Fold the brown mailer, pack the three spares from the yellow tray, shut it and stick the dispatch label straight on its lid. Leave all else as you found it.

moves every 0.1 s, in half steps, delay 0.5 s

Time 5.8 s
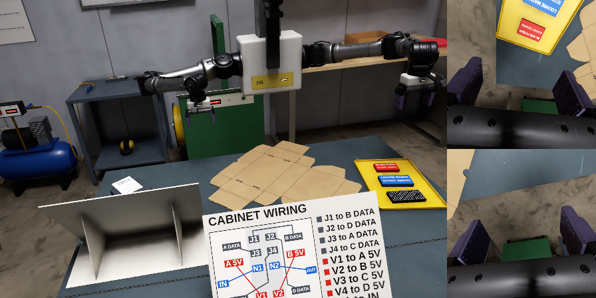C528 R464641576500600500400500491094e402606628 L658617524500600500400500491094e676583603

hold
B498500495
B494500481
B489500462
B484499447
B482498438
B481498436
B483497441
B486497453
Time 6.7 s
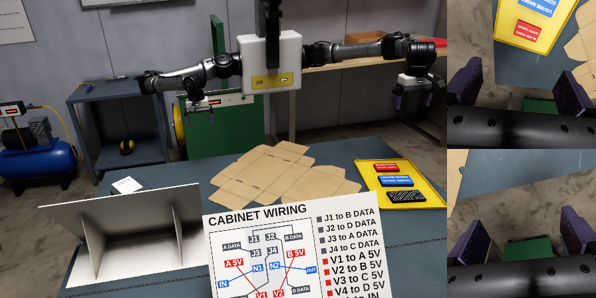C528 R461641580500600500400500495094e401606632 L653617521500600500400500495094e674583601

B491498470
B497499488
hold
hold
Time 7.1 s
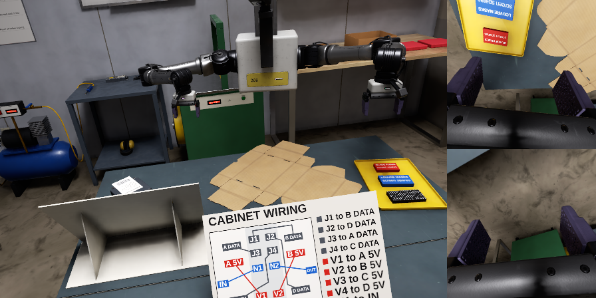C528 R444641606500600500401500513094e396606666 L623617513500600500401500513094e659583588

hold
hold
hold
hold
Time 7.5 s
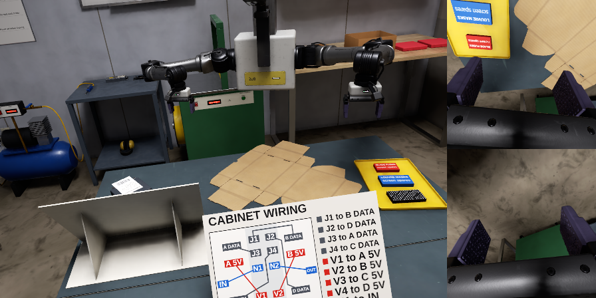C528 R439641617500600500402500520094e395606685 L610618511500600500402500520094e649583582

hold
R500506500 L500506500
R500520500e500518500 L500520500e500518500
R500536500e500536500 L500536500e500536500
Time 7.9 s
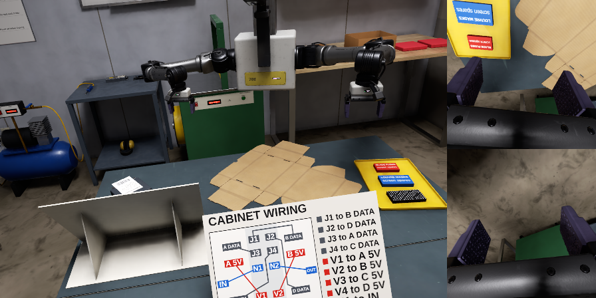C528 R439641617500600500402500520094e395606684 L610617511500600500402500520094e649583582

R501548502e500546500 L501548502e500546500
R500550500e501546502 L500550500e500548500
R500546500e500544500 L500546500e500546500
R500536500e500542500 L500536500e500540500
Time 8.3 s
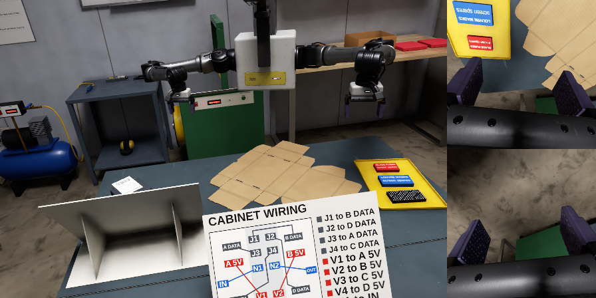C528 R439642617500600500402500520094e395606685 L610618511500600500402500520094e649583582

R500520500e500530500 L500518500e498526501
R500506500
hold
hold
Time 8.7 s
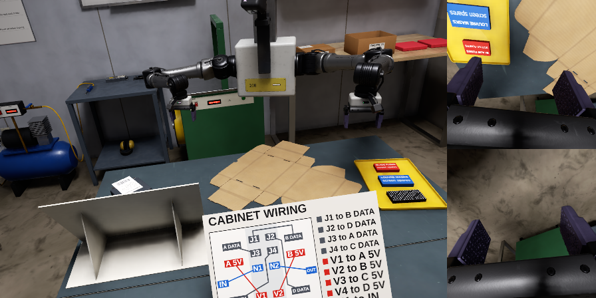C528 R439653617500600500402500520094e395615685 L610629511500600500402500520094e650592582

hold
hold
L500502500 E512497
E539492
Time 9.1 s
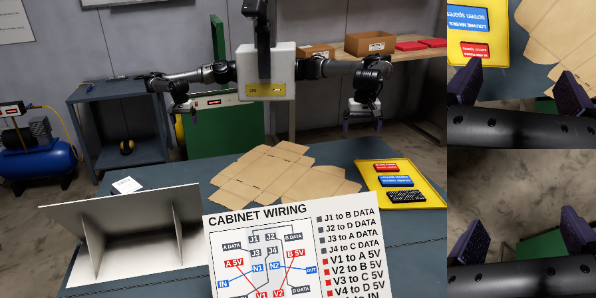C528 R439656617500600500402500520094e395621685 L610632511500600500402500520094e649597582

E570486
E590481
E590481
E568486
hold
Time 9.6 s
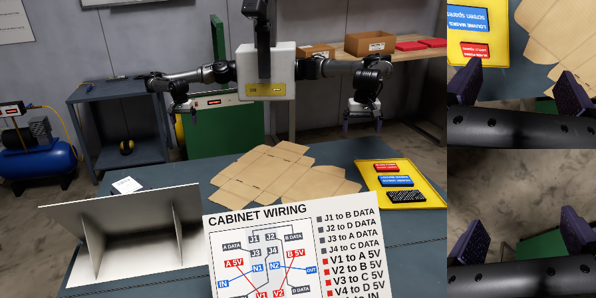C528 R439656617500600500402500520094e395621685 L610632511500600500402500520094e649597582

hold
hold
hold
hold
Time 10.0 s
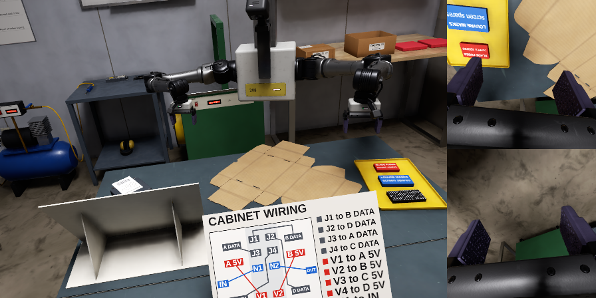C528 R439656617500600500402500520094e395621685 L610632511500600500402500520094e649597582

hold
R501500494500498500460 L495502507500498500460
R512504463500490500460 L472514537500490500460
R523508431500480500460 L447526570500480500460
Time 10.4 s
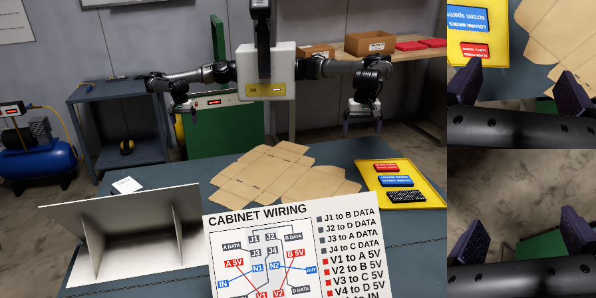C528 R439656617500600500402500520094e395621685 L610632511500600500402500520094e649597582

R530510414500474500500 L438532586500474500500
R530510412500472500460 L434532590500472502460e522506512
R528512414500474500460 L432532591500474502460e514504508
R528512414498474500460 L432532591502474502460e505500503
R528512414498474500460e533512417 L434534590502474500460e498504498
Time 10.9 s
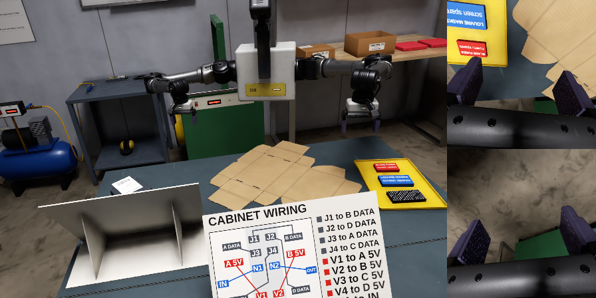C528 R440656614500600500402500517094e395623681 L608633514500600500401500517094e651598583

R530510412500474500460e533496419 L432532591502474500460e491502493
R528508412498474500460e536496423 L432532591500474502461
R528510412498472500500 L432532591500472502500
R528512414498472500500 L432532591502472502500
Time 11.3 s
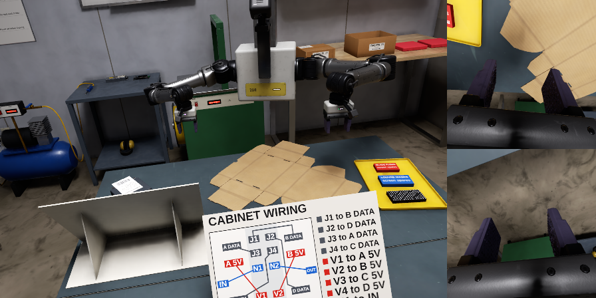C528 R446659595500600501400500498059e400631660 L594640533500600499400500498057e656600586

R528512414500474500500 L432532591502474500500
R528510412498474500500 L432534591500474500500
R528508412498474500500 L432534591500474502500
R528510414498474500500 L434534590502474502500
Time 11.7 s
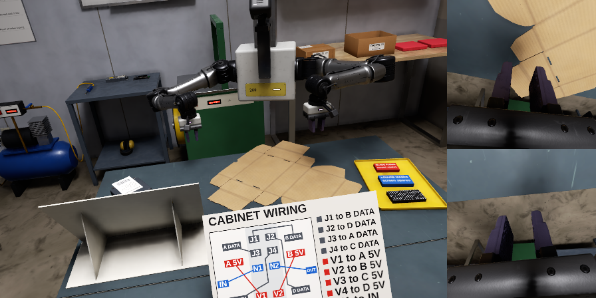C528 R452661576500600500402501479023e407633642 L580647552500600499402500479021e655600585

R528510414498474500500 L434532590502474500500e421504467
R526512412498474500500 L432532589500472500500e411500468
R526512412498474500500 L432532589500472502500
R526522416498474500500 L434538588500474502500
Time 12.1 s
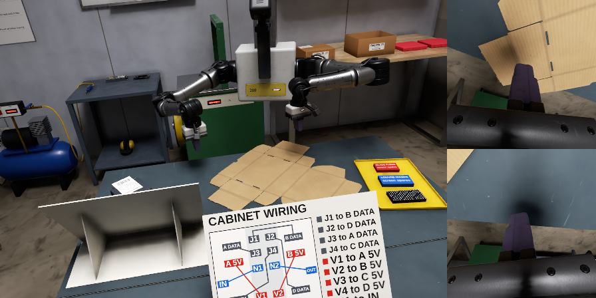C528 R458663558501600501409501459000e418634627 L566654571501600499408500460000e646601579

R524528427498474500500 L441540581502476500500
R513534455498480500500 L462540553502482500500
R503532481498488502500 L484538523500486502500
R499532496498492500500 L495538507500490502500e493540497
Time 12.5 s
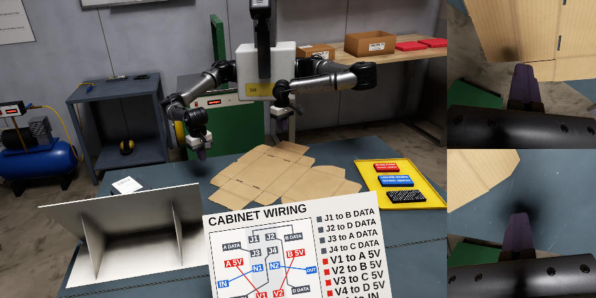C528 R464665539500600501418501443000e432632613 L551661590501600500418500443000e630602573

R502532500498492500500 L495538505500492500500e506604499
R498532498500492500500 L495538505500492500500e512650510
R498528498500492500500 L499534504500492500500e515634518
R500516500 L500520502500494500500e507576515
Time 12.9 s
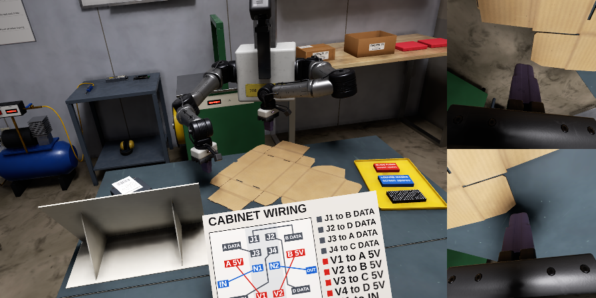C528 R469671525501600501430501429000e447631603 L540669606501600500429500430000e610607568

L502508500e501524506
R500500498 Le502500500
hold
R500504500 L498506498
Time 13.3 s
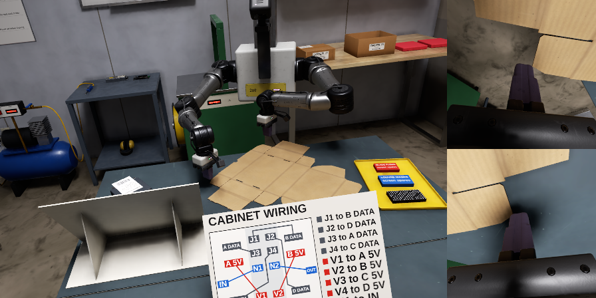C528 R469678524500600500434500425000e448634603 L538677607500600500434500425000e610627569

R502524502500498500500 L495528495
R504540501 L492546491
R504540501 L493544493
R505526503 L495528495
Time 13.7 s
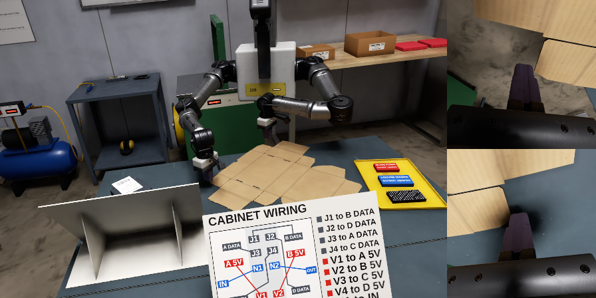C528 R469680524500600500436500423000e448635603 L538680608500600500436500423000e611636571

R507512507 L495512493
R508502511500502500500 L498502488498502500500
R503492516500510500500 L519492479500510500500
R498486523500520500500e470496515 L544486470500518500500
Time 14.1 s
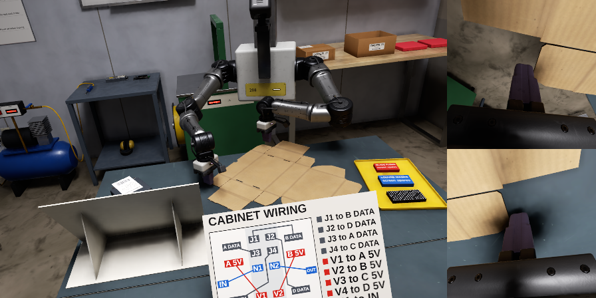C528 R469684524500600500437500423000e449637603 L537685606500600500436500423000e611639571

R501490530500526500500 L562488457498526500500
R504496536502530500500 L570494449498530500500
R505502540502532498500 L574498445500532500500
R509502539502530498500 L572500445500532500500
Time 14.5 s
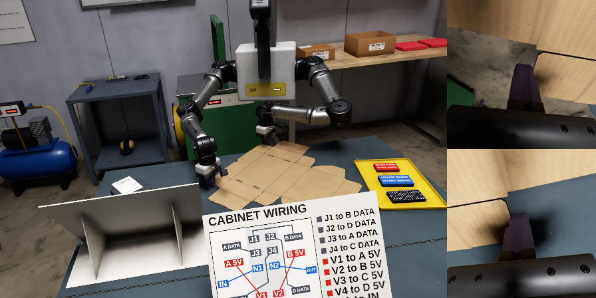C528 R471688526500600500436500423000e449639604 L537689605500600500436500423000e611641572

R513500538502530500500 L567500442500532500500
R516500536502530500500 L565498438498530500500e577468525
R520502535502530498500 L564498432498530502500
R524500534502530498500 L561498431500530502500
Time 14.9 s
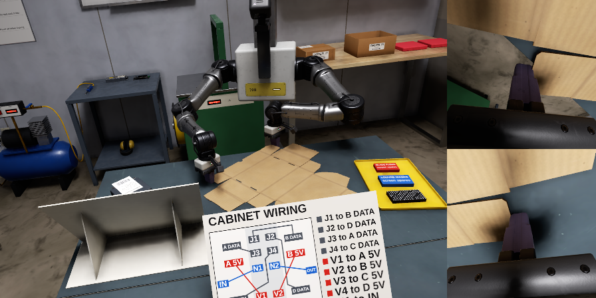C528 R470686531499600499423499436000e442639608 L548687597500600500423500436000e626636573

R528500532502528500500 L557498429500530500500
R531500529502528500500 L555498428498528500500
R535500525500528498500 L552498426498528500500
R539500524500528498500e502506502 L550498425498528500500
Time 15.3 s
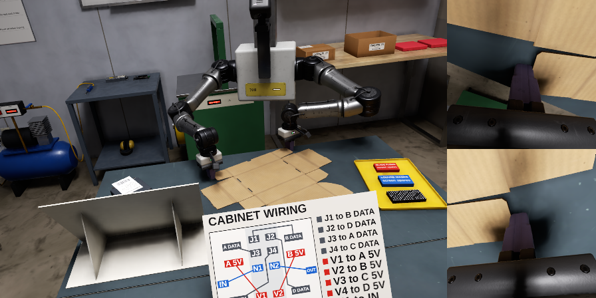C528 R472686539499600500411499455000e437642613 L563687586500600500411501455000e644631579

R540502522502526498500 L546498423498528500500
R541500517502524498500 L544498424498526500500
R539500514502522500500 L537500431500522502500
R534498508500518500500 L527500445500518502500
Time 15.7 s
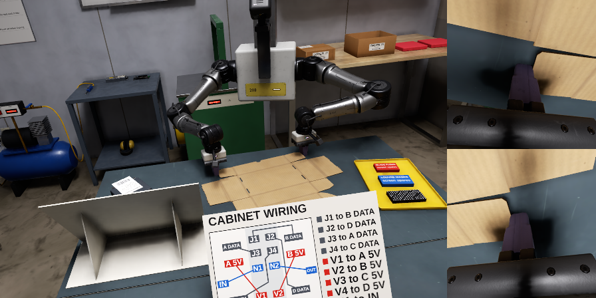C528 R476686545499600500403499475000e435645615 L576687571500600501403500475000e655627585

R521500505 L513498467498510500500
hold
hold
L496500501
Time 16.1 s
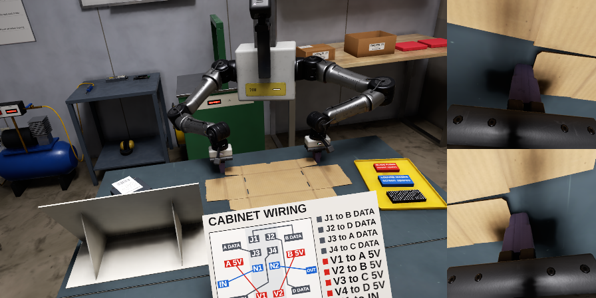C528 R484686550500600500400500495000e436647615 L587687555501600500400501495000e660625587

hold
hold
R501500504 L494500503 B501500501
R497500509502502498500 L491500506500502502500 B503501502
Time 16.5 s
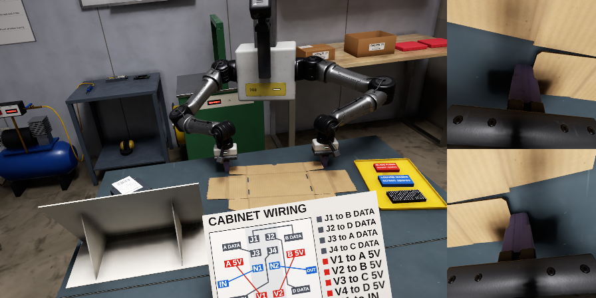C528 R488686551499600500400499503000e437648614 L591687548501600500400501503000e660624588

R494500513 L487500508 B505502504
R493500517500502500500 L486498511500502502500e495492495 B507502505
R489500522500502500500 L482498515500504500500e495494495 B509502506
R486500527 L479498518e491500493 B510503507
R485498531500502498500 L477498520500504502500 B511504509
R485500535500504498500 L477500522500504502500 B512504510
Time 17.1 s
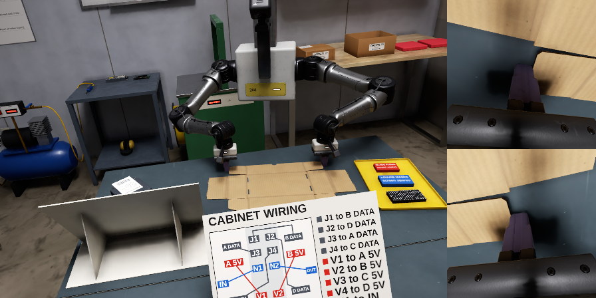C528 R488686551500600500400500503000e437648614 L591687548501600500400501503000e660624587

R483500539500504500500 L477500523500504502500 B514504510
R481500539500504500500 L473498526500506500500 B515504511
R479500539500504498500 L471498526 B515504511
R479500543502504498500 L471500526500506502500 B515504512
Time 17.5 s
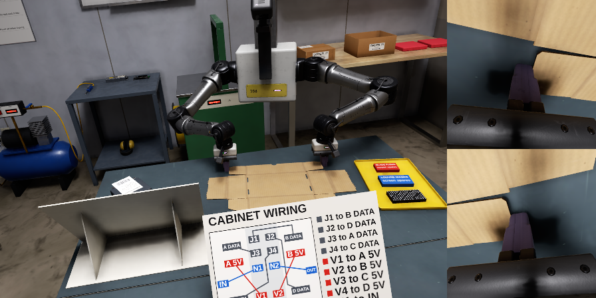C528 R488686551500600500400500503000e434649612 L591687548501600500400501503000e661624585

R481500544502504500500 L473500527500506502500 B516504512
R480500544500506500500 L473500529 B516504512
R480500542 L472498527500504500500 B516504511
R481500540500504498500 L474498526500506502500 B515504511
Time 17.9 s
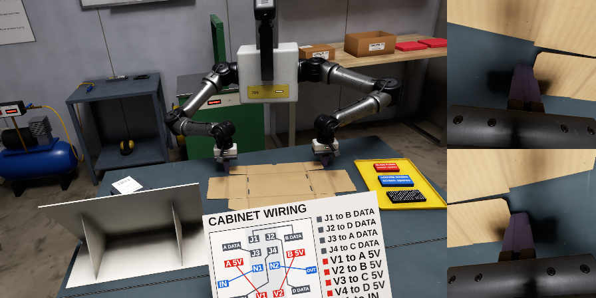C528 R488686551499600500400499503000e431650608 L591687548501600500400501503000e663624581

R483500539502504498500 L476500524500506502500 B514504511
R486500537502504498500 L480500523 B513503510
R488500533 L481500523500504500500 B512502509
R487500529500502500500 L481500521 B511502508
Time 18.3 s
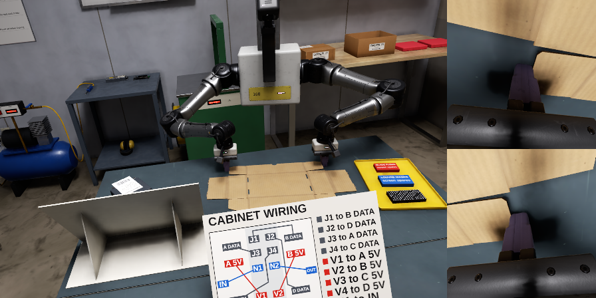C528 R488686551499600500400499503000e427651604 L591687548500600500400500502000e665625577

R489500527500502500500 L483500517502504502500 B510502507
R493500522500502498500 L487500515 B508501505
R495500516500502498500 L488500512e494494494 B506501504
R496500510 L488500508500502500500 B504501503
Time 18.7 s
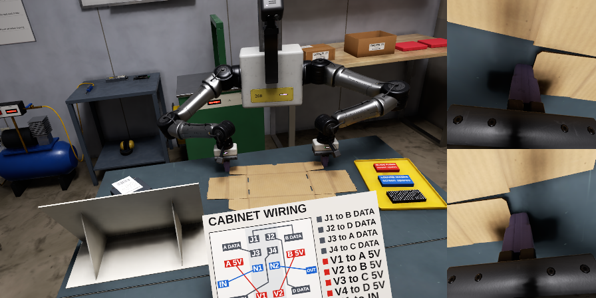C528 R488686551500600500400500503000e424650600 L591687548500600500400500502000e667626573

R500500506
L496500502
R502500502
hold
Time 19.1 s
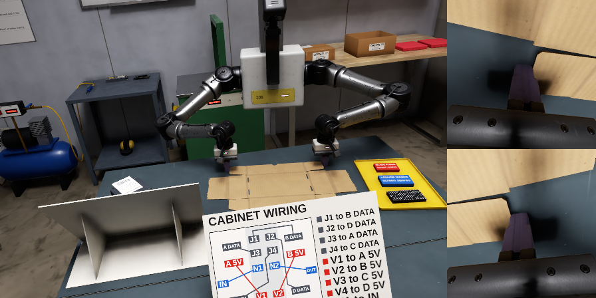C528 R488686551500600500400500503000e422650598 L591687548500600500400500503000e668626570

hold
hold
R504500496 L492492498500500502500
R506496492 L488486496500500504500
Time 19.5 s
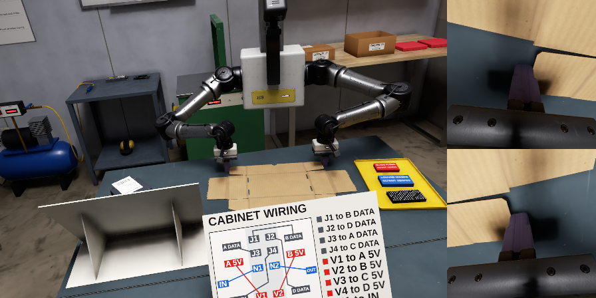C528 R488686551500600500400500503000e422650597 L591687548501600500400501503000e668625569

R508484492 L488476496
R512472496 L486468498
R518464498500500494500 L482462500500500506500
R524460499500500490500 L476460501500500510500
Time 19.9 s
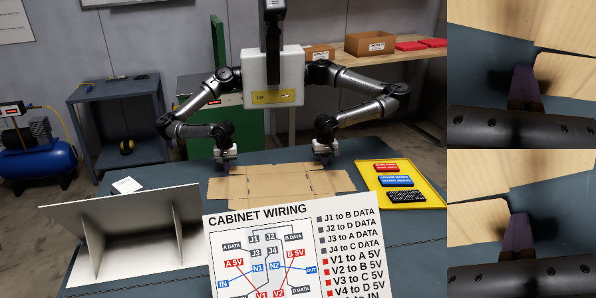C528 R488686551500600500400500503000e421650597 L591687548501600500400501503000e668626569

R532462499500500484500 L468462501500502514500
R538466499500498482500 L462464501500502518500
R546472499500498480500 L458470503500500520500
R552478499499500480500 L454476503501500520500
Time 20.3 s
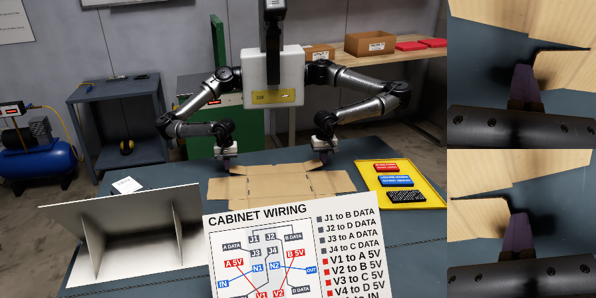C528 R489682550500600500400500503000e422649596 L589682547500600500400500502000e668624568

R558486499499500480500 L448484503500500518500
R560496498500500484500 L446492503500500516500
R560508498500500488500 L446500501500500512500e469504479
R560518499 L448508501
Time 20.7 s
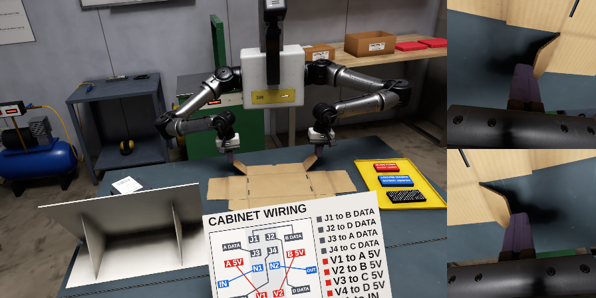C528 R495673550510600500401510503000e423647593 L583674547489599500401489503000e667621568

R554528497 L450518501500500502500
R546538497 L452526501
R534550497 L460536503500500500500
R522556497502500506500 L468542501500500498500
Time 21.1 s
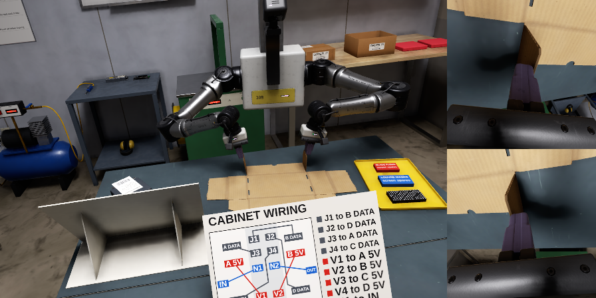C528 R506670549522597499403522503000e427649590 L571671548477597500403477502000e663623565

R512548502500500506500 L482546502500500496500
R504542502 L498542500500500496500
R500530502500500502500 L506528500
R498510500 L504510502
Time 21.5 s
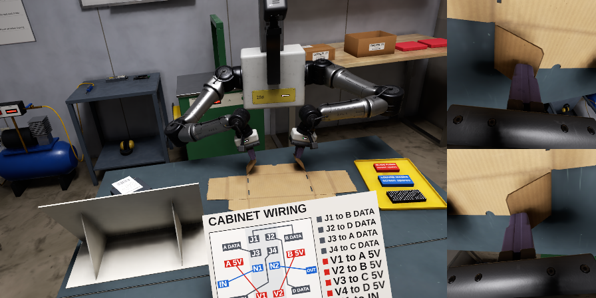C528 R518674549525597499403525503000e435653584 L562675548476597501403476503000e654625560

R492472498 L508472500
R484436498500500502500 L516436500500500498500
R466422499500500506500 L534420497500500494500e522442503
R448424501500500512500e470444493 L552424497500500488500
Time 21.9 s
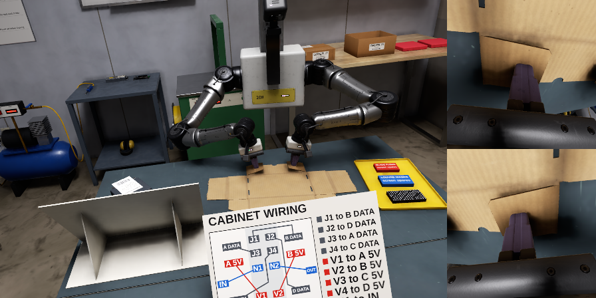C528 R519684549522598499402522503000e438658585 L558684548478598501402478503000e649630558

R434436502500500516500e456422499 L566436498500500484500
R428448498500500518500e452412505 L570450494500500482500
R433476466502500512500e464434507 L563478462502500486500
R444498431502500506500e486464500 L552500429502500492500
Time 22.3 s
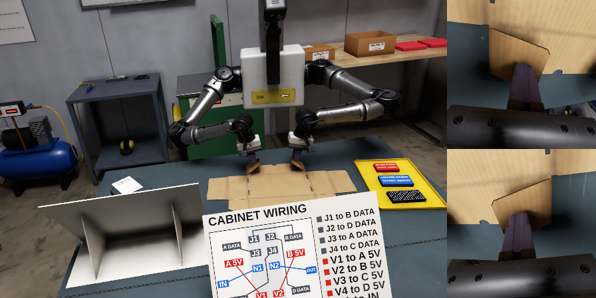C528 R517676549520598500402520503000e438655584 L561676548479598500402479503000e651627559

R450510413500500504500 L548510411500500496500
R454512409498500504500 L546512409500500496500
R458518411500500504500 L540516409500500496500
R462522411500500506500 L532522407498500496500
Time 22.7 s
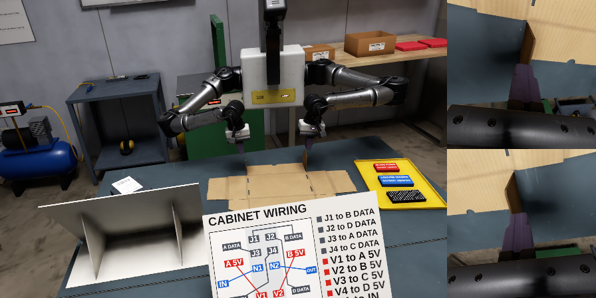C528 R503664548509600500400509503000e429641584 L575663547490599500401490503000e659616562

R472528407 L524530405498500496500
R480534406498500504500 L518536406500500494500
R484538406498500504500 L514538408e449512471
R486538408498500506500 L510538408498500496500
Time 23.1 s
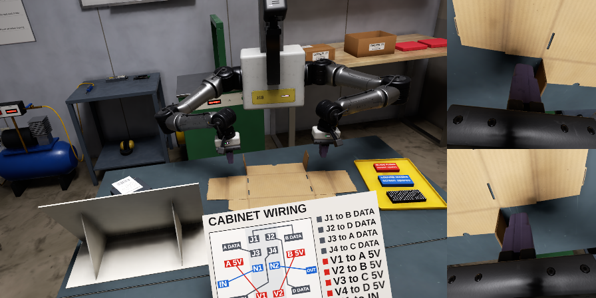C528 R492666530507600500400507503000e428636583 L585665528493600501400493502000e662616564

R488540408 L510540408498500496500
R488538414498498504500 L510538414498500496500
R493524446 L505524446
R500510480498500502500 L500510480
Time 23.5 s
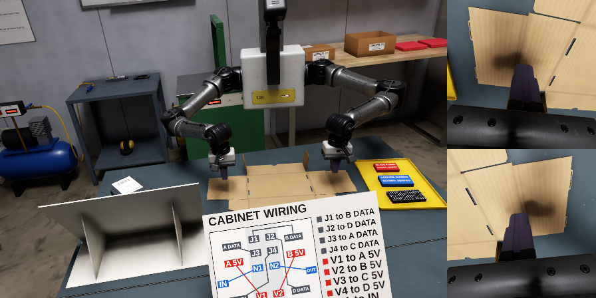C528 R486672511504600501400504503000e435636577 L590672508496600501400496502000e656619560

hold
hold
hold
L500498498
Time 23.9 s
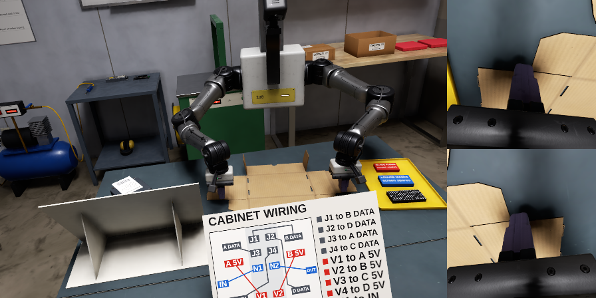C528 R483679493501600501400501503000e449636568 L592679490499600501400499502000e643622554

R500500498 L500498498
R500500498 L500498498
hold
hold
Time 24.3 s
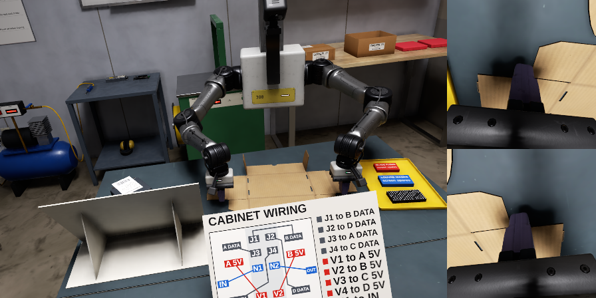C528 R483680492500600500400500503000e451636567 L592680489499600500400499503000e641623554

hold
R506520498 L496520498
R510540496 L494540496
R510540498 L494540498
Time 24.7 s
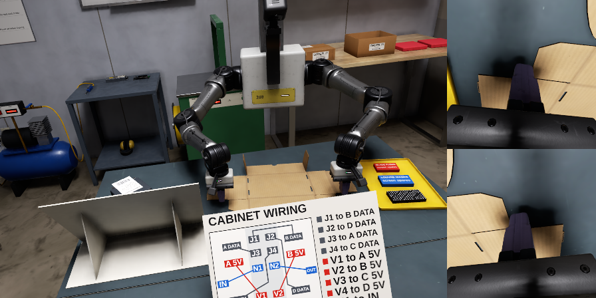C528 R483680491500600500400500503000e451636567 L592680489499600500400499502000e641623554

R506526500 L494528500
R512514500 L486514498
R518504498 L482504500
R514492498 L488492500
R512482500 L490482500
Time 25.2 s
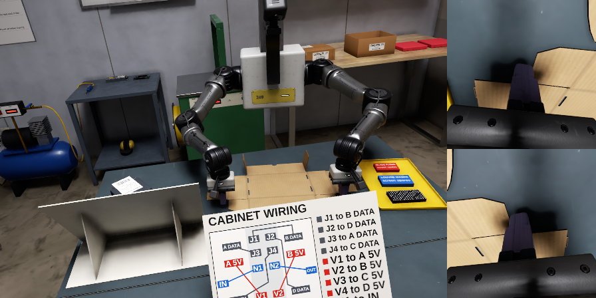C528 R484684491500600500400500503000e453637566 L591684488499600500400499502000e640625553

R512472500 L488472500e498480496
R516466500e498480494 L484466500
R520462500500500494500 L480462500500502506500
R526460499500500490500 L474462503500502510500
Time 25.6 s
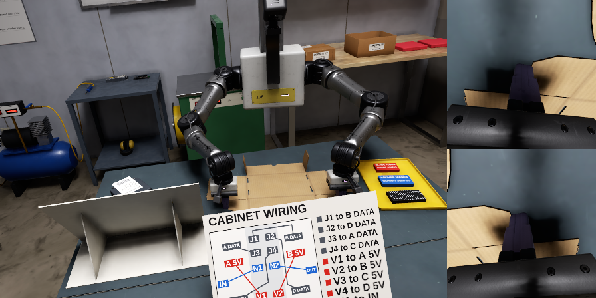C528 R486688491500600500400500503000e455639566 L589687488499600500400499502000e638627553

R534462499500500484500 L466462503500500514500
R540464499500498480500 L460466503500500518500
R548472499499498480500 L454472503501502520500
R554478499500500480500 L448478503500502520500
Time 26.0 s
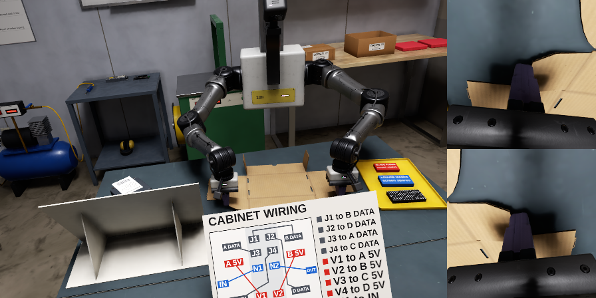C528 R487683491499600500400499503000e454637565 L589682488500600500400500502000e638624552

R558488499500500482500 L444488503500500518500
R560498498498500484500 L444498503500500516500e480502495
R560508498498500488500 L444508503500500512500e472508493
R556518499500500492500 L444516503500500506500e466510493
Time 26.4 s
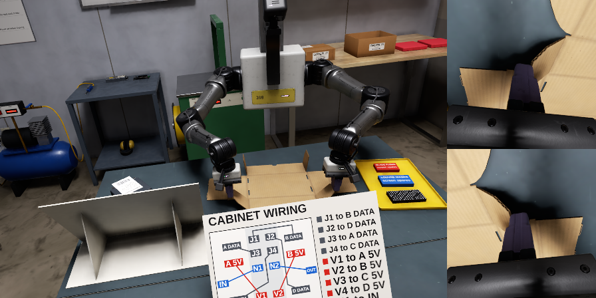C528 R492674491509600500400509503000e454634565 L583674488491600501400491502000e638622552

R554520499 L446526503
R546528501 L452536503
R540536501500500502500 L466546503500500498500
R530544501500500504500 L478552503500500496500
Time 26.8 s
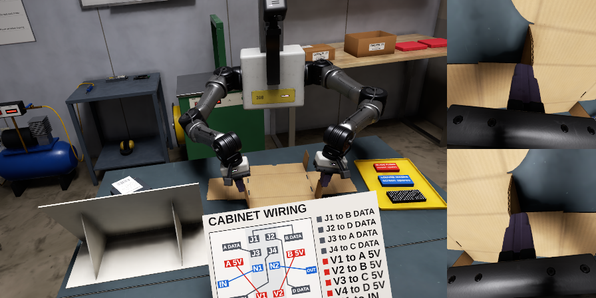C528 R503670490521598500402521503000e458635563 L572669488478598501402478503000e634622551

R518544502500500504500 L488550502500500494500
R502542500500500504500 L496542500
R496530500 L500530500500500498500
R496510500 L504510500
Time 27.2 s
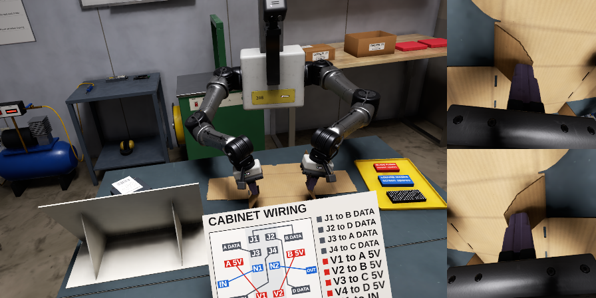C528 R514674490524597500403524503000e464638562 L560673489475597501403475503000e627624549

R494470500e488480498 L508472500
R484436500500500502500e480464497 L516436500500500498500
R466420499500500506500e474456497 L532420497500500494500
R448424499500500512500 L552424497500500488500
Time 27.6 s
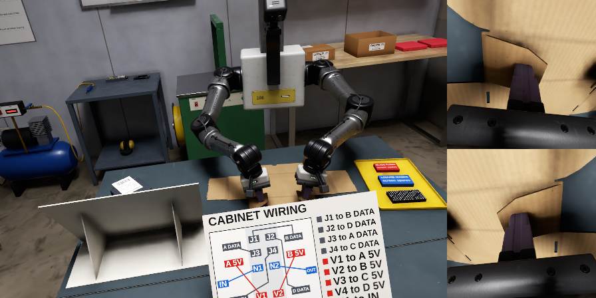C528 R519683490522598500402522503000e469641561 L557683489478597501403478503000e622629549

R434436502500500516500 L568436498500500484500
R432450510500496516540 L566450502500504484540
R459474535498476510540 L522472519500526488540e514472502
R489492560494452504540 L473488539498548492540
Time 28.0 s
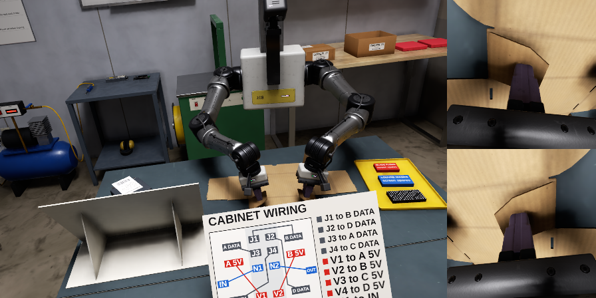C528 R517678490521598500402521503000e467638561 L559678489478598501402478503000e623626549

R506504576494442500540 L447498549498558496540
R508506578494440498540 L445500551498560498540
R510504576494440498540 L447498549498560498540
R512504576494440498540 L447498547498560498540
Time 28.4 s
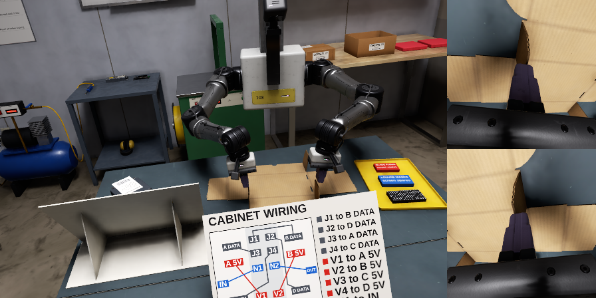C528 R504664491511599500401511502000e460630562 L572664489488599500401488504000e631617550

R510504576494438498540 L445504545498560498540e472494493
R510504578494438498540e463504525 L445510545498560498540
R510504578496440498540 L447520541498560496540
R510500576496440498500 L447528535498560496500
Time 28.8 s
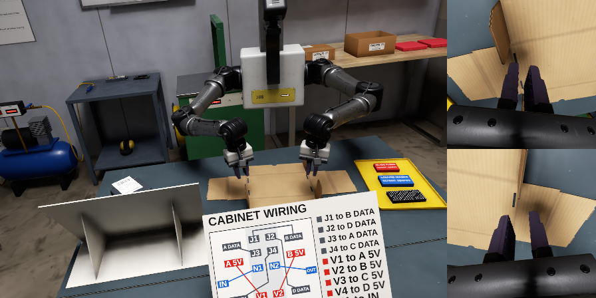C528 R503664505510600499407509464027e448632568 L564662498493600502409492542016e630615550

R510504576494440498500 L451540531498560498500
R510502576494440498500 L453544527498560498500
R510504578494440498500 L455550525498560498500
R510502572494444498500 L457546523496556498500
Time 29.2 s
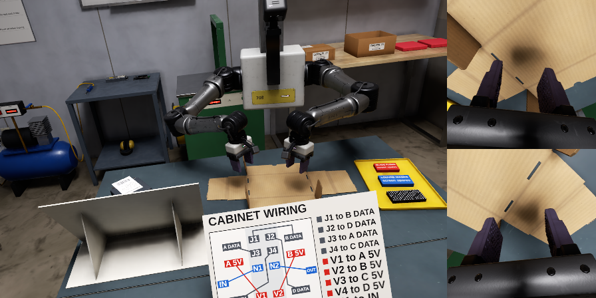C528 R505664521511599498432506427063e439635574 L552663508495600503436495577052e624615549

R505502544498464498500 L472528515498534500500
R502500514 L490508504500512500500
hold
R502500498500500500500
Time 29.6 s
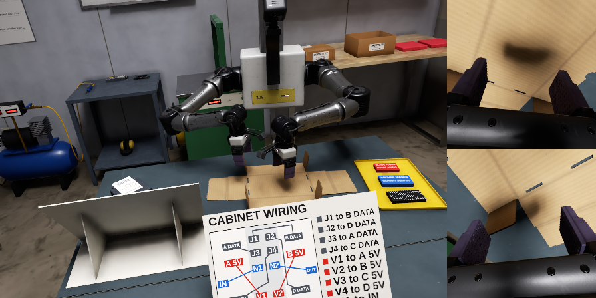C528 R507665538512599499470503405094e433635579 L541671515499600502476497597083e616619548

hold
hold
L500502502
R500502502 L502502502
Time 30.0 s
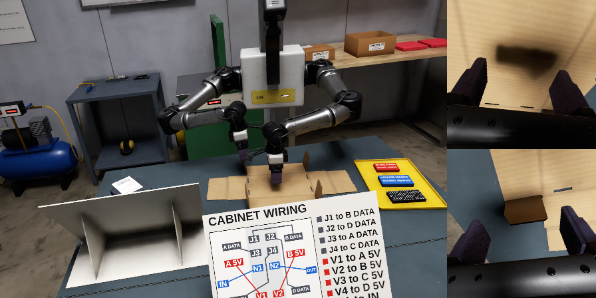C528 R508665548514599500497500400094e430636582 L535677518500600501503499600083e611623548

L500502502
R498500502
hold
hold
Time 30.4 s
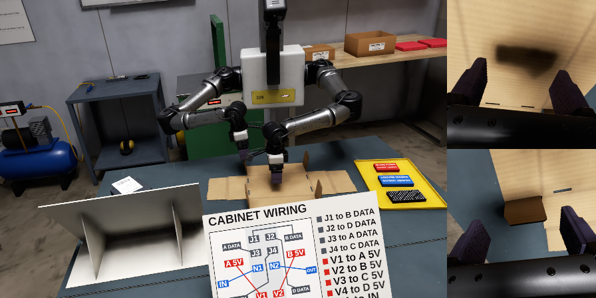C528 R508665548514599500497500400094e430636582 L535677518500600501503499600083e611623548

R500514498 L504516496498500500500
R500530496 L506530494496500500500
R500536496 L506534496e498510500
R500534494 L502528498
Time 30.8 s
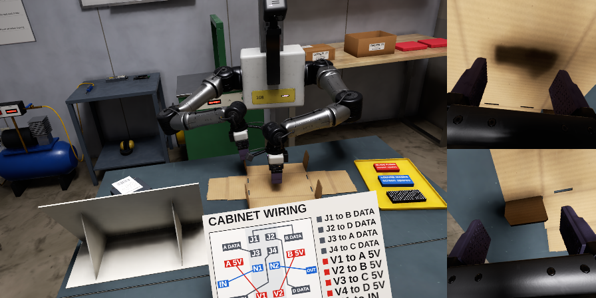C528 R508665548514599500497500400094e430636582 L535677518500600501503499600083e611623548

R500534492 L500524498
R500534494 L500520500
R500534496 L500514502
R500534496 L500512502
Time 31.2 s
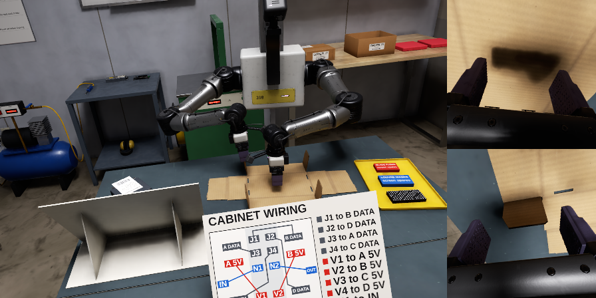C528 R508668547514599500497500400094e429638582 L536681518500600500503500600083e611625548

R500520496 L500510500
L500510498
R500500490
R500500482
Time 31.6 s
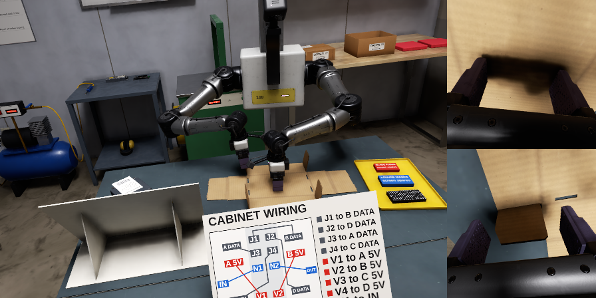C528 R508675546514599500497500400094e430641583 L536686517500600500503500600083e611627548

R500492484
R498484488498500498500
R498476486
R498470484
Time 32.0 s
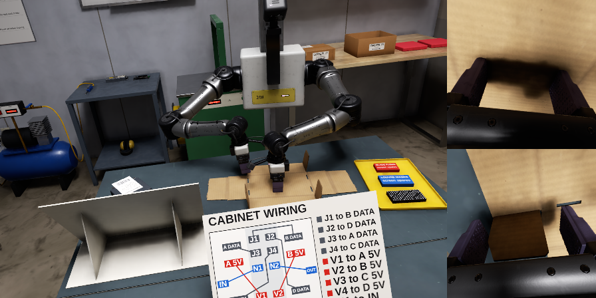C528 R508680545514599500497500400094e430643584 L536687518500600500503500600084e611627548

R499466476 L500510500
R499464470
R499466462
R499470452
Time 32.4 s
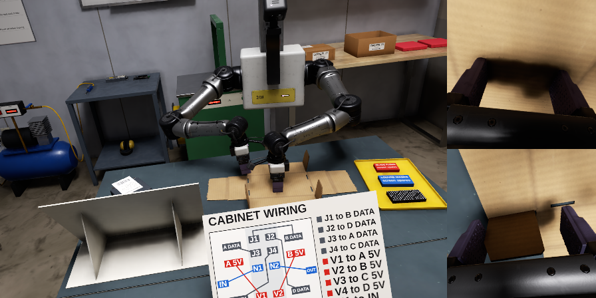C528 R508679543514599500498501400094e431643583 L536687517500600500503500600083e611627548

R499476446
R499484446
R497494446e518486482
R497500448
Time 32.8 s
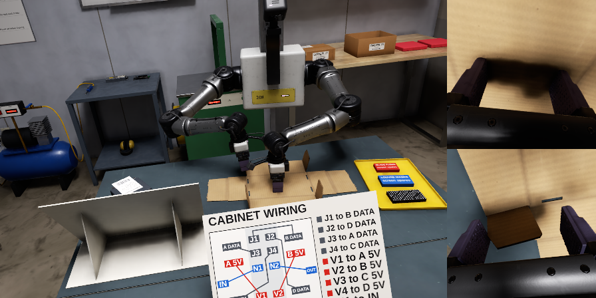C528 R508672539515599500498501400094e432639581 L536687517500600500503500600083e611627548

R499508452
R501510460 L500508500500500500460
R508486480 L500500500500500500460
R518462498498500502490 L504488498498500500460
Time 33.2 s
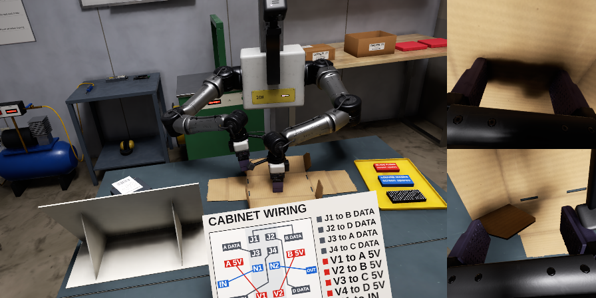C528 R508667529515599501498501400094e436636576 L536687517500600500503500600083e611627548

R538466499498500504500 L520460484494500504500
R560488493498500506500 L539440463490500506500
R570506490498500506500 L550454435490500506500
R568516492500500508500 L546478417490500508500e524488501
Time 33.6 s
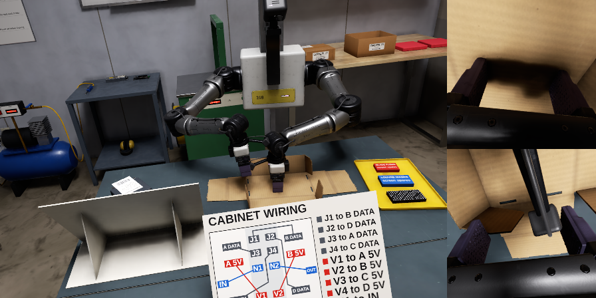C528 R508667520515599501498501400094e440635573 L536687517500600500503500600083e611627548

R558528497500500508500 L540494411490500508460e514492502
R554536499500500508500 L538498407488502508460
R556542499500500506500 L540500407488502506460
R556542499500500506500 L542500407488500506460
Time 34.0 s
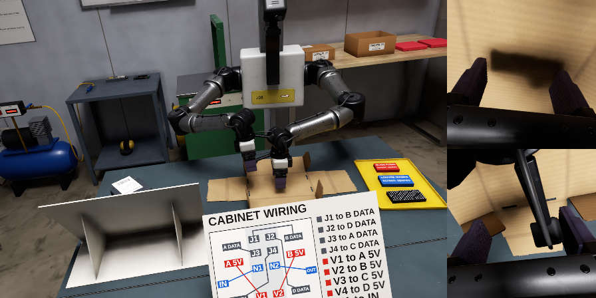C528 R515662519512599500498500400085e447632568 L540680514498600496503504600083e616624548

R554544499500500508500 L542500405488500508460
R548540499500500508500 L538500413488500508467
R532524501 L523500445
L508500480
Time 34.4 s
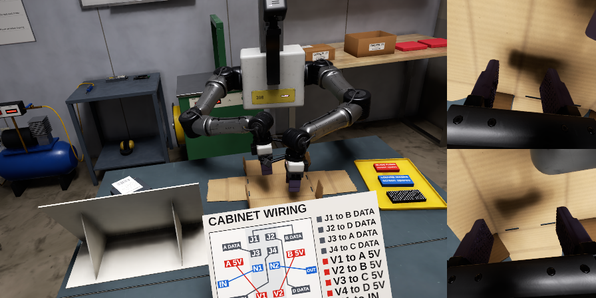C528 R528667517506600500497500400084e459634563 L549677495492599489503511599051e619622548

R498502500 L496502498498500500500
hold
R500502500 L504500500
R500516498500498500500 L522502499
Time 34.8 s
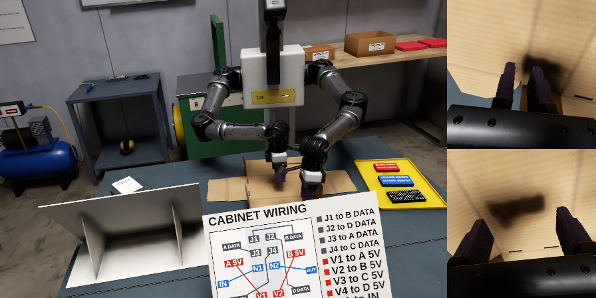C528 R540676517501600501498501400084e470637560 L558677476486597481502519598015e615624548

R498530496500496500500 L540506499500498500500
R498534498500496500500 L550510501500496500500e542496503
R500530498e500506502 L546508501e540498505
R500524498 L528510505e530502505
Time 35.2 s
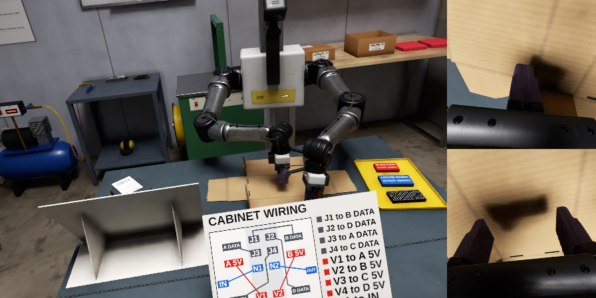C528 R541677517500600500498500400084e472638560 L559677473486597480502521598000e614625548

R498518498 L510512510
R498514500 L498508508
R500512500
R502510500
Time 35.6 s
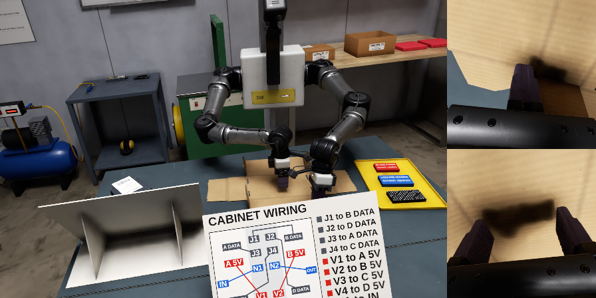C528 R541682517500600500500500400084e472640560 L566678473486597479501521598000e620625549

R500510500 L500500500
L502500508
L502500518
L502492518
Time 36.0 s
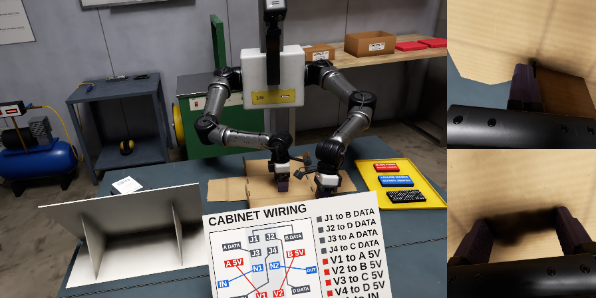C528 R541687517500600500500500400084e472641561 L569680475486597479500521598000e624625549

L498488518498500500500
L499482520
L499476522498500500500
L501470526496500500500
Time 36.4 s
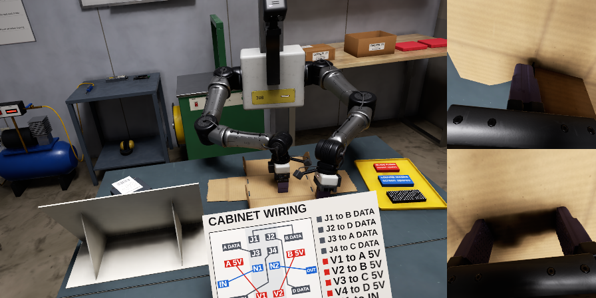C528 R541687516500600500500500400084e472642561 L569680475486597479500521598000e625625549

L501468532494500500500
R500510504 L501468542494500500500
L499470548494500500500
R500510504 L499478552494500500500
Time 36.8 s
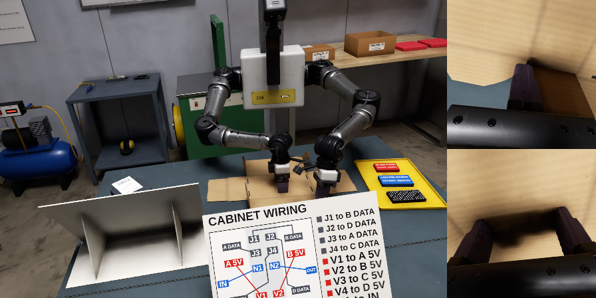C528 R541687516500600500500500400083e472642561 L569677478486596478500523597000e629624550

L499488556494500500500
L499498558494500500500
L499506558496500500500e532492513
L499516554498500500500
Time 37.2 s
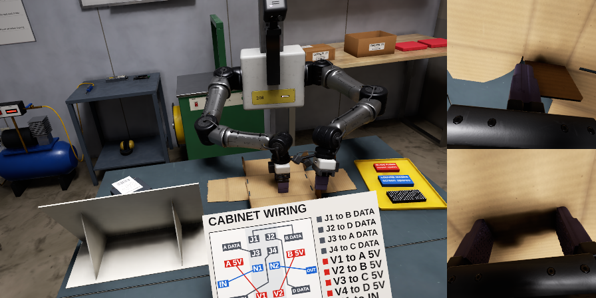C528 R541687516500600500500500400084e472642561 L570670484486595473500527596000e636620552

L499524548
L501528540
R498504506500500500510 L501532532
R488472512 L503532522
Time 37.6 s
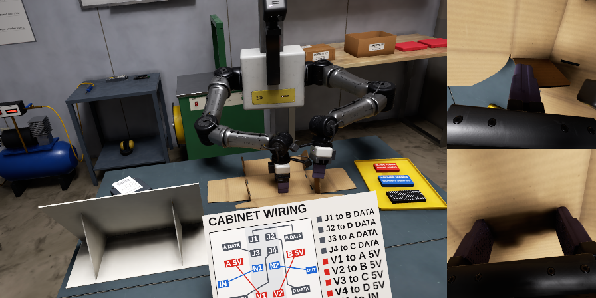C528 R541687516500600500500500400084e472642561 L570665493486593467500534594000e644618554

R477432521 L502536514
R471406521 L500536508
R467406521 L498538502
R455420529
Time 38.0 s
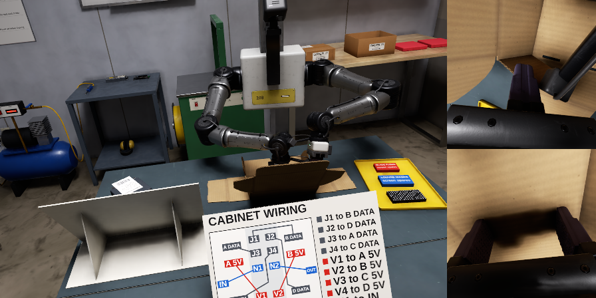C528 R541687516500600500500500400084e472642561 L569666502485592465500536593000e649617556

R439438538
R423460546
R415480550e413472536
R411492552e405462544
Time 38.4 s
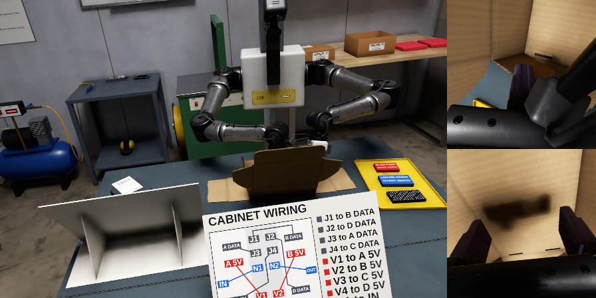C528 R537675519500600500500500400094e467637561 L570666505485592465500536593000e650617557

R413500548
R437536538
R466564519502500500494
R486546492
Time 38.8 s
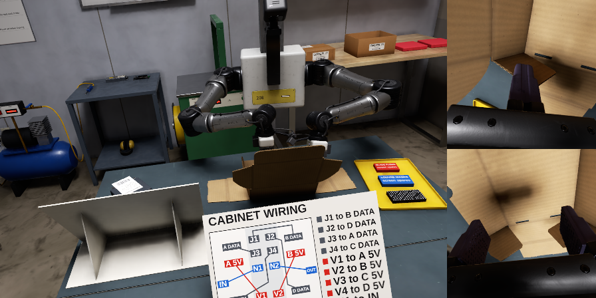C528 R525662526500600499500499400094e454631564 L570666505486592465500536593000e650617557

R495506468500500500486
R497486458
R499488460500500500488
R497496462
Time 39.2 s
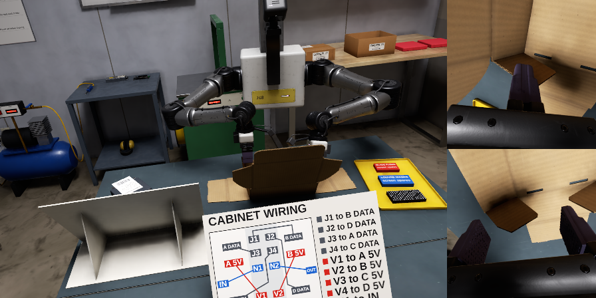C528 R509663535500600499500499400094e437628573 L569667505486592465500536593000e650617557

R499502464
R497508466
R497512468
R497514472
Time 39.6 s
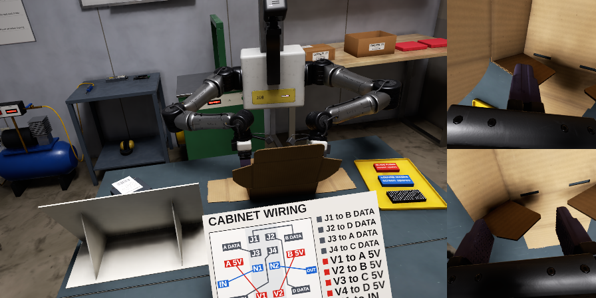C528 R507668530501600500500500400080e438630573 L569667506486593465500535593000e650617557

R497514478
R500520484
R502524492 L500534500
R502526496 L502518500
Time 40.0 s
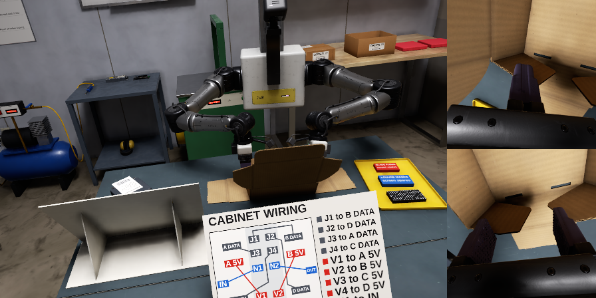C528 R507667522501600501500501400076e442629571 L569667506486593465500536593000e650617557

R502530498 L506502502504498500500
L530496509508476502500
L559496521512452504500
L575498526514440506500
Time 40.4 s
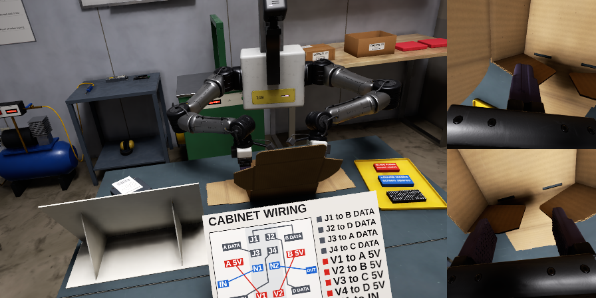C528 R507668517500600500500500400074e444629569 L569667505486592465500536593000e650617557

L575496524516440508500e541492523
L573496524516440508500
L571498526516440506500
L569506528516440506500
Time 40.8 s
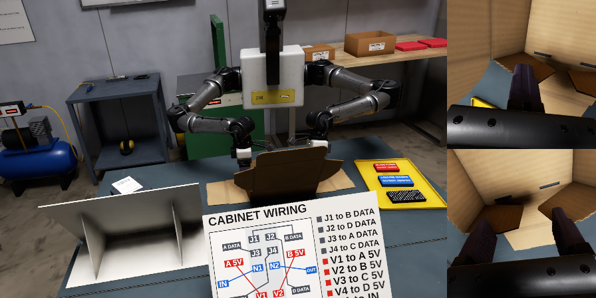C528 R506668516500600498499498400075e444630569 L571666506488593466493533594000e651617557

L567514530516440506500
L565524532514440506500
L559532533514440506500
L553540533516440506500e531512527
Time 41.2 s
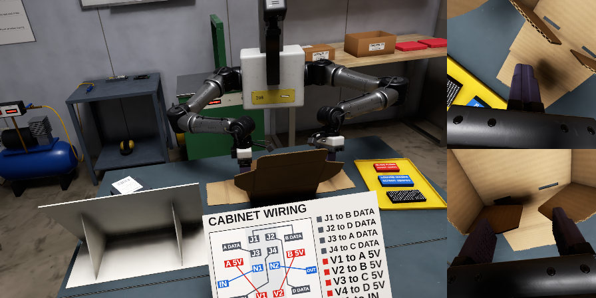C528 R506668516500600498499498400075e444630569 L586665511496596473451522585000e660616563

L549544535516440506500
L551546535516440506500
L547544533514444506500
L529528521508464504500
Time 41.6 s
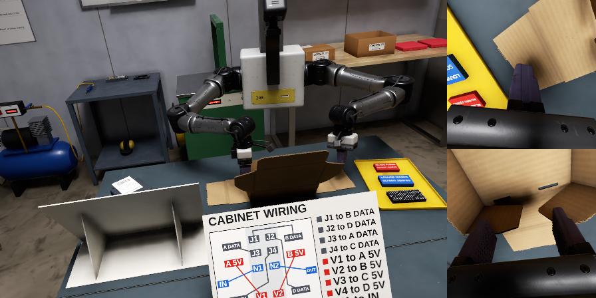C528 R506668516500600498499498400075e444630569 L600668517501599484418510556000e669618569

hold
hold
L502500502
hold
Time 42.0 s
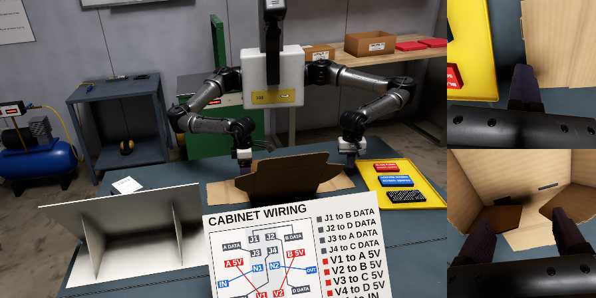C528 R506668516500600498499498400075e444630569 L611676524501600496401502516000e675622575

hold
L506502504
hold
L506502504
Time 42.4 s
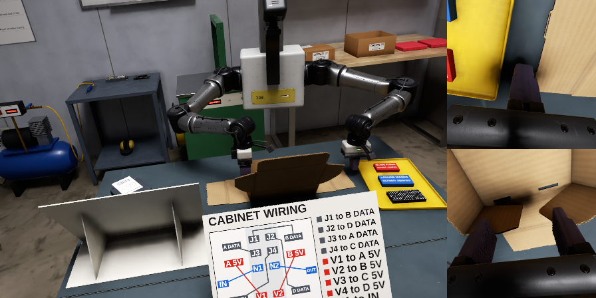C528 R507669516500600498499498400075e444630569 L614680526500600500400500500000e677623578

hold
hold
hold
L482476498496524496500
L462450495490548494500
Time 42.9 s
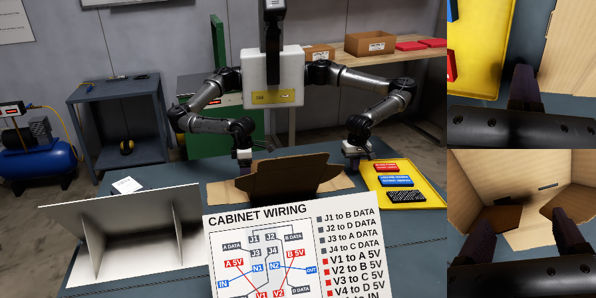C528 R507669516500600498499498400075e444630569 L614680526500600500400500500000e678623578

L452438491486558494500
L454442491486560494500e475472475
L452448485486560492500e473470473
L447454477486558492500e463474467
L445464467486558494500e461482467
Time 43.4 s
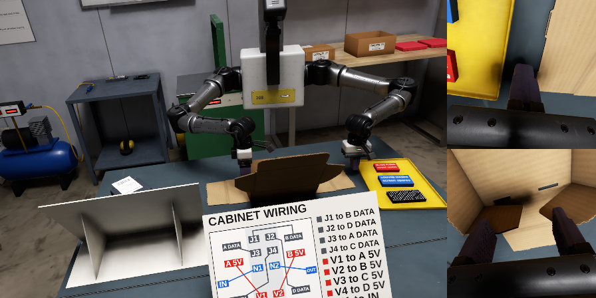C528 R507669516500600498499498400075e444630569 L613678526501600499400501507000e677623577

L445472459486558494500e457482467
L445482453486558494500
L445484449486558494500
L447486449486560492500
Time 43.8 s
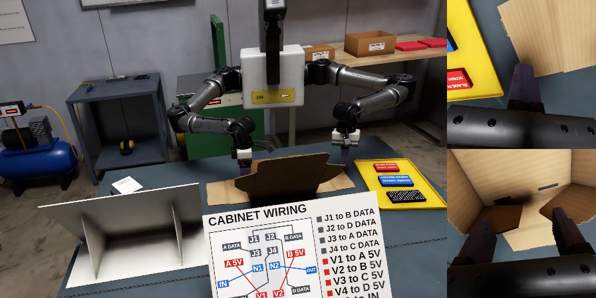C528 R507669516500600498499498400075e444630569 L602666523502599487413508548000e672617571

L445488451486558492500
L445496453488554494500
L449510455488546496500
L461536465492528498500
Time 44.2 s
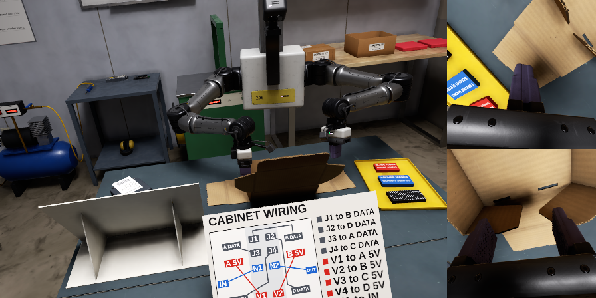C528 R507669516500600498499498400075e444630569 L590659514499597477441518579000e663613564

L471556479
L486546500
R504526508502498498506 L496524518498498500500e500504500
R506520508490498498500 L502510520
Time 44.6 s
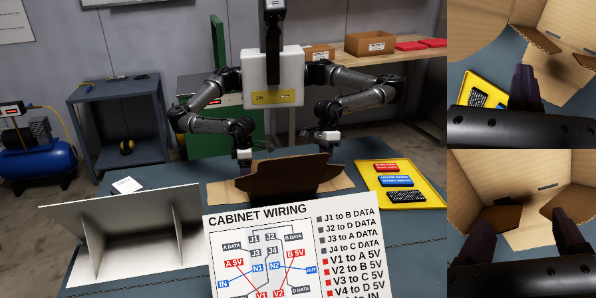C528 R507669516500600498499498400075e444630569 L578657503492595469480529594000e653613558

R504512508478498497512 L504506514
R502506508470500497500
R502506512468500495500 L500510514
R502504510466500495500 L501510522500500500500
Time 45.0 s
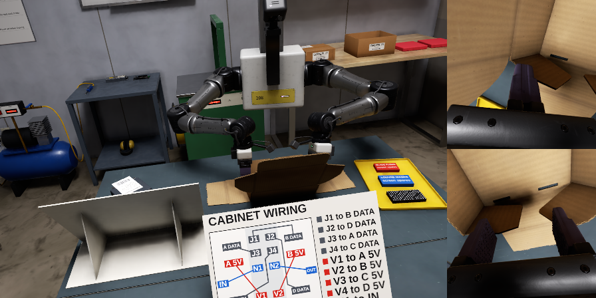C528 R506669516500600498499498400075e444630569 L570665498489594467492532594000e646618555

R502504506468500497500 L499512528498500500500
R502508506478500499500e480502514 L499516532
R502514506490500498500 L499520532
R502516506 L501522528
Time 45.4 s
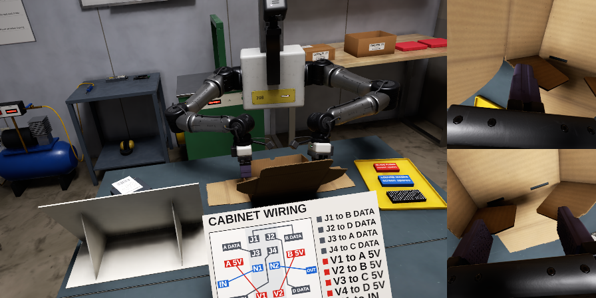C528 R507667515501599485500485401086e441630571 L571665499489593466492534594000e647617556

L501524526
L502526520
L502526512
hold
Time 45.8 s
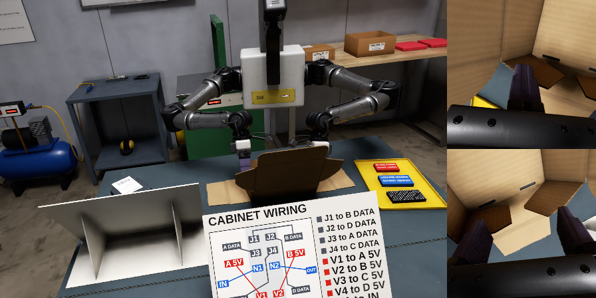C528 R507664515503594466500466406086e436629574 L570666503489593464492535593000e649618556

L504522504
hold
hold
R502520502506500500496 L502522508
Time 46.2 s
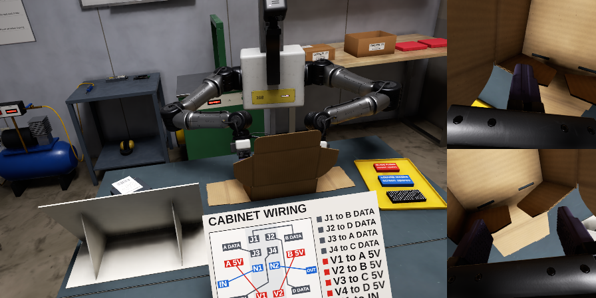C528 R507664515503594465499465406086e436629574 L570668508488593464492535593000e650619557

R502524498514500500492 L502522512
R502526496520500500500 L502520514
R502528500524500501490 L502518512
R502524500526500503500 L502516508
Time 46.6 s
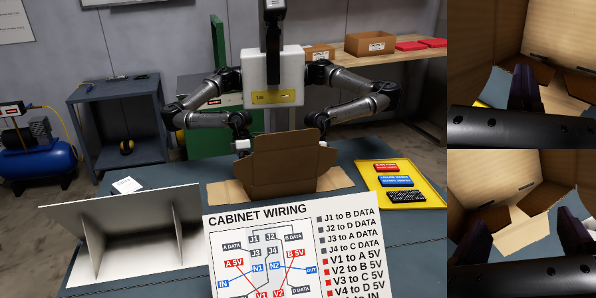C528 R507664515503594465499465406086e436629574 L570668508488593464492535593000e650619557

R502524500526500503500
R502524504524500501500
R502524506522500501500 L502508502
R502520508514500502500 L502494502
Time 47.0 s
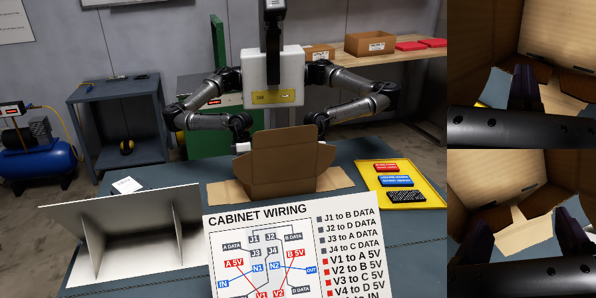C528 R507667514503597475500475403078e439629572 L570669510488593465492535593000e650619557

L508478504502496500500
L530476513506474502500
R500516506 L555488525510452506500e532490517
L569498530514440508500e545496525
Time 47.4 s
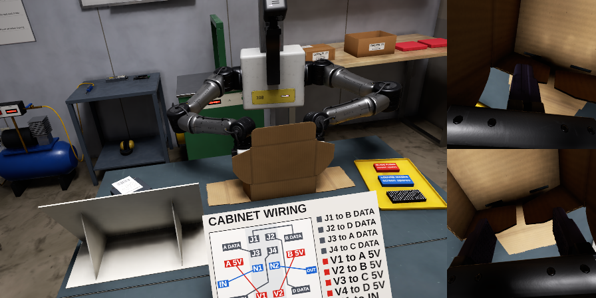C528 R507669513501600494500494400076e444629569 L570669511489593465492535593000e651619557

L571498530514438508500e545500527
L569500530514440508500e543498527
L567500532514440508500
L567506534516438508500
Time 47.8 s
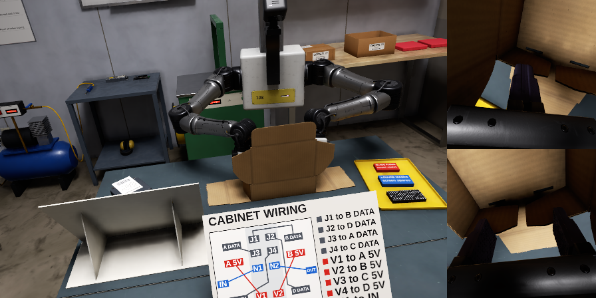C528 R507670513500600500500500400076e446630568 L572666511491594466485533593000e652618558

L563514536516438508500
L557528539516440508500
L553534539514440508500
L549540539514440508500
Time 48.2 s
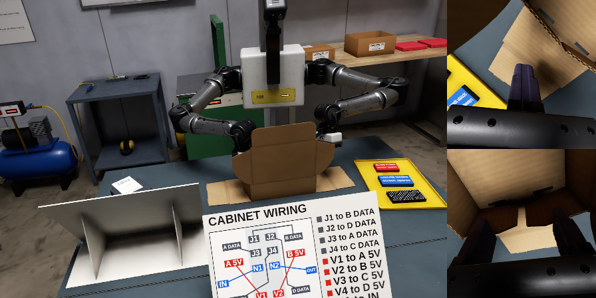C528 R507670513500600500500500400076e446630568 L587665517499596473444522580000e662617564

L545544539514440508500
L543546541514440508500e529512533
L541544539514442506500
L527528525510464504500
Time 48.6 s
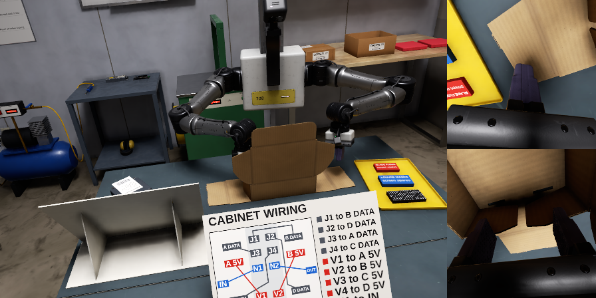C528 R507670513500600499500499400076e446630568 L600668524503599484413510548000e671619571

L508512510504486502500
hold
hold
hold
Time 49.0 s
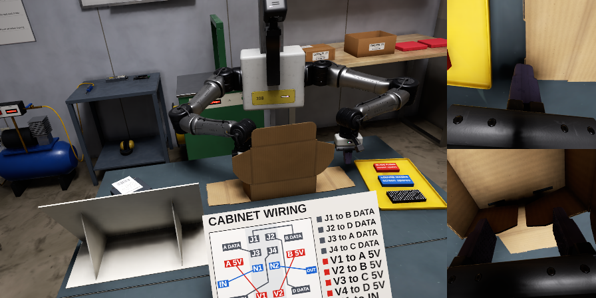C528 R507670513500600500500500400076e446630568 L610676532502600496400502506000e678623578

hold
L500502504
L498502504
hold
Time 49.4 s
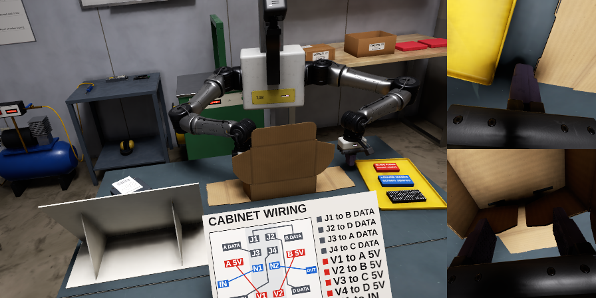C528 R507670513500600500500500400076e446630568 L613680535500600500401500489000e680624581

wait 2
L498520502
L494536502500502500500
L494540502
L494530502
L488518502
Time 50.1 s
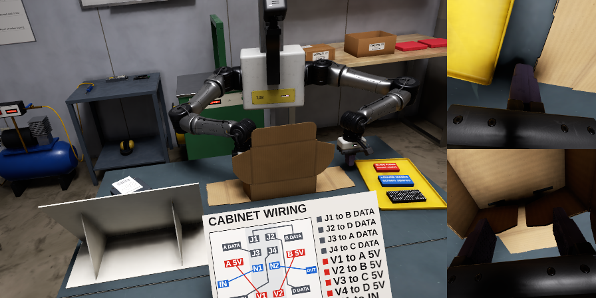C528 R507670513500600500500500400076e446630568 L613680535500600500401500489000e680624581

L482506502
L488494502500500504500
L494484502500500510500
L492474502498500516500
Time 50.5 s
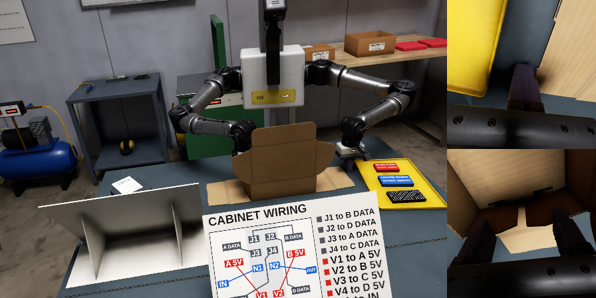C528 R507670513500600500500500400076e446630568 L612686535500600500400500490000e679627580

L490466502497500522500
L488460502497500528500
L484456500497500534500
R500516508 L478452501497500536500
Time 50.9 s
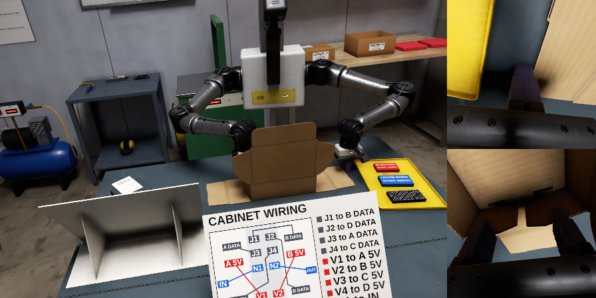C528 R507670513500600499500499400076e446629568 L610687535499600500401499490000e678628579

L472446501495500538500
L464444499495500540500
L458446499495500540500
L452448499497500538500e504494504
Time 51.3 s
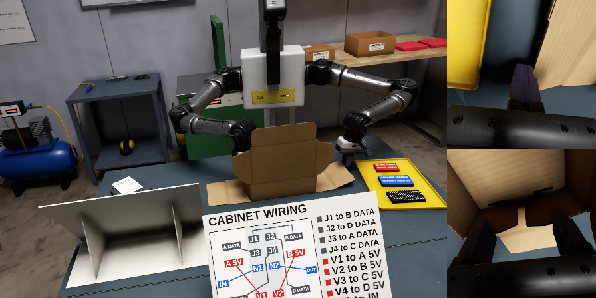C528 R507670513500600499500499400076e446629568 L608679534483598498402482490000e681627583

L446450497497500538512
L436452496497500536500
L432458494497500532526
L440478482499500520500
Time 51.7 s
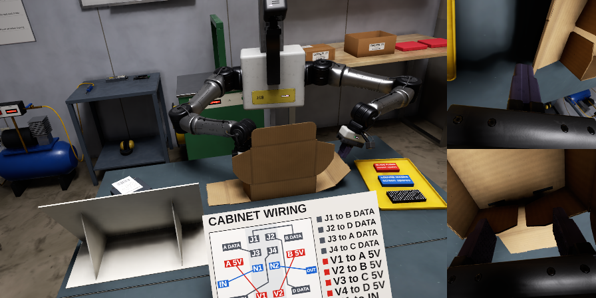C528 R507670513500600499500499400076e446629568 L602668534456590496411456491000e685626588

L451500469498500506540
L465516463500500494500
L473526465502500486536
L479530471501500480500
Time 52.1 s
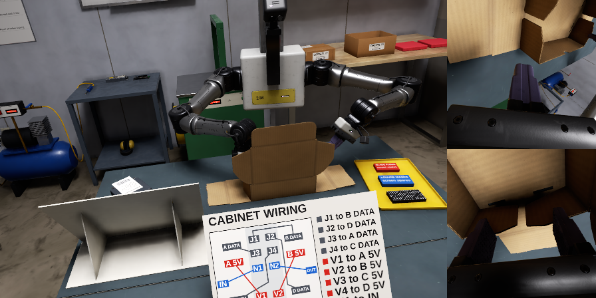C528 R507670513500600500500500400076e446630568 L590657532434575494425434492000e685626587

L480530481501500476500
L476524491501498476500
L472518497503498478500
L468516499504500480500
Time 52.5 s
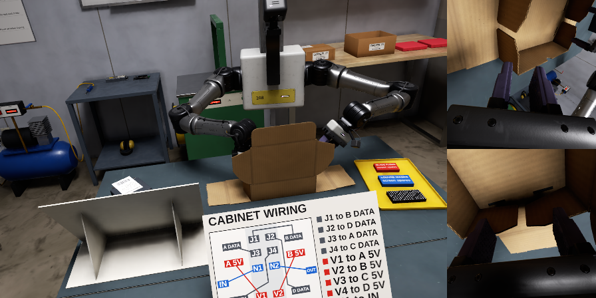C528 R507670513500600500500500400076e446630568 L580658525433573493427432493030e678628579

L468516499502500484500
L470522501500500490500
L474526503500500492500e472496481
L476524501502500486500e465488477
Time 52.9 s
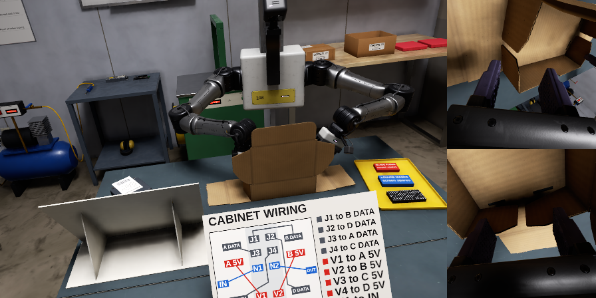C528 R507670513500600500500500400076e446630568 L575663521446584494417445492052e669627570

L476516501503500476500e451484469
L482514502503500468500
L490512502503500464497
L496516502505500464500
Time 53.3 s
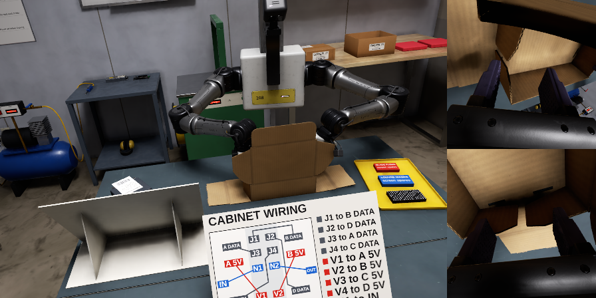C528 R507670513500600500500500400076e446630568 L568667520454589495412454491052e661627564

L498518504505500464500
L502520504503500468492
L504520504501500476490
L506522504502500486500
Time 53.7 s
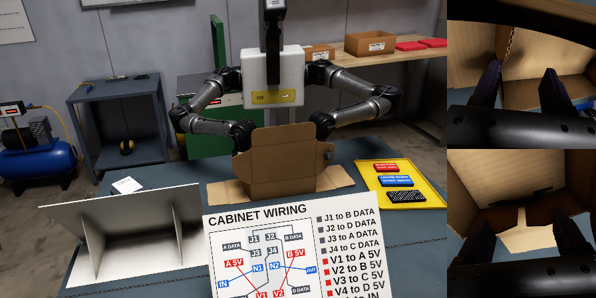C528 R507670513500600500500500400076e446630568 L564670520472596497405472490053e652624558

L508524506502500494497
L510526506502500492500
L512528504502500484495
L508528504501500478500
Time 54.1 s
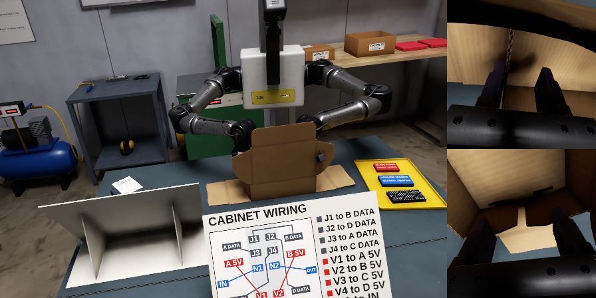C528 R507670513500600500500500400076e446630568 L564674520496600500401496490039e641620553

L504524504501500476500
L500514504502500484500
L500506504
hold
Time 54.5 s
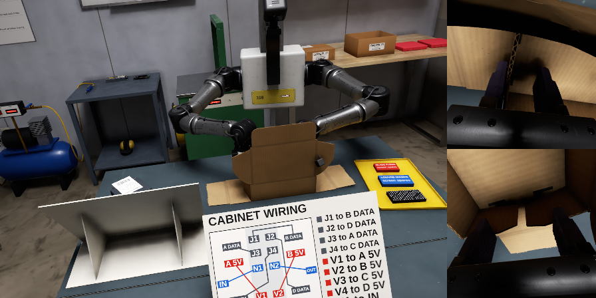C528 R507670513500600500500500400076e446630568 L566679520504600501401504490032e638621552

L502502504500500500469
hold
hold
hold
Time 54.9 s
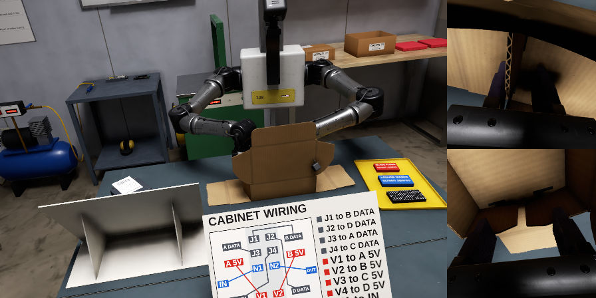C528 R507670513500600500500500400076e446630568 L566683520517598502402517490032e632622551

hold
hold
hold
L502506504502500496500
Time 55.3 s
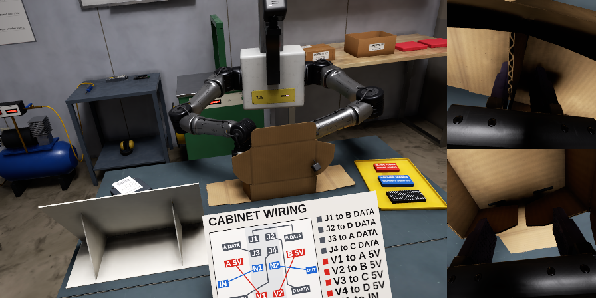C528 R507670513500600500500500400076e446630568 L566683520517598502402518490023e632622551

L504506504502500496500
L506506504500500500500e506498502
L508506504500500506500e514496504
L510506504500500508500
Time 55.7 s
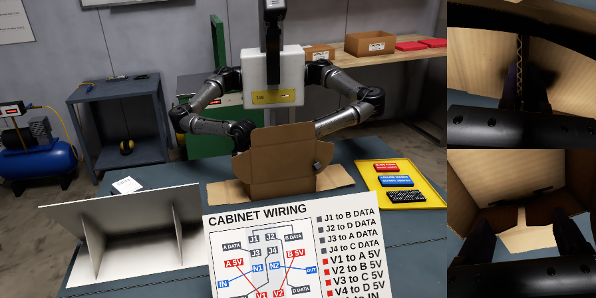C528 R507670513500600500500500400076e446629568 L566682520514599501402514490010e634622551

L510506504500500508500
L506504504500500510500
L502500504500500510500
L502498504500500504500
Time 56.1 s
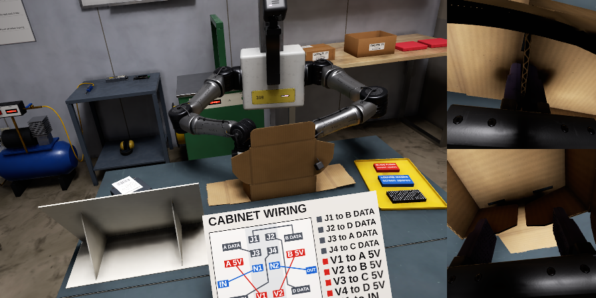C528 R507670513500600500500500400077e446629568 L567682520508600500401508490006e636622552

L500498504502500496500
hold
L500502504
hold
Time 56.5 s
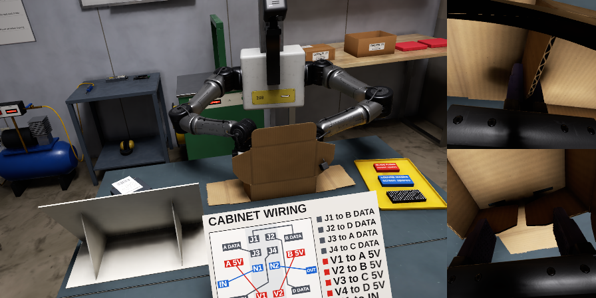C528 R507670513500600500500500400077e446630568 L568683520499600499401499490003e642623554

hold
L502498502502500500519
L502490502
L502460502
L502428502
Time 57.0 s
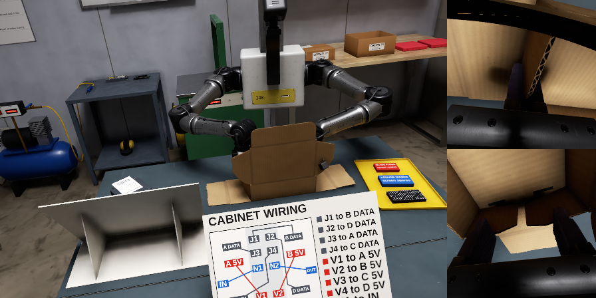C528 R507670513500600500500500400077e446630568 L568683520500600500401500490003e642623554

L506416502
L512428506500502502484
L540456517e542472517
L573484530e571484534
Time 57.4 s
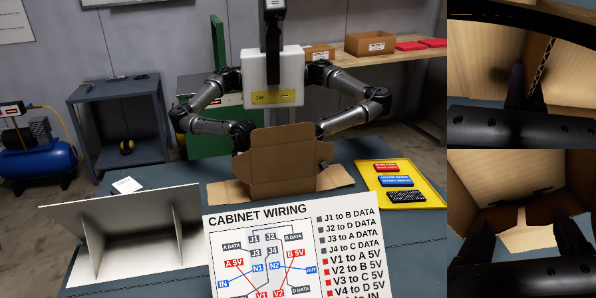C528 R507670513500600500500500400077e446630568 L568681520502600500401502490003e642623554

L593500538e585496544
L595504540e585504550
L591504538e577500552
L589516536e575506556
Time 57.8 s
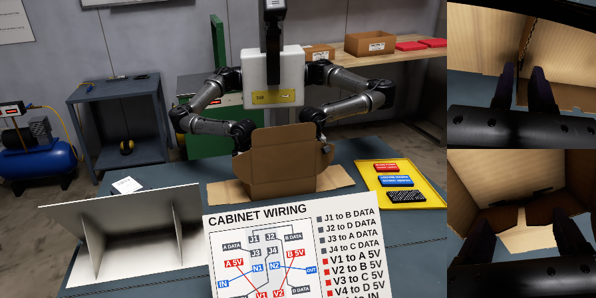C528 R507670513500600499500499400076e446630568 L570665520500600499400500491022e644615554

L585534530e563516554
L577552524e555522551
L569568520e547524547
L560570516
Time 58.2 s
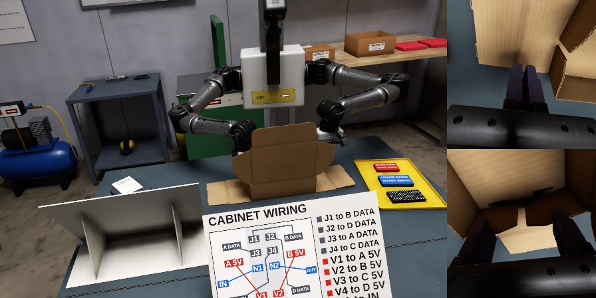C528 R507670513500600499500499400076e446629568 L589664528500600499400500491000e661613563

L536544511
L512516506
hold
hold
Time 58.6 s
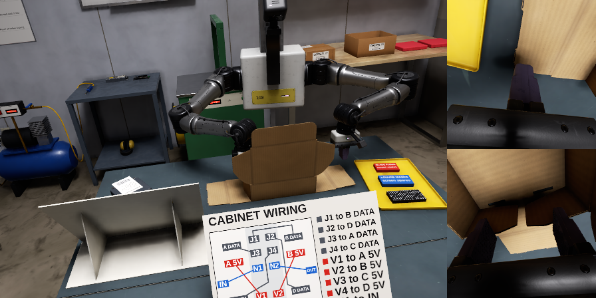C528 R507670513500600499500499400076e446629568 L607672533500600499400500491000e675616574

L496520502
L492536502
L492540502
L492530502
L488518502
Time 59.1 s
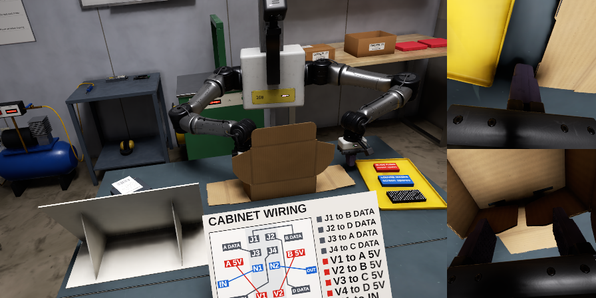C528 R507670513500600500500500400076e446629568 L613680534500600500400500491000e680620580

L484504502500500502500
L486492500498500514500
L490482502499500526500
L488476502497500534500
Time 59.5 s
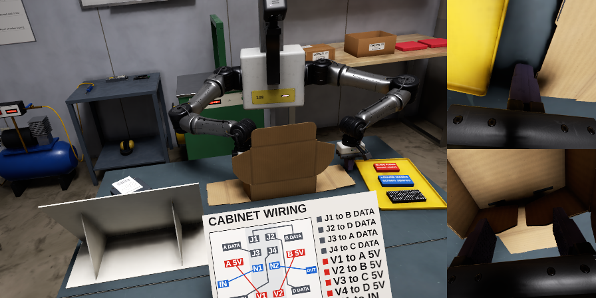C528 R507670513500600500500500400076e446629568 L612686534500600500400500491000e678622579

L488474502497500538500
L484472502497500540500
L482468502497500538500
L478464501495500538500
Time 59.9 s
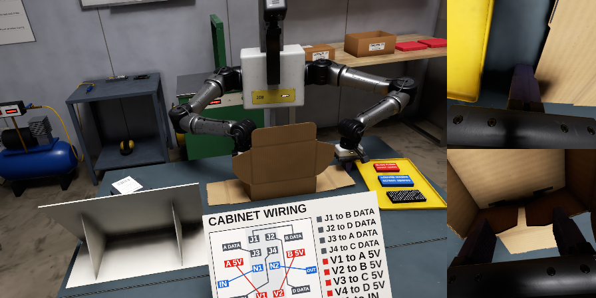C528 R507670513500600499500499400076e446629568 L610687534497600499400497491000e678624578

L472458501495500538500e517498524
L464452501497500538500e510494514
L456448499497500538500
L448446497497500536500
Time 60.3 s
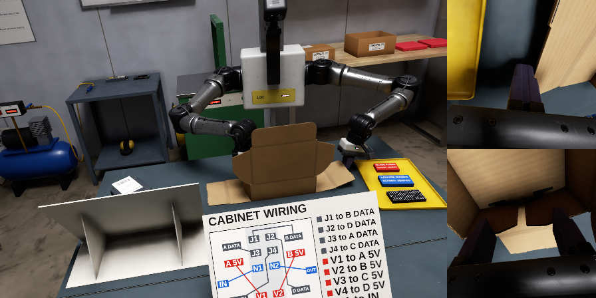C528 R507670513500600499500499400076e446629568 L608681534471596498405471491000e684624586

L446446497497500530500
L462466501498500518500
hold
L498502504
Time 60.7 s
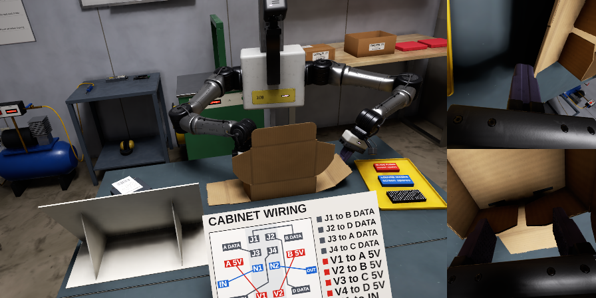C528 R507670513500600499500499400076e446630568 L603672533446584495416446492000e687624590

hold
L496498504500500500512
L472482503
L448466499500498500526
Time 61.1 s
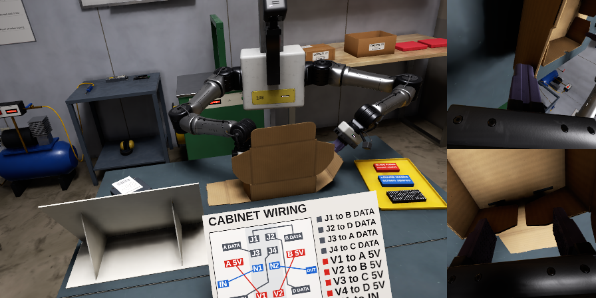C528 R507670513500600500500500400076e446630568 L593662532430571493429430493000e687624589

L444470485
L451486471500500498534
L465508463502500492500
L473522463502500486528
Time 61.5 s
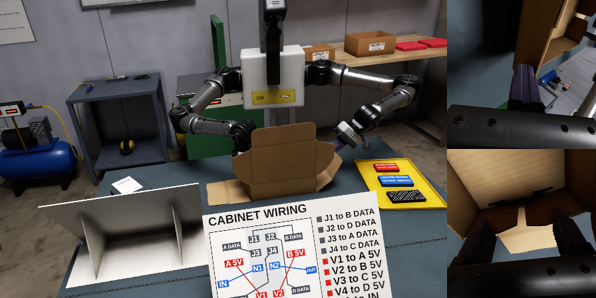C528 R507670513500600499500499400076e446630568 L592662532430571493429429493000e687624589

L477530471501500480500
L477530479501500478500e455486457
L476524489501500476500
L474520497501500476500
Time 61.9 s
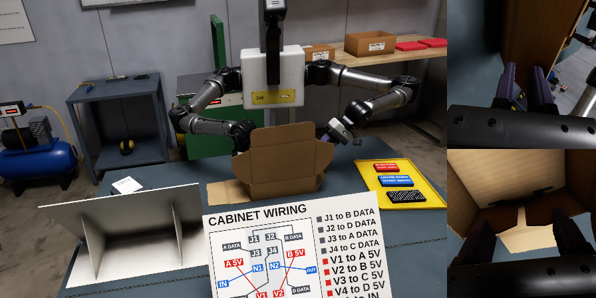C528 R507670513500600499500499400076e446630568 L582656529430571493429430493024e680623581

L468518501504500480500
L464518499504498484500
L466524501502500490500
L470526501500500492500
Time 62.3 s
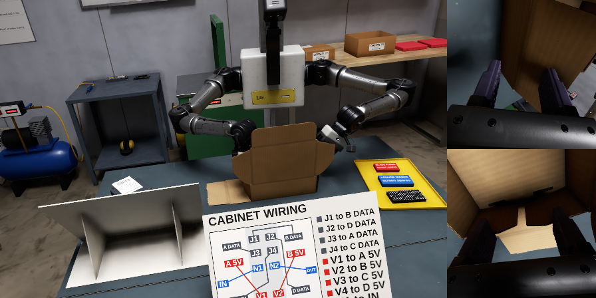C528 R507670513500600500500500400076e446630568 L576661522440580494421440492052e671622571

L472524501502500486500
L472520501503500476500
L478516503503500468500
L490516502503500464497e441470469
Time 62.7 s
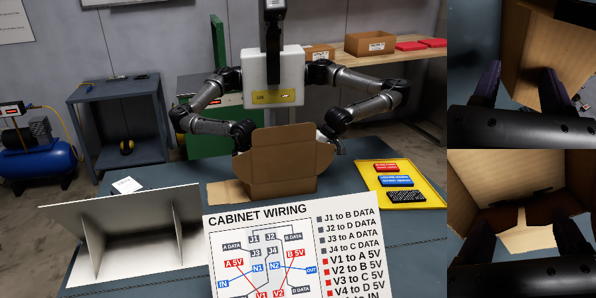C528 R507670513500600499500499400076e446629568 L570665520453588495413452491052e662620564

L496516504505500464500
L496518504505500464489
L498522504503500468500
L498526504501500476491
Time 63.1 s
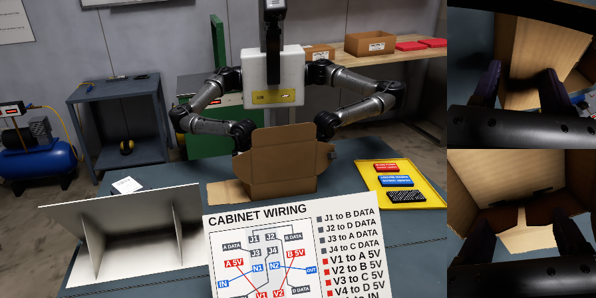C528 R507670513500600499500499400076e446629568 L564669520463593496408462490052e654619559

L496530504502500488500
L498534506502500496495
L502538506502500494500
L500540506502500488494
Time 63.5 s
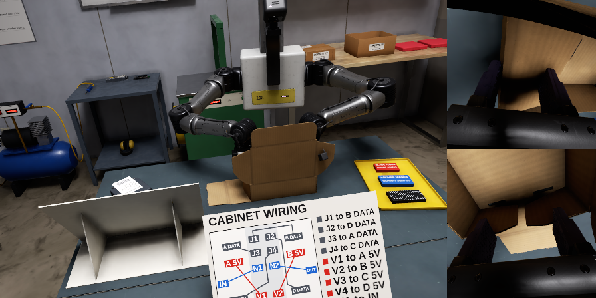C528 R507670513500600499500499400076e446630568 L564672520489599499401489490048e642613554

L500538506502500480500
L496538506501500478490
L492530506502500486467
hold
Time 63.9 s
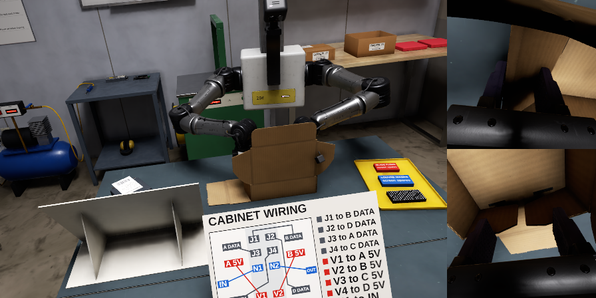C528 R508670513500600499500499400076e446630568 L565675520502600500401502490037e637613552

L490526508
L490526508502500498500
L492526508500500502500
L494526508500500508500e508506502
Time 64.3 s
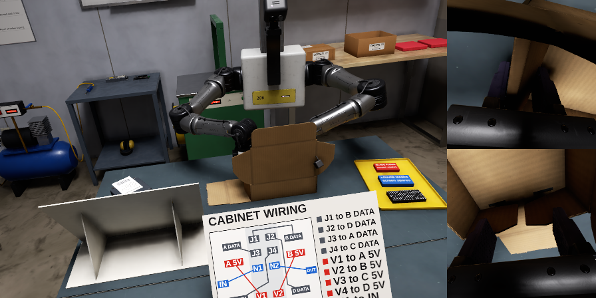C528 R508670513500600499500499400076e446630568 L567680520515599501402515490031e632614550

L494524508500500510500e516510506
L496524508500500510500e516516506
L498522510500500510500
L500520510500500510500
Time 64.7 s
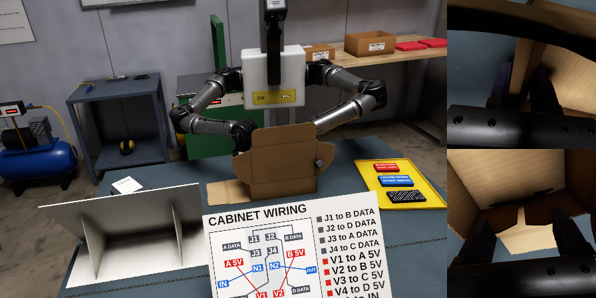C528 R508670513500600499500499400076e446630568 L567680520512599501401512490026e634614551

L500520510502500504500
L500520510502500496500
hold
hold
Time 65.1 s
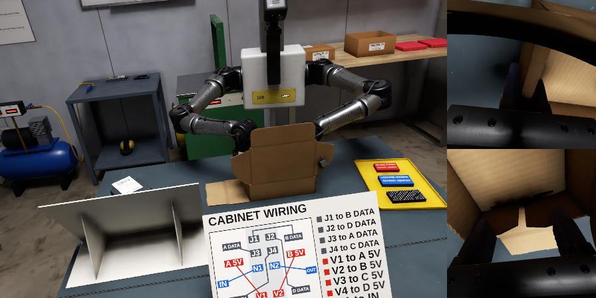C528 R508670513500600499500499400076e446629568 L568680519501600499401501490009e640615553

L500520510502500500507
hold
R500512508502500500460 L500522510
R500494508502500500460 L500528510
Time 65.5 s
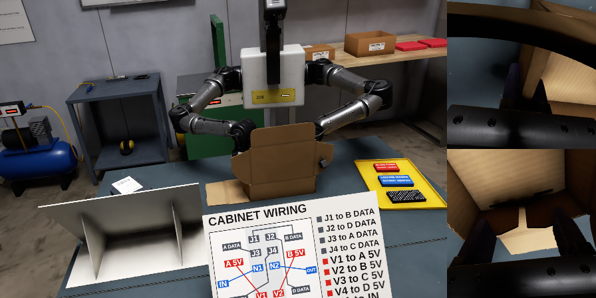C528 R507670513500600499500499400076e446629568 L568680519500600499401500490009e640615553

R494476508502504500460 L500536510
R470476509500524498500 L500536510502500498500
R444488507500544500460 L500530508502500496500
R430496510500554500460 L500524506
R430496510500556500460 L500522506502500498513
R430498508500556500460 L502522506502500494500
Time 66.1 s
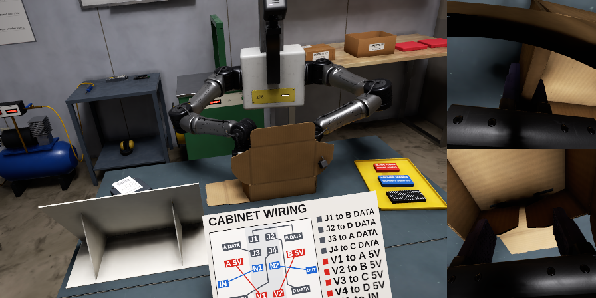C528 R507669513500600500500500400076e446629568 L568681519501600499401501490009e640616553

R430500508502556500461 L504518506502500492500
R430508508502556500500e461496531 L504520506502500490500
R432516510500556500500 L504520506502500490500
R436524510500556500500 L502520506502500492500
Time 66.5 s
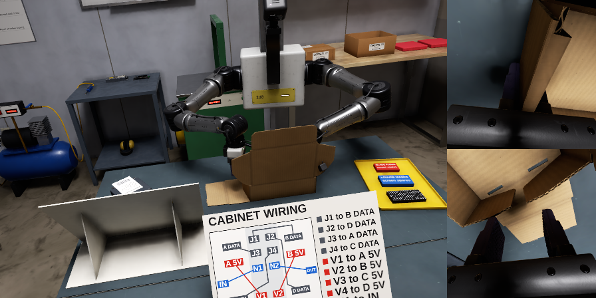C528 R498666514500600500473500404048e440628572 L568684520501600499401501490010e639617553

R438532510500556500500 L500520506502500498487
R442540511500556500500 L496516506500500508500
R444542511500556500500 L492514506498500514500e516508506
R446544511500556500500 L494514506500500512500e510508504
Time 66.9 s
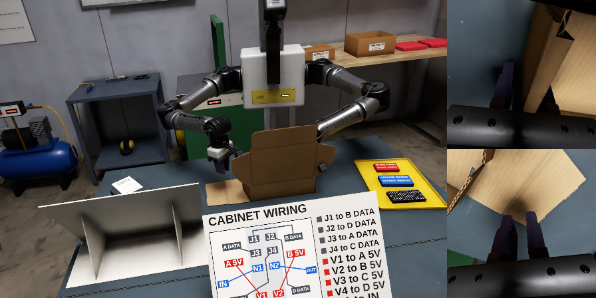C528 R483666516500600500436500423012e431628578 L568684520506600500401506490022e638617552

R450542511500552500500 L498514506e504508502
R466528509500532500500 Le500506500
L500514506500500500497
hold
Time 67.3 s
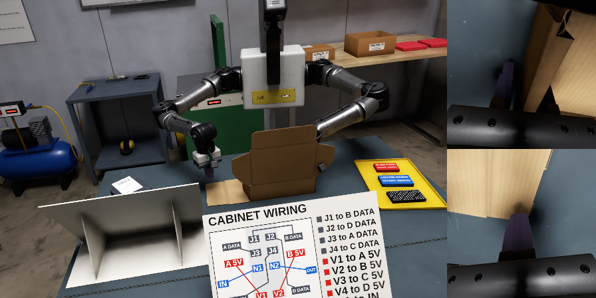C528 R470672517500600500410500456000e424630585 L568684520506600500401506490022e638617552

hold
R502520502
R504538502
R506542504
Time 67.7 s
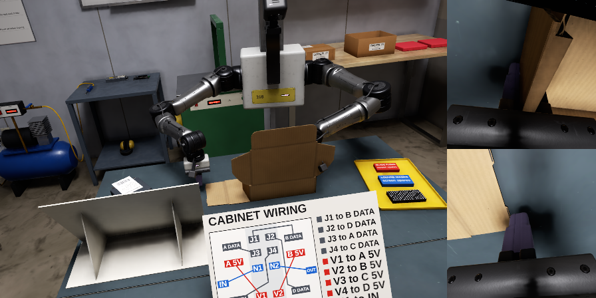C528 R460680519500600500401500489000e420633591 L568684520500600500401500490010e640617553

R506532506
R512518504
R516506506
R512494504502500496500
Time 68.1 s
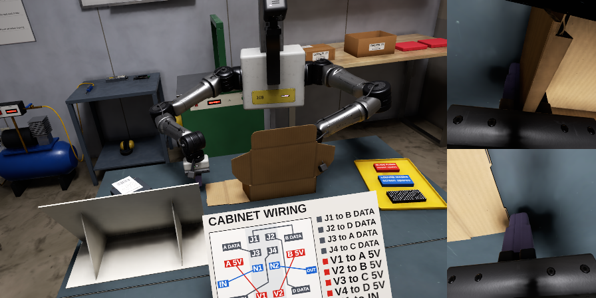C528 R460681519500600499401500489000e421634591 L568684520500600500401500490009e640617553

R504486504502500488500
R506478504501500478500
R508474504503500470500
R510468504505498464500
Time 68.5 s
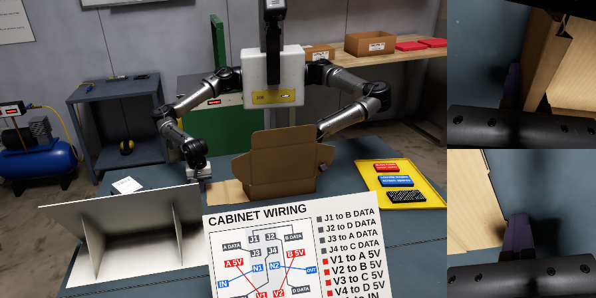C528 R462688519500600500401500489000e422637590 L568684520500600500401500490009e640617553

R514464504505498462500
R520458505503500462500
R524454505503500462500
R534452507505500460500e496496504
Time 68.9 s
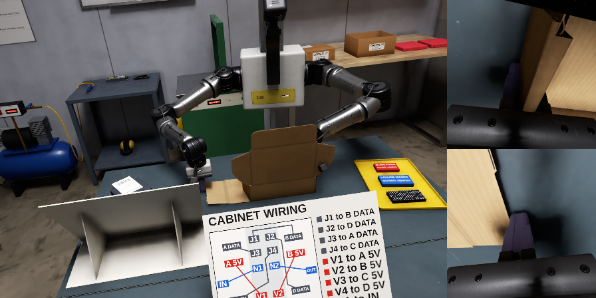C528 R463685519508600500401508490000e421637591 L568684520501600500401501490009e640617553

R542448507505500460500
R552446509505500462500
R556450509503500464500
R540466507501500476500
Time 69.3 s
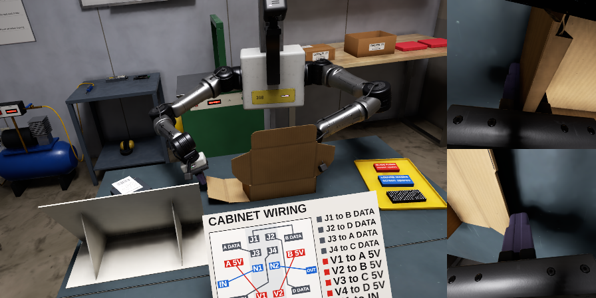C528 R466677519534594503406534490000e419637594 L568684520501600500401501490009e640617553

R516488506502500490500
R504500504
hold
R506500504500500498500
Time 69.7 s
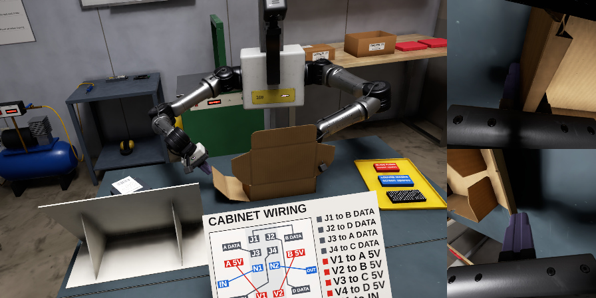C528 R474666520558581506419558491000e419636594 L568684520501600500401501490009e640617553

R522488505502500488500
R544476507502502480500
R560472509502502482500
R566472510
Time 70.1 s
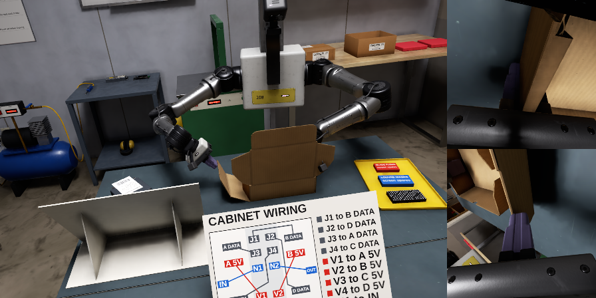C528 R479661521566574507426567492000e419637594 L568684520501600500401501490009e640617553

R572478510500500500500
R574484510500500506500
R570494510500500508500e521492471
R560500509500500508500e519490474
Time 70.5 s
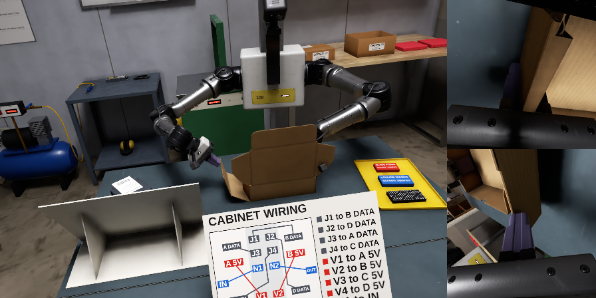C528 R483659521572569507431572493000e420639593 L568684520501600500401501490009e640617553

R536502507
R512502504500500502500
hold
hold
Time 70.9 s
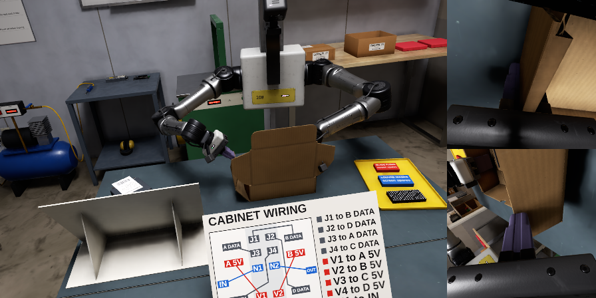C528 R498653523573568507433574494000e424639589 L568684520501600500401501490009e640617553

R498504500500500500510
R494508498500500500524
R490514494
R486520490500500500538
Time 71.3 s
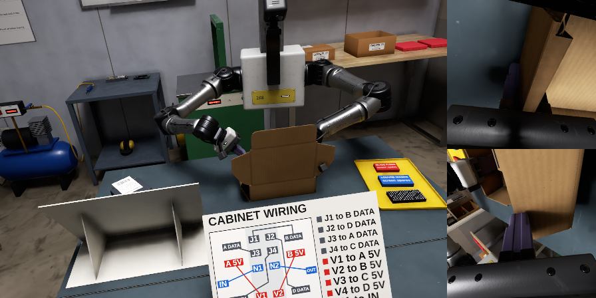C528 R507653524571571507430571494000e427638585 L568684520500600500401500490009e640617553

R482526486
R480528483498500502540
R478530481498500502538
R478530483500500500540
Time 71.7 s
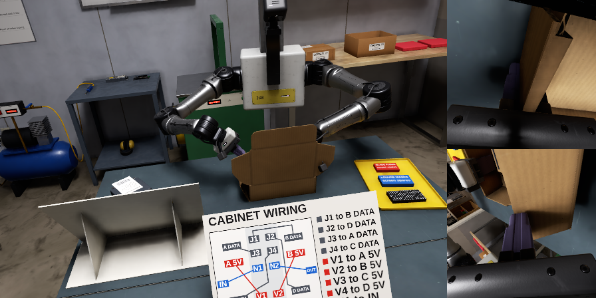C528 R506654523571571507430571494000e427638585 L568684520500600500401500490009e640617553

R480532483500500500534
R484530482500500502527
R490528482
R498526484500502506505
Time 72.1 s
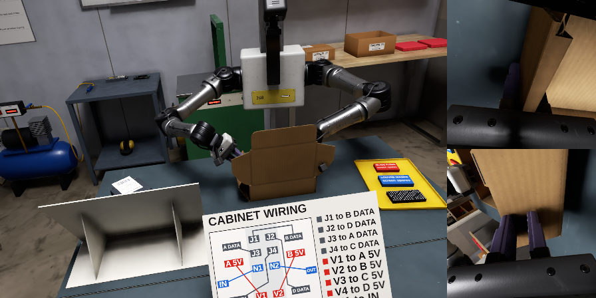C528 R502658520570571507430571493023e427639585 L568684520500600500401500490009e640617553

R512520492498502514500
R526514501498500520488
R534508505499500524500
R534504505497500526489
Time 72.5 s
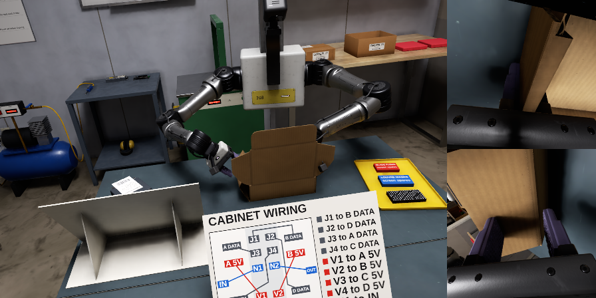C528 R498664516570571507430571493059e428642585 L568684520500600500401500490009e640617553

R532504505497500526500
R530506505497502528500
R528508505497502530500
R526510505497500532500
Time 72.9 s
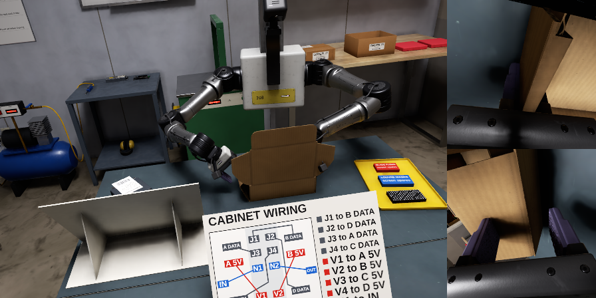C528 R500668513565576506424565492063e431641582 L568684520500600500401500490009e640617553

R518512506499498534500e529470471
R510512504497500538497e529470473
R502514504497500538500e529474475
R502518504497500536489e531484477
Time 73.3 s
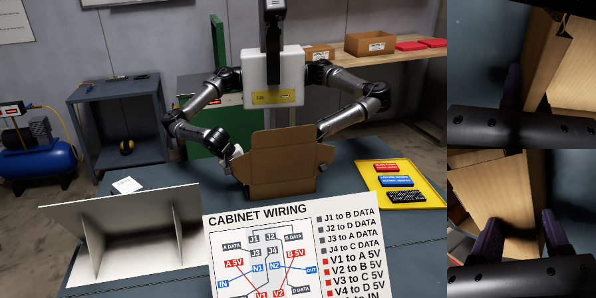C528 R507669514549587504413549491052e436638577 L568684520500600500401500490009e640617553

R498522502497500532500e528488481
R496524502497500526487
R494526504498500514500
R496530504500500506496
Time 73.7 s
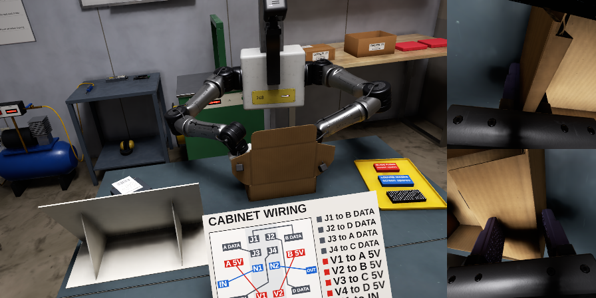C528 R511671514525597502404525491052e442632571 L568684520500600500401500490009e640617553

R492534504500500508500
R492536504500500514495
R492532504498500520500
R498532504497500524497
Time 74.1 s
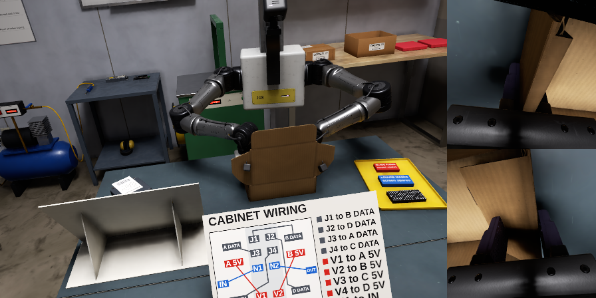C528 R510674514502600500400502490040e447629567 L568684520501600500401501490009e640617553

R502524506498500516467
hold
hold
hold
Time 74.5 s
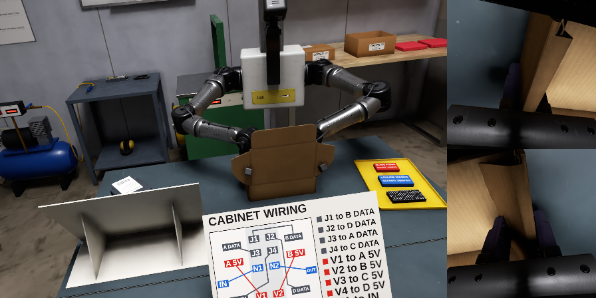C528 R509679514494600499401494490032e449630567 L568684520501600500401501490009e640617553

R508522506
R506522506500500508500
R506522506502500502500
R504522506502500498500
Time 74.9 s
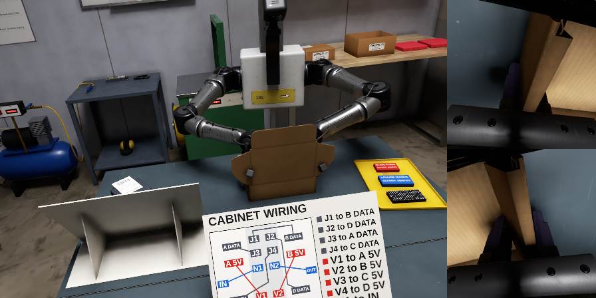C528 R508681514485599498402485490029e451630566 L568684520501600500401501490009e640617553

R504522506502500494500
R506520506502500492500
R504518506502500490500
R500518506502500488500
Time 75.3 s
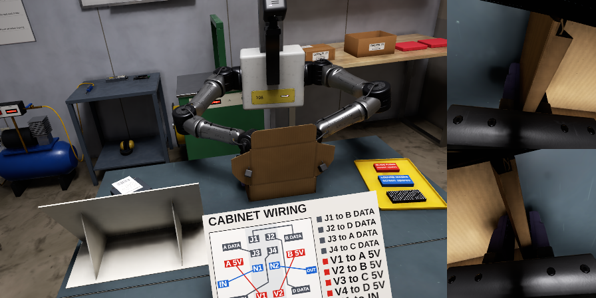C528 R507680513488599498401488490022e450630566 L568684520501600500401501490009e640617553

hold
R500518506502502500500
R500518506500500502500
hold
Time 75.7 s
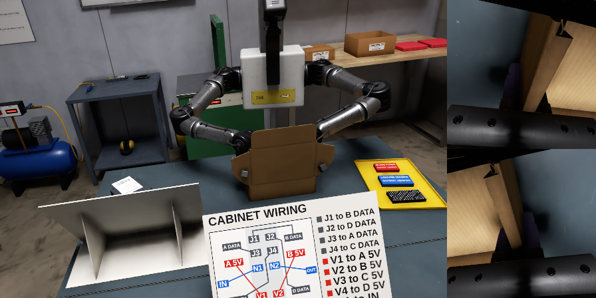C528 R507680513498600499401498490009e446632568 L568684520501600500401501490009e640617553

hold
R500518506502500500507
hold
R500520506
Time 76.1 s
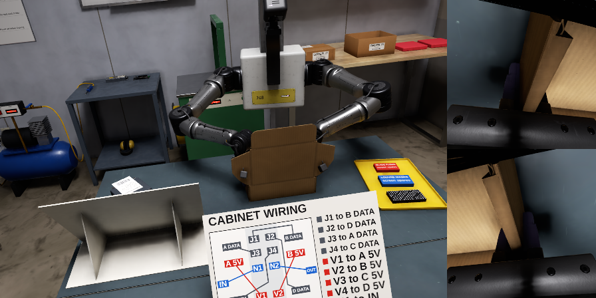C528 R507680513501600499401501490009e446632569 L568684520501600500401501490009e640617553

R500526506
R500532506
R500532506500500502500
R500532506
R500528508502502502500
R498524508502502502513
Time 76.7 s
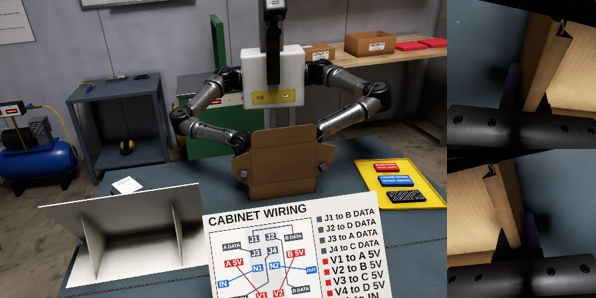C528 R507681513500600499401500490009e446632569 L568684520501600500401501490009e640617553

R498522508502500506500
R496522508500500510500
R494522506500502512500
R494522508500502510497
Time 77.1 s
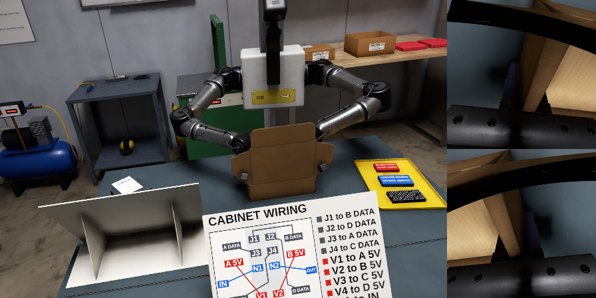C528 R507683513499600499401499490010e446634569 L568684520501600500401501490009e640617553

R500516508500500498500
R504512508502500486500
R504512508502500488500
hold
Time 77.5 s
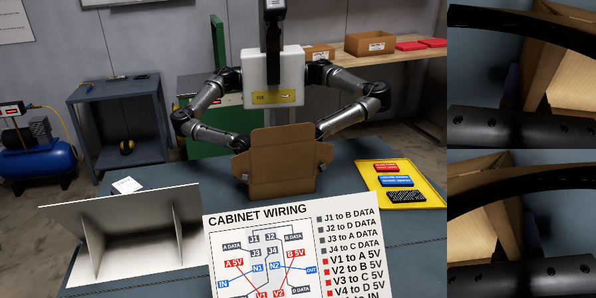C528 R506684513497600499401497490012e447634568 L568684520501600500401501490009e640617553

hold
hold
hold
R500504508500500500517 L500504504500500500521
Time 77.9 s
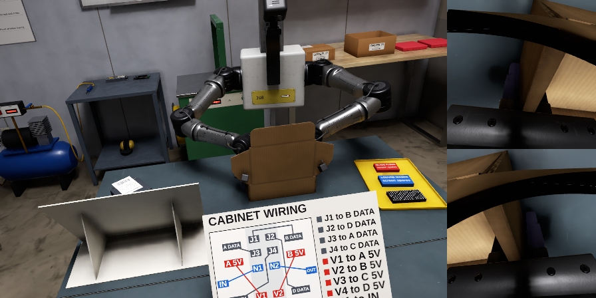C528 R507684513498600499400498490011e447634569 L568684520501600500401501490009e640617553

R500490508e496488500 L500490504
R500458506e494474498 L500458504
R500426500500500498500e492458496 L500428500500500502540
R500414496e494460496 L500430496500500500540
R494420500e490462500 L502448498500500500540
R476436513 L502458502500500500537
R457450525 L506462506502506500500
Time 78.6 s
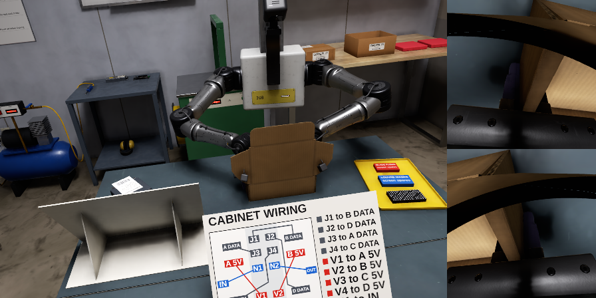C528 R507684514499600500400499490010e446634569 L568684520501600500400501490013e640617553

R441464529 L512464508500530500500
R433476532 L522470511500554500500
R433480536 L530478515500568500500e532484515
R439482536 L534486519500570500500
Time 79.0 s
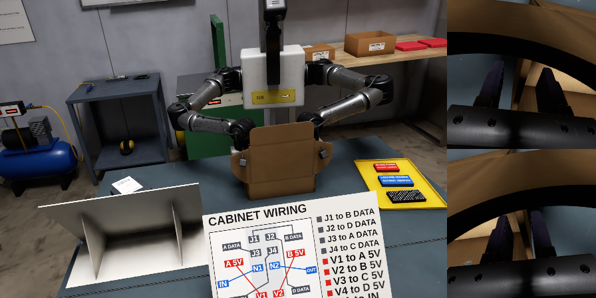C528 R506667514500600499400500490027e444625568 L568670520500600500400500490049e641610553

R461490521 L536490519500570500500
L538492519500570500500
L540492519500570498500
L540490519500570498500
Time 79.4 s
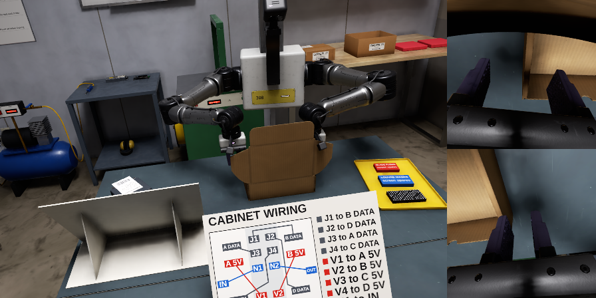C528 R495658520500600499400500490027e434621575 L570662522500600500401500511077e645606555

R500500500 L536490519502572500500e535494521
L534492519502570500500
L536492519500570500500
L534492519500566500500
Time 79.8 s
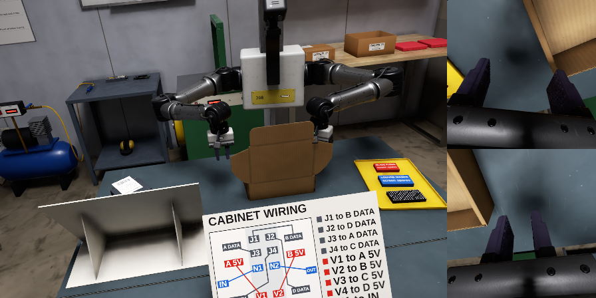C528 R486656525500600500400500490027e427620581 L578659526500600499419500559077e653605559

L522494511500542500500
hold
L500500500
hold
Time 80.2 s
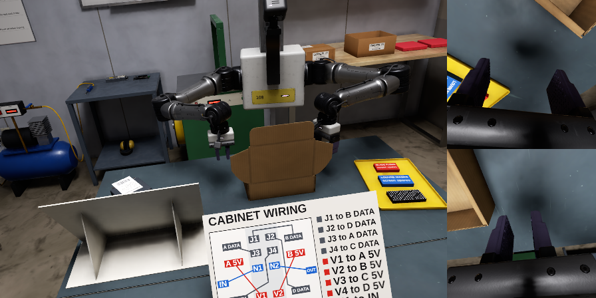C528 R486656525500600500400500490027e427620581 L586657530500600500460500592077e661605563

hold
hold
L500500498
R500500498 L498500496
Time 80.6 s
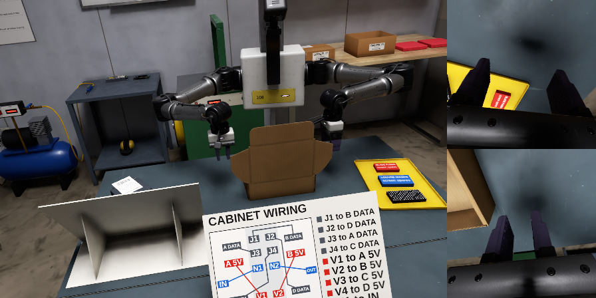C528 R486656525500600500400500490027e427620581 L591656533500600500491500600077e665605567

hold
hold
hold
L549508477500504500500
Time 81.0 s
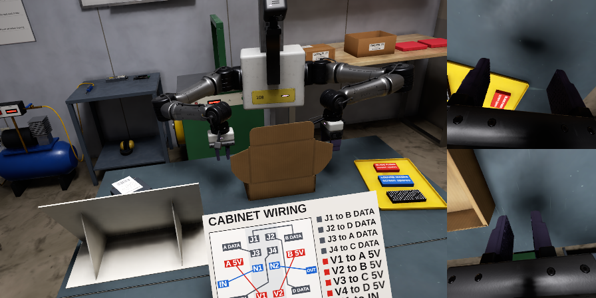C528 R486656525500600500400500490027e427620581 L591656533500600500490500600077e665605567

L599516454500510500500e551508541
L625520443500512500500e555512547
L623520443500512500500e545514541
R500500500 L619522443500510500500e537516535
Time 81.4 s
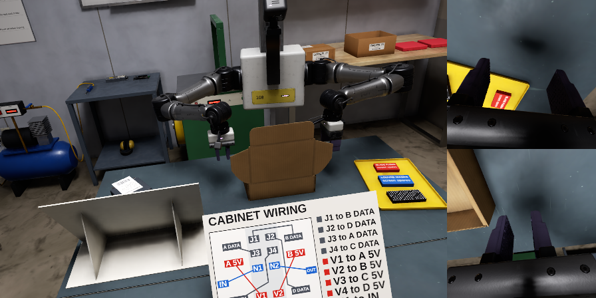C528 R486656524500600500400500490027e427620580 L591656532500600500490500600077e665605567

L617520443498510498500e529514529
L621520443498512498500e521512521
L617526447500512498500e512510514
L591552458500512500500
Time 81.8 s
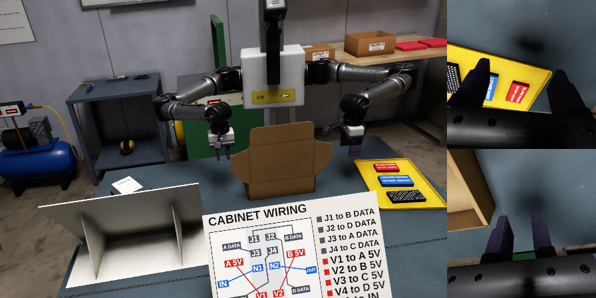C528 R487656525500600500400500490027e427620580 L611659523500600500497500600077e673607573

L559576471498510500500
L528560485
L508524496
R500500500
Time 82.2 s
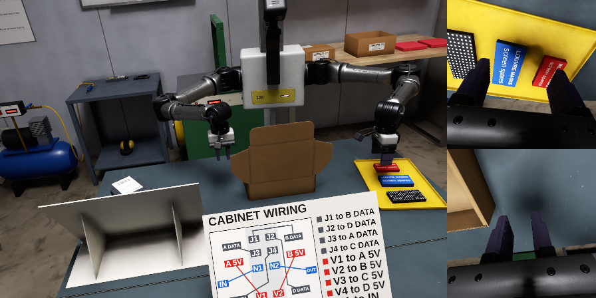C528 R486656525500600500400500490027e427620580 L636664511500600500505500600077e679610579

hold
L500500500
hold
L500510500
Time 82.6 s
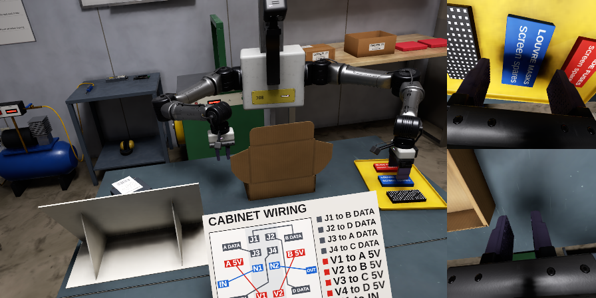C528 R486656525500600500400500490027e428620580 L647675506500600500511500599077e680615580

L500524502
L500536502
L500540504
L500536502
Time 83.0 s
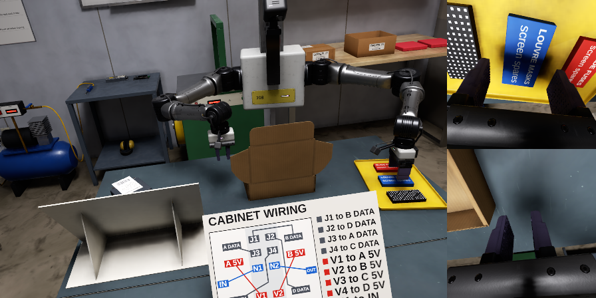C528 R486656525500600500400500490027e427620580 L647675506500600499511501599077e680615580

L500528500
L500516500
hold
L500502500
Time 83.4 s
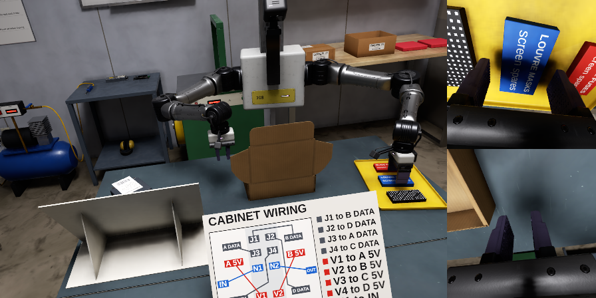C528 R486656525500600500400500490027e427620580 L647681506500600499511501599077e680617579

L500500500500500500473
hold
hold
hold
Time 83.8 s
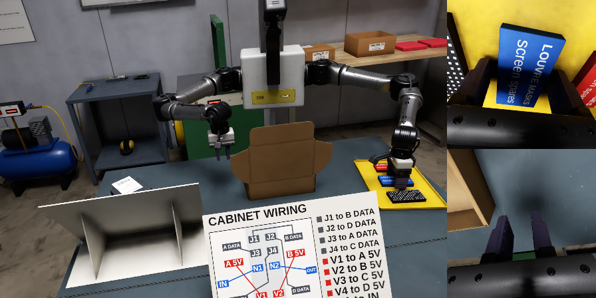C528 R486656525500600500400500490027e427620580 L647686506500600499511501599077e679620579

hold
hold
hold
hold
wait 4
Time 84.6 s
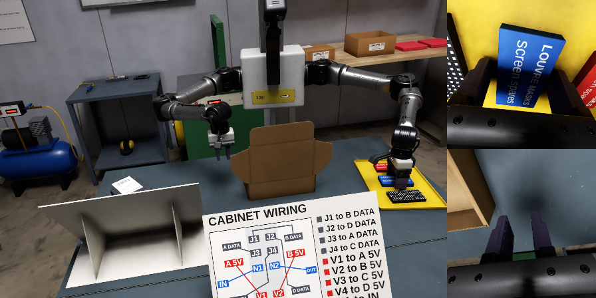C528 R486656525500600500400500490027e427620580 L647686506500600499511501599074e679620579

L500498500
L500488500
L500474500
L500450500e504474502
L500434500
L502450498
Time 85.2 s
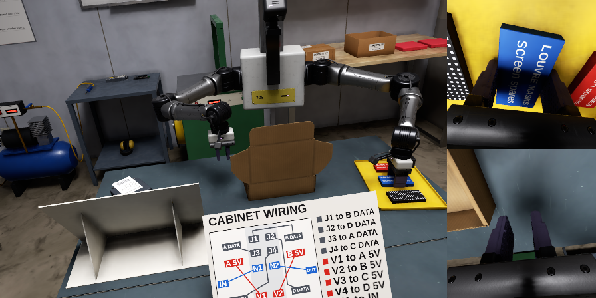C528 R486656525500600500400500490027e427620580 L647686506500600499511501599056e679620579

hold
hold
hold
hold
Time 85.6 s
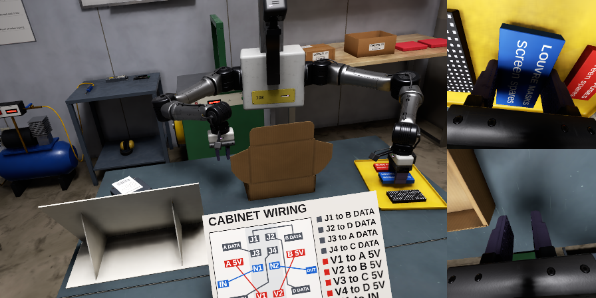C528 R486656525500600500400500490027e427620580 L647680506500600499511501599056e680617580

L455484523500496500500
L409470546500494500500
L389464557500492500500
L391466557502490500500e486480484
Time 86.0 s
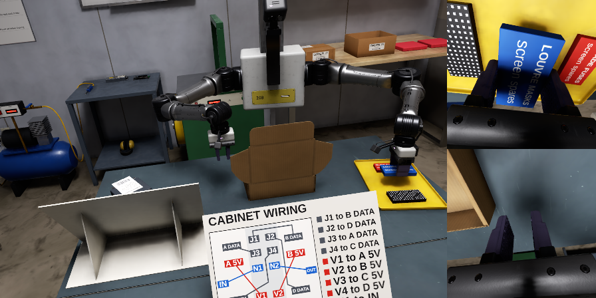C528 R486656525500600500400500490027e427620580 L647674506500600499511501599056e680614580

L391464557502490500500e479474479
L391464553500492500500
L387470545500492502500
L381474535502492502500
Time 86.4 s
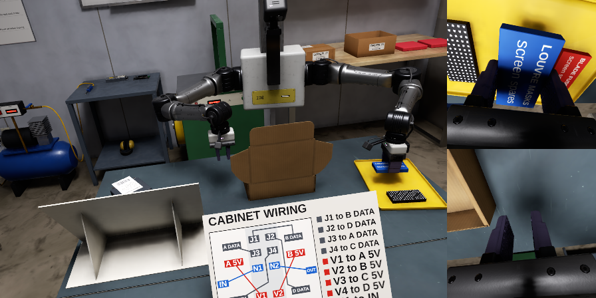C528 R487656524500600500400500490027e427620580 L638671511500600499508501600056e680613580

L376484515502490500500
L374492497500490500500e408488432
L374496487500492502500e402490436
L376498483500492502500e397492443
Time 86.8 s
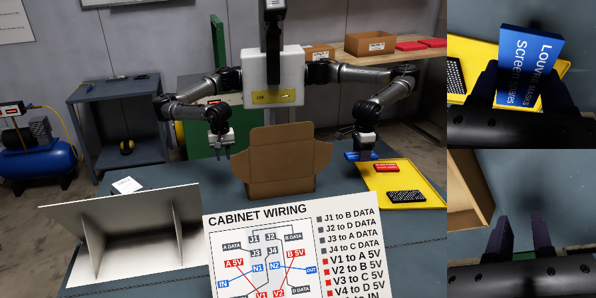C528 R486656525500600500400500490027e427620580 L615664523501600499502501600056e676609576

L376500483
L376500483
L375500481
L377506481
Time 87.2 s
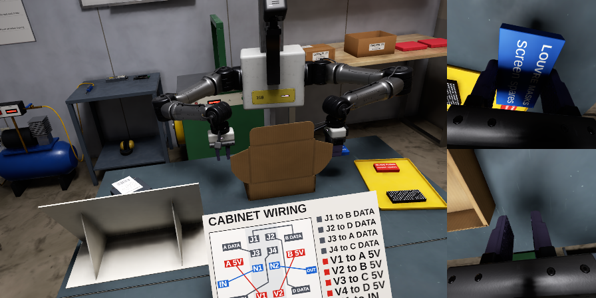C528 R486656525500600500400500490027e427620580 L589660526501600500495500600056e661607564

L390528485e389518479
L410558486498500500500e410530488
L448592491e442548493
L482610496e472560499
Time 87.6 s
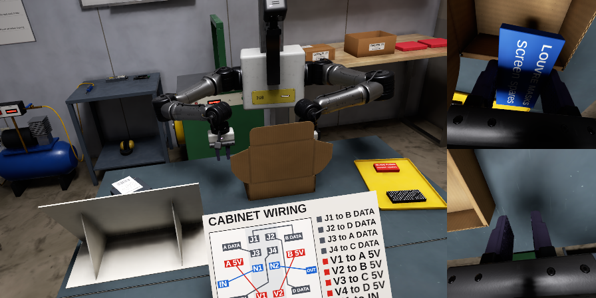C528 R486656525500600500400500490027e428620580 L562660523500600500491500600056e638606552

L502590500e492550500
L506556500
L504532498
L502518498500500500515
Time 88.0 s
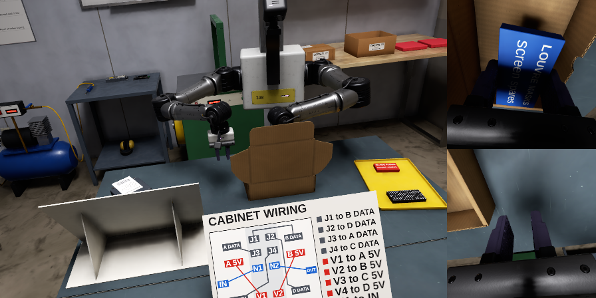C528 R486656524500600500400500490027e428620580 L539666519500600500491500600056e615611548

hold
L500504500
hold
hold
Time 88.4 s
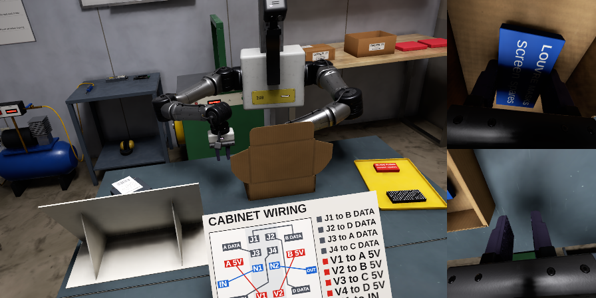C528 R486656525500600500400500490027e427621580 L536684519500600500491500600056e611621548

hold
L500492500
L500454500
L500412500
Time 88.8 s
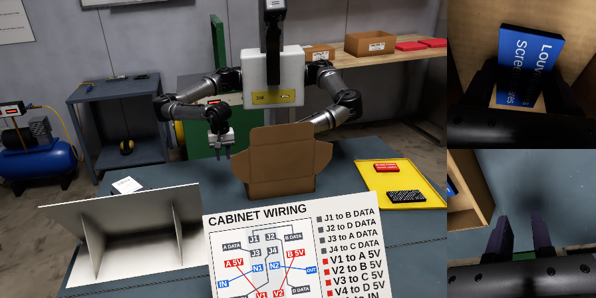C528 R486656525500600500400500490027e427620580 L536686519500600500491500600068e611622548

Re500498500 L502392498e510436500
L510396500500500500505e516438502
L550422505e556454507
L594454512500502500500e592470512
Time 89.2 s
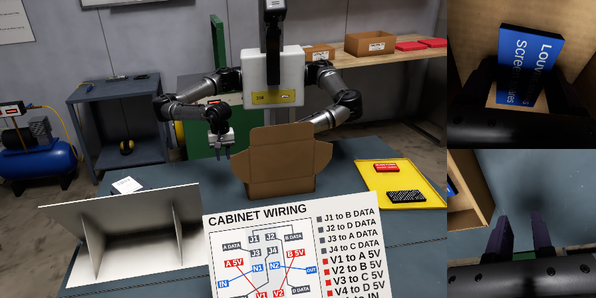C528 R486656525500600500400500490027e427620580 L536685519500600500491500600071e611622548

L624482517e619486521
L629496519502504500500e621494529
L629502519502504500500
L627504519
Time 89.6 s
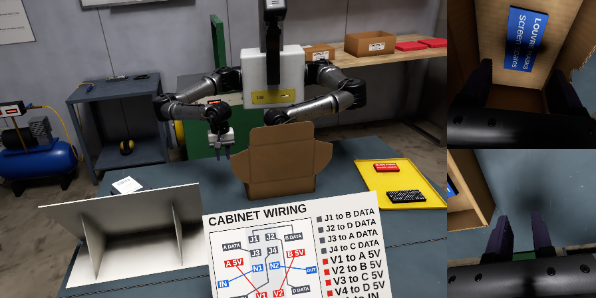C528 R486656524500600500400500490027e427620580 L538663519500600499491501600071e613610548

L629504521500502498500
L629504519500504498500e608502561
L626504505502504500500e594502562
L624506487502504500500e582508560
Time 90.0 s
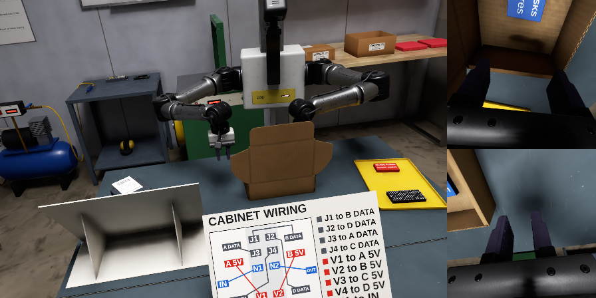C528 R486656525500600500400500490027e427620580 L563659523500600499493501600076e636606552

L615508459e555506545
L604510435500502498500
L594510418
L586510408500504500500
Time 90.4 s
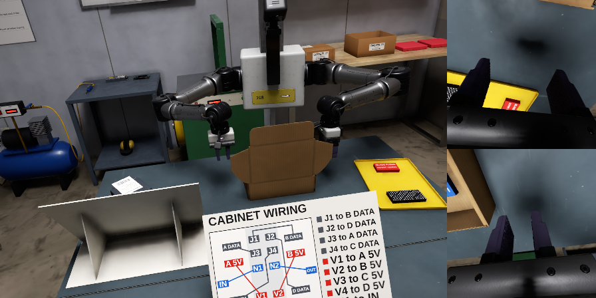C528 R486656525500600500400500490027e427620580 L591660526500600499495501600076e660607563

L584512404
L584512404
L584512404498502498500e463504469
L580518408498504498500
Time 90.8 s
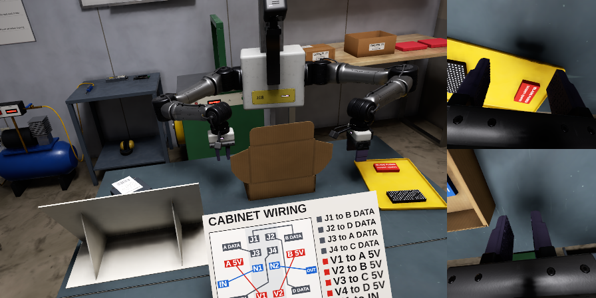C528 R486656525500600500400500490027e427620580 L614661517500600500497500600076e673608573

L560546426
L539574451498502498500
L517558478
L504524492
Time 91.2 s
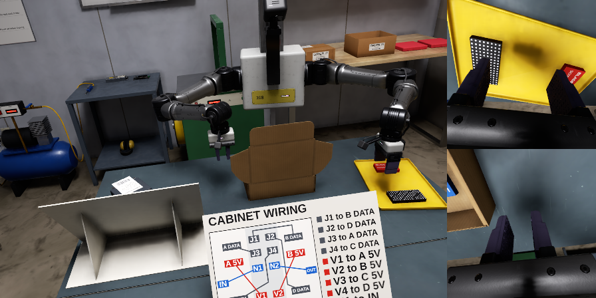C528 R486656525500600500400500490027e427620580 L633664496499600501499499600076e670611570

hold
L500500498500500500500
hold
hold
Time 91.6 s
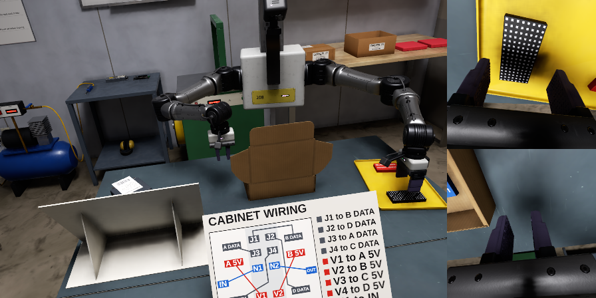C528 R486656524500600500400500490027e427620580 L645674483500600500501500600076e661616563

hold
hold
L500516498500500500497
L498532500500502500500
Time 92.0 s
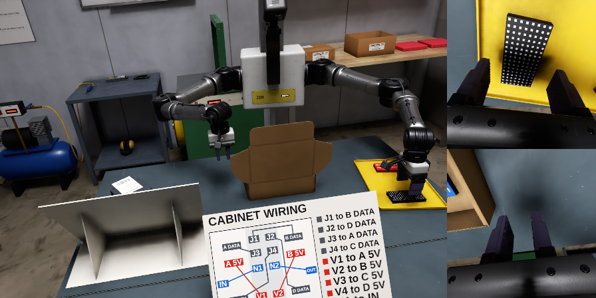C528 R486656524500600500400500490027e427620580 L645675483500600500501500600076e660618562

L498542500
L500540500
L500532500
L500522500
hold
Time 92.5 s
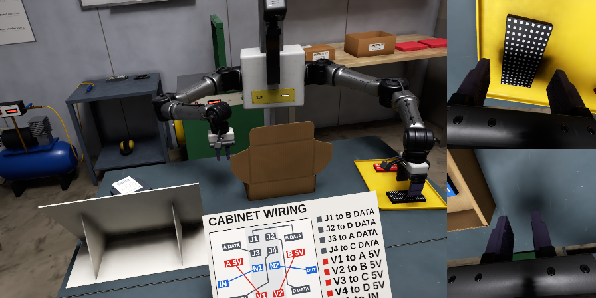C528 R486656525500600500400500490027e427620580 L645676483500600500501500600076e659618562

L500502500
L500500500500500500473
hold
hold
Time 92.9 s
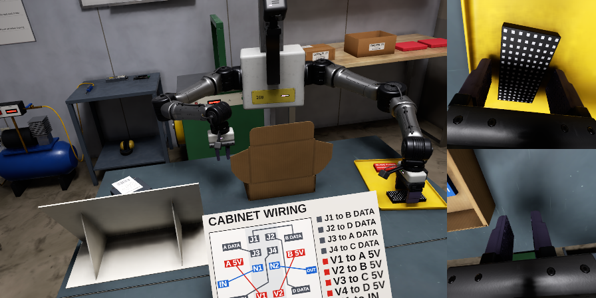C528 R486656525500600500400500490027e427620580 L645684483500600500502500600073e658623562

hold
hold
hold
hold
hold
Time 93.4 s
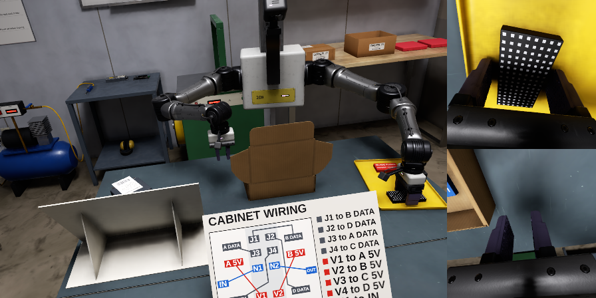C528 R486656525500600500400500490027e427620580 L645686483500600500502500600073e658623562

L500498500
L500488500
L500472500
L500448498e506468500
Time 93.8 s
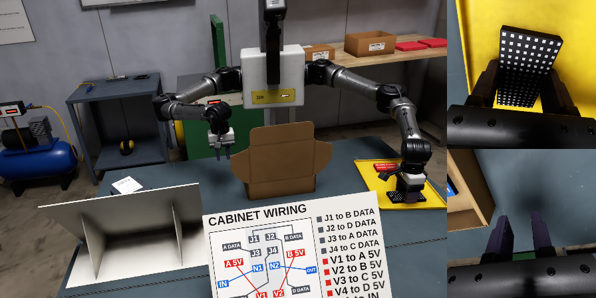C528 R486656525500600500400500490027e427620580 L645686483500600500502500600055e658624562

L500434498
L500450500
hold
hold
hold
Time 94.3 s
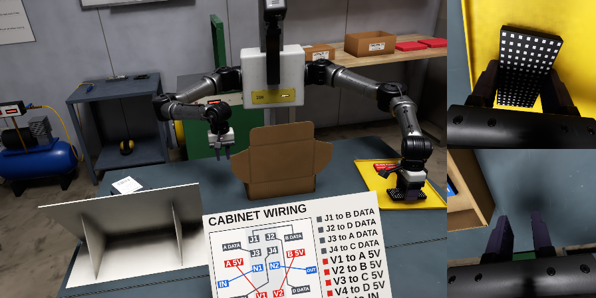C528 R486656525500600500400500490027e427620580 L645682483500600500502500600055e659622562

L469488535
L436476572500496500500
L422472592
L420474592500496502500e541480533
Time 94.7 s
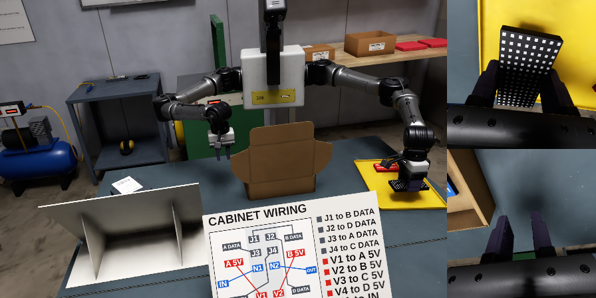C528 R486656525500600500400500490027e427620580 L645674483500600500502500600055e660617562

L418472588500494502500e529476525
L418472588
L420472590502496500500
L420472588502494500500
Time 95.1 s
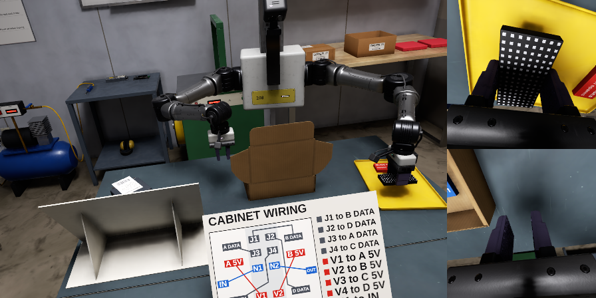C528 R486656524500600500400500490027e427620580 L636671492501600499501501600055e666615566

L412476576
L399480561502496502500e467482473
L387486535502496502500
L380490509500494500500
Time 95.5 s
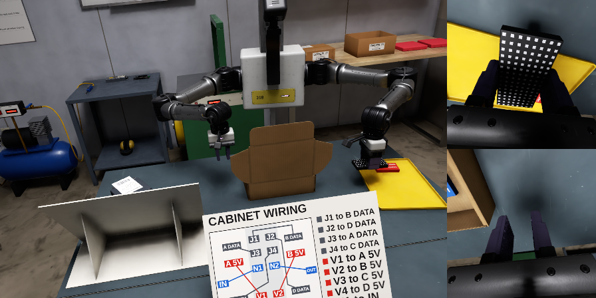C528 R486656524500600500400500490027e427620580 L619665511500600499498501600055e673611572

L378496493500496500500
L378498485
L380500483500498502500e395496449
L382500483e393492457
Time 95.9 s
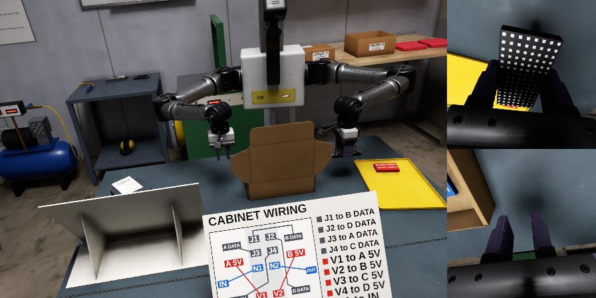C528 R486656525500600500400500490027e427620580 L600660526500600499494501600055e670608570

L380500483
L380502483
L386516483
L398536485
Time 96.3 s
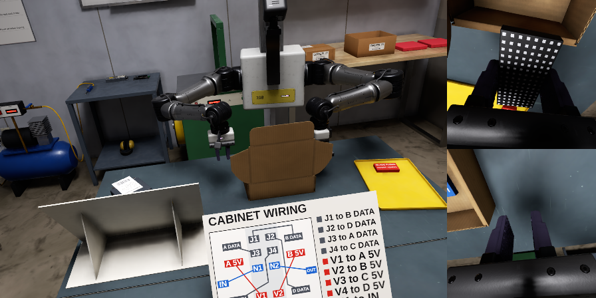C528 R486656525500600500400500490027e427620580 L574660524500600500492500600055e651607558

L436572490e432540492
L474598497e466548497
L498586500
L504554500
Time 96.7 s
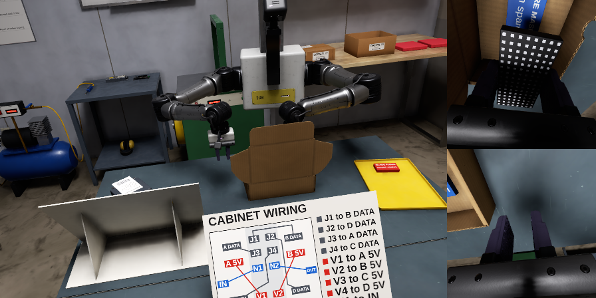C528 R486656525500600500400500490027e428620580 L548660521500600500491500600055e628607550

L502528498
L500518498500500500515
L500510500
hold
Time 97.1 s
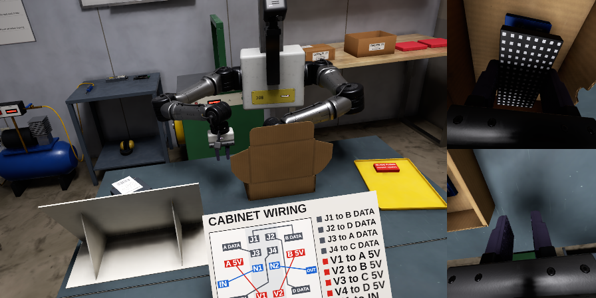C528 R486656525500600500400500490027e427620580 L536676519500600500491500600055e612615547

L502500500
hold
hold
L500494500
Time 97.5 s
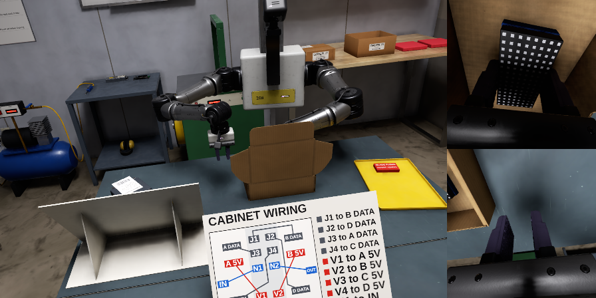C528 R486656524500600500400500490027e427620580 L536682519500600500491500600055e611620548

L500462500
L500428500
L500410498
L508412500500500500506e512448502
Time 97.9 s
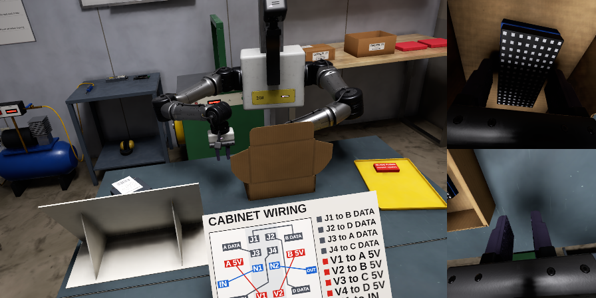C528 R486656525500600500400500490027e427620580 L536682519500600500491500600070e612620548

L548432507500502500500e548452505
L594456512500506500500
L624482515502506498500
L629496519502506498500
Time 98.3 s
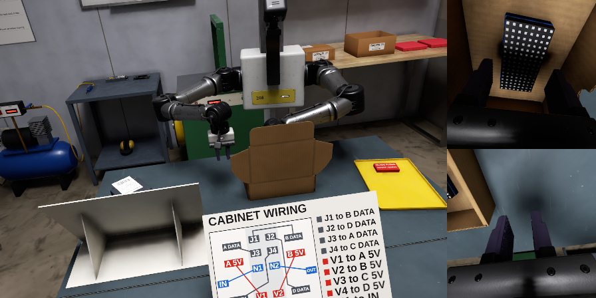C528 R486656525500600500400500490027e427620580 L536672519500600499491501600070e612616547

L627502519500506500500e619500537
L625504519500506500500e615498545
L627504521502506500500e611500553
L627504521502506500500e606504559
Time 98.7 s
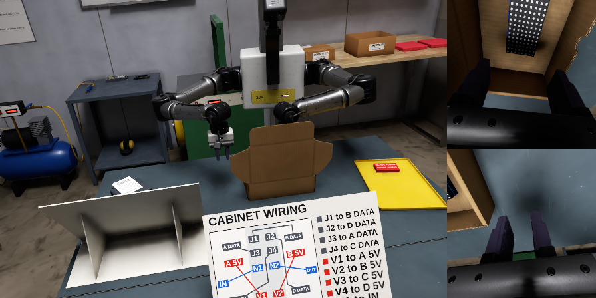C528 R486656524500600500400500490027e427620580 L550659521500600499493501600076e623607549

L626504517500506500500e600504566
L624506515500506500500
L626508513502506498500
L626510509502506498500
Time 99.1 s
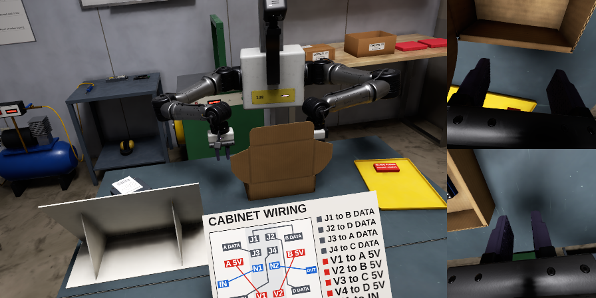C528 R486656525500600500400500490027e427620580 L576659525500600499498501600076e648606556

L626514505500506500500
L624516503500506500500e560510575
L624516503500506498500e552504573
L620520503500506498500
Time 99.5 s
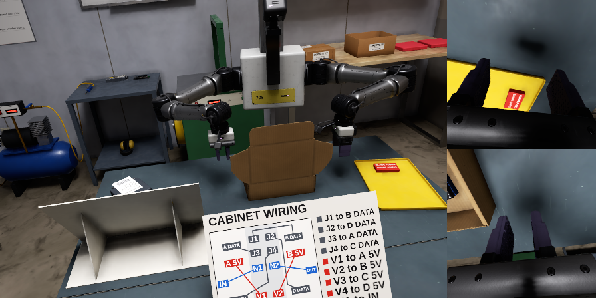C528 R486656525500600500400500490027e427620580 L603660528499600499502501600076e670607570

L594550502500506500500
L560574501500506500500
L528558501
hold
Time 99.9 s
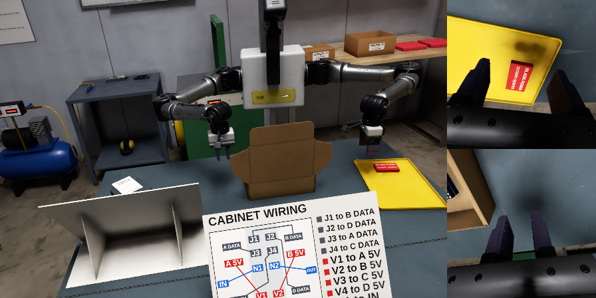C528 R486656525500600500400500490027e427620580 L630663529500600500507500600076e685610587

L500502498
hold
L498502500500500500493
L498516500
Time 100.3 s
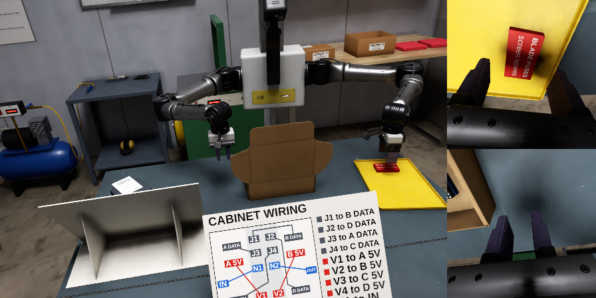C528 R486656525500600500400500490027e427620580 L648674530500600500511500599076e692614597

L500532500
L502538500
L502538500
L500532500
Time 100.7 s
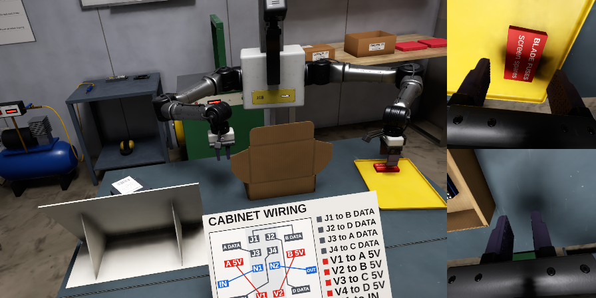C528 R486656525500600500400500490027e427620580 L649675530500600500511500599076e692615598

L500524502
hold
hold
hold
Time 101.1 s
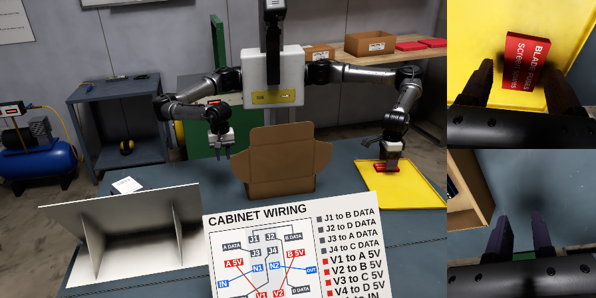C528 R486656525500600500400500490027e427620580 L649682530500600500511500599069e692617597

L500500500500500500472
hold
hold
hold
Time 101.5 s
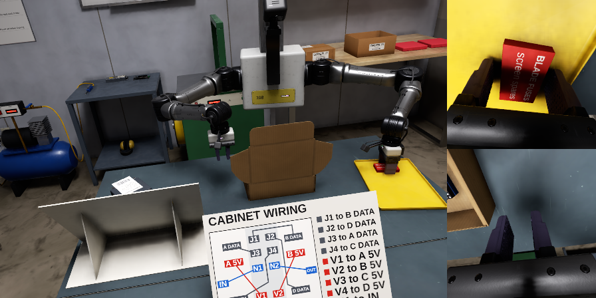C528 R486656525500600500400500490027e427620580 L649686530500600500511500599069e691618596

hold
hold
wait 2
L500494500
L500482500
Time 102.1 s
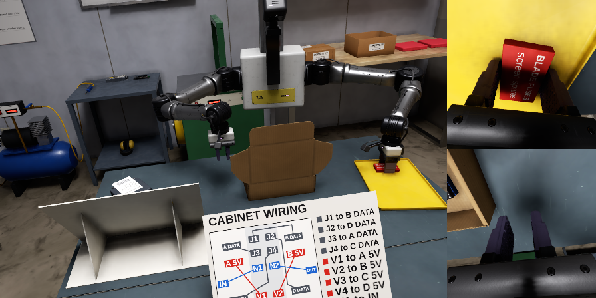C528 R486656525500600500400500490027e427620580 L649686530500600500511500599051e691618596

L502462498e504484506
L502438498e504476504
L500440500
L500468500
hold
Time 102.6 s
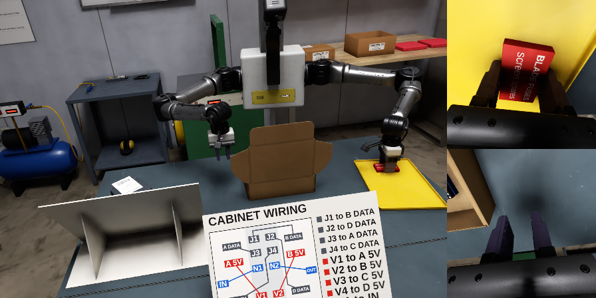C528 R486656525500600500400500490027e427620580 L648685530500600500511500599049e691618596

L498500500
hold
hold
L448484499500496500500
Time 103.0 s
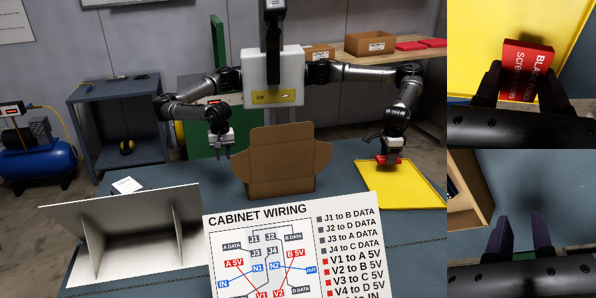C528 R486656525500600500400500490027e427620580 L649675530500600499511501599049e692614598

L396468497500492500500
L372460495500490500500
L374460495500490500500e450478429
L376460497500490500500e442472425
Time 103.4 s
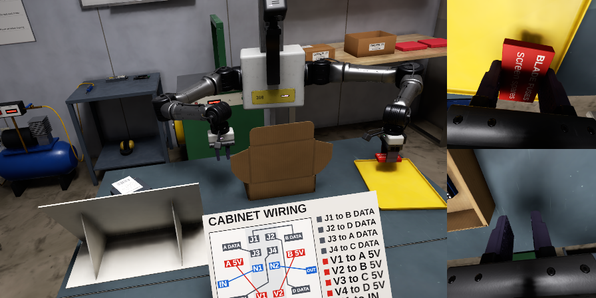C528 R486656525500600500400500490027e427620580 L649674530500600500511500599049e692614598

L376464497500490500500
L374474493500490502500
L370482489500490502500
L370488485500490500500e404486426
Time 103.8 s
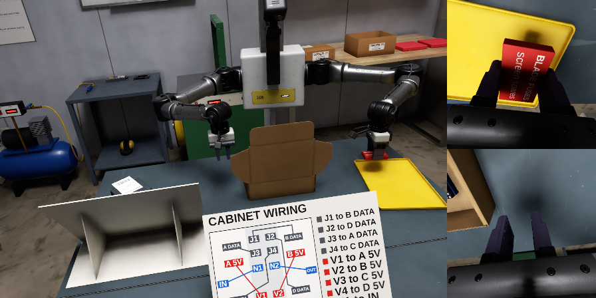C528 R486656525500600500400500490027e427620580 L631669529500600500506500600049e687613589

L372496483500490500500e398486433
L373498481500492500500
L371498481
L369500481500498502500
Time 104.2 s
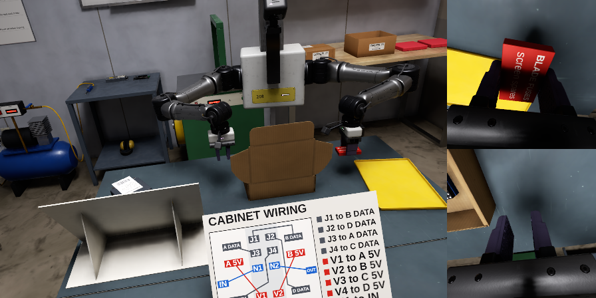C528 R486656525500600500400500490027e427619580 L605661528500600500499500600049e673608573

L371500481e379498461
L371504481
L379514481
L414556488
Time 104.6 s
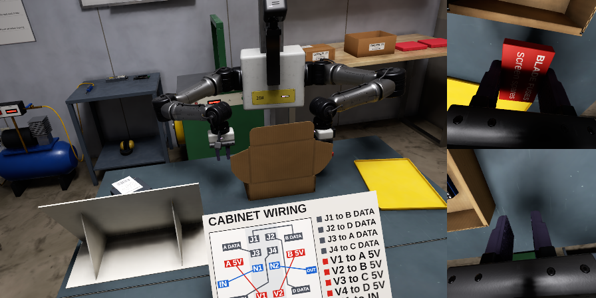C528 R486656525500600500400500490027e428620580 L577660525501600500492500600049e651606558

L454590493
L486584496
L500554498e494526500
L504530498e500510500
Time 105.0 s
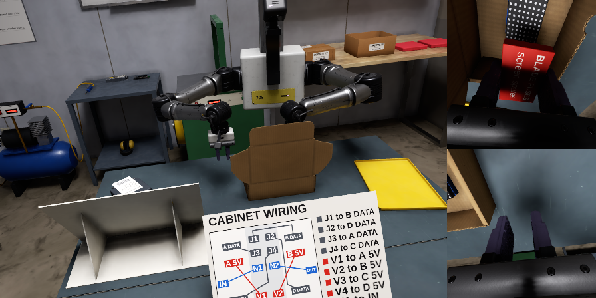C528 R486656525500600500400500490027e427620580 L549660521500600500491500600049e625607549

L502520498498500500515
L502512500
hold
hold
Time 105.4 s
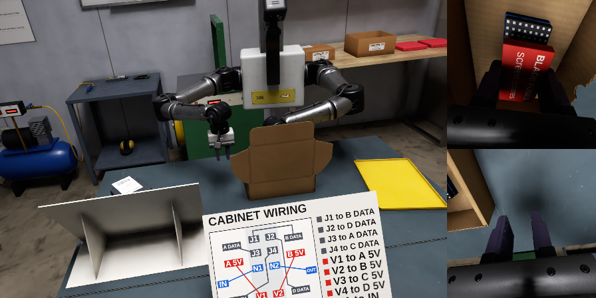C528 R486656525500600500400500490027e427620580 L536674519500600500491500600049e612616547

hold
hold
hold
hold
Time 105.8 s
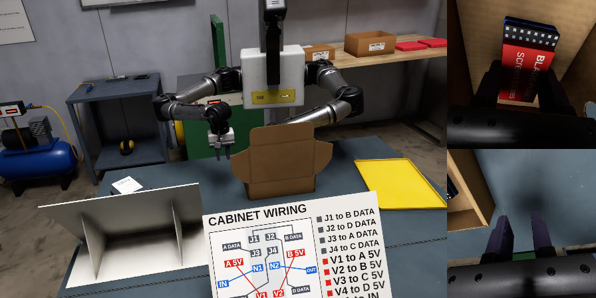C528 R486656525500600500400500490027e427620580 L536679519500600499491501600049e612618548

hold
hold
L500496500
L500470500
L500438500
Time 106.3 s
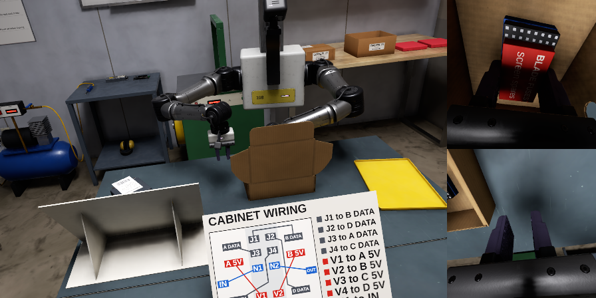C528 R486656525500600500400500490027e427620580 L536679519500600499491501600054e612618548

L504414506
L512408516e522444503
L527426543
L540452563
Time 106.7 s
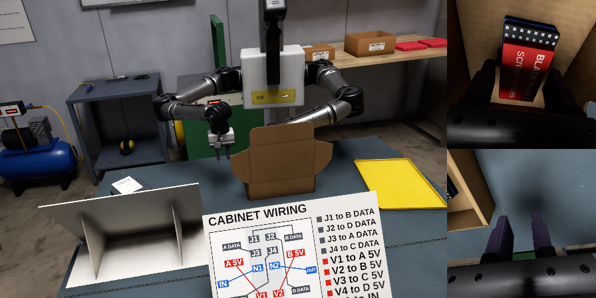C528 R486656525500600500400500490027e427620580 L537679519500600499491501600064e612618548

L531478549
hold
hold
hold
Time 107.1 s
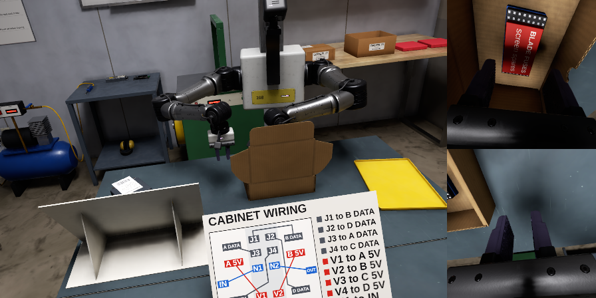C528 R486656524500600500400500490027e427620580 L538662521500600499491501600064e615609548

hold
hold
R526464493500476500519 L514504498500500502460
R550428485500450500500 L526508493500500504460
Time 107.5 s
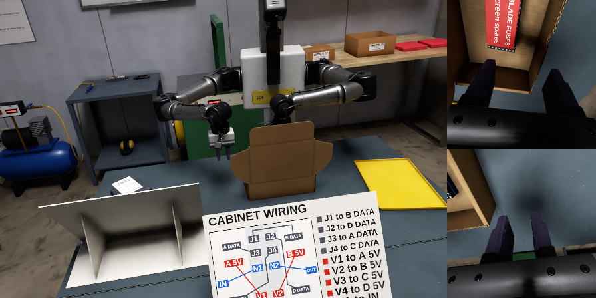C528 R487656525500600500400500490027e427620580 L544656530500600499491501600064e623604549

R562412480500440500500 L534508489500500506460
R562416482500440500500e549442463 L534508489
R560416485500440500500e551430467 L532510491500500506460
R558414485500440500500e553420473 L530510493500500506460
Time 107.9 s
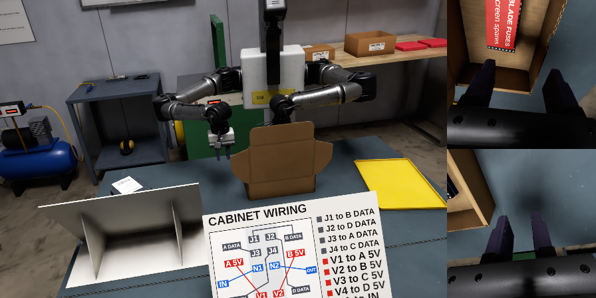C528 R486656525500600500400500490027e427620580 L543656530500600499491501600064e623605549

R560416483500440500500e557422477 L532510491498500506460
R562414480500440500500e562418482 L532508489498500504466
R563420478500440500500e568430482 L532508491500500504500
R563426470500440500500e576434484 L532510491500500506500
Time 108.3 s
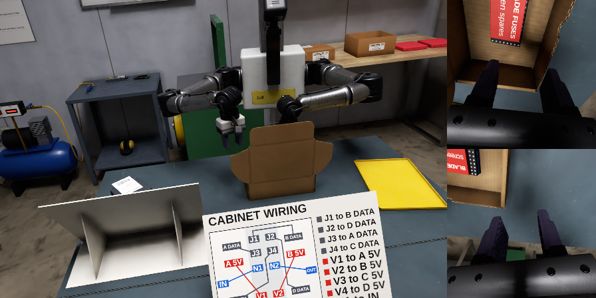C528 R498639521500600500412500452046e437611573 L550657528497600499491500600052e629606550

R567446454500440500500e590452480 L532510491500500506500
R570468436498440500500e603478473 L532510491500500506500
R570488424498440500500e617498471 L532508491
R562496424500444500500e620502479 L532506491498500504500
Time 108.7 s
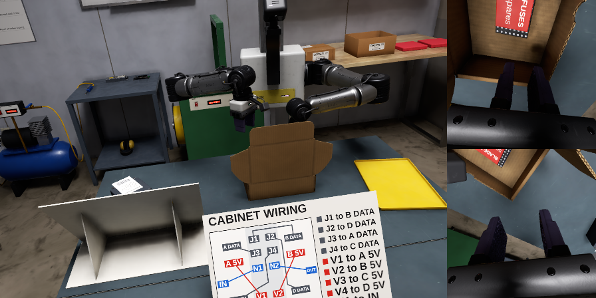C528 R511621517500600500442500419046e449594567 L556660526493600499491501600017e637609552

R539502451500466500500 L518504496
R514502482498488500500 L506502500500500502500
hold
hold
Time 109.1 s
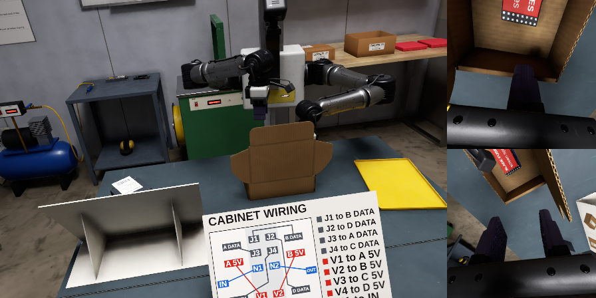C528 R525609508500600500482500402046e468584563 L563662524488599499491500600000e644611554

hold
hold
L502500498
hold
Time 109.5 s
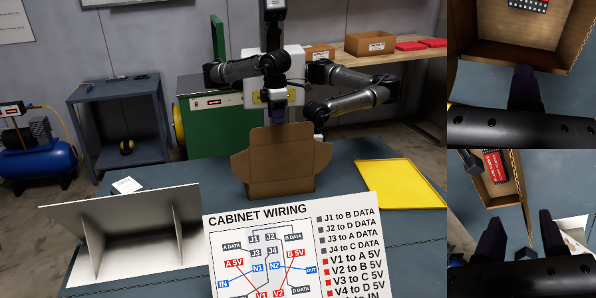C528 R534608498500600501509501400046e486584560 L567663523486599498491500600000e648612556

hold
hold
R502532498502498500485 L502512502
R502562496504498500467 L500524504
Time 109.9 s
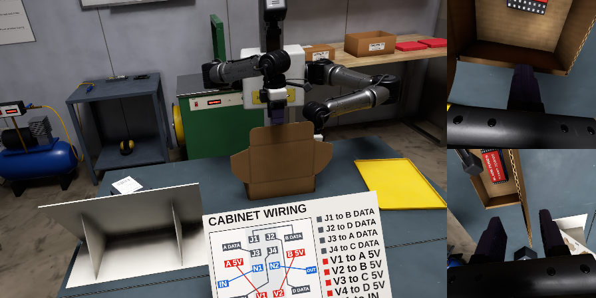C528 R534608498500600500509500400046e485584560 L567663523486599498491500600000e648612556

R502562498 L500526504500498500500
R500542500 L500520502
R500534500 L500514498
R500532500 L500512498
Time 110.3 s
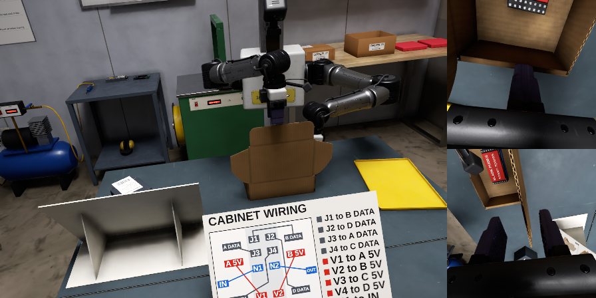C528 R534609498500600500509500400046e485584560 L567663523486599499491500600000e648612556

R500518500 L500510500
R500506500 L500512502
R500502500500500500464
hold
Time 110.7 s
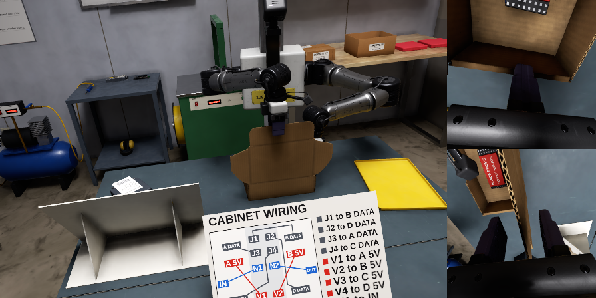C528 R534620497500600502510502400046e483591558 L567667524486599498490500599000e649614556

hold
hold
hold
R500500502496500500500
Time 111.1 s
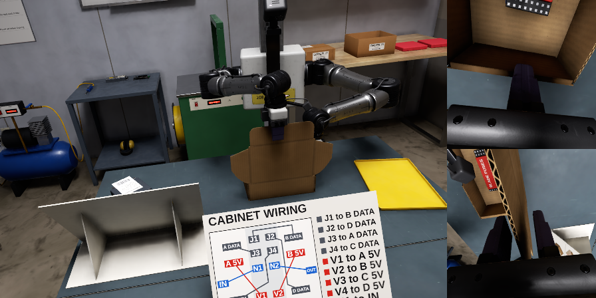C528 R534624497500600502510502400027e482593557 L567668523486599498490501599000e649615556

R498500502480500498500
R498500502460500497500e436488514
R498502502450500495500 Le500496498
R498502502450500495500
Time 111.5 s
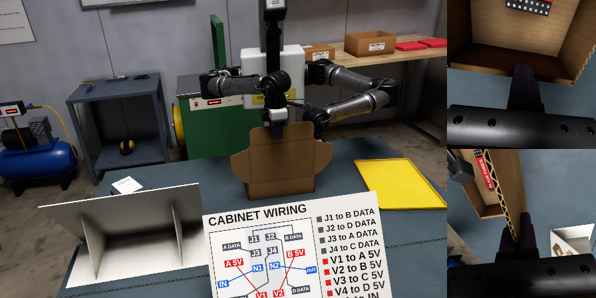C528 R534624497500600502510502400003e482593557 L567668523486599498490501599000e649615556

R498504502448500495500
R498504500446500495500
R498506500448500495500
R498506498448500497500
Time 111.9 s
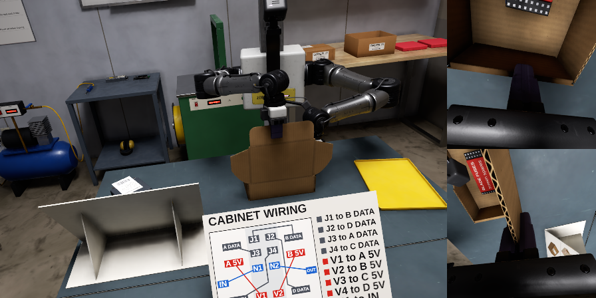C528 R534624497502599487510487401002e475593559 L567668523486599498490501599000e649615556

R498508498448500497500
R498508498448500495500
R500510496450500495500
R500510494450500497500e486528500
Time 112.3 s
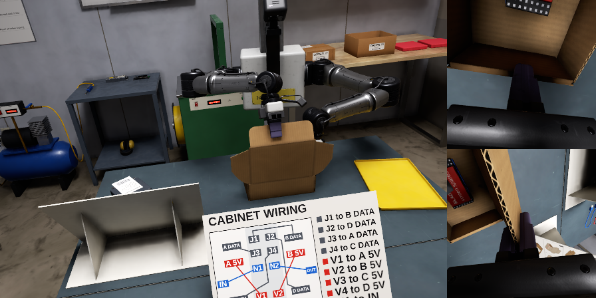C528 R534625498505588452508452413002e462592562 L567668523486599498490501599000e648614556

R500510494450500497500
R500512494450502495500
R500512492450502495500
R500512490450502495500
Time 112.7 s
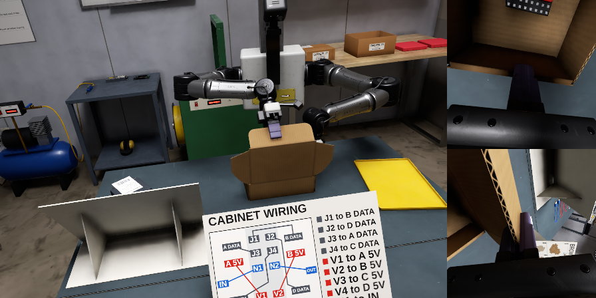C528 R534626498508563423506422437002e454596564 L567668523486599498490501599000e648614556

R498512490450502495500e508550494
R498510490454504495533
R498506492472504497500
hold
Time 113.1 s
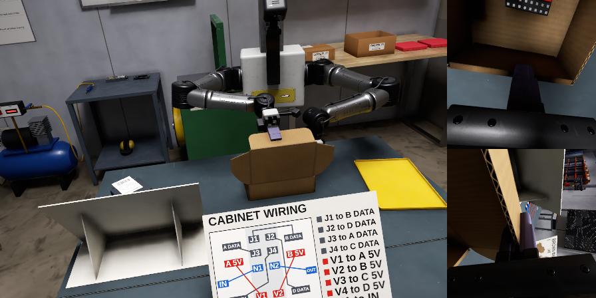C528 R534629497510530405503405470002e452604564 L567668523486599498490501599000e648614556

R498500496498504500500
hold
hold
hold
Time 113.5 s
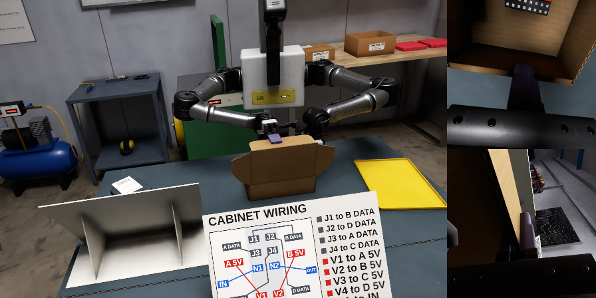C528 R534631496511494401499400506002e452615563 L567668523486599498490501599000e648614556

hold
R498502504502500500500
R498498514516500502500
R497492528530500503504
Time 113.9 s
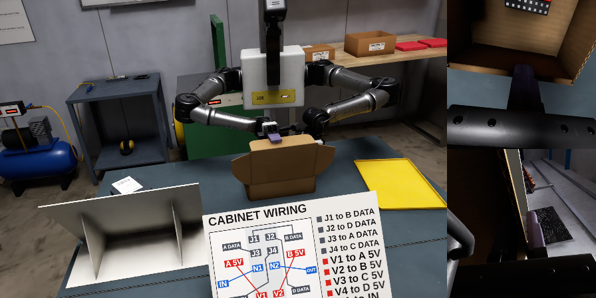C528 R534631495510489401499401511021e453616563 L567668523486599498490501599000e648614556

R495482548540500505500
R494476564544500505510e482442512
R494466570546500505500e484432514
R488460568544500505500e482434518 L500506502500500500540
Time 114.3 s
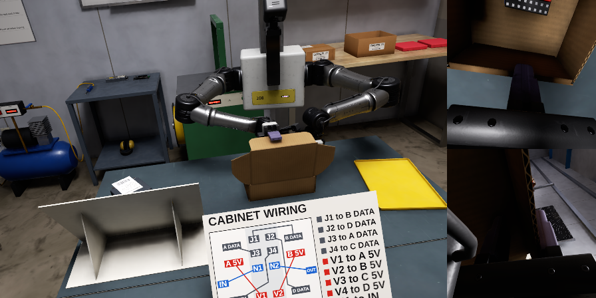C528 R534631496510490401499401510036e453616563 L567668523486599498490501599000e648614556

R461474545530500503500e463462529 L502484502500500500540
R432492518516500500500e437488542 L504456502500500502540
R420512494526492489500e417506556 L520440496500500512540
R419524480543484479500e412508566 L538442489501500522532
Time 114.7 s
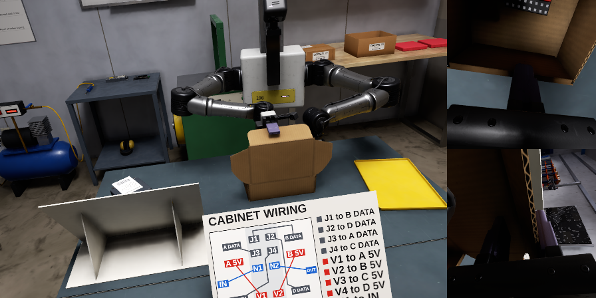C528 R533628505510517402502401483035e449608565 L567668523486599498490501599000e648614556

R421532478553480475500 L550446485501500528500
R421530480555480473500 L552446487499500528500
R421530480555480473500 L550446487499500528500
R421528480555480473500 L548446485501500530500
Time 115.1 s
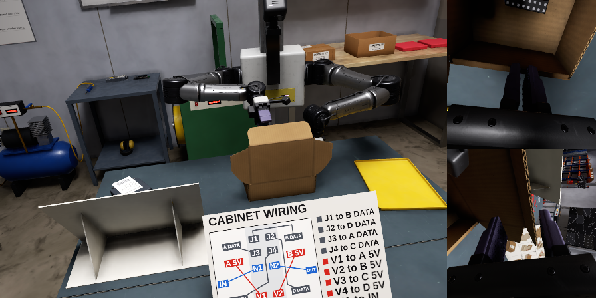C528 R525623515509539408504408461046e441599571 L568664523485599498490501599013e649612556

R424526482555480473500 L550446483501498530500
R427524480555480475500 L547450479499498528500
R443524467555480475500 L533462461499500528500
R463522453553480475500 L519478444501500528500
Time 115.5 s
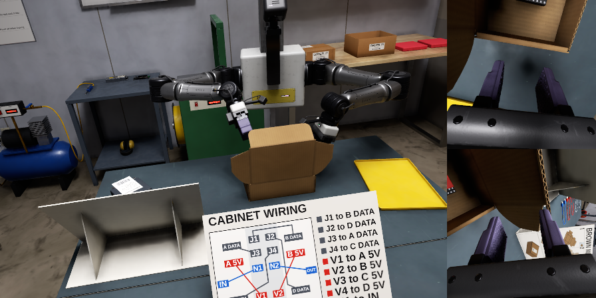C528 R509629511529565430497427432046e425601584 L577652521468595498490499599045e662611564

R491516446547482477500 L505492440501500524500
R513510448540486481500 L495500444499498522500e482512482
R523510453536488483500e600506425 L491504452498498518500e480516485
R517506472524492489500e573502450 L495504470500498512500e488512490
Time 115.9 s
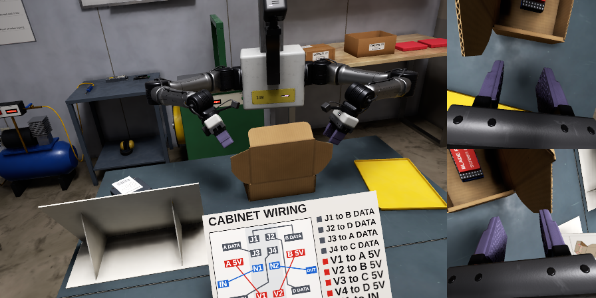C528 R492634506551579465497461408046e421606588 L587640517448585497489497599045e672613572

Le494502494
R500504500
hold
R500500500500500500500 L500500500
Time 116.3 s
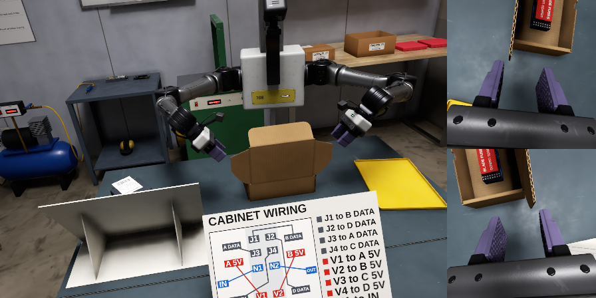C528 R488637496567574500506495400046e435611574 L589638505433574497490495599045e670616570

hold
L498500498
hold
L498500500
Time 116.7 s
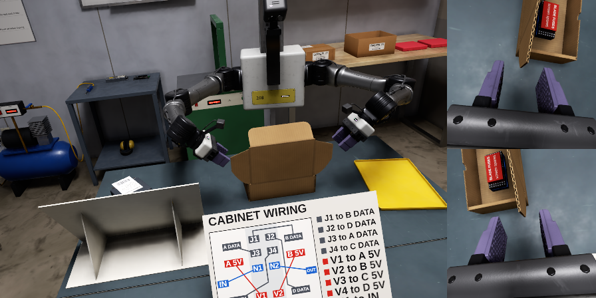C528 R490638492570570510510505401046e444612568 L588638501429571497490495599045e668618569

hold
hold
hold
R526528505494500500485 L486514500496500500485
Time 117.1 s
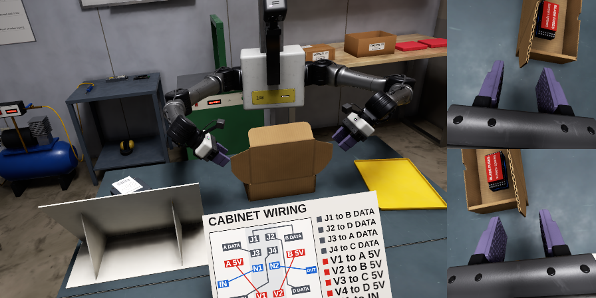C528 R490638492570570511510505401046e444612568 L588638501429571496490495599045e668618569

R550552509490500500467 L472528501494500500500
R550552509 L464534503494500498500
R534532505 L466532503494500498500
R524524501498500498500e502506498 L470530499496500500471
R522522501498498498465 L474526497
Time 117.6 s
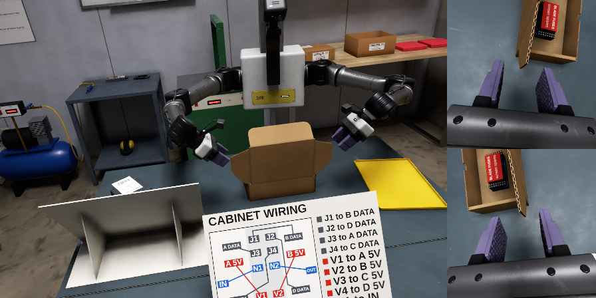C528 R490638492570570511510505401046e444612568 L588638501429571496490495599045e668618568

R514514502500500500500 L476524497
R506506502500504500500 L478524499500500500486
R500500506500524500500 L486516498
R500500514500546500500 L494506500500496500500
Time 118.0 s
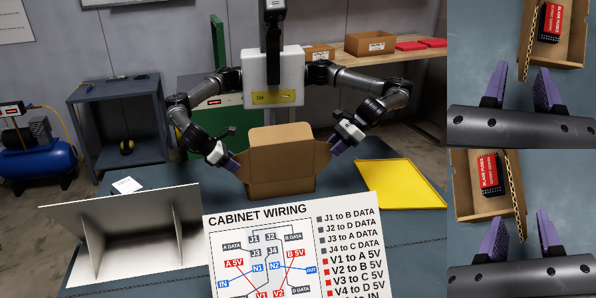C528 R499647493570571507510501400035e443617568 L581644502430571493490499599032e666621567

R502500518500556500500 L494506508500476500500
R504500520500558500500 L492506514500454500500
R506500518500560502500e457464539 L490506518500442500500
R506500516500560502500e471450527 L488506516500442500500
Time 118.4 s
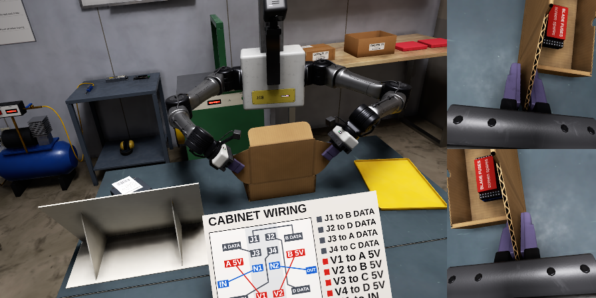C528 R502651494571570507509500400003e443618568 L576650501430571493490500599004e663623565

R508500514502556502500e483446520 L488506514502444500500
R508502512502552502500e496448508 L486506512502448498500
R510500512502550502500e504454502 L486506512502448498500
R510502512502548502500e508476496 L486506510502450498500
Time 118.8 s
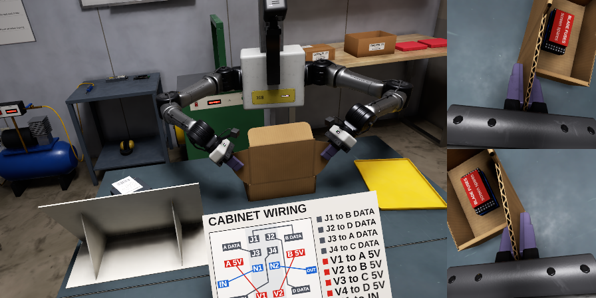C528 R502651497568570480472500404002e431616577 L576650502432571481473500596002e666622567

R512502510502550502500e514498488 L484506508502448498500
R514502508502554502500 L484506508502446498500
R516502506502556502500 L482506506502444498500
R516500504502558502500 L482506504502442500500
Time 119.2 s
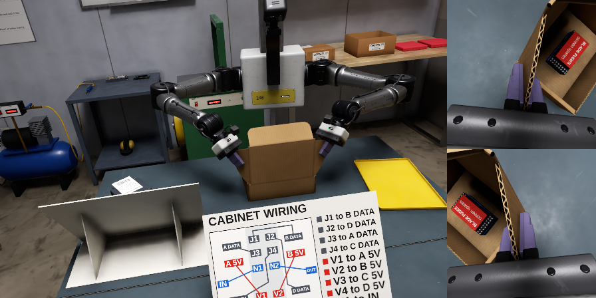C528 R504651500554570453435500424002e426606582 L574650505445570455436500577002e669616569

R518502502502558502500 L482506504502442500500
R518502500502556500500e557494457 L482506502502442498500e429498460
R514502500502546500533 L482506500502442500500e423496464
R508502498502524500500 L484506498502444500500
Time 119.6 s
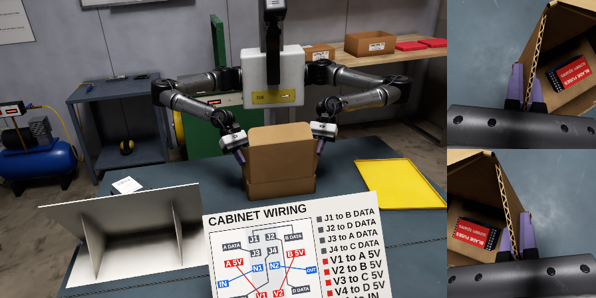C528 R506650502532570436411500455002e428604581 L571650507467570437411500546002e663617565

R500500500502496500500 L486506498502454500533
R490496504502466500500 L492506500502476500500
R480486512502448500500 L502506502502504500500
R471472523502438500500 L510502508502532500500
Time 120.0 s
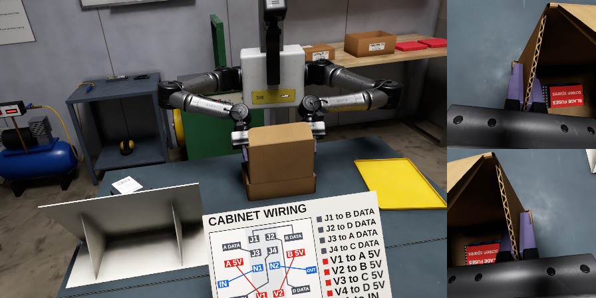C528 R510650503502570429400500497002e437604573 L568650508497570429400500504002e649617557

R463460531502436500500e432474568 L516488516502552500500
R455452531500440500500 L525470527500562500500
R461458525500452500500 L531458535500564500500
R478478513500476500500e479496527 L539454539500560500500e599470558
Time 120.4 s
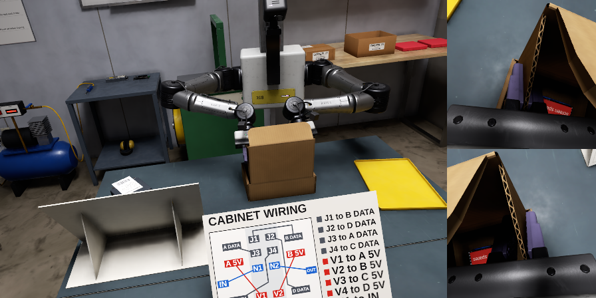C528 R510650503502570429400500497020e437604573 L565650508519570432404500473002e637618552

R486494500500484500529e490500512 L545458531502556500529
R476500491500470500500 L548476513502554500500
R460498485500456500500 L546492501500552502500
R452496485500448500500e486548508 L544498497500552502500
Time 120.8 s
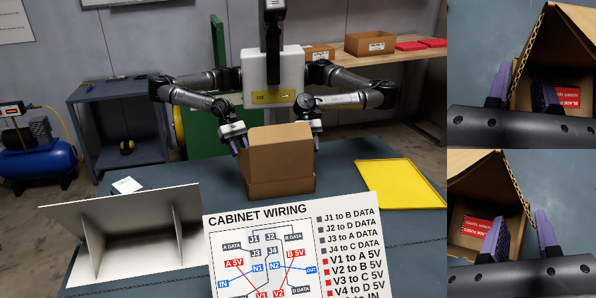C528 R502642509533571438411500454035e423600587 L568647511497571430400500505034e650616557

R454500485500446500500 L546498493500554500500
R461502477500444500500 L548500483500554500500
R469502467500442500500 L541502473500556500500
R483504456500442500500 L527504461500556500500
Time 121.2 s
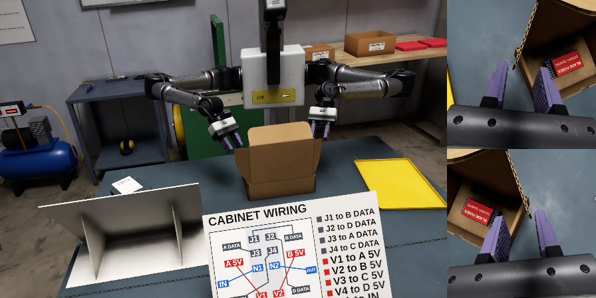C528 R498640510545571446423500437035e418600592 L577639518468571438411501546036e670612570

R497506452498444500500 L511506454500556500500
R513508454498444500500 L497508452500558500500
R523510457500444500500 L487508454498558500500
R535510463500444500500e618496417 L475508459498556500500e432514440
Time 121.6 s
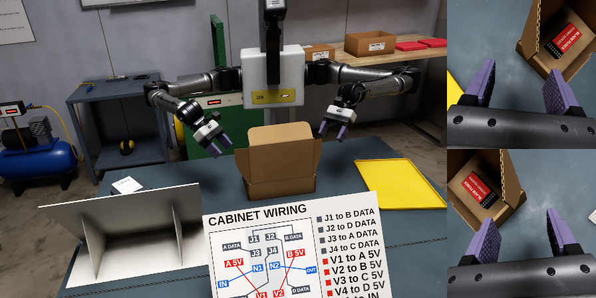C528 R488639506562571467452501412064e417609592 L587639516446571455436500577064e680613580

R539508471498448502500 L469508467500552500500e429506442
R526502485498468502500 L480504483500532500500
R508502496 L492502496
hold
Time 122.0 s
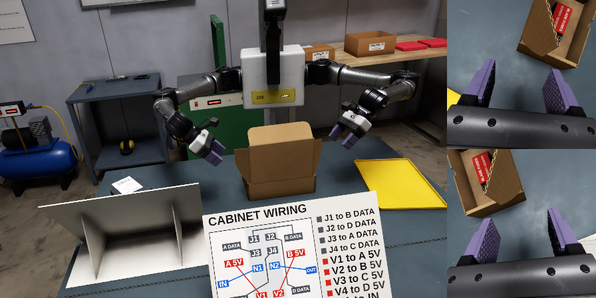C528 R486640497571571495493500400064e431614577 L590640507432571481472499596064e676617576

hold
hold
hold
R500500498
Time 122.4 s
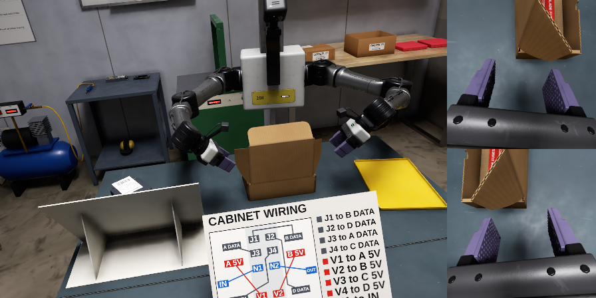C528 R493642490569570519527500404064e453614563 L585642499430571505507499600064e663619565

R500500498
hold
hold
hold
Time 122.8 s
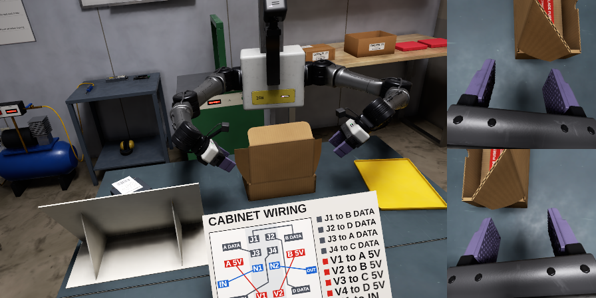C528 R493642491568570519527500404064e453613563 L585642500430571505507500600064e663619565

R504500504 L498500500
R518500516498502500500 L480500506498502500500
R535500529 L460500513
R537500531 L454500517498502500500
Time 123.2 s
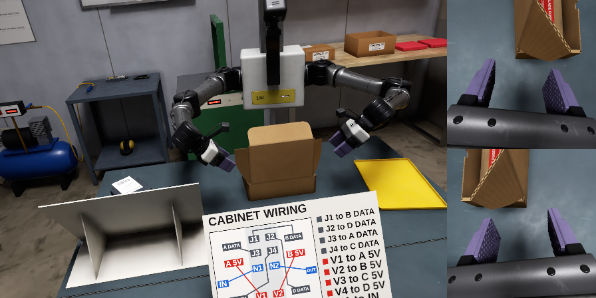C528 R493642490568571519527500404064e454613563 L585642500430571505507500600064e663619565

R533500525 L462500517
R530500519 L468500513
R528500515 L470500511
R526500513e494496506 L470500509
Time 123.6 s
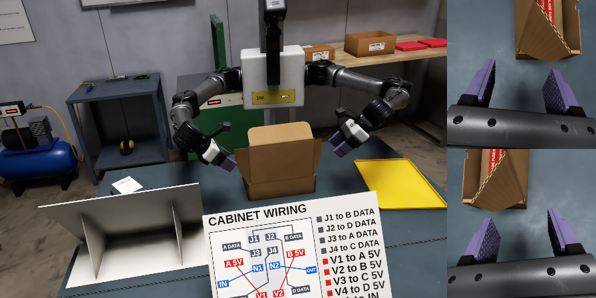C528 R495642492568571519527500404064e451613564 L584642500430571505507500600064e663619564

R526500509e500494500 L470500505
R528500505 L472500501
R526502503 L476502499
R518500502 L486500498
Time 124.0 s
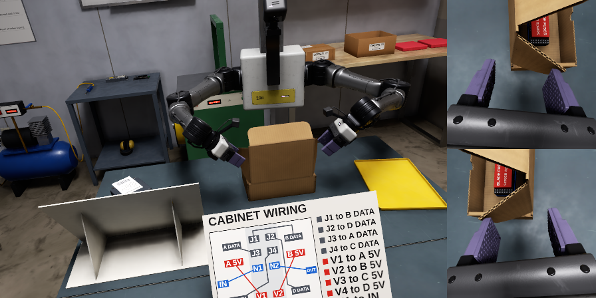C528 R502642497568571518526499403064e446614567 L575642504430571505508501600064e660619563

L494500500
L498500500
R500500500
R500500502498500500489 L500500500498500500489
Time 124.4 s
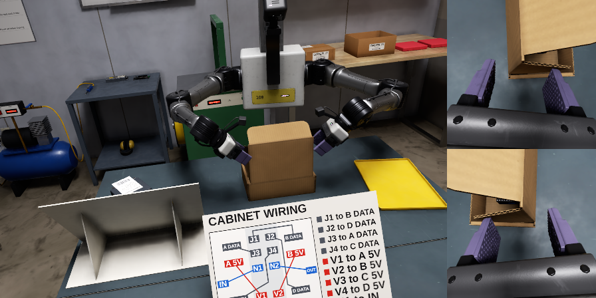C528 R507642499568571518526499403064e446614567 L569642505430571505508501600064e657619561

R500500504494500498500 L500502504494500500500
R498502508488500498500 L500504510488498500500
R497508522482500498500 L501508524482498498500
R495512534476500499500 L499510534476500497500e533492521
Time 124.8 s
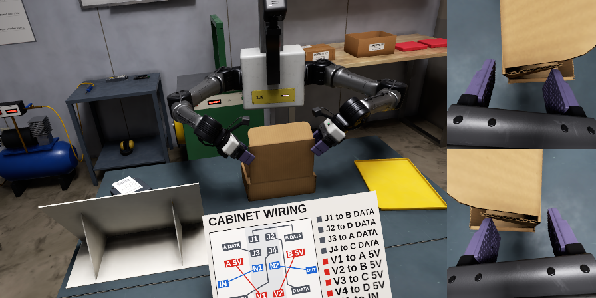C528 R510642499568571518526499404064e446614566 L567642505430571505508501600064e656619560

R495514536472500497500 L499512536472500497500e535492523
R495514530468500497500 L497514532470500497500e531496521
R497516528466500497500 L499518530468500497500e529502521
R497516530464500497500 L497516530464500497500e524500519
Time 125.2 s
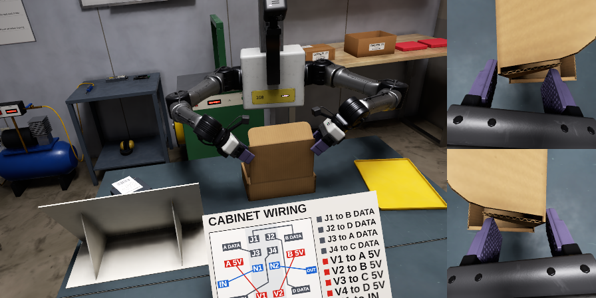C528 R509642500569571515527495404055e444614568 L567642506430571502508506600055e658619561

R497522530464500495500e455512543 L497522530464500497500e527502521
R497524530464500495500 L497524530464500497500
R499524526466500497500 L497526526466500497500
R499528524468500497500 L497530524468500497500
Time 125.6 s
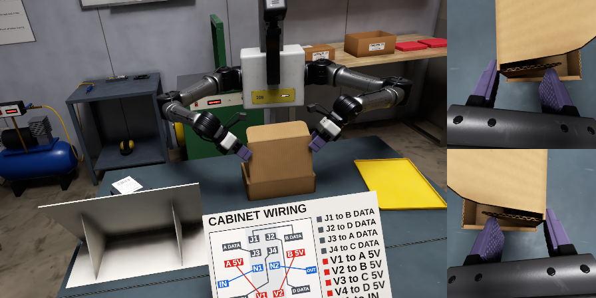C528 R508645507570572500526475407054e433617576 L567645512432572487508525596054e665619566

R499528522472500497500 L497528522472500497500
R498528520476500499500 L498528520476502497500
R495526520486496502500 L500528520486504494500
R493526522496492508500 L505526522498508490500
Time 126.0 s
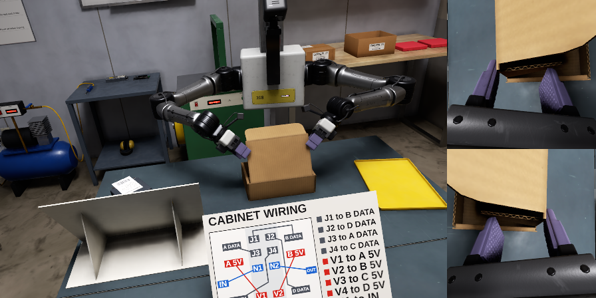C528 R508648513572567481525450417054e423619585 L566648518433567468509550586054e670619570

R491524520502484516500 L505526522506516484500
R492526518507476522500 L506528518509524480500
R494524512507476522500 L504524514511524480500
R494518508508482516500 L504518510512518484500
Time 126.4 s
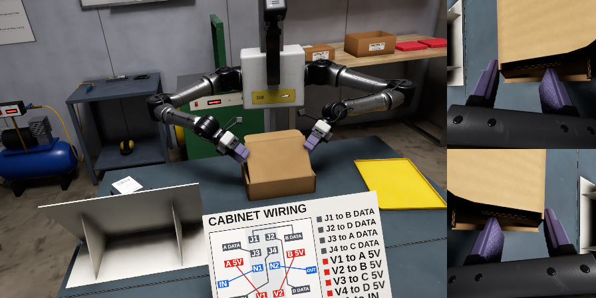C528 R507654518573560468525433430054e418624592 L566654523434560455511567573054e673624573

R492502502514492508500 L506502504516508494500
R488486498520504501500e504482492 L514488500518498504500
R476472491526514493500 L526474495524486511500e520488517
R466462487528520491497 L536466487528480513460e520482519
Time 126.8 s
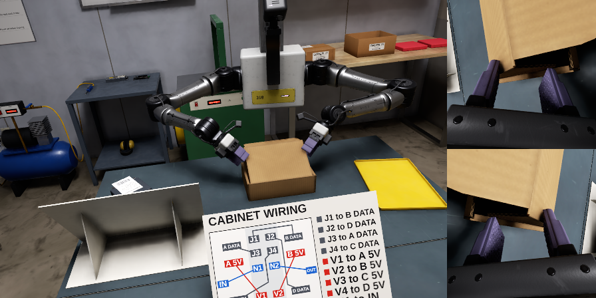C528 R506660522569568476539436434054e417624592 L567660528436567463526564572054e673623573

R464436489518524504500 L539462459524476497460
R468410493506526518500 L532468433520478482460
R474396495499528526500 L508470418519478474500
R486400498499526528500 L484478418519478470500
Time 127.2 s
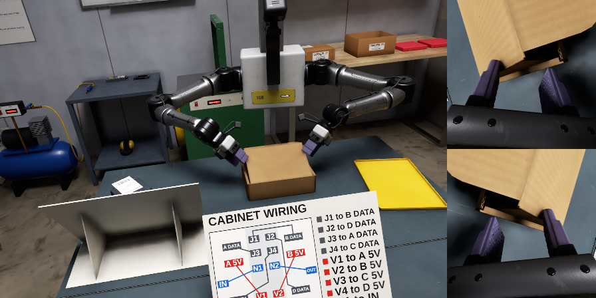C528 R504660523566574487547446431053e419623590 L569661529437574475534555576054e673620572

R526426507499526526500 L456490431517478470460
R566456514499526526500e541436463 L435500446517478470463e386460433
R592484518499526526500 L425506454517478470500
R601496519499526526500 L423506456517478470500
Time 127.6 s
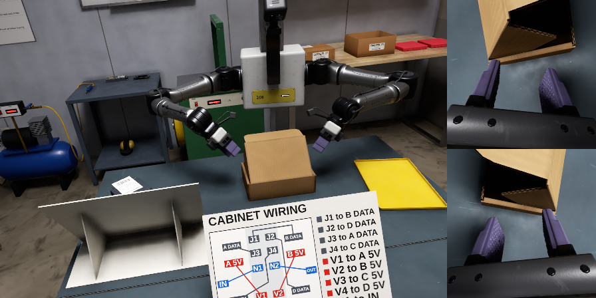C528 R497647521562577486535457417050e417615591 L576654521442579479521540589053e673615573

R603504519499526526500 L421506456517478470500
R601506520499526526500e600444437 L421506456517478470500
R595506520499526524500 L427506458515478472500
R588502518499524522500 L431504462515480474500
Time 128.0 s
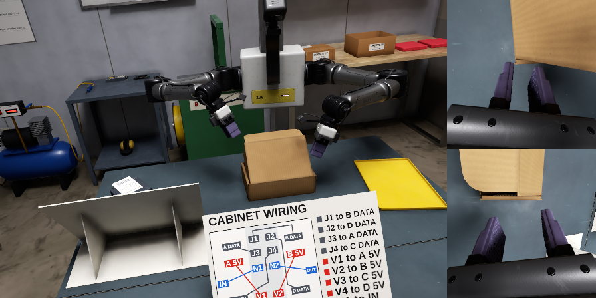C528 R501631522542587475527462411050e422601588 L568651506463591484513523597019e654607559

R562502514498516516500 L451504475509486480500
R526502507 L478504491
R504500502500502502500
L500502500500500500500
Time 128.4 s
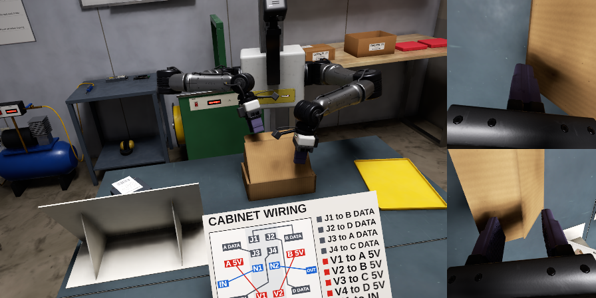C528 R523631526518593468516465408050e440590574 L552652497486599493500507600000e624603549

hold
hold
hold
hold
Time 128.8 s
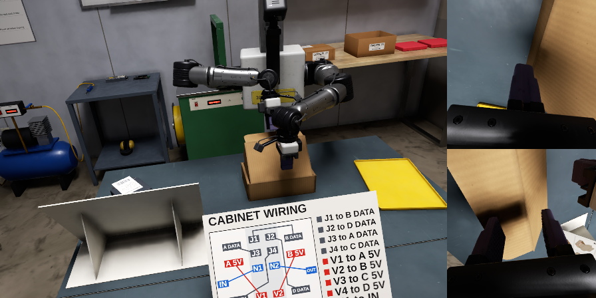C528 R536632529503594465509465407050e456583567 L542652491500600500491500600000e600604548

L502500502
R500502502
L500500502
hold
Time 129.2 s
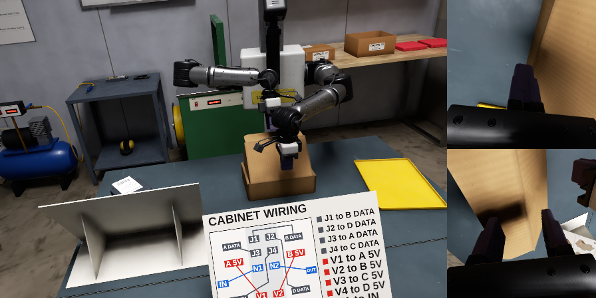C528 R536632529503594466509466407050e456583567 L542653491500600500491500600000e600604548

hold
R500510498 L500530506500498500500
R500520496500498498500 L502558510e512520498
R500528496 L502572512
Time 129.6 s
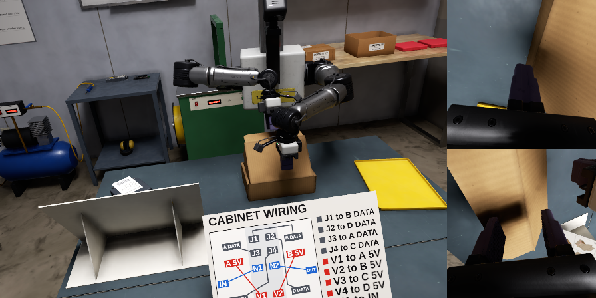C528 R536632529503594466509466407050e456583567 L542653491500600500491500600000e601604548

R498530500 L500568510
R496546516 L498566506
R497558530 L498558504
R497554526e498518496 L498544506
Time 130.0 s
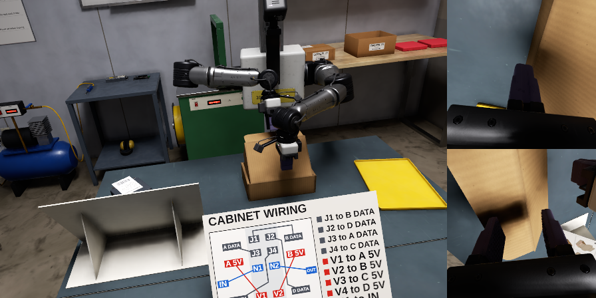C528 R536633529503594466509465407050e456584567 L542655492500600500490500600000e601605548

R498538514 L500530508
R500528502 L500512504
R502526494
R502526490
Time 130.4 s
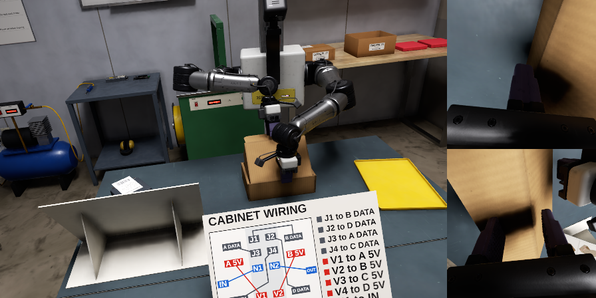C528 R536640529504594466509465407050e455588566 L542669494500600500490500599000e603612548

R502524488 L500502502
R502520484
R502518484
R502516486
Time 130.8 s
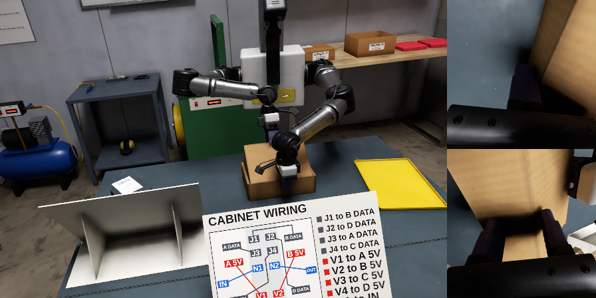C528 R535649533504594466509465407051e455591565 L542676495500600500490500599000e603616548

R502514488
R502512488
R502512490
R502516496
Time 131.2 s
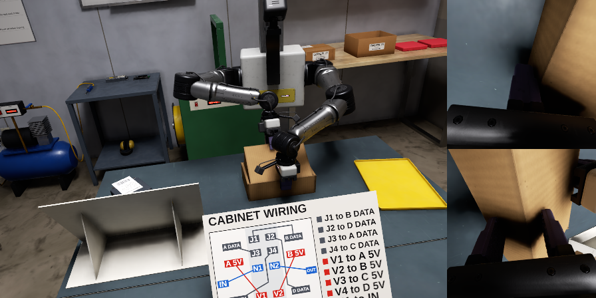C528 R536654531504594466510466407051e456594564 L542676495500600500490500599000e603616548

R500522500498500500515
R500524502
R500524504500500500528
R500522510
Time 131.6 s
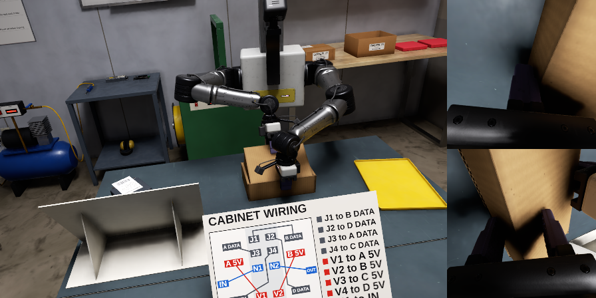C528 R536656528504594466510466406051e456596563 L542676495500600500490500599000e603616548

R498518516500498500530
R498516520500498500500 L500500500
R499518522
R499524522e498502500
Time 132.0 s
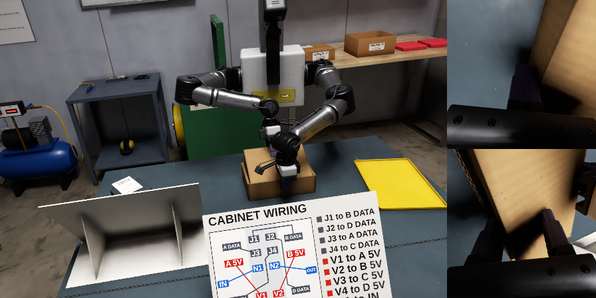C528 R536660528504594465509465407052e457598563 L542676495500600500490500599000e603616548

R498526520e502508498
R498524516e500510498
R498524512
R498524506
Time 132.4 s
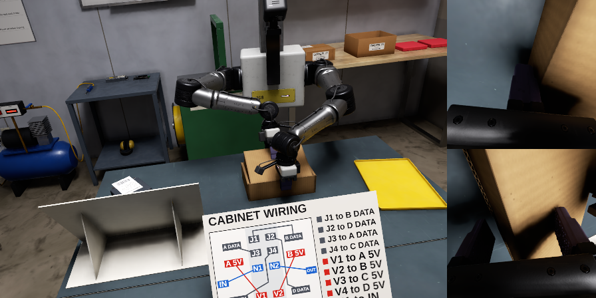C528 R535663531504594465510465407085e456600563 L542676495500600500490500599000e603616548

R500524504
R500520502
R500516500
hold
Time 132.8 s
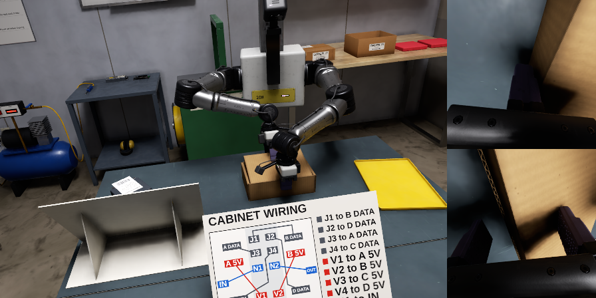C528 R535668534504594465510465407089e456602563 L542676495500600500490500599000e603616548

hold
R500502500
hold
R500498500 L500498500
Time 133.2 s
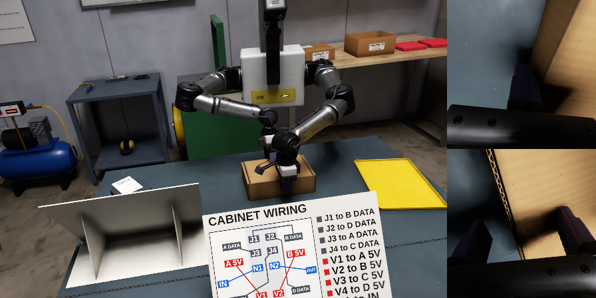C528 R535672535504594465510465407088e456604562 L542676495500600500490500599000e603616548

R500476500 L500486494
R496448498500500500460 L502470490500500500530
R476418485494498498460 L500454492
R449406471486494496460 L500444496
R415424472482492496500e411462556 L502440502e510460502
R392456483482490496460e392482573 L510442508
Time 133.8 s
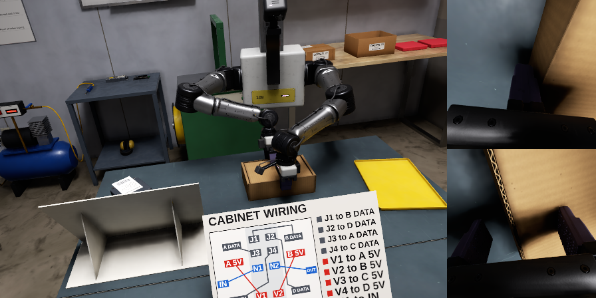C528 R535673535504594466510465407088e456605562 L542676495500600500490500599000e603616548

R378482493482490494460 L524450517
R376498497482492494464 L535462525
R374504499482492496500 L545474531
R374504499484492496500 L549480533
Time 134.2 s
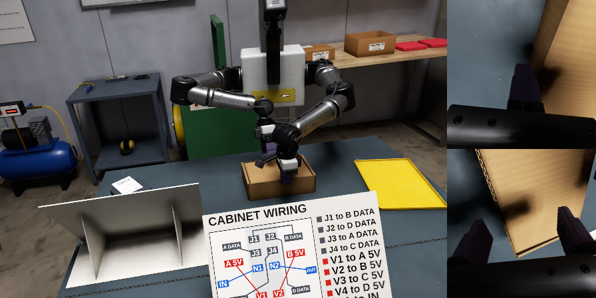C528 R530658532506592461511461409082e449597567 L542667494500600500490500599000e603611548

R374502499484492496500e415528618 L549484535
R372504499482492496500e429530620 L549486535
R374502499482492494500e443532617 L549486535
R374504499482492494500e453532617 L547488533
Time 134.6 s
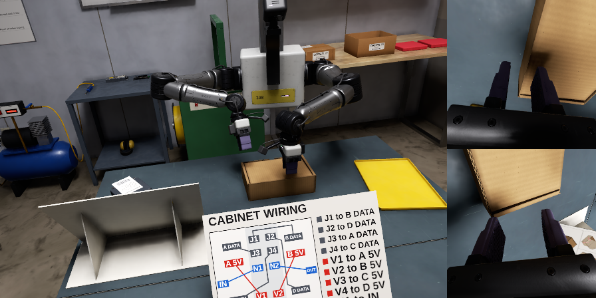C528 R505652530512586450516448416046e426598584 L546657497500600499490501599030e610604548

R374502499482490496500e467530605 L528492519e534488511
R372502499482490496500e476530595 L510498506
R370500497482492496500e484524582
R372502499482492496500
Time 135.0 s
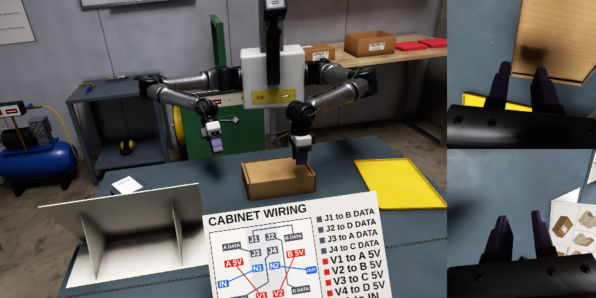C528 R478652529518578440519437424028e407605609 L557653504500600499490501599030e624600550

R374502501482492496500
R374502499482492496500
R374502499482490496500
R374500499482490496500
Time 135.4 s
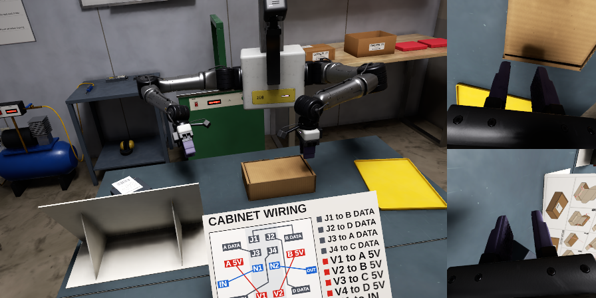C528 R451653529526569432522427435028e400611632 L563651508500600499490501599030e632598552

R374500499482492496500
R382500499482492496500
R422498500486494498500
R464498499
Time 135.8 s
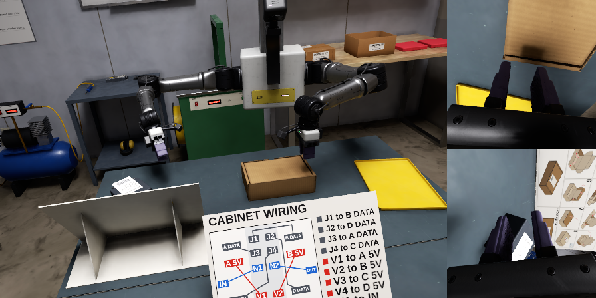C528 R424654529532559425523419446028e398615644 L563651508500600500490500599030e632598552

R488500498498498500500
R490502500498498498500
R488500500
R486500500498500500500
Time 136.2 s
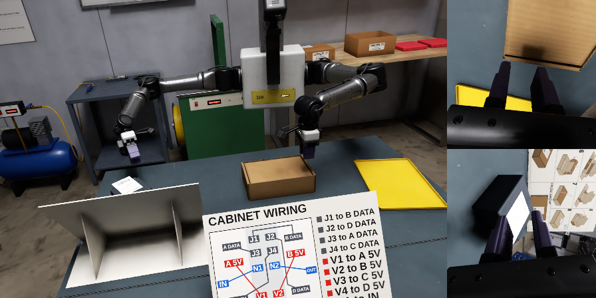C528 R397654529538548421523412458028e398616644 L563651508500600500490500599030e632598552

R486502498
R488502498498498500500
R490498498e500514496 Le500500498
R488498498e502518496
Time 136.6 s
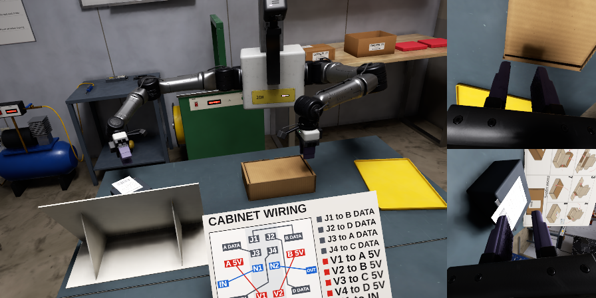C528 R391654529540544420523410462028e398616642 L563651508500600500490500599030e632598552

R486502502498500498500e500520498 Le500502498
R486498500e502516496
R486502500498498500500e502518496 Le500500498
R486500498498498500500e504522494 L500500500
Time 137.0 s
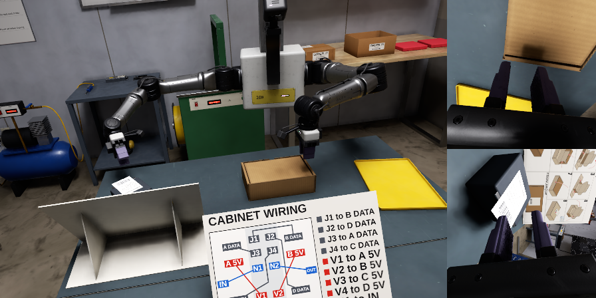C528 R388654529541543420524410463028e398616641 L563651508500600500490500599030e632598552

R484502500498500500500e504520500
R486500500e502516498
R486498500498500498500e502514494
R486498500496498498500e504516496
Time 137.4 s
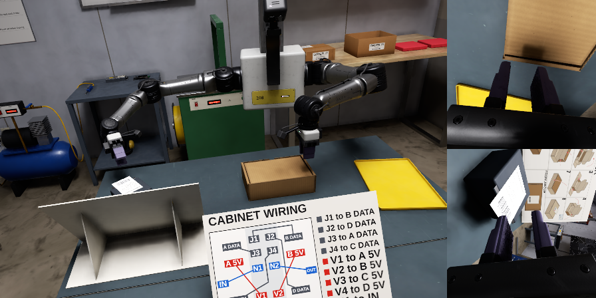C528 R386654529542542419523409464028e399619640 L563651508500600500490500599030e632598552

R490508496496498500500e504526490
R492526486494498500500e511556480
R496540480492496498500e519582466
R497548478492496496500e529594457
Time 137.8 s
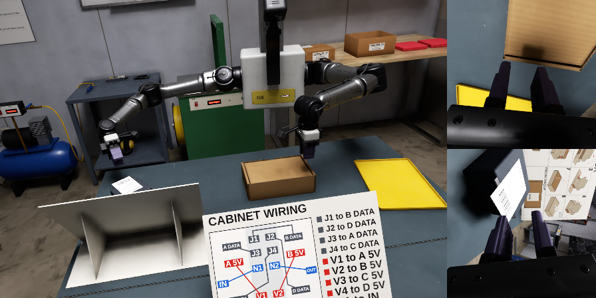C528 R383654529542541419523409466028e399623639 L563651508500600500490500599030e632598552

R498540482492496498500e531578461
R498522490e517540478
Re506510494
hold
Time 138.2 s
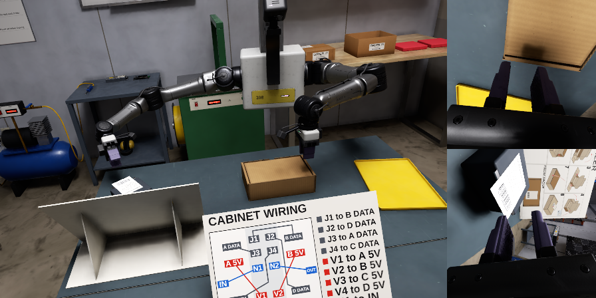C528 R380656528543538419523408469028e400630636 L563651508500600500490500599030e632598552

R500500500
R508508490
R519520474
R527524463500500498497
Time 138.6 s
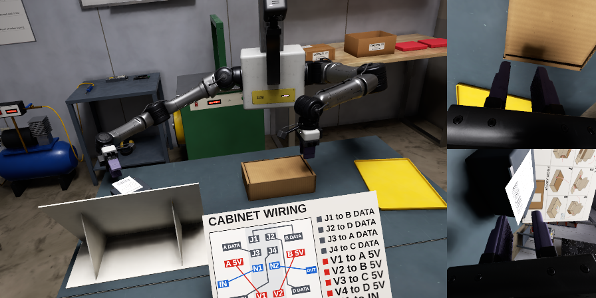C528 R380664525546533418523406474028e405645629 L563651508500600500490500599030e632598552

R523514469500500500497
R515504480
R512500486
R512500488
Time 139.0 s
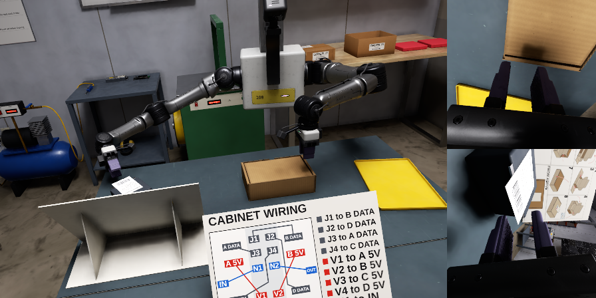C528 R380664524546534418523406474028e406646628 L563651508500600500490500599030e632598552

hold
hold
R498500500500500500475
hold
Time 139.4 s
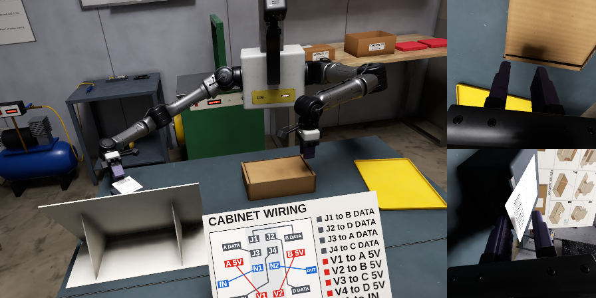C528 R385667518546534418523406474028e408649624 L563651508500600500490500599030e632598552

hold
hold
hold
R496498506
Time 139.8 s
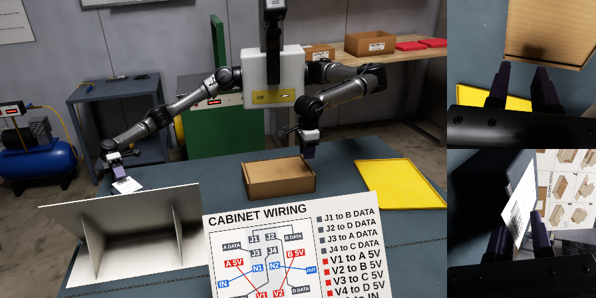C528 R386667516546534418523406474025e409649623 L563651508500600500490500599030e632598552

R490490514
R479476527
R469466535
R467460537
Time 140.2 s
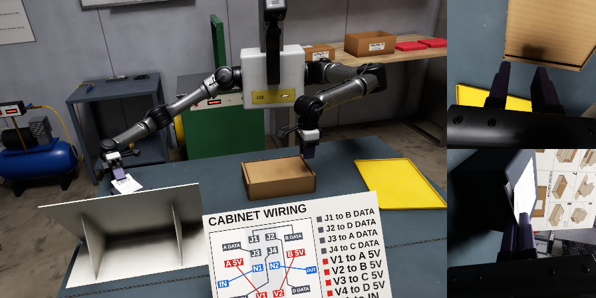C528 R386667516546534418523406474000e409649623 L563651508500600500490500599030e632598552

R471454533
R479448525
R486444516e486466516
R492438510
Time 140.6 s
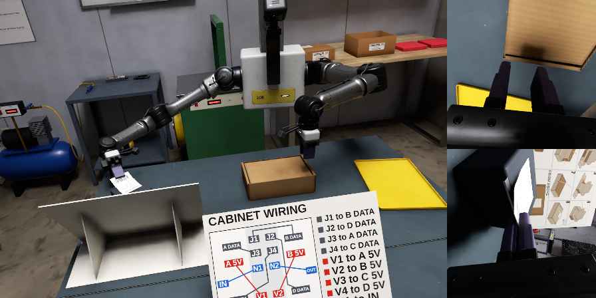C528 R384665519546534418523406474000e407648625 L563651508500600500490500599030e632598552

R494440506
R496460502
R500486500
hold
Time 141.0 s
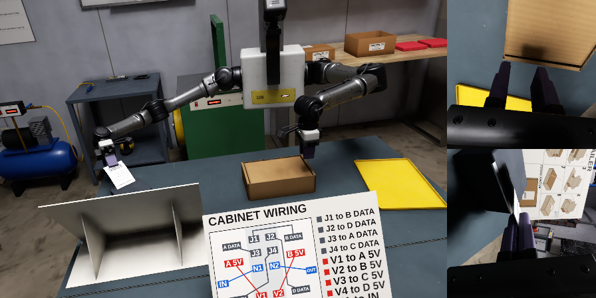C528 R378655526546534418523406474000e404642630 L563651508500600500490500599030e632598552

hold
R546498491500506500500
R596498480500512500500
R622500479500514500500e489484556
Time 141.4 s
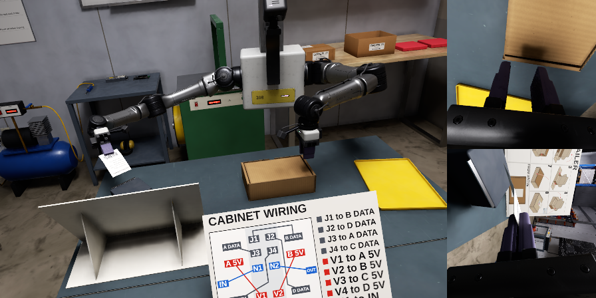C528 R376644527546534418523406474000e402636631 L563651508500600500490500599030e632598552

R624496479500514498500e491474538
R625494477500514498500e491462520
R621494475498512500500e492460504
R608496479498510500500e496472494
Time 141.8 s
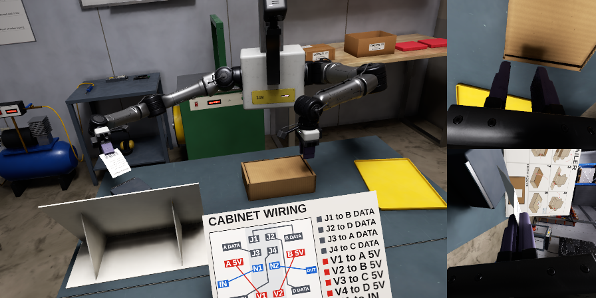C528 R379643526545534417522406474000e402636634 L563651508500600500490500599030e632598552

R594496484500510500500e500490486
R586496484500510500500e503508478
R586496484500508500500e507530474
R588496484500508498500
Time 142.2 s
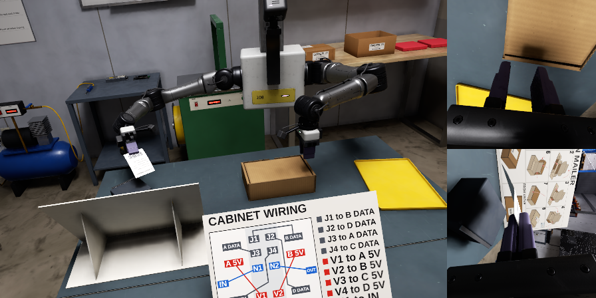C528 R406643521536534413519406471000e400630643 L563651508500600500490500599030e632598552

R592498482500510498500
R604498479500512500500
R613496477500514500500
R620494479498514500500
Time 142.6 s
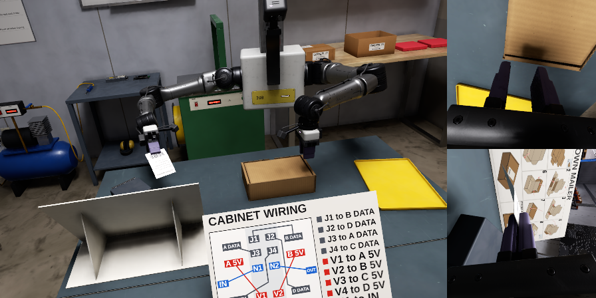C528 R426642518529534410517406470000e399628640 L563651508500600500490500599030e632598552

R622496483498514500500
R624500489500514500500
R624504497500514500500
R624506507500514500500e596564420
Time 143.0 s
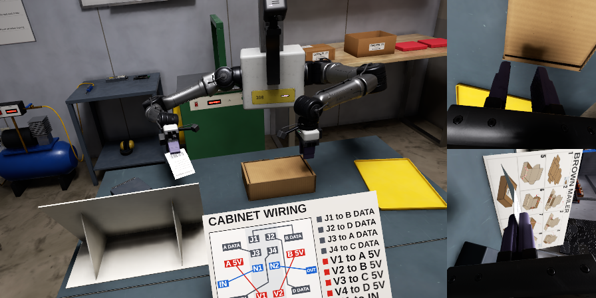C528 R446642514523534409515406469000e404641630 L563651508500600500490500599030e632598552

R622508515500514500500e602558427
R621512521500514500500
R619514525500514500500
R619514531500512500500
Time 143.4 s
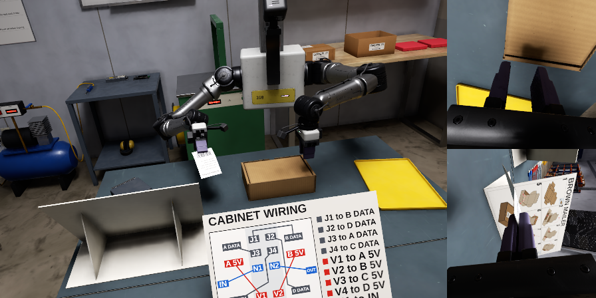C528 R472641510513533407511406468000e419659611 L563651508500600500490500599030e632598552

R619514533500512502500
R502502498500500500500 L506498496
hold
hold
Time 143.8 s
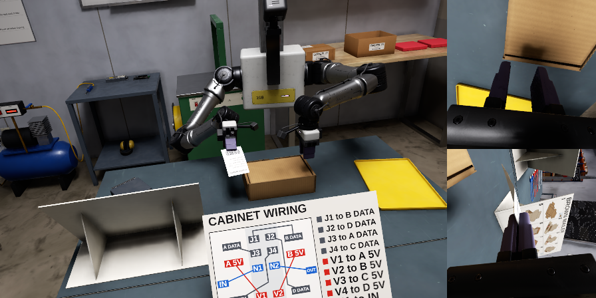C528 R498643513503533406508406467000e440671595 L563651508500600500490500599030e632598552

hold
hold
R504500498e494494498
Re484482494
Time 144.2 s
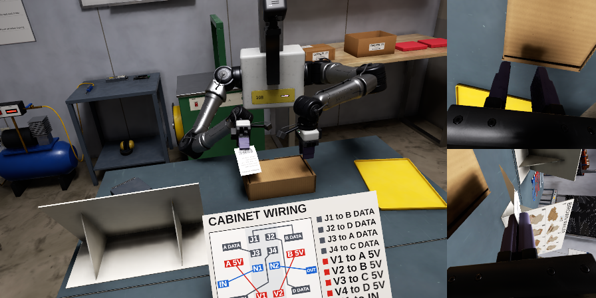C528 R507644515499533406507406467000e448674591 L563651508500600500490500599030e632598552

Re476470491
Re474468491
hold
hold
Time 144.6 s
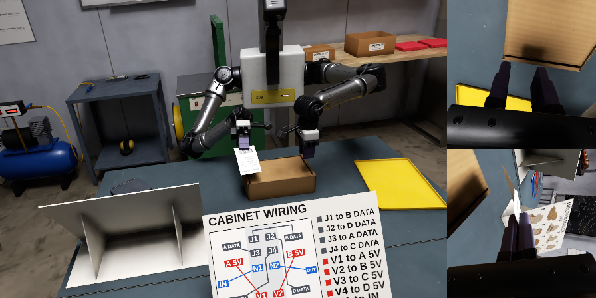C528 R507644516499533406507406467000e448674591 L563651508500600500490500599030e632598552

hold
R500500500 L500500500
hold
R500500500e480472490
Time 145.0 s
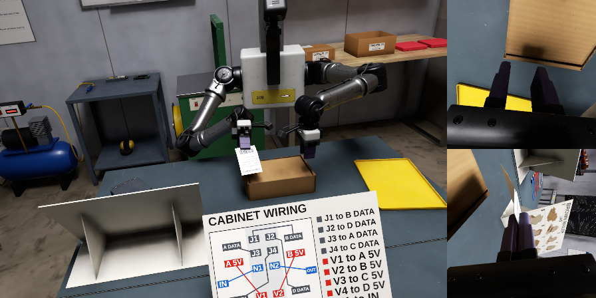C528 R508644515499533406507406467000e444670589 L563651508500600500490500599030e632598552

Re462442483
Re458428481
Re462428483
Re468428483
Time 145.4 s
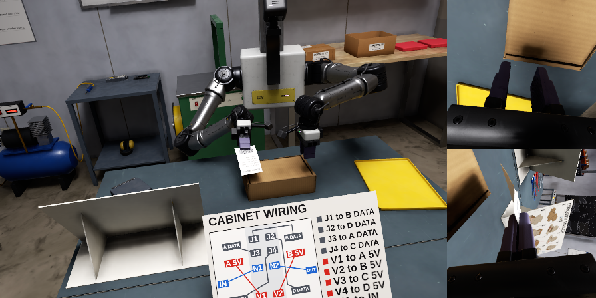C528 R508644515499533406507406467000e444669589 L563651508500600500490500599030e632598552

Re472430485
Re478428485
Re482426484
Re484426486
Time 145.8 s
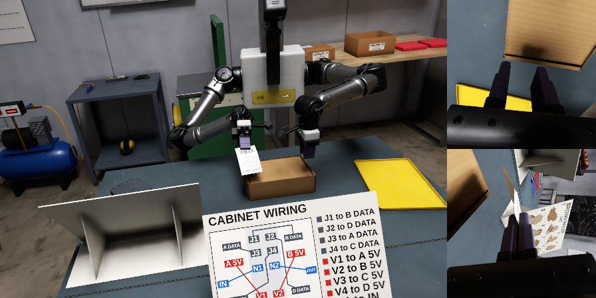C528 R508644515499533406507406467000e438659586 L563651508500600500490500599030e632598552

Re488430488
Re492426488
Re498430488
Re504428488
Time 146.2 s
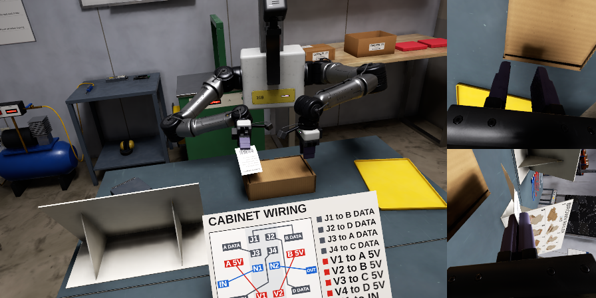C528 R508644515499533406507406467000e432644583 L563651508500600500490500599030e632598552

Re506428490 Le500500500
Re506440490
hold
hold
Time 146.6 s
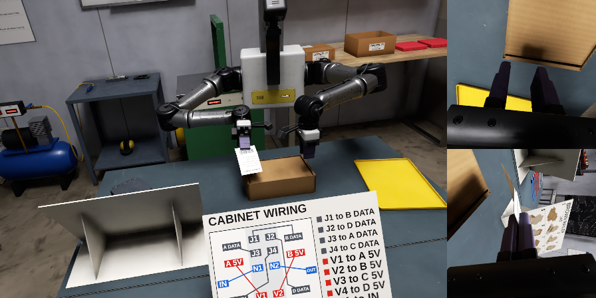C528 R508644515499533406507406467000e429629580 L563651508500600500490500599030e632598552

hold
hold
hold
R530504507500504500500
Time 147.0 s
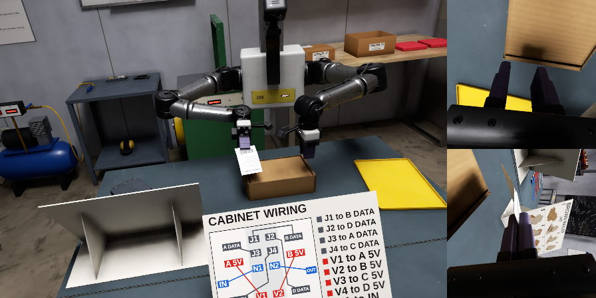C528 R508644515499533406507406467000e430615578 L563651508500600500490500599030e632598552

R562506516500506500500e561506450
R581508520500508500500e579504442
R579508520500508500500
R575508520500508500500
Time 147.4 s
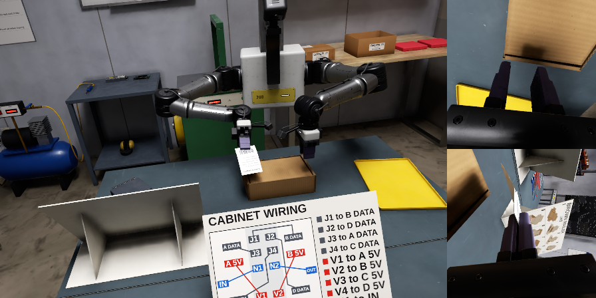C528 R508644515499533406507406467000e430614578 L563651508500600500490500599030e632598552

R569508520500508500500
R544506513
hold
R498500500
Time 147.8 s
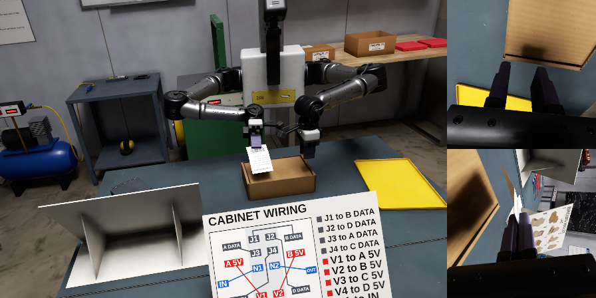C528 R520645519495533406505406467000e440615570 L563651508500600500490500599030e632598552

hold
hold
hold
R502500500
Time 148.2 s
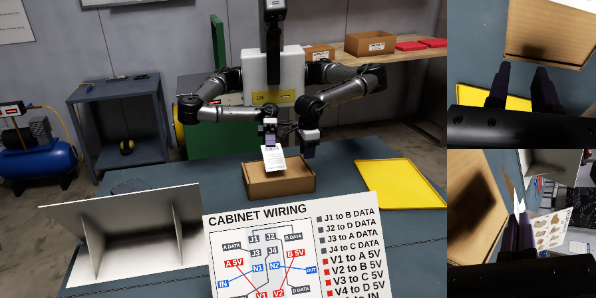C528 R532647522491533406504406466000e455618562 L563651508500600500490500599030e632598552

hold
R500500498
hold
hold
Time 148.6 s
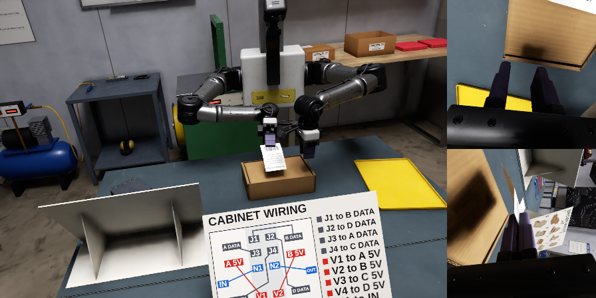C528 R532647522491533406504406466000e455618562 L563651508500600500490500599030e632598552

hold
R500526508500502500500 L464504503
R500552514500504500500e508530498 L428506506
R496558516e510532500 L408508508
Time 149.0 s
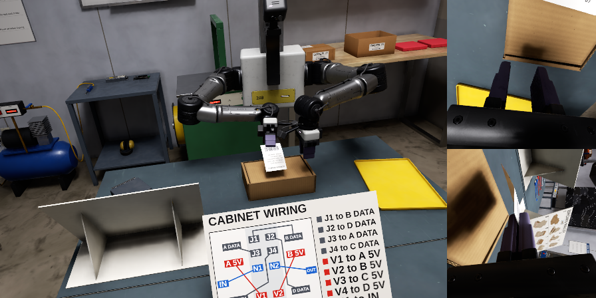C528 R532647522491533406504406466000e456618562 L563651508500600500490500599030e632598552

R496548516e506524500 L408508506
R498542514 L412510506
R500538514 L418514508
R500530512 L440538509
R498524510 L466564509e470530497
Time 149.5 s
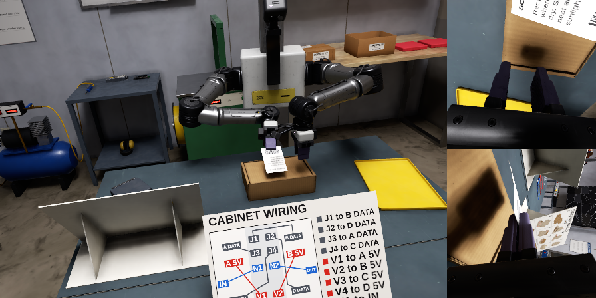C528 R532652523490533406503406466000e457621562 L556651509500600500490500599030e626599550

R500514506 L490564504e486528496
L500546500
L500530500
L500522500
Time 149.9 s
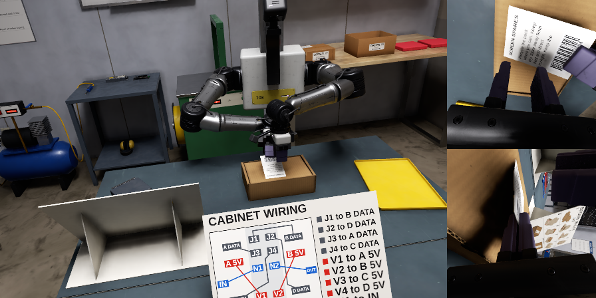C528 R532661526489533406503406466000e457627562 L537654510501600500490500599030e609601548

L500514500
R500498500500500500500 L502510500
L502512500500500500500
hold
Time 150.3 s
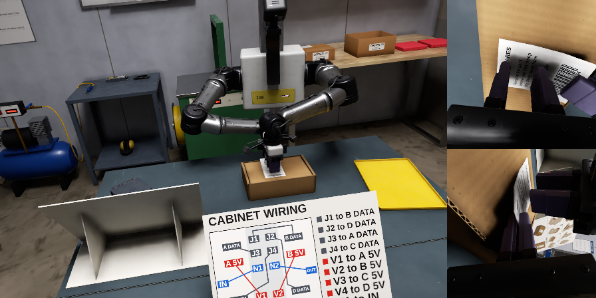C528 R531665528489533406503406466000e458629562 L533665511500600500490500599030e605607548

L502512500
hold
hold
R500492500498500500512
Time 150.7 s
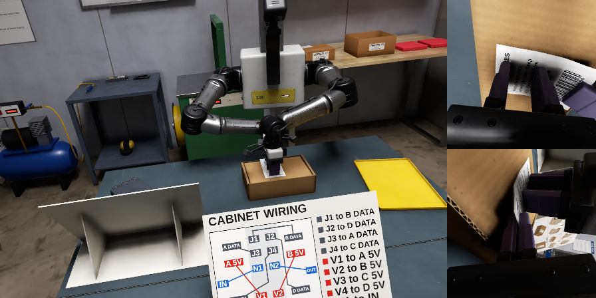C528 R531665528489534407503406466000e458629562 L533668511500600500490500599030e605608548

R500490500
hold
R500496504 L500512500
R499498522 L500508500
R497496540
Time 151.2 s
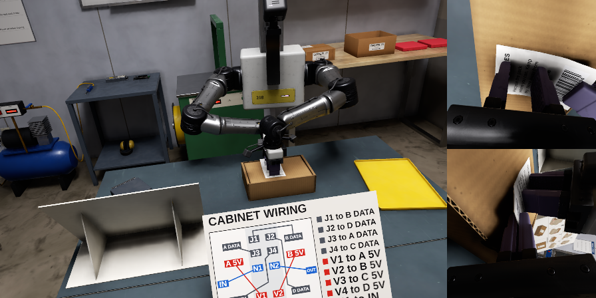C528 R531665528489534407503406465000e458629562 L533668511500600501490499599030e605609548

R495496546
R493490542502500500538 L500504502
R481466530512496500500e472472507 L500490506
R462440515522494497500 L498474512
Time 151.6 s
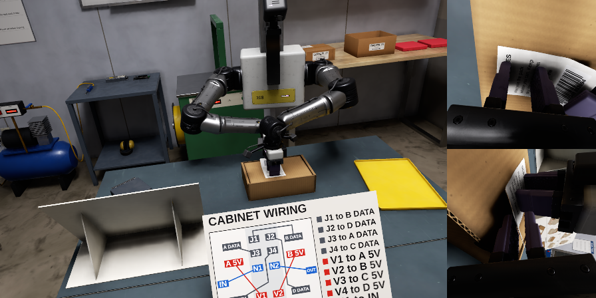C528 R531664527489534406503406466013e458628562 L533668511500600500490500599030e605609548

R438440494528492497500 L495476530
R417454478530490497500 L493490548e516482502
R409462470528490495500 L493500558e516486502
R409462472528492495500 L495504554e514490502
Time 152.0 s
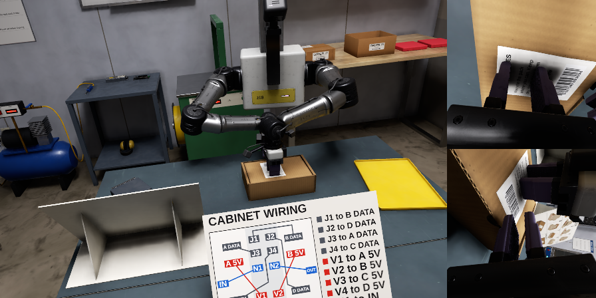C528 R531662536490534407503406465013e457629562 L533668511500600500490500599030e605609548

R411462470528492497500 L499510534
R411462468528490497500 L500514512
R409462470528490495500 L500516500
R415464474528492495500 L500514500
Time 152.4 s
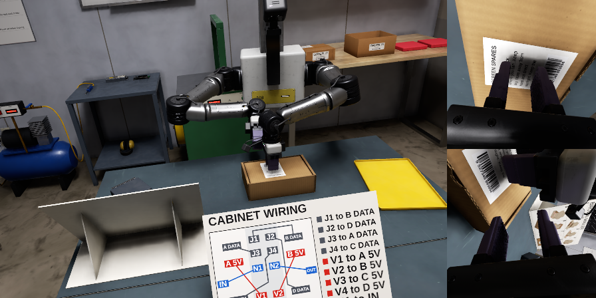C528 R519651536495551414504414449046e440618571 L532665517500600500490500599030e607606548

R448476483 L500512500
R484492494506498500500 L500510500
L502506500
hold
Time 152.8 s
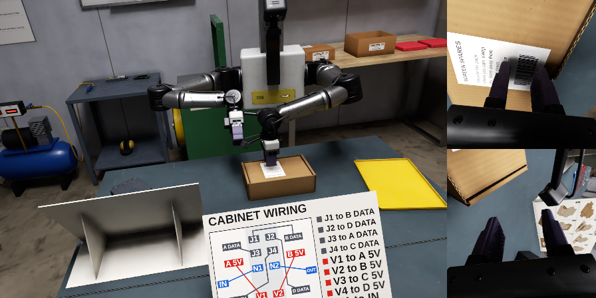C528 R499643529502568426506426432051e420610588 L532667525500600500490500599030e609605548

hold
hold
R500500500
L502496500
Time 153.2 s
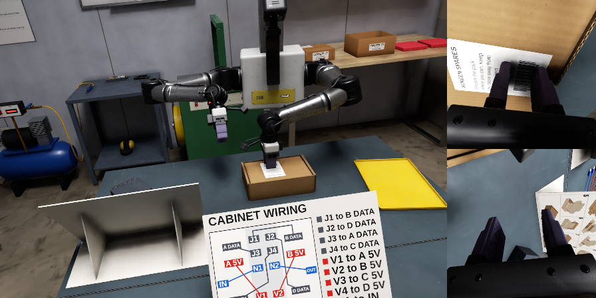C528 R487638526507577436508436424051e414607597 L531669525500600500490500599030e608607548

L502476500
L506444500500500500530
L512416502
L538420507e542448509
L572446514e576460512
L599472520502500500500e598476516
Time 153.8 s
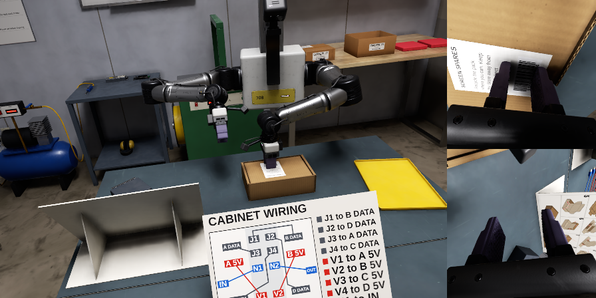C528 R488638526506577436508436424051e414607596 L531669525500600500490500599030e608606548

L607482521
L607482519
L607484519
L607484519e601490539
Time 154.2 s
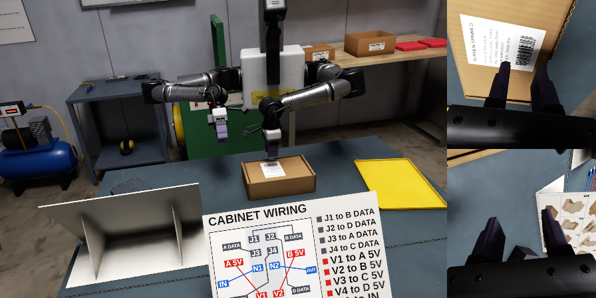C528 R487638526506577436508436424051e414607596 L535654526500600499490501599031e613598549

L607484521
L607482521
L607484519
L582488516
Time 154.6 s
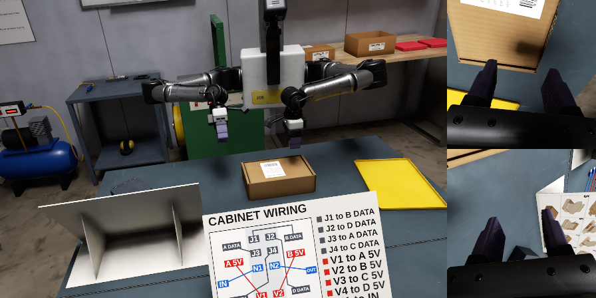C528 R488638526506577436508436424051e414607597 L557649530500600500490500599060e635595553

L540494507
hold
hold
hold
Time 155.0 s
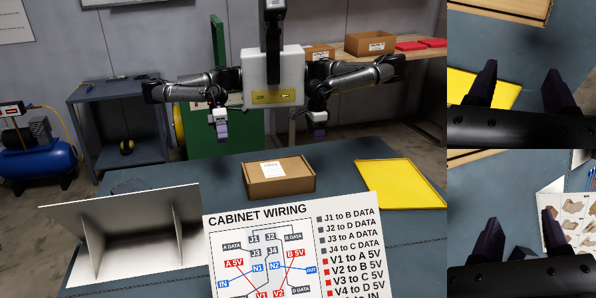C528 R488638526506577436508436424051e414606597 L579645534500600500490500599060e656594563

hold
hold
L500500500
hold
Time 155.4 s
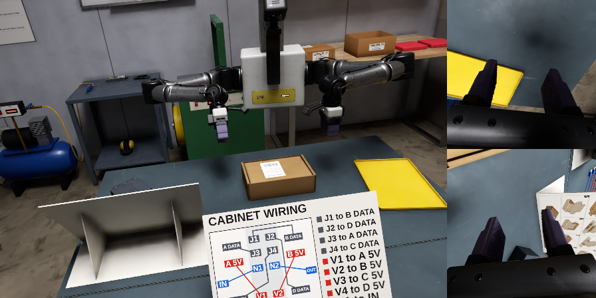C528 R488638526506577436508436424051e414606597 L590643536500600500490500599060e665594569

hold
hold
hold
hold
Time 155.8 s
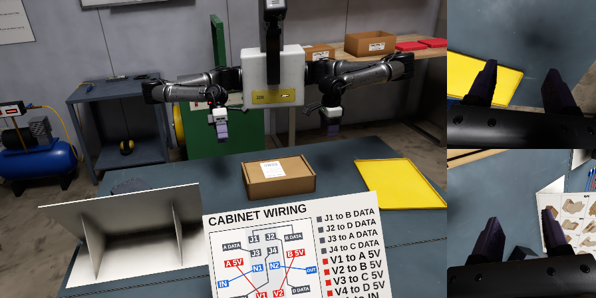C528 R488638526506577436508436424051e414606596 L590643536500600500490500599060e665594569

hold
hold
hold
hold
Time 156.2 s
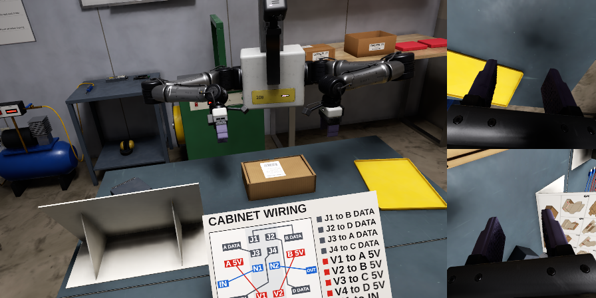C528 R488638526506577436508436424051e414606596 L590643536500600500490500599060e665594569

hold
hold
hold
hold
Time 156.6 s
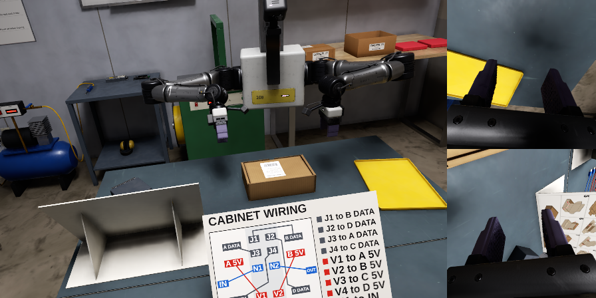C528 R488638526506577436508436424051e414606596 L590643536500600500490500599060e665594569

hold
hold
hold
hold
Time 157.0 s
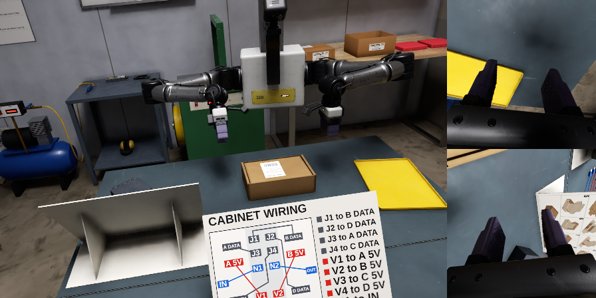C528 R488638526506577436508436424051e414606596 L590643536500600500490500599060e665594569

done
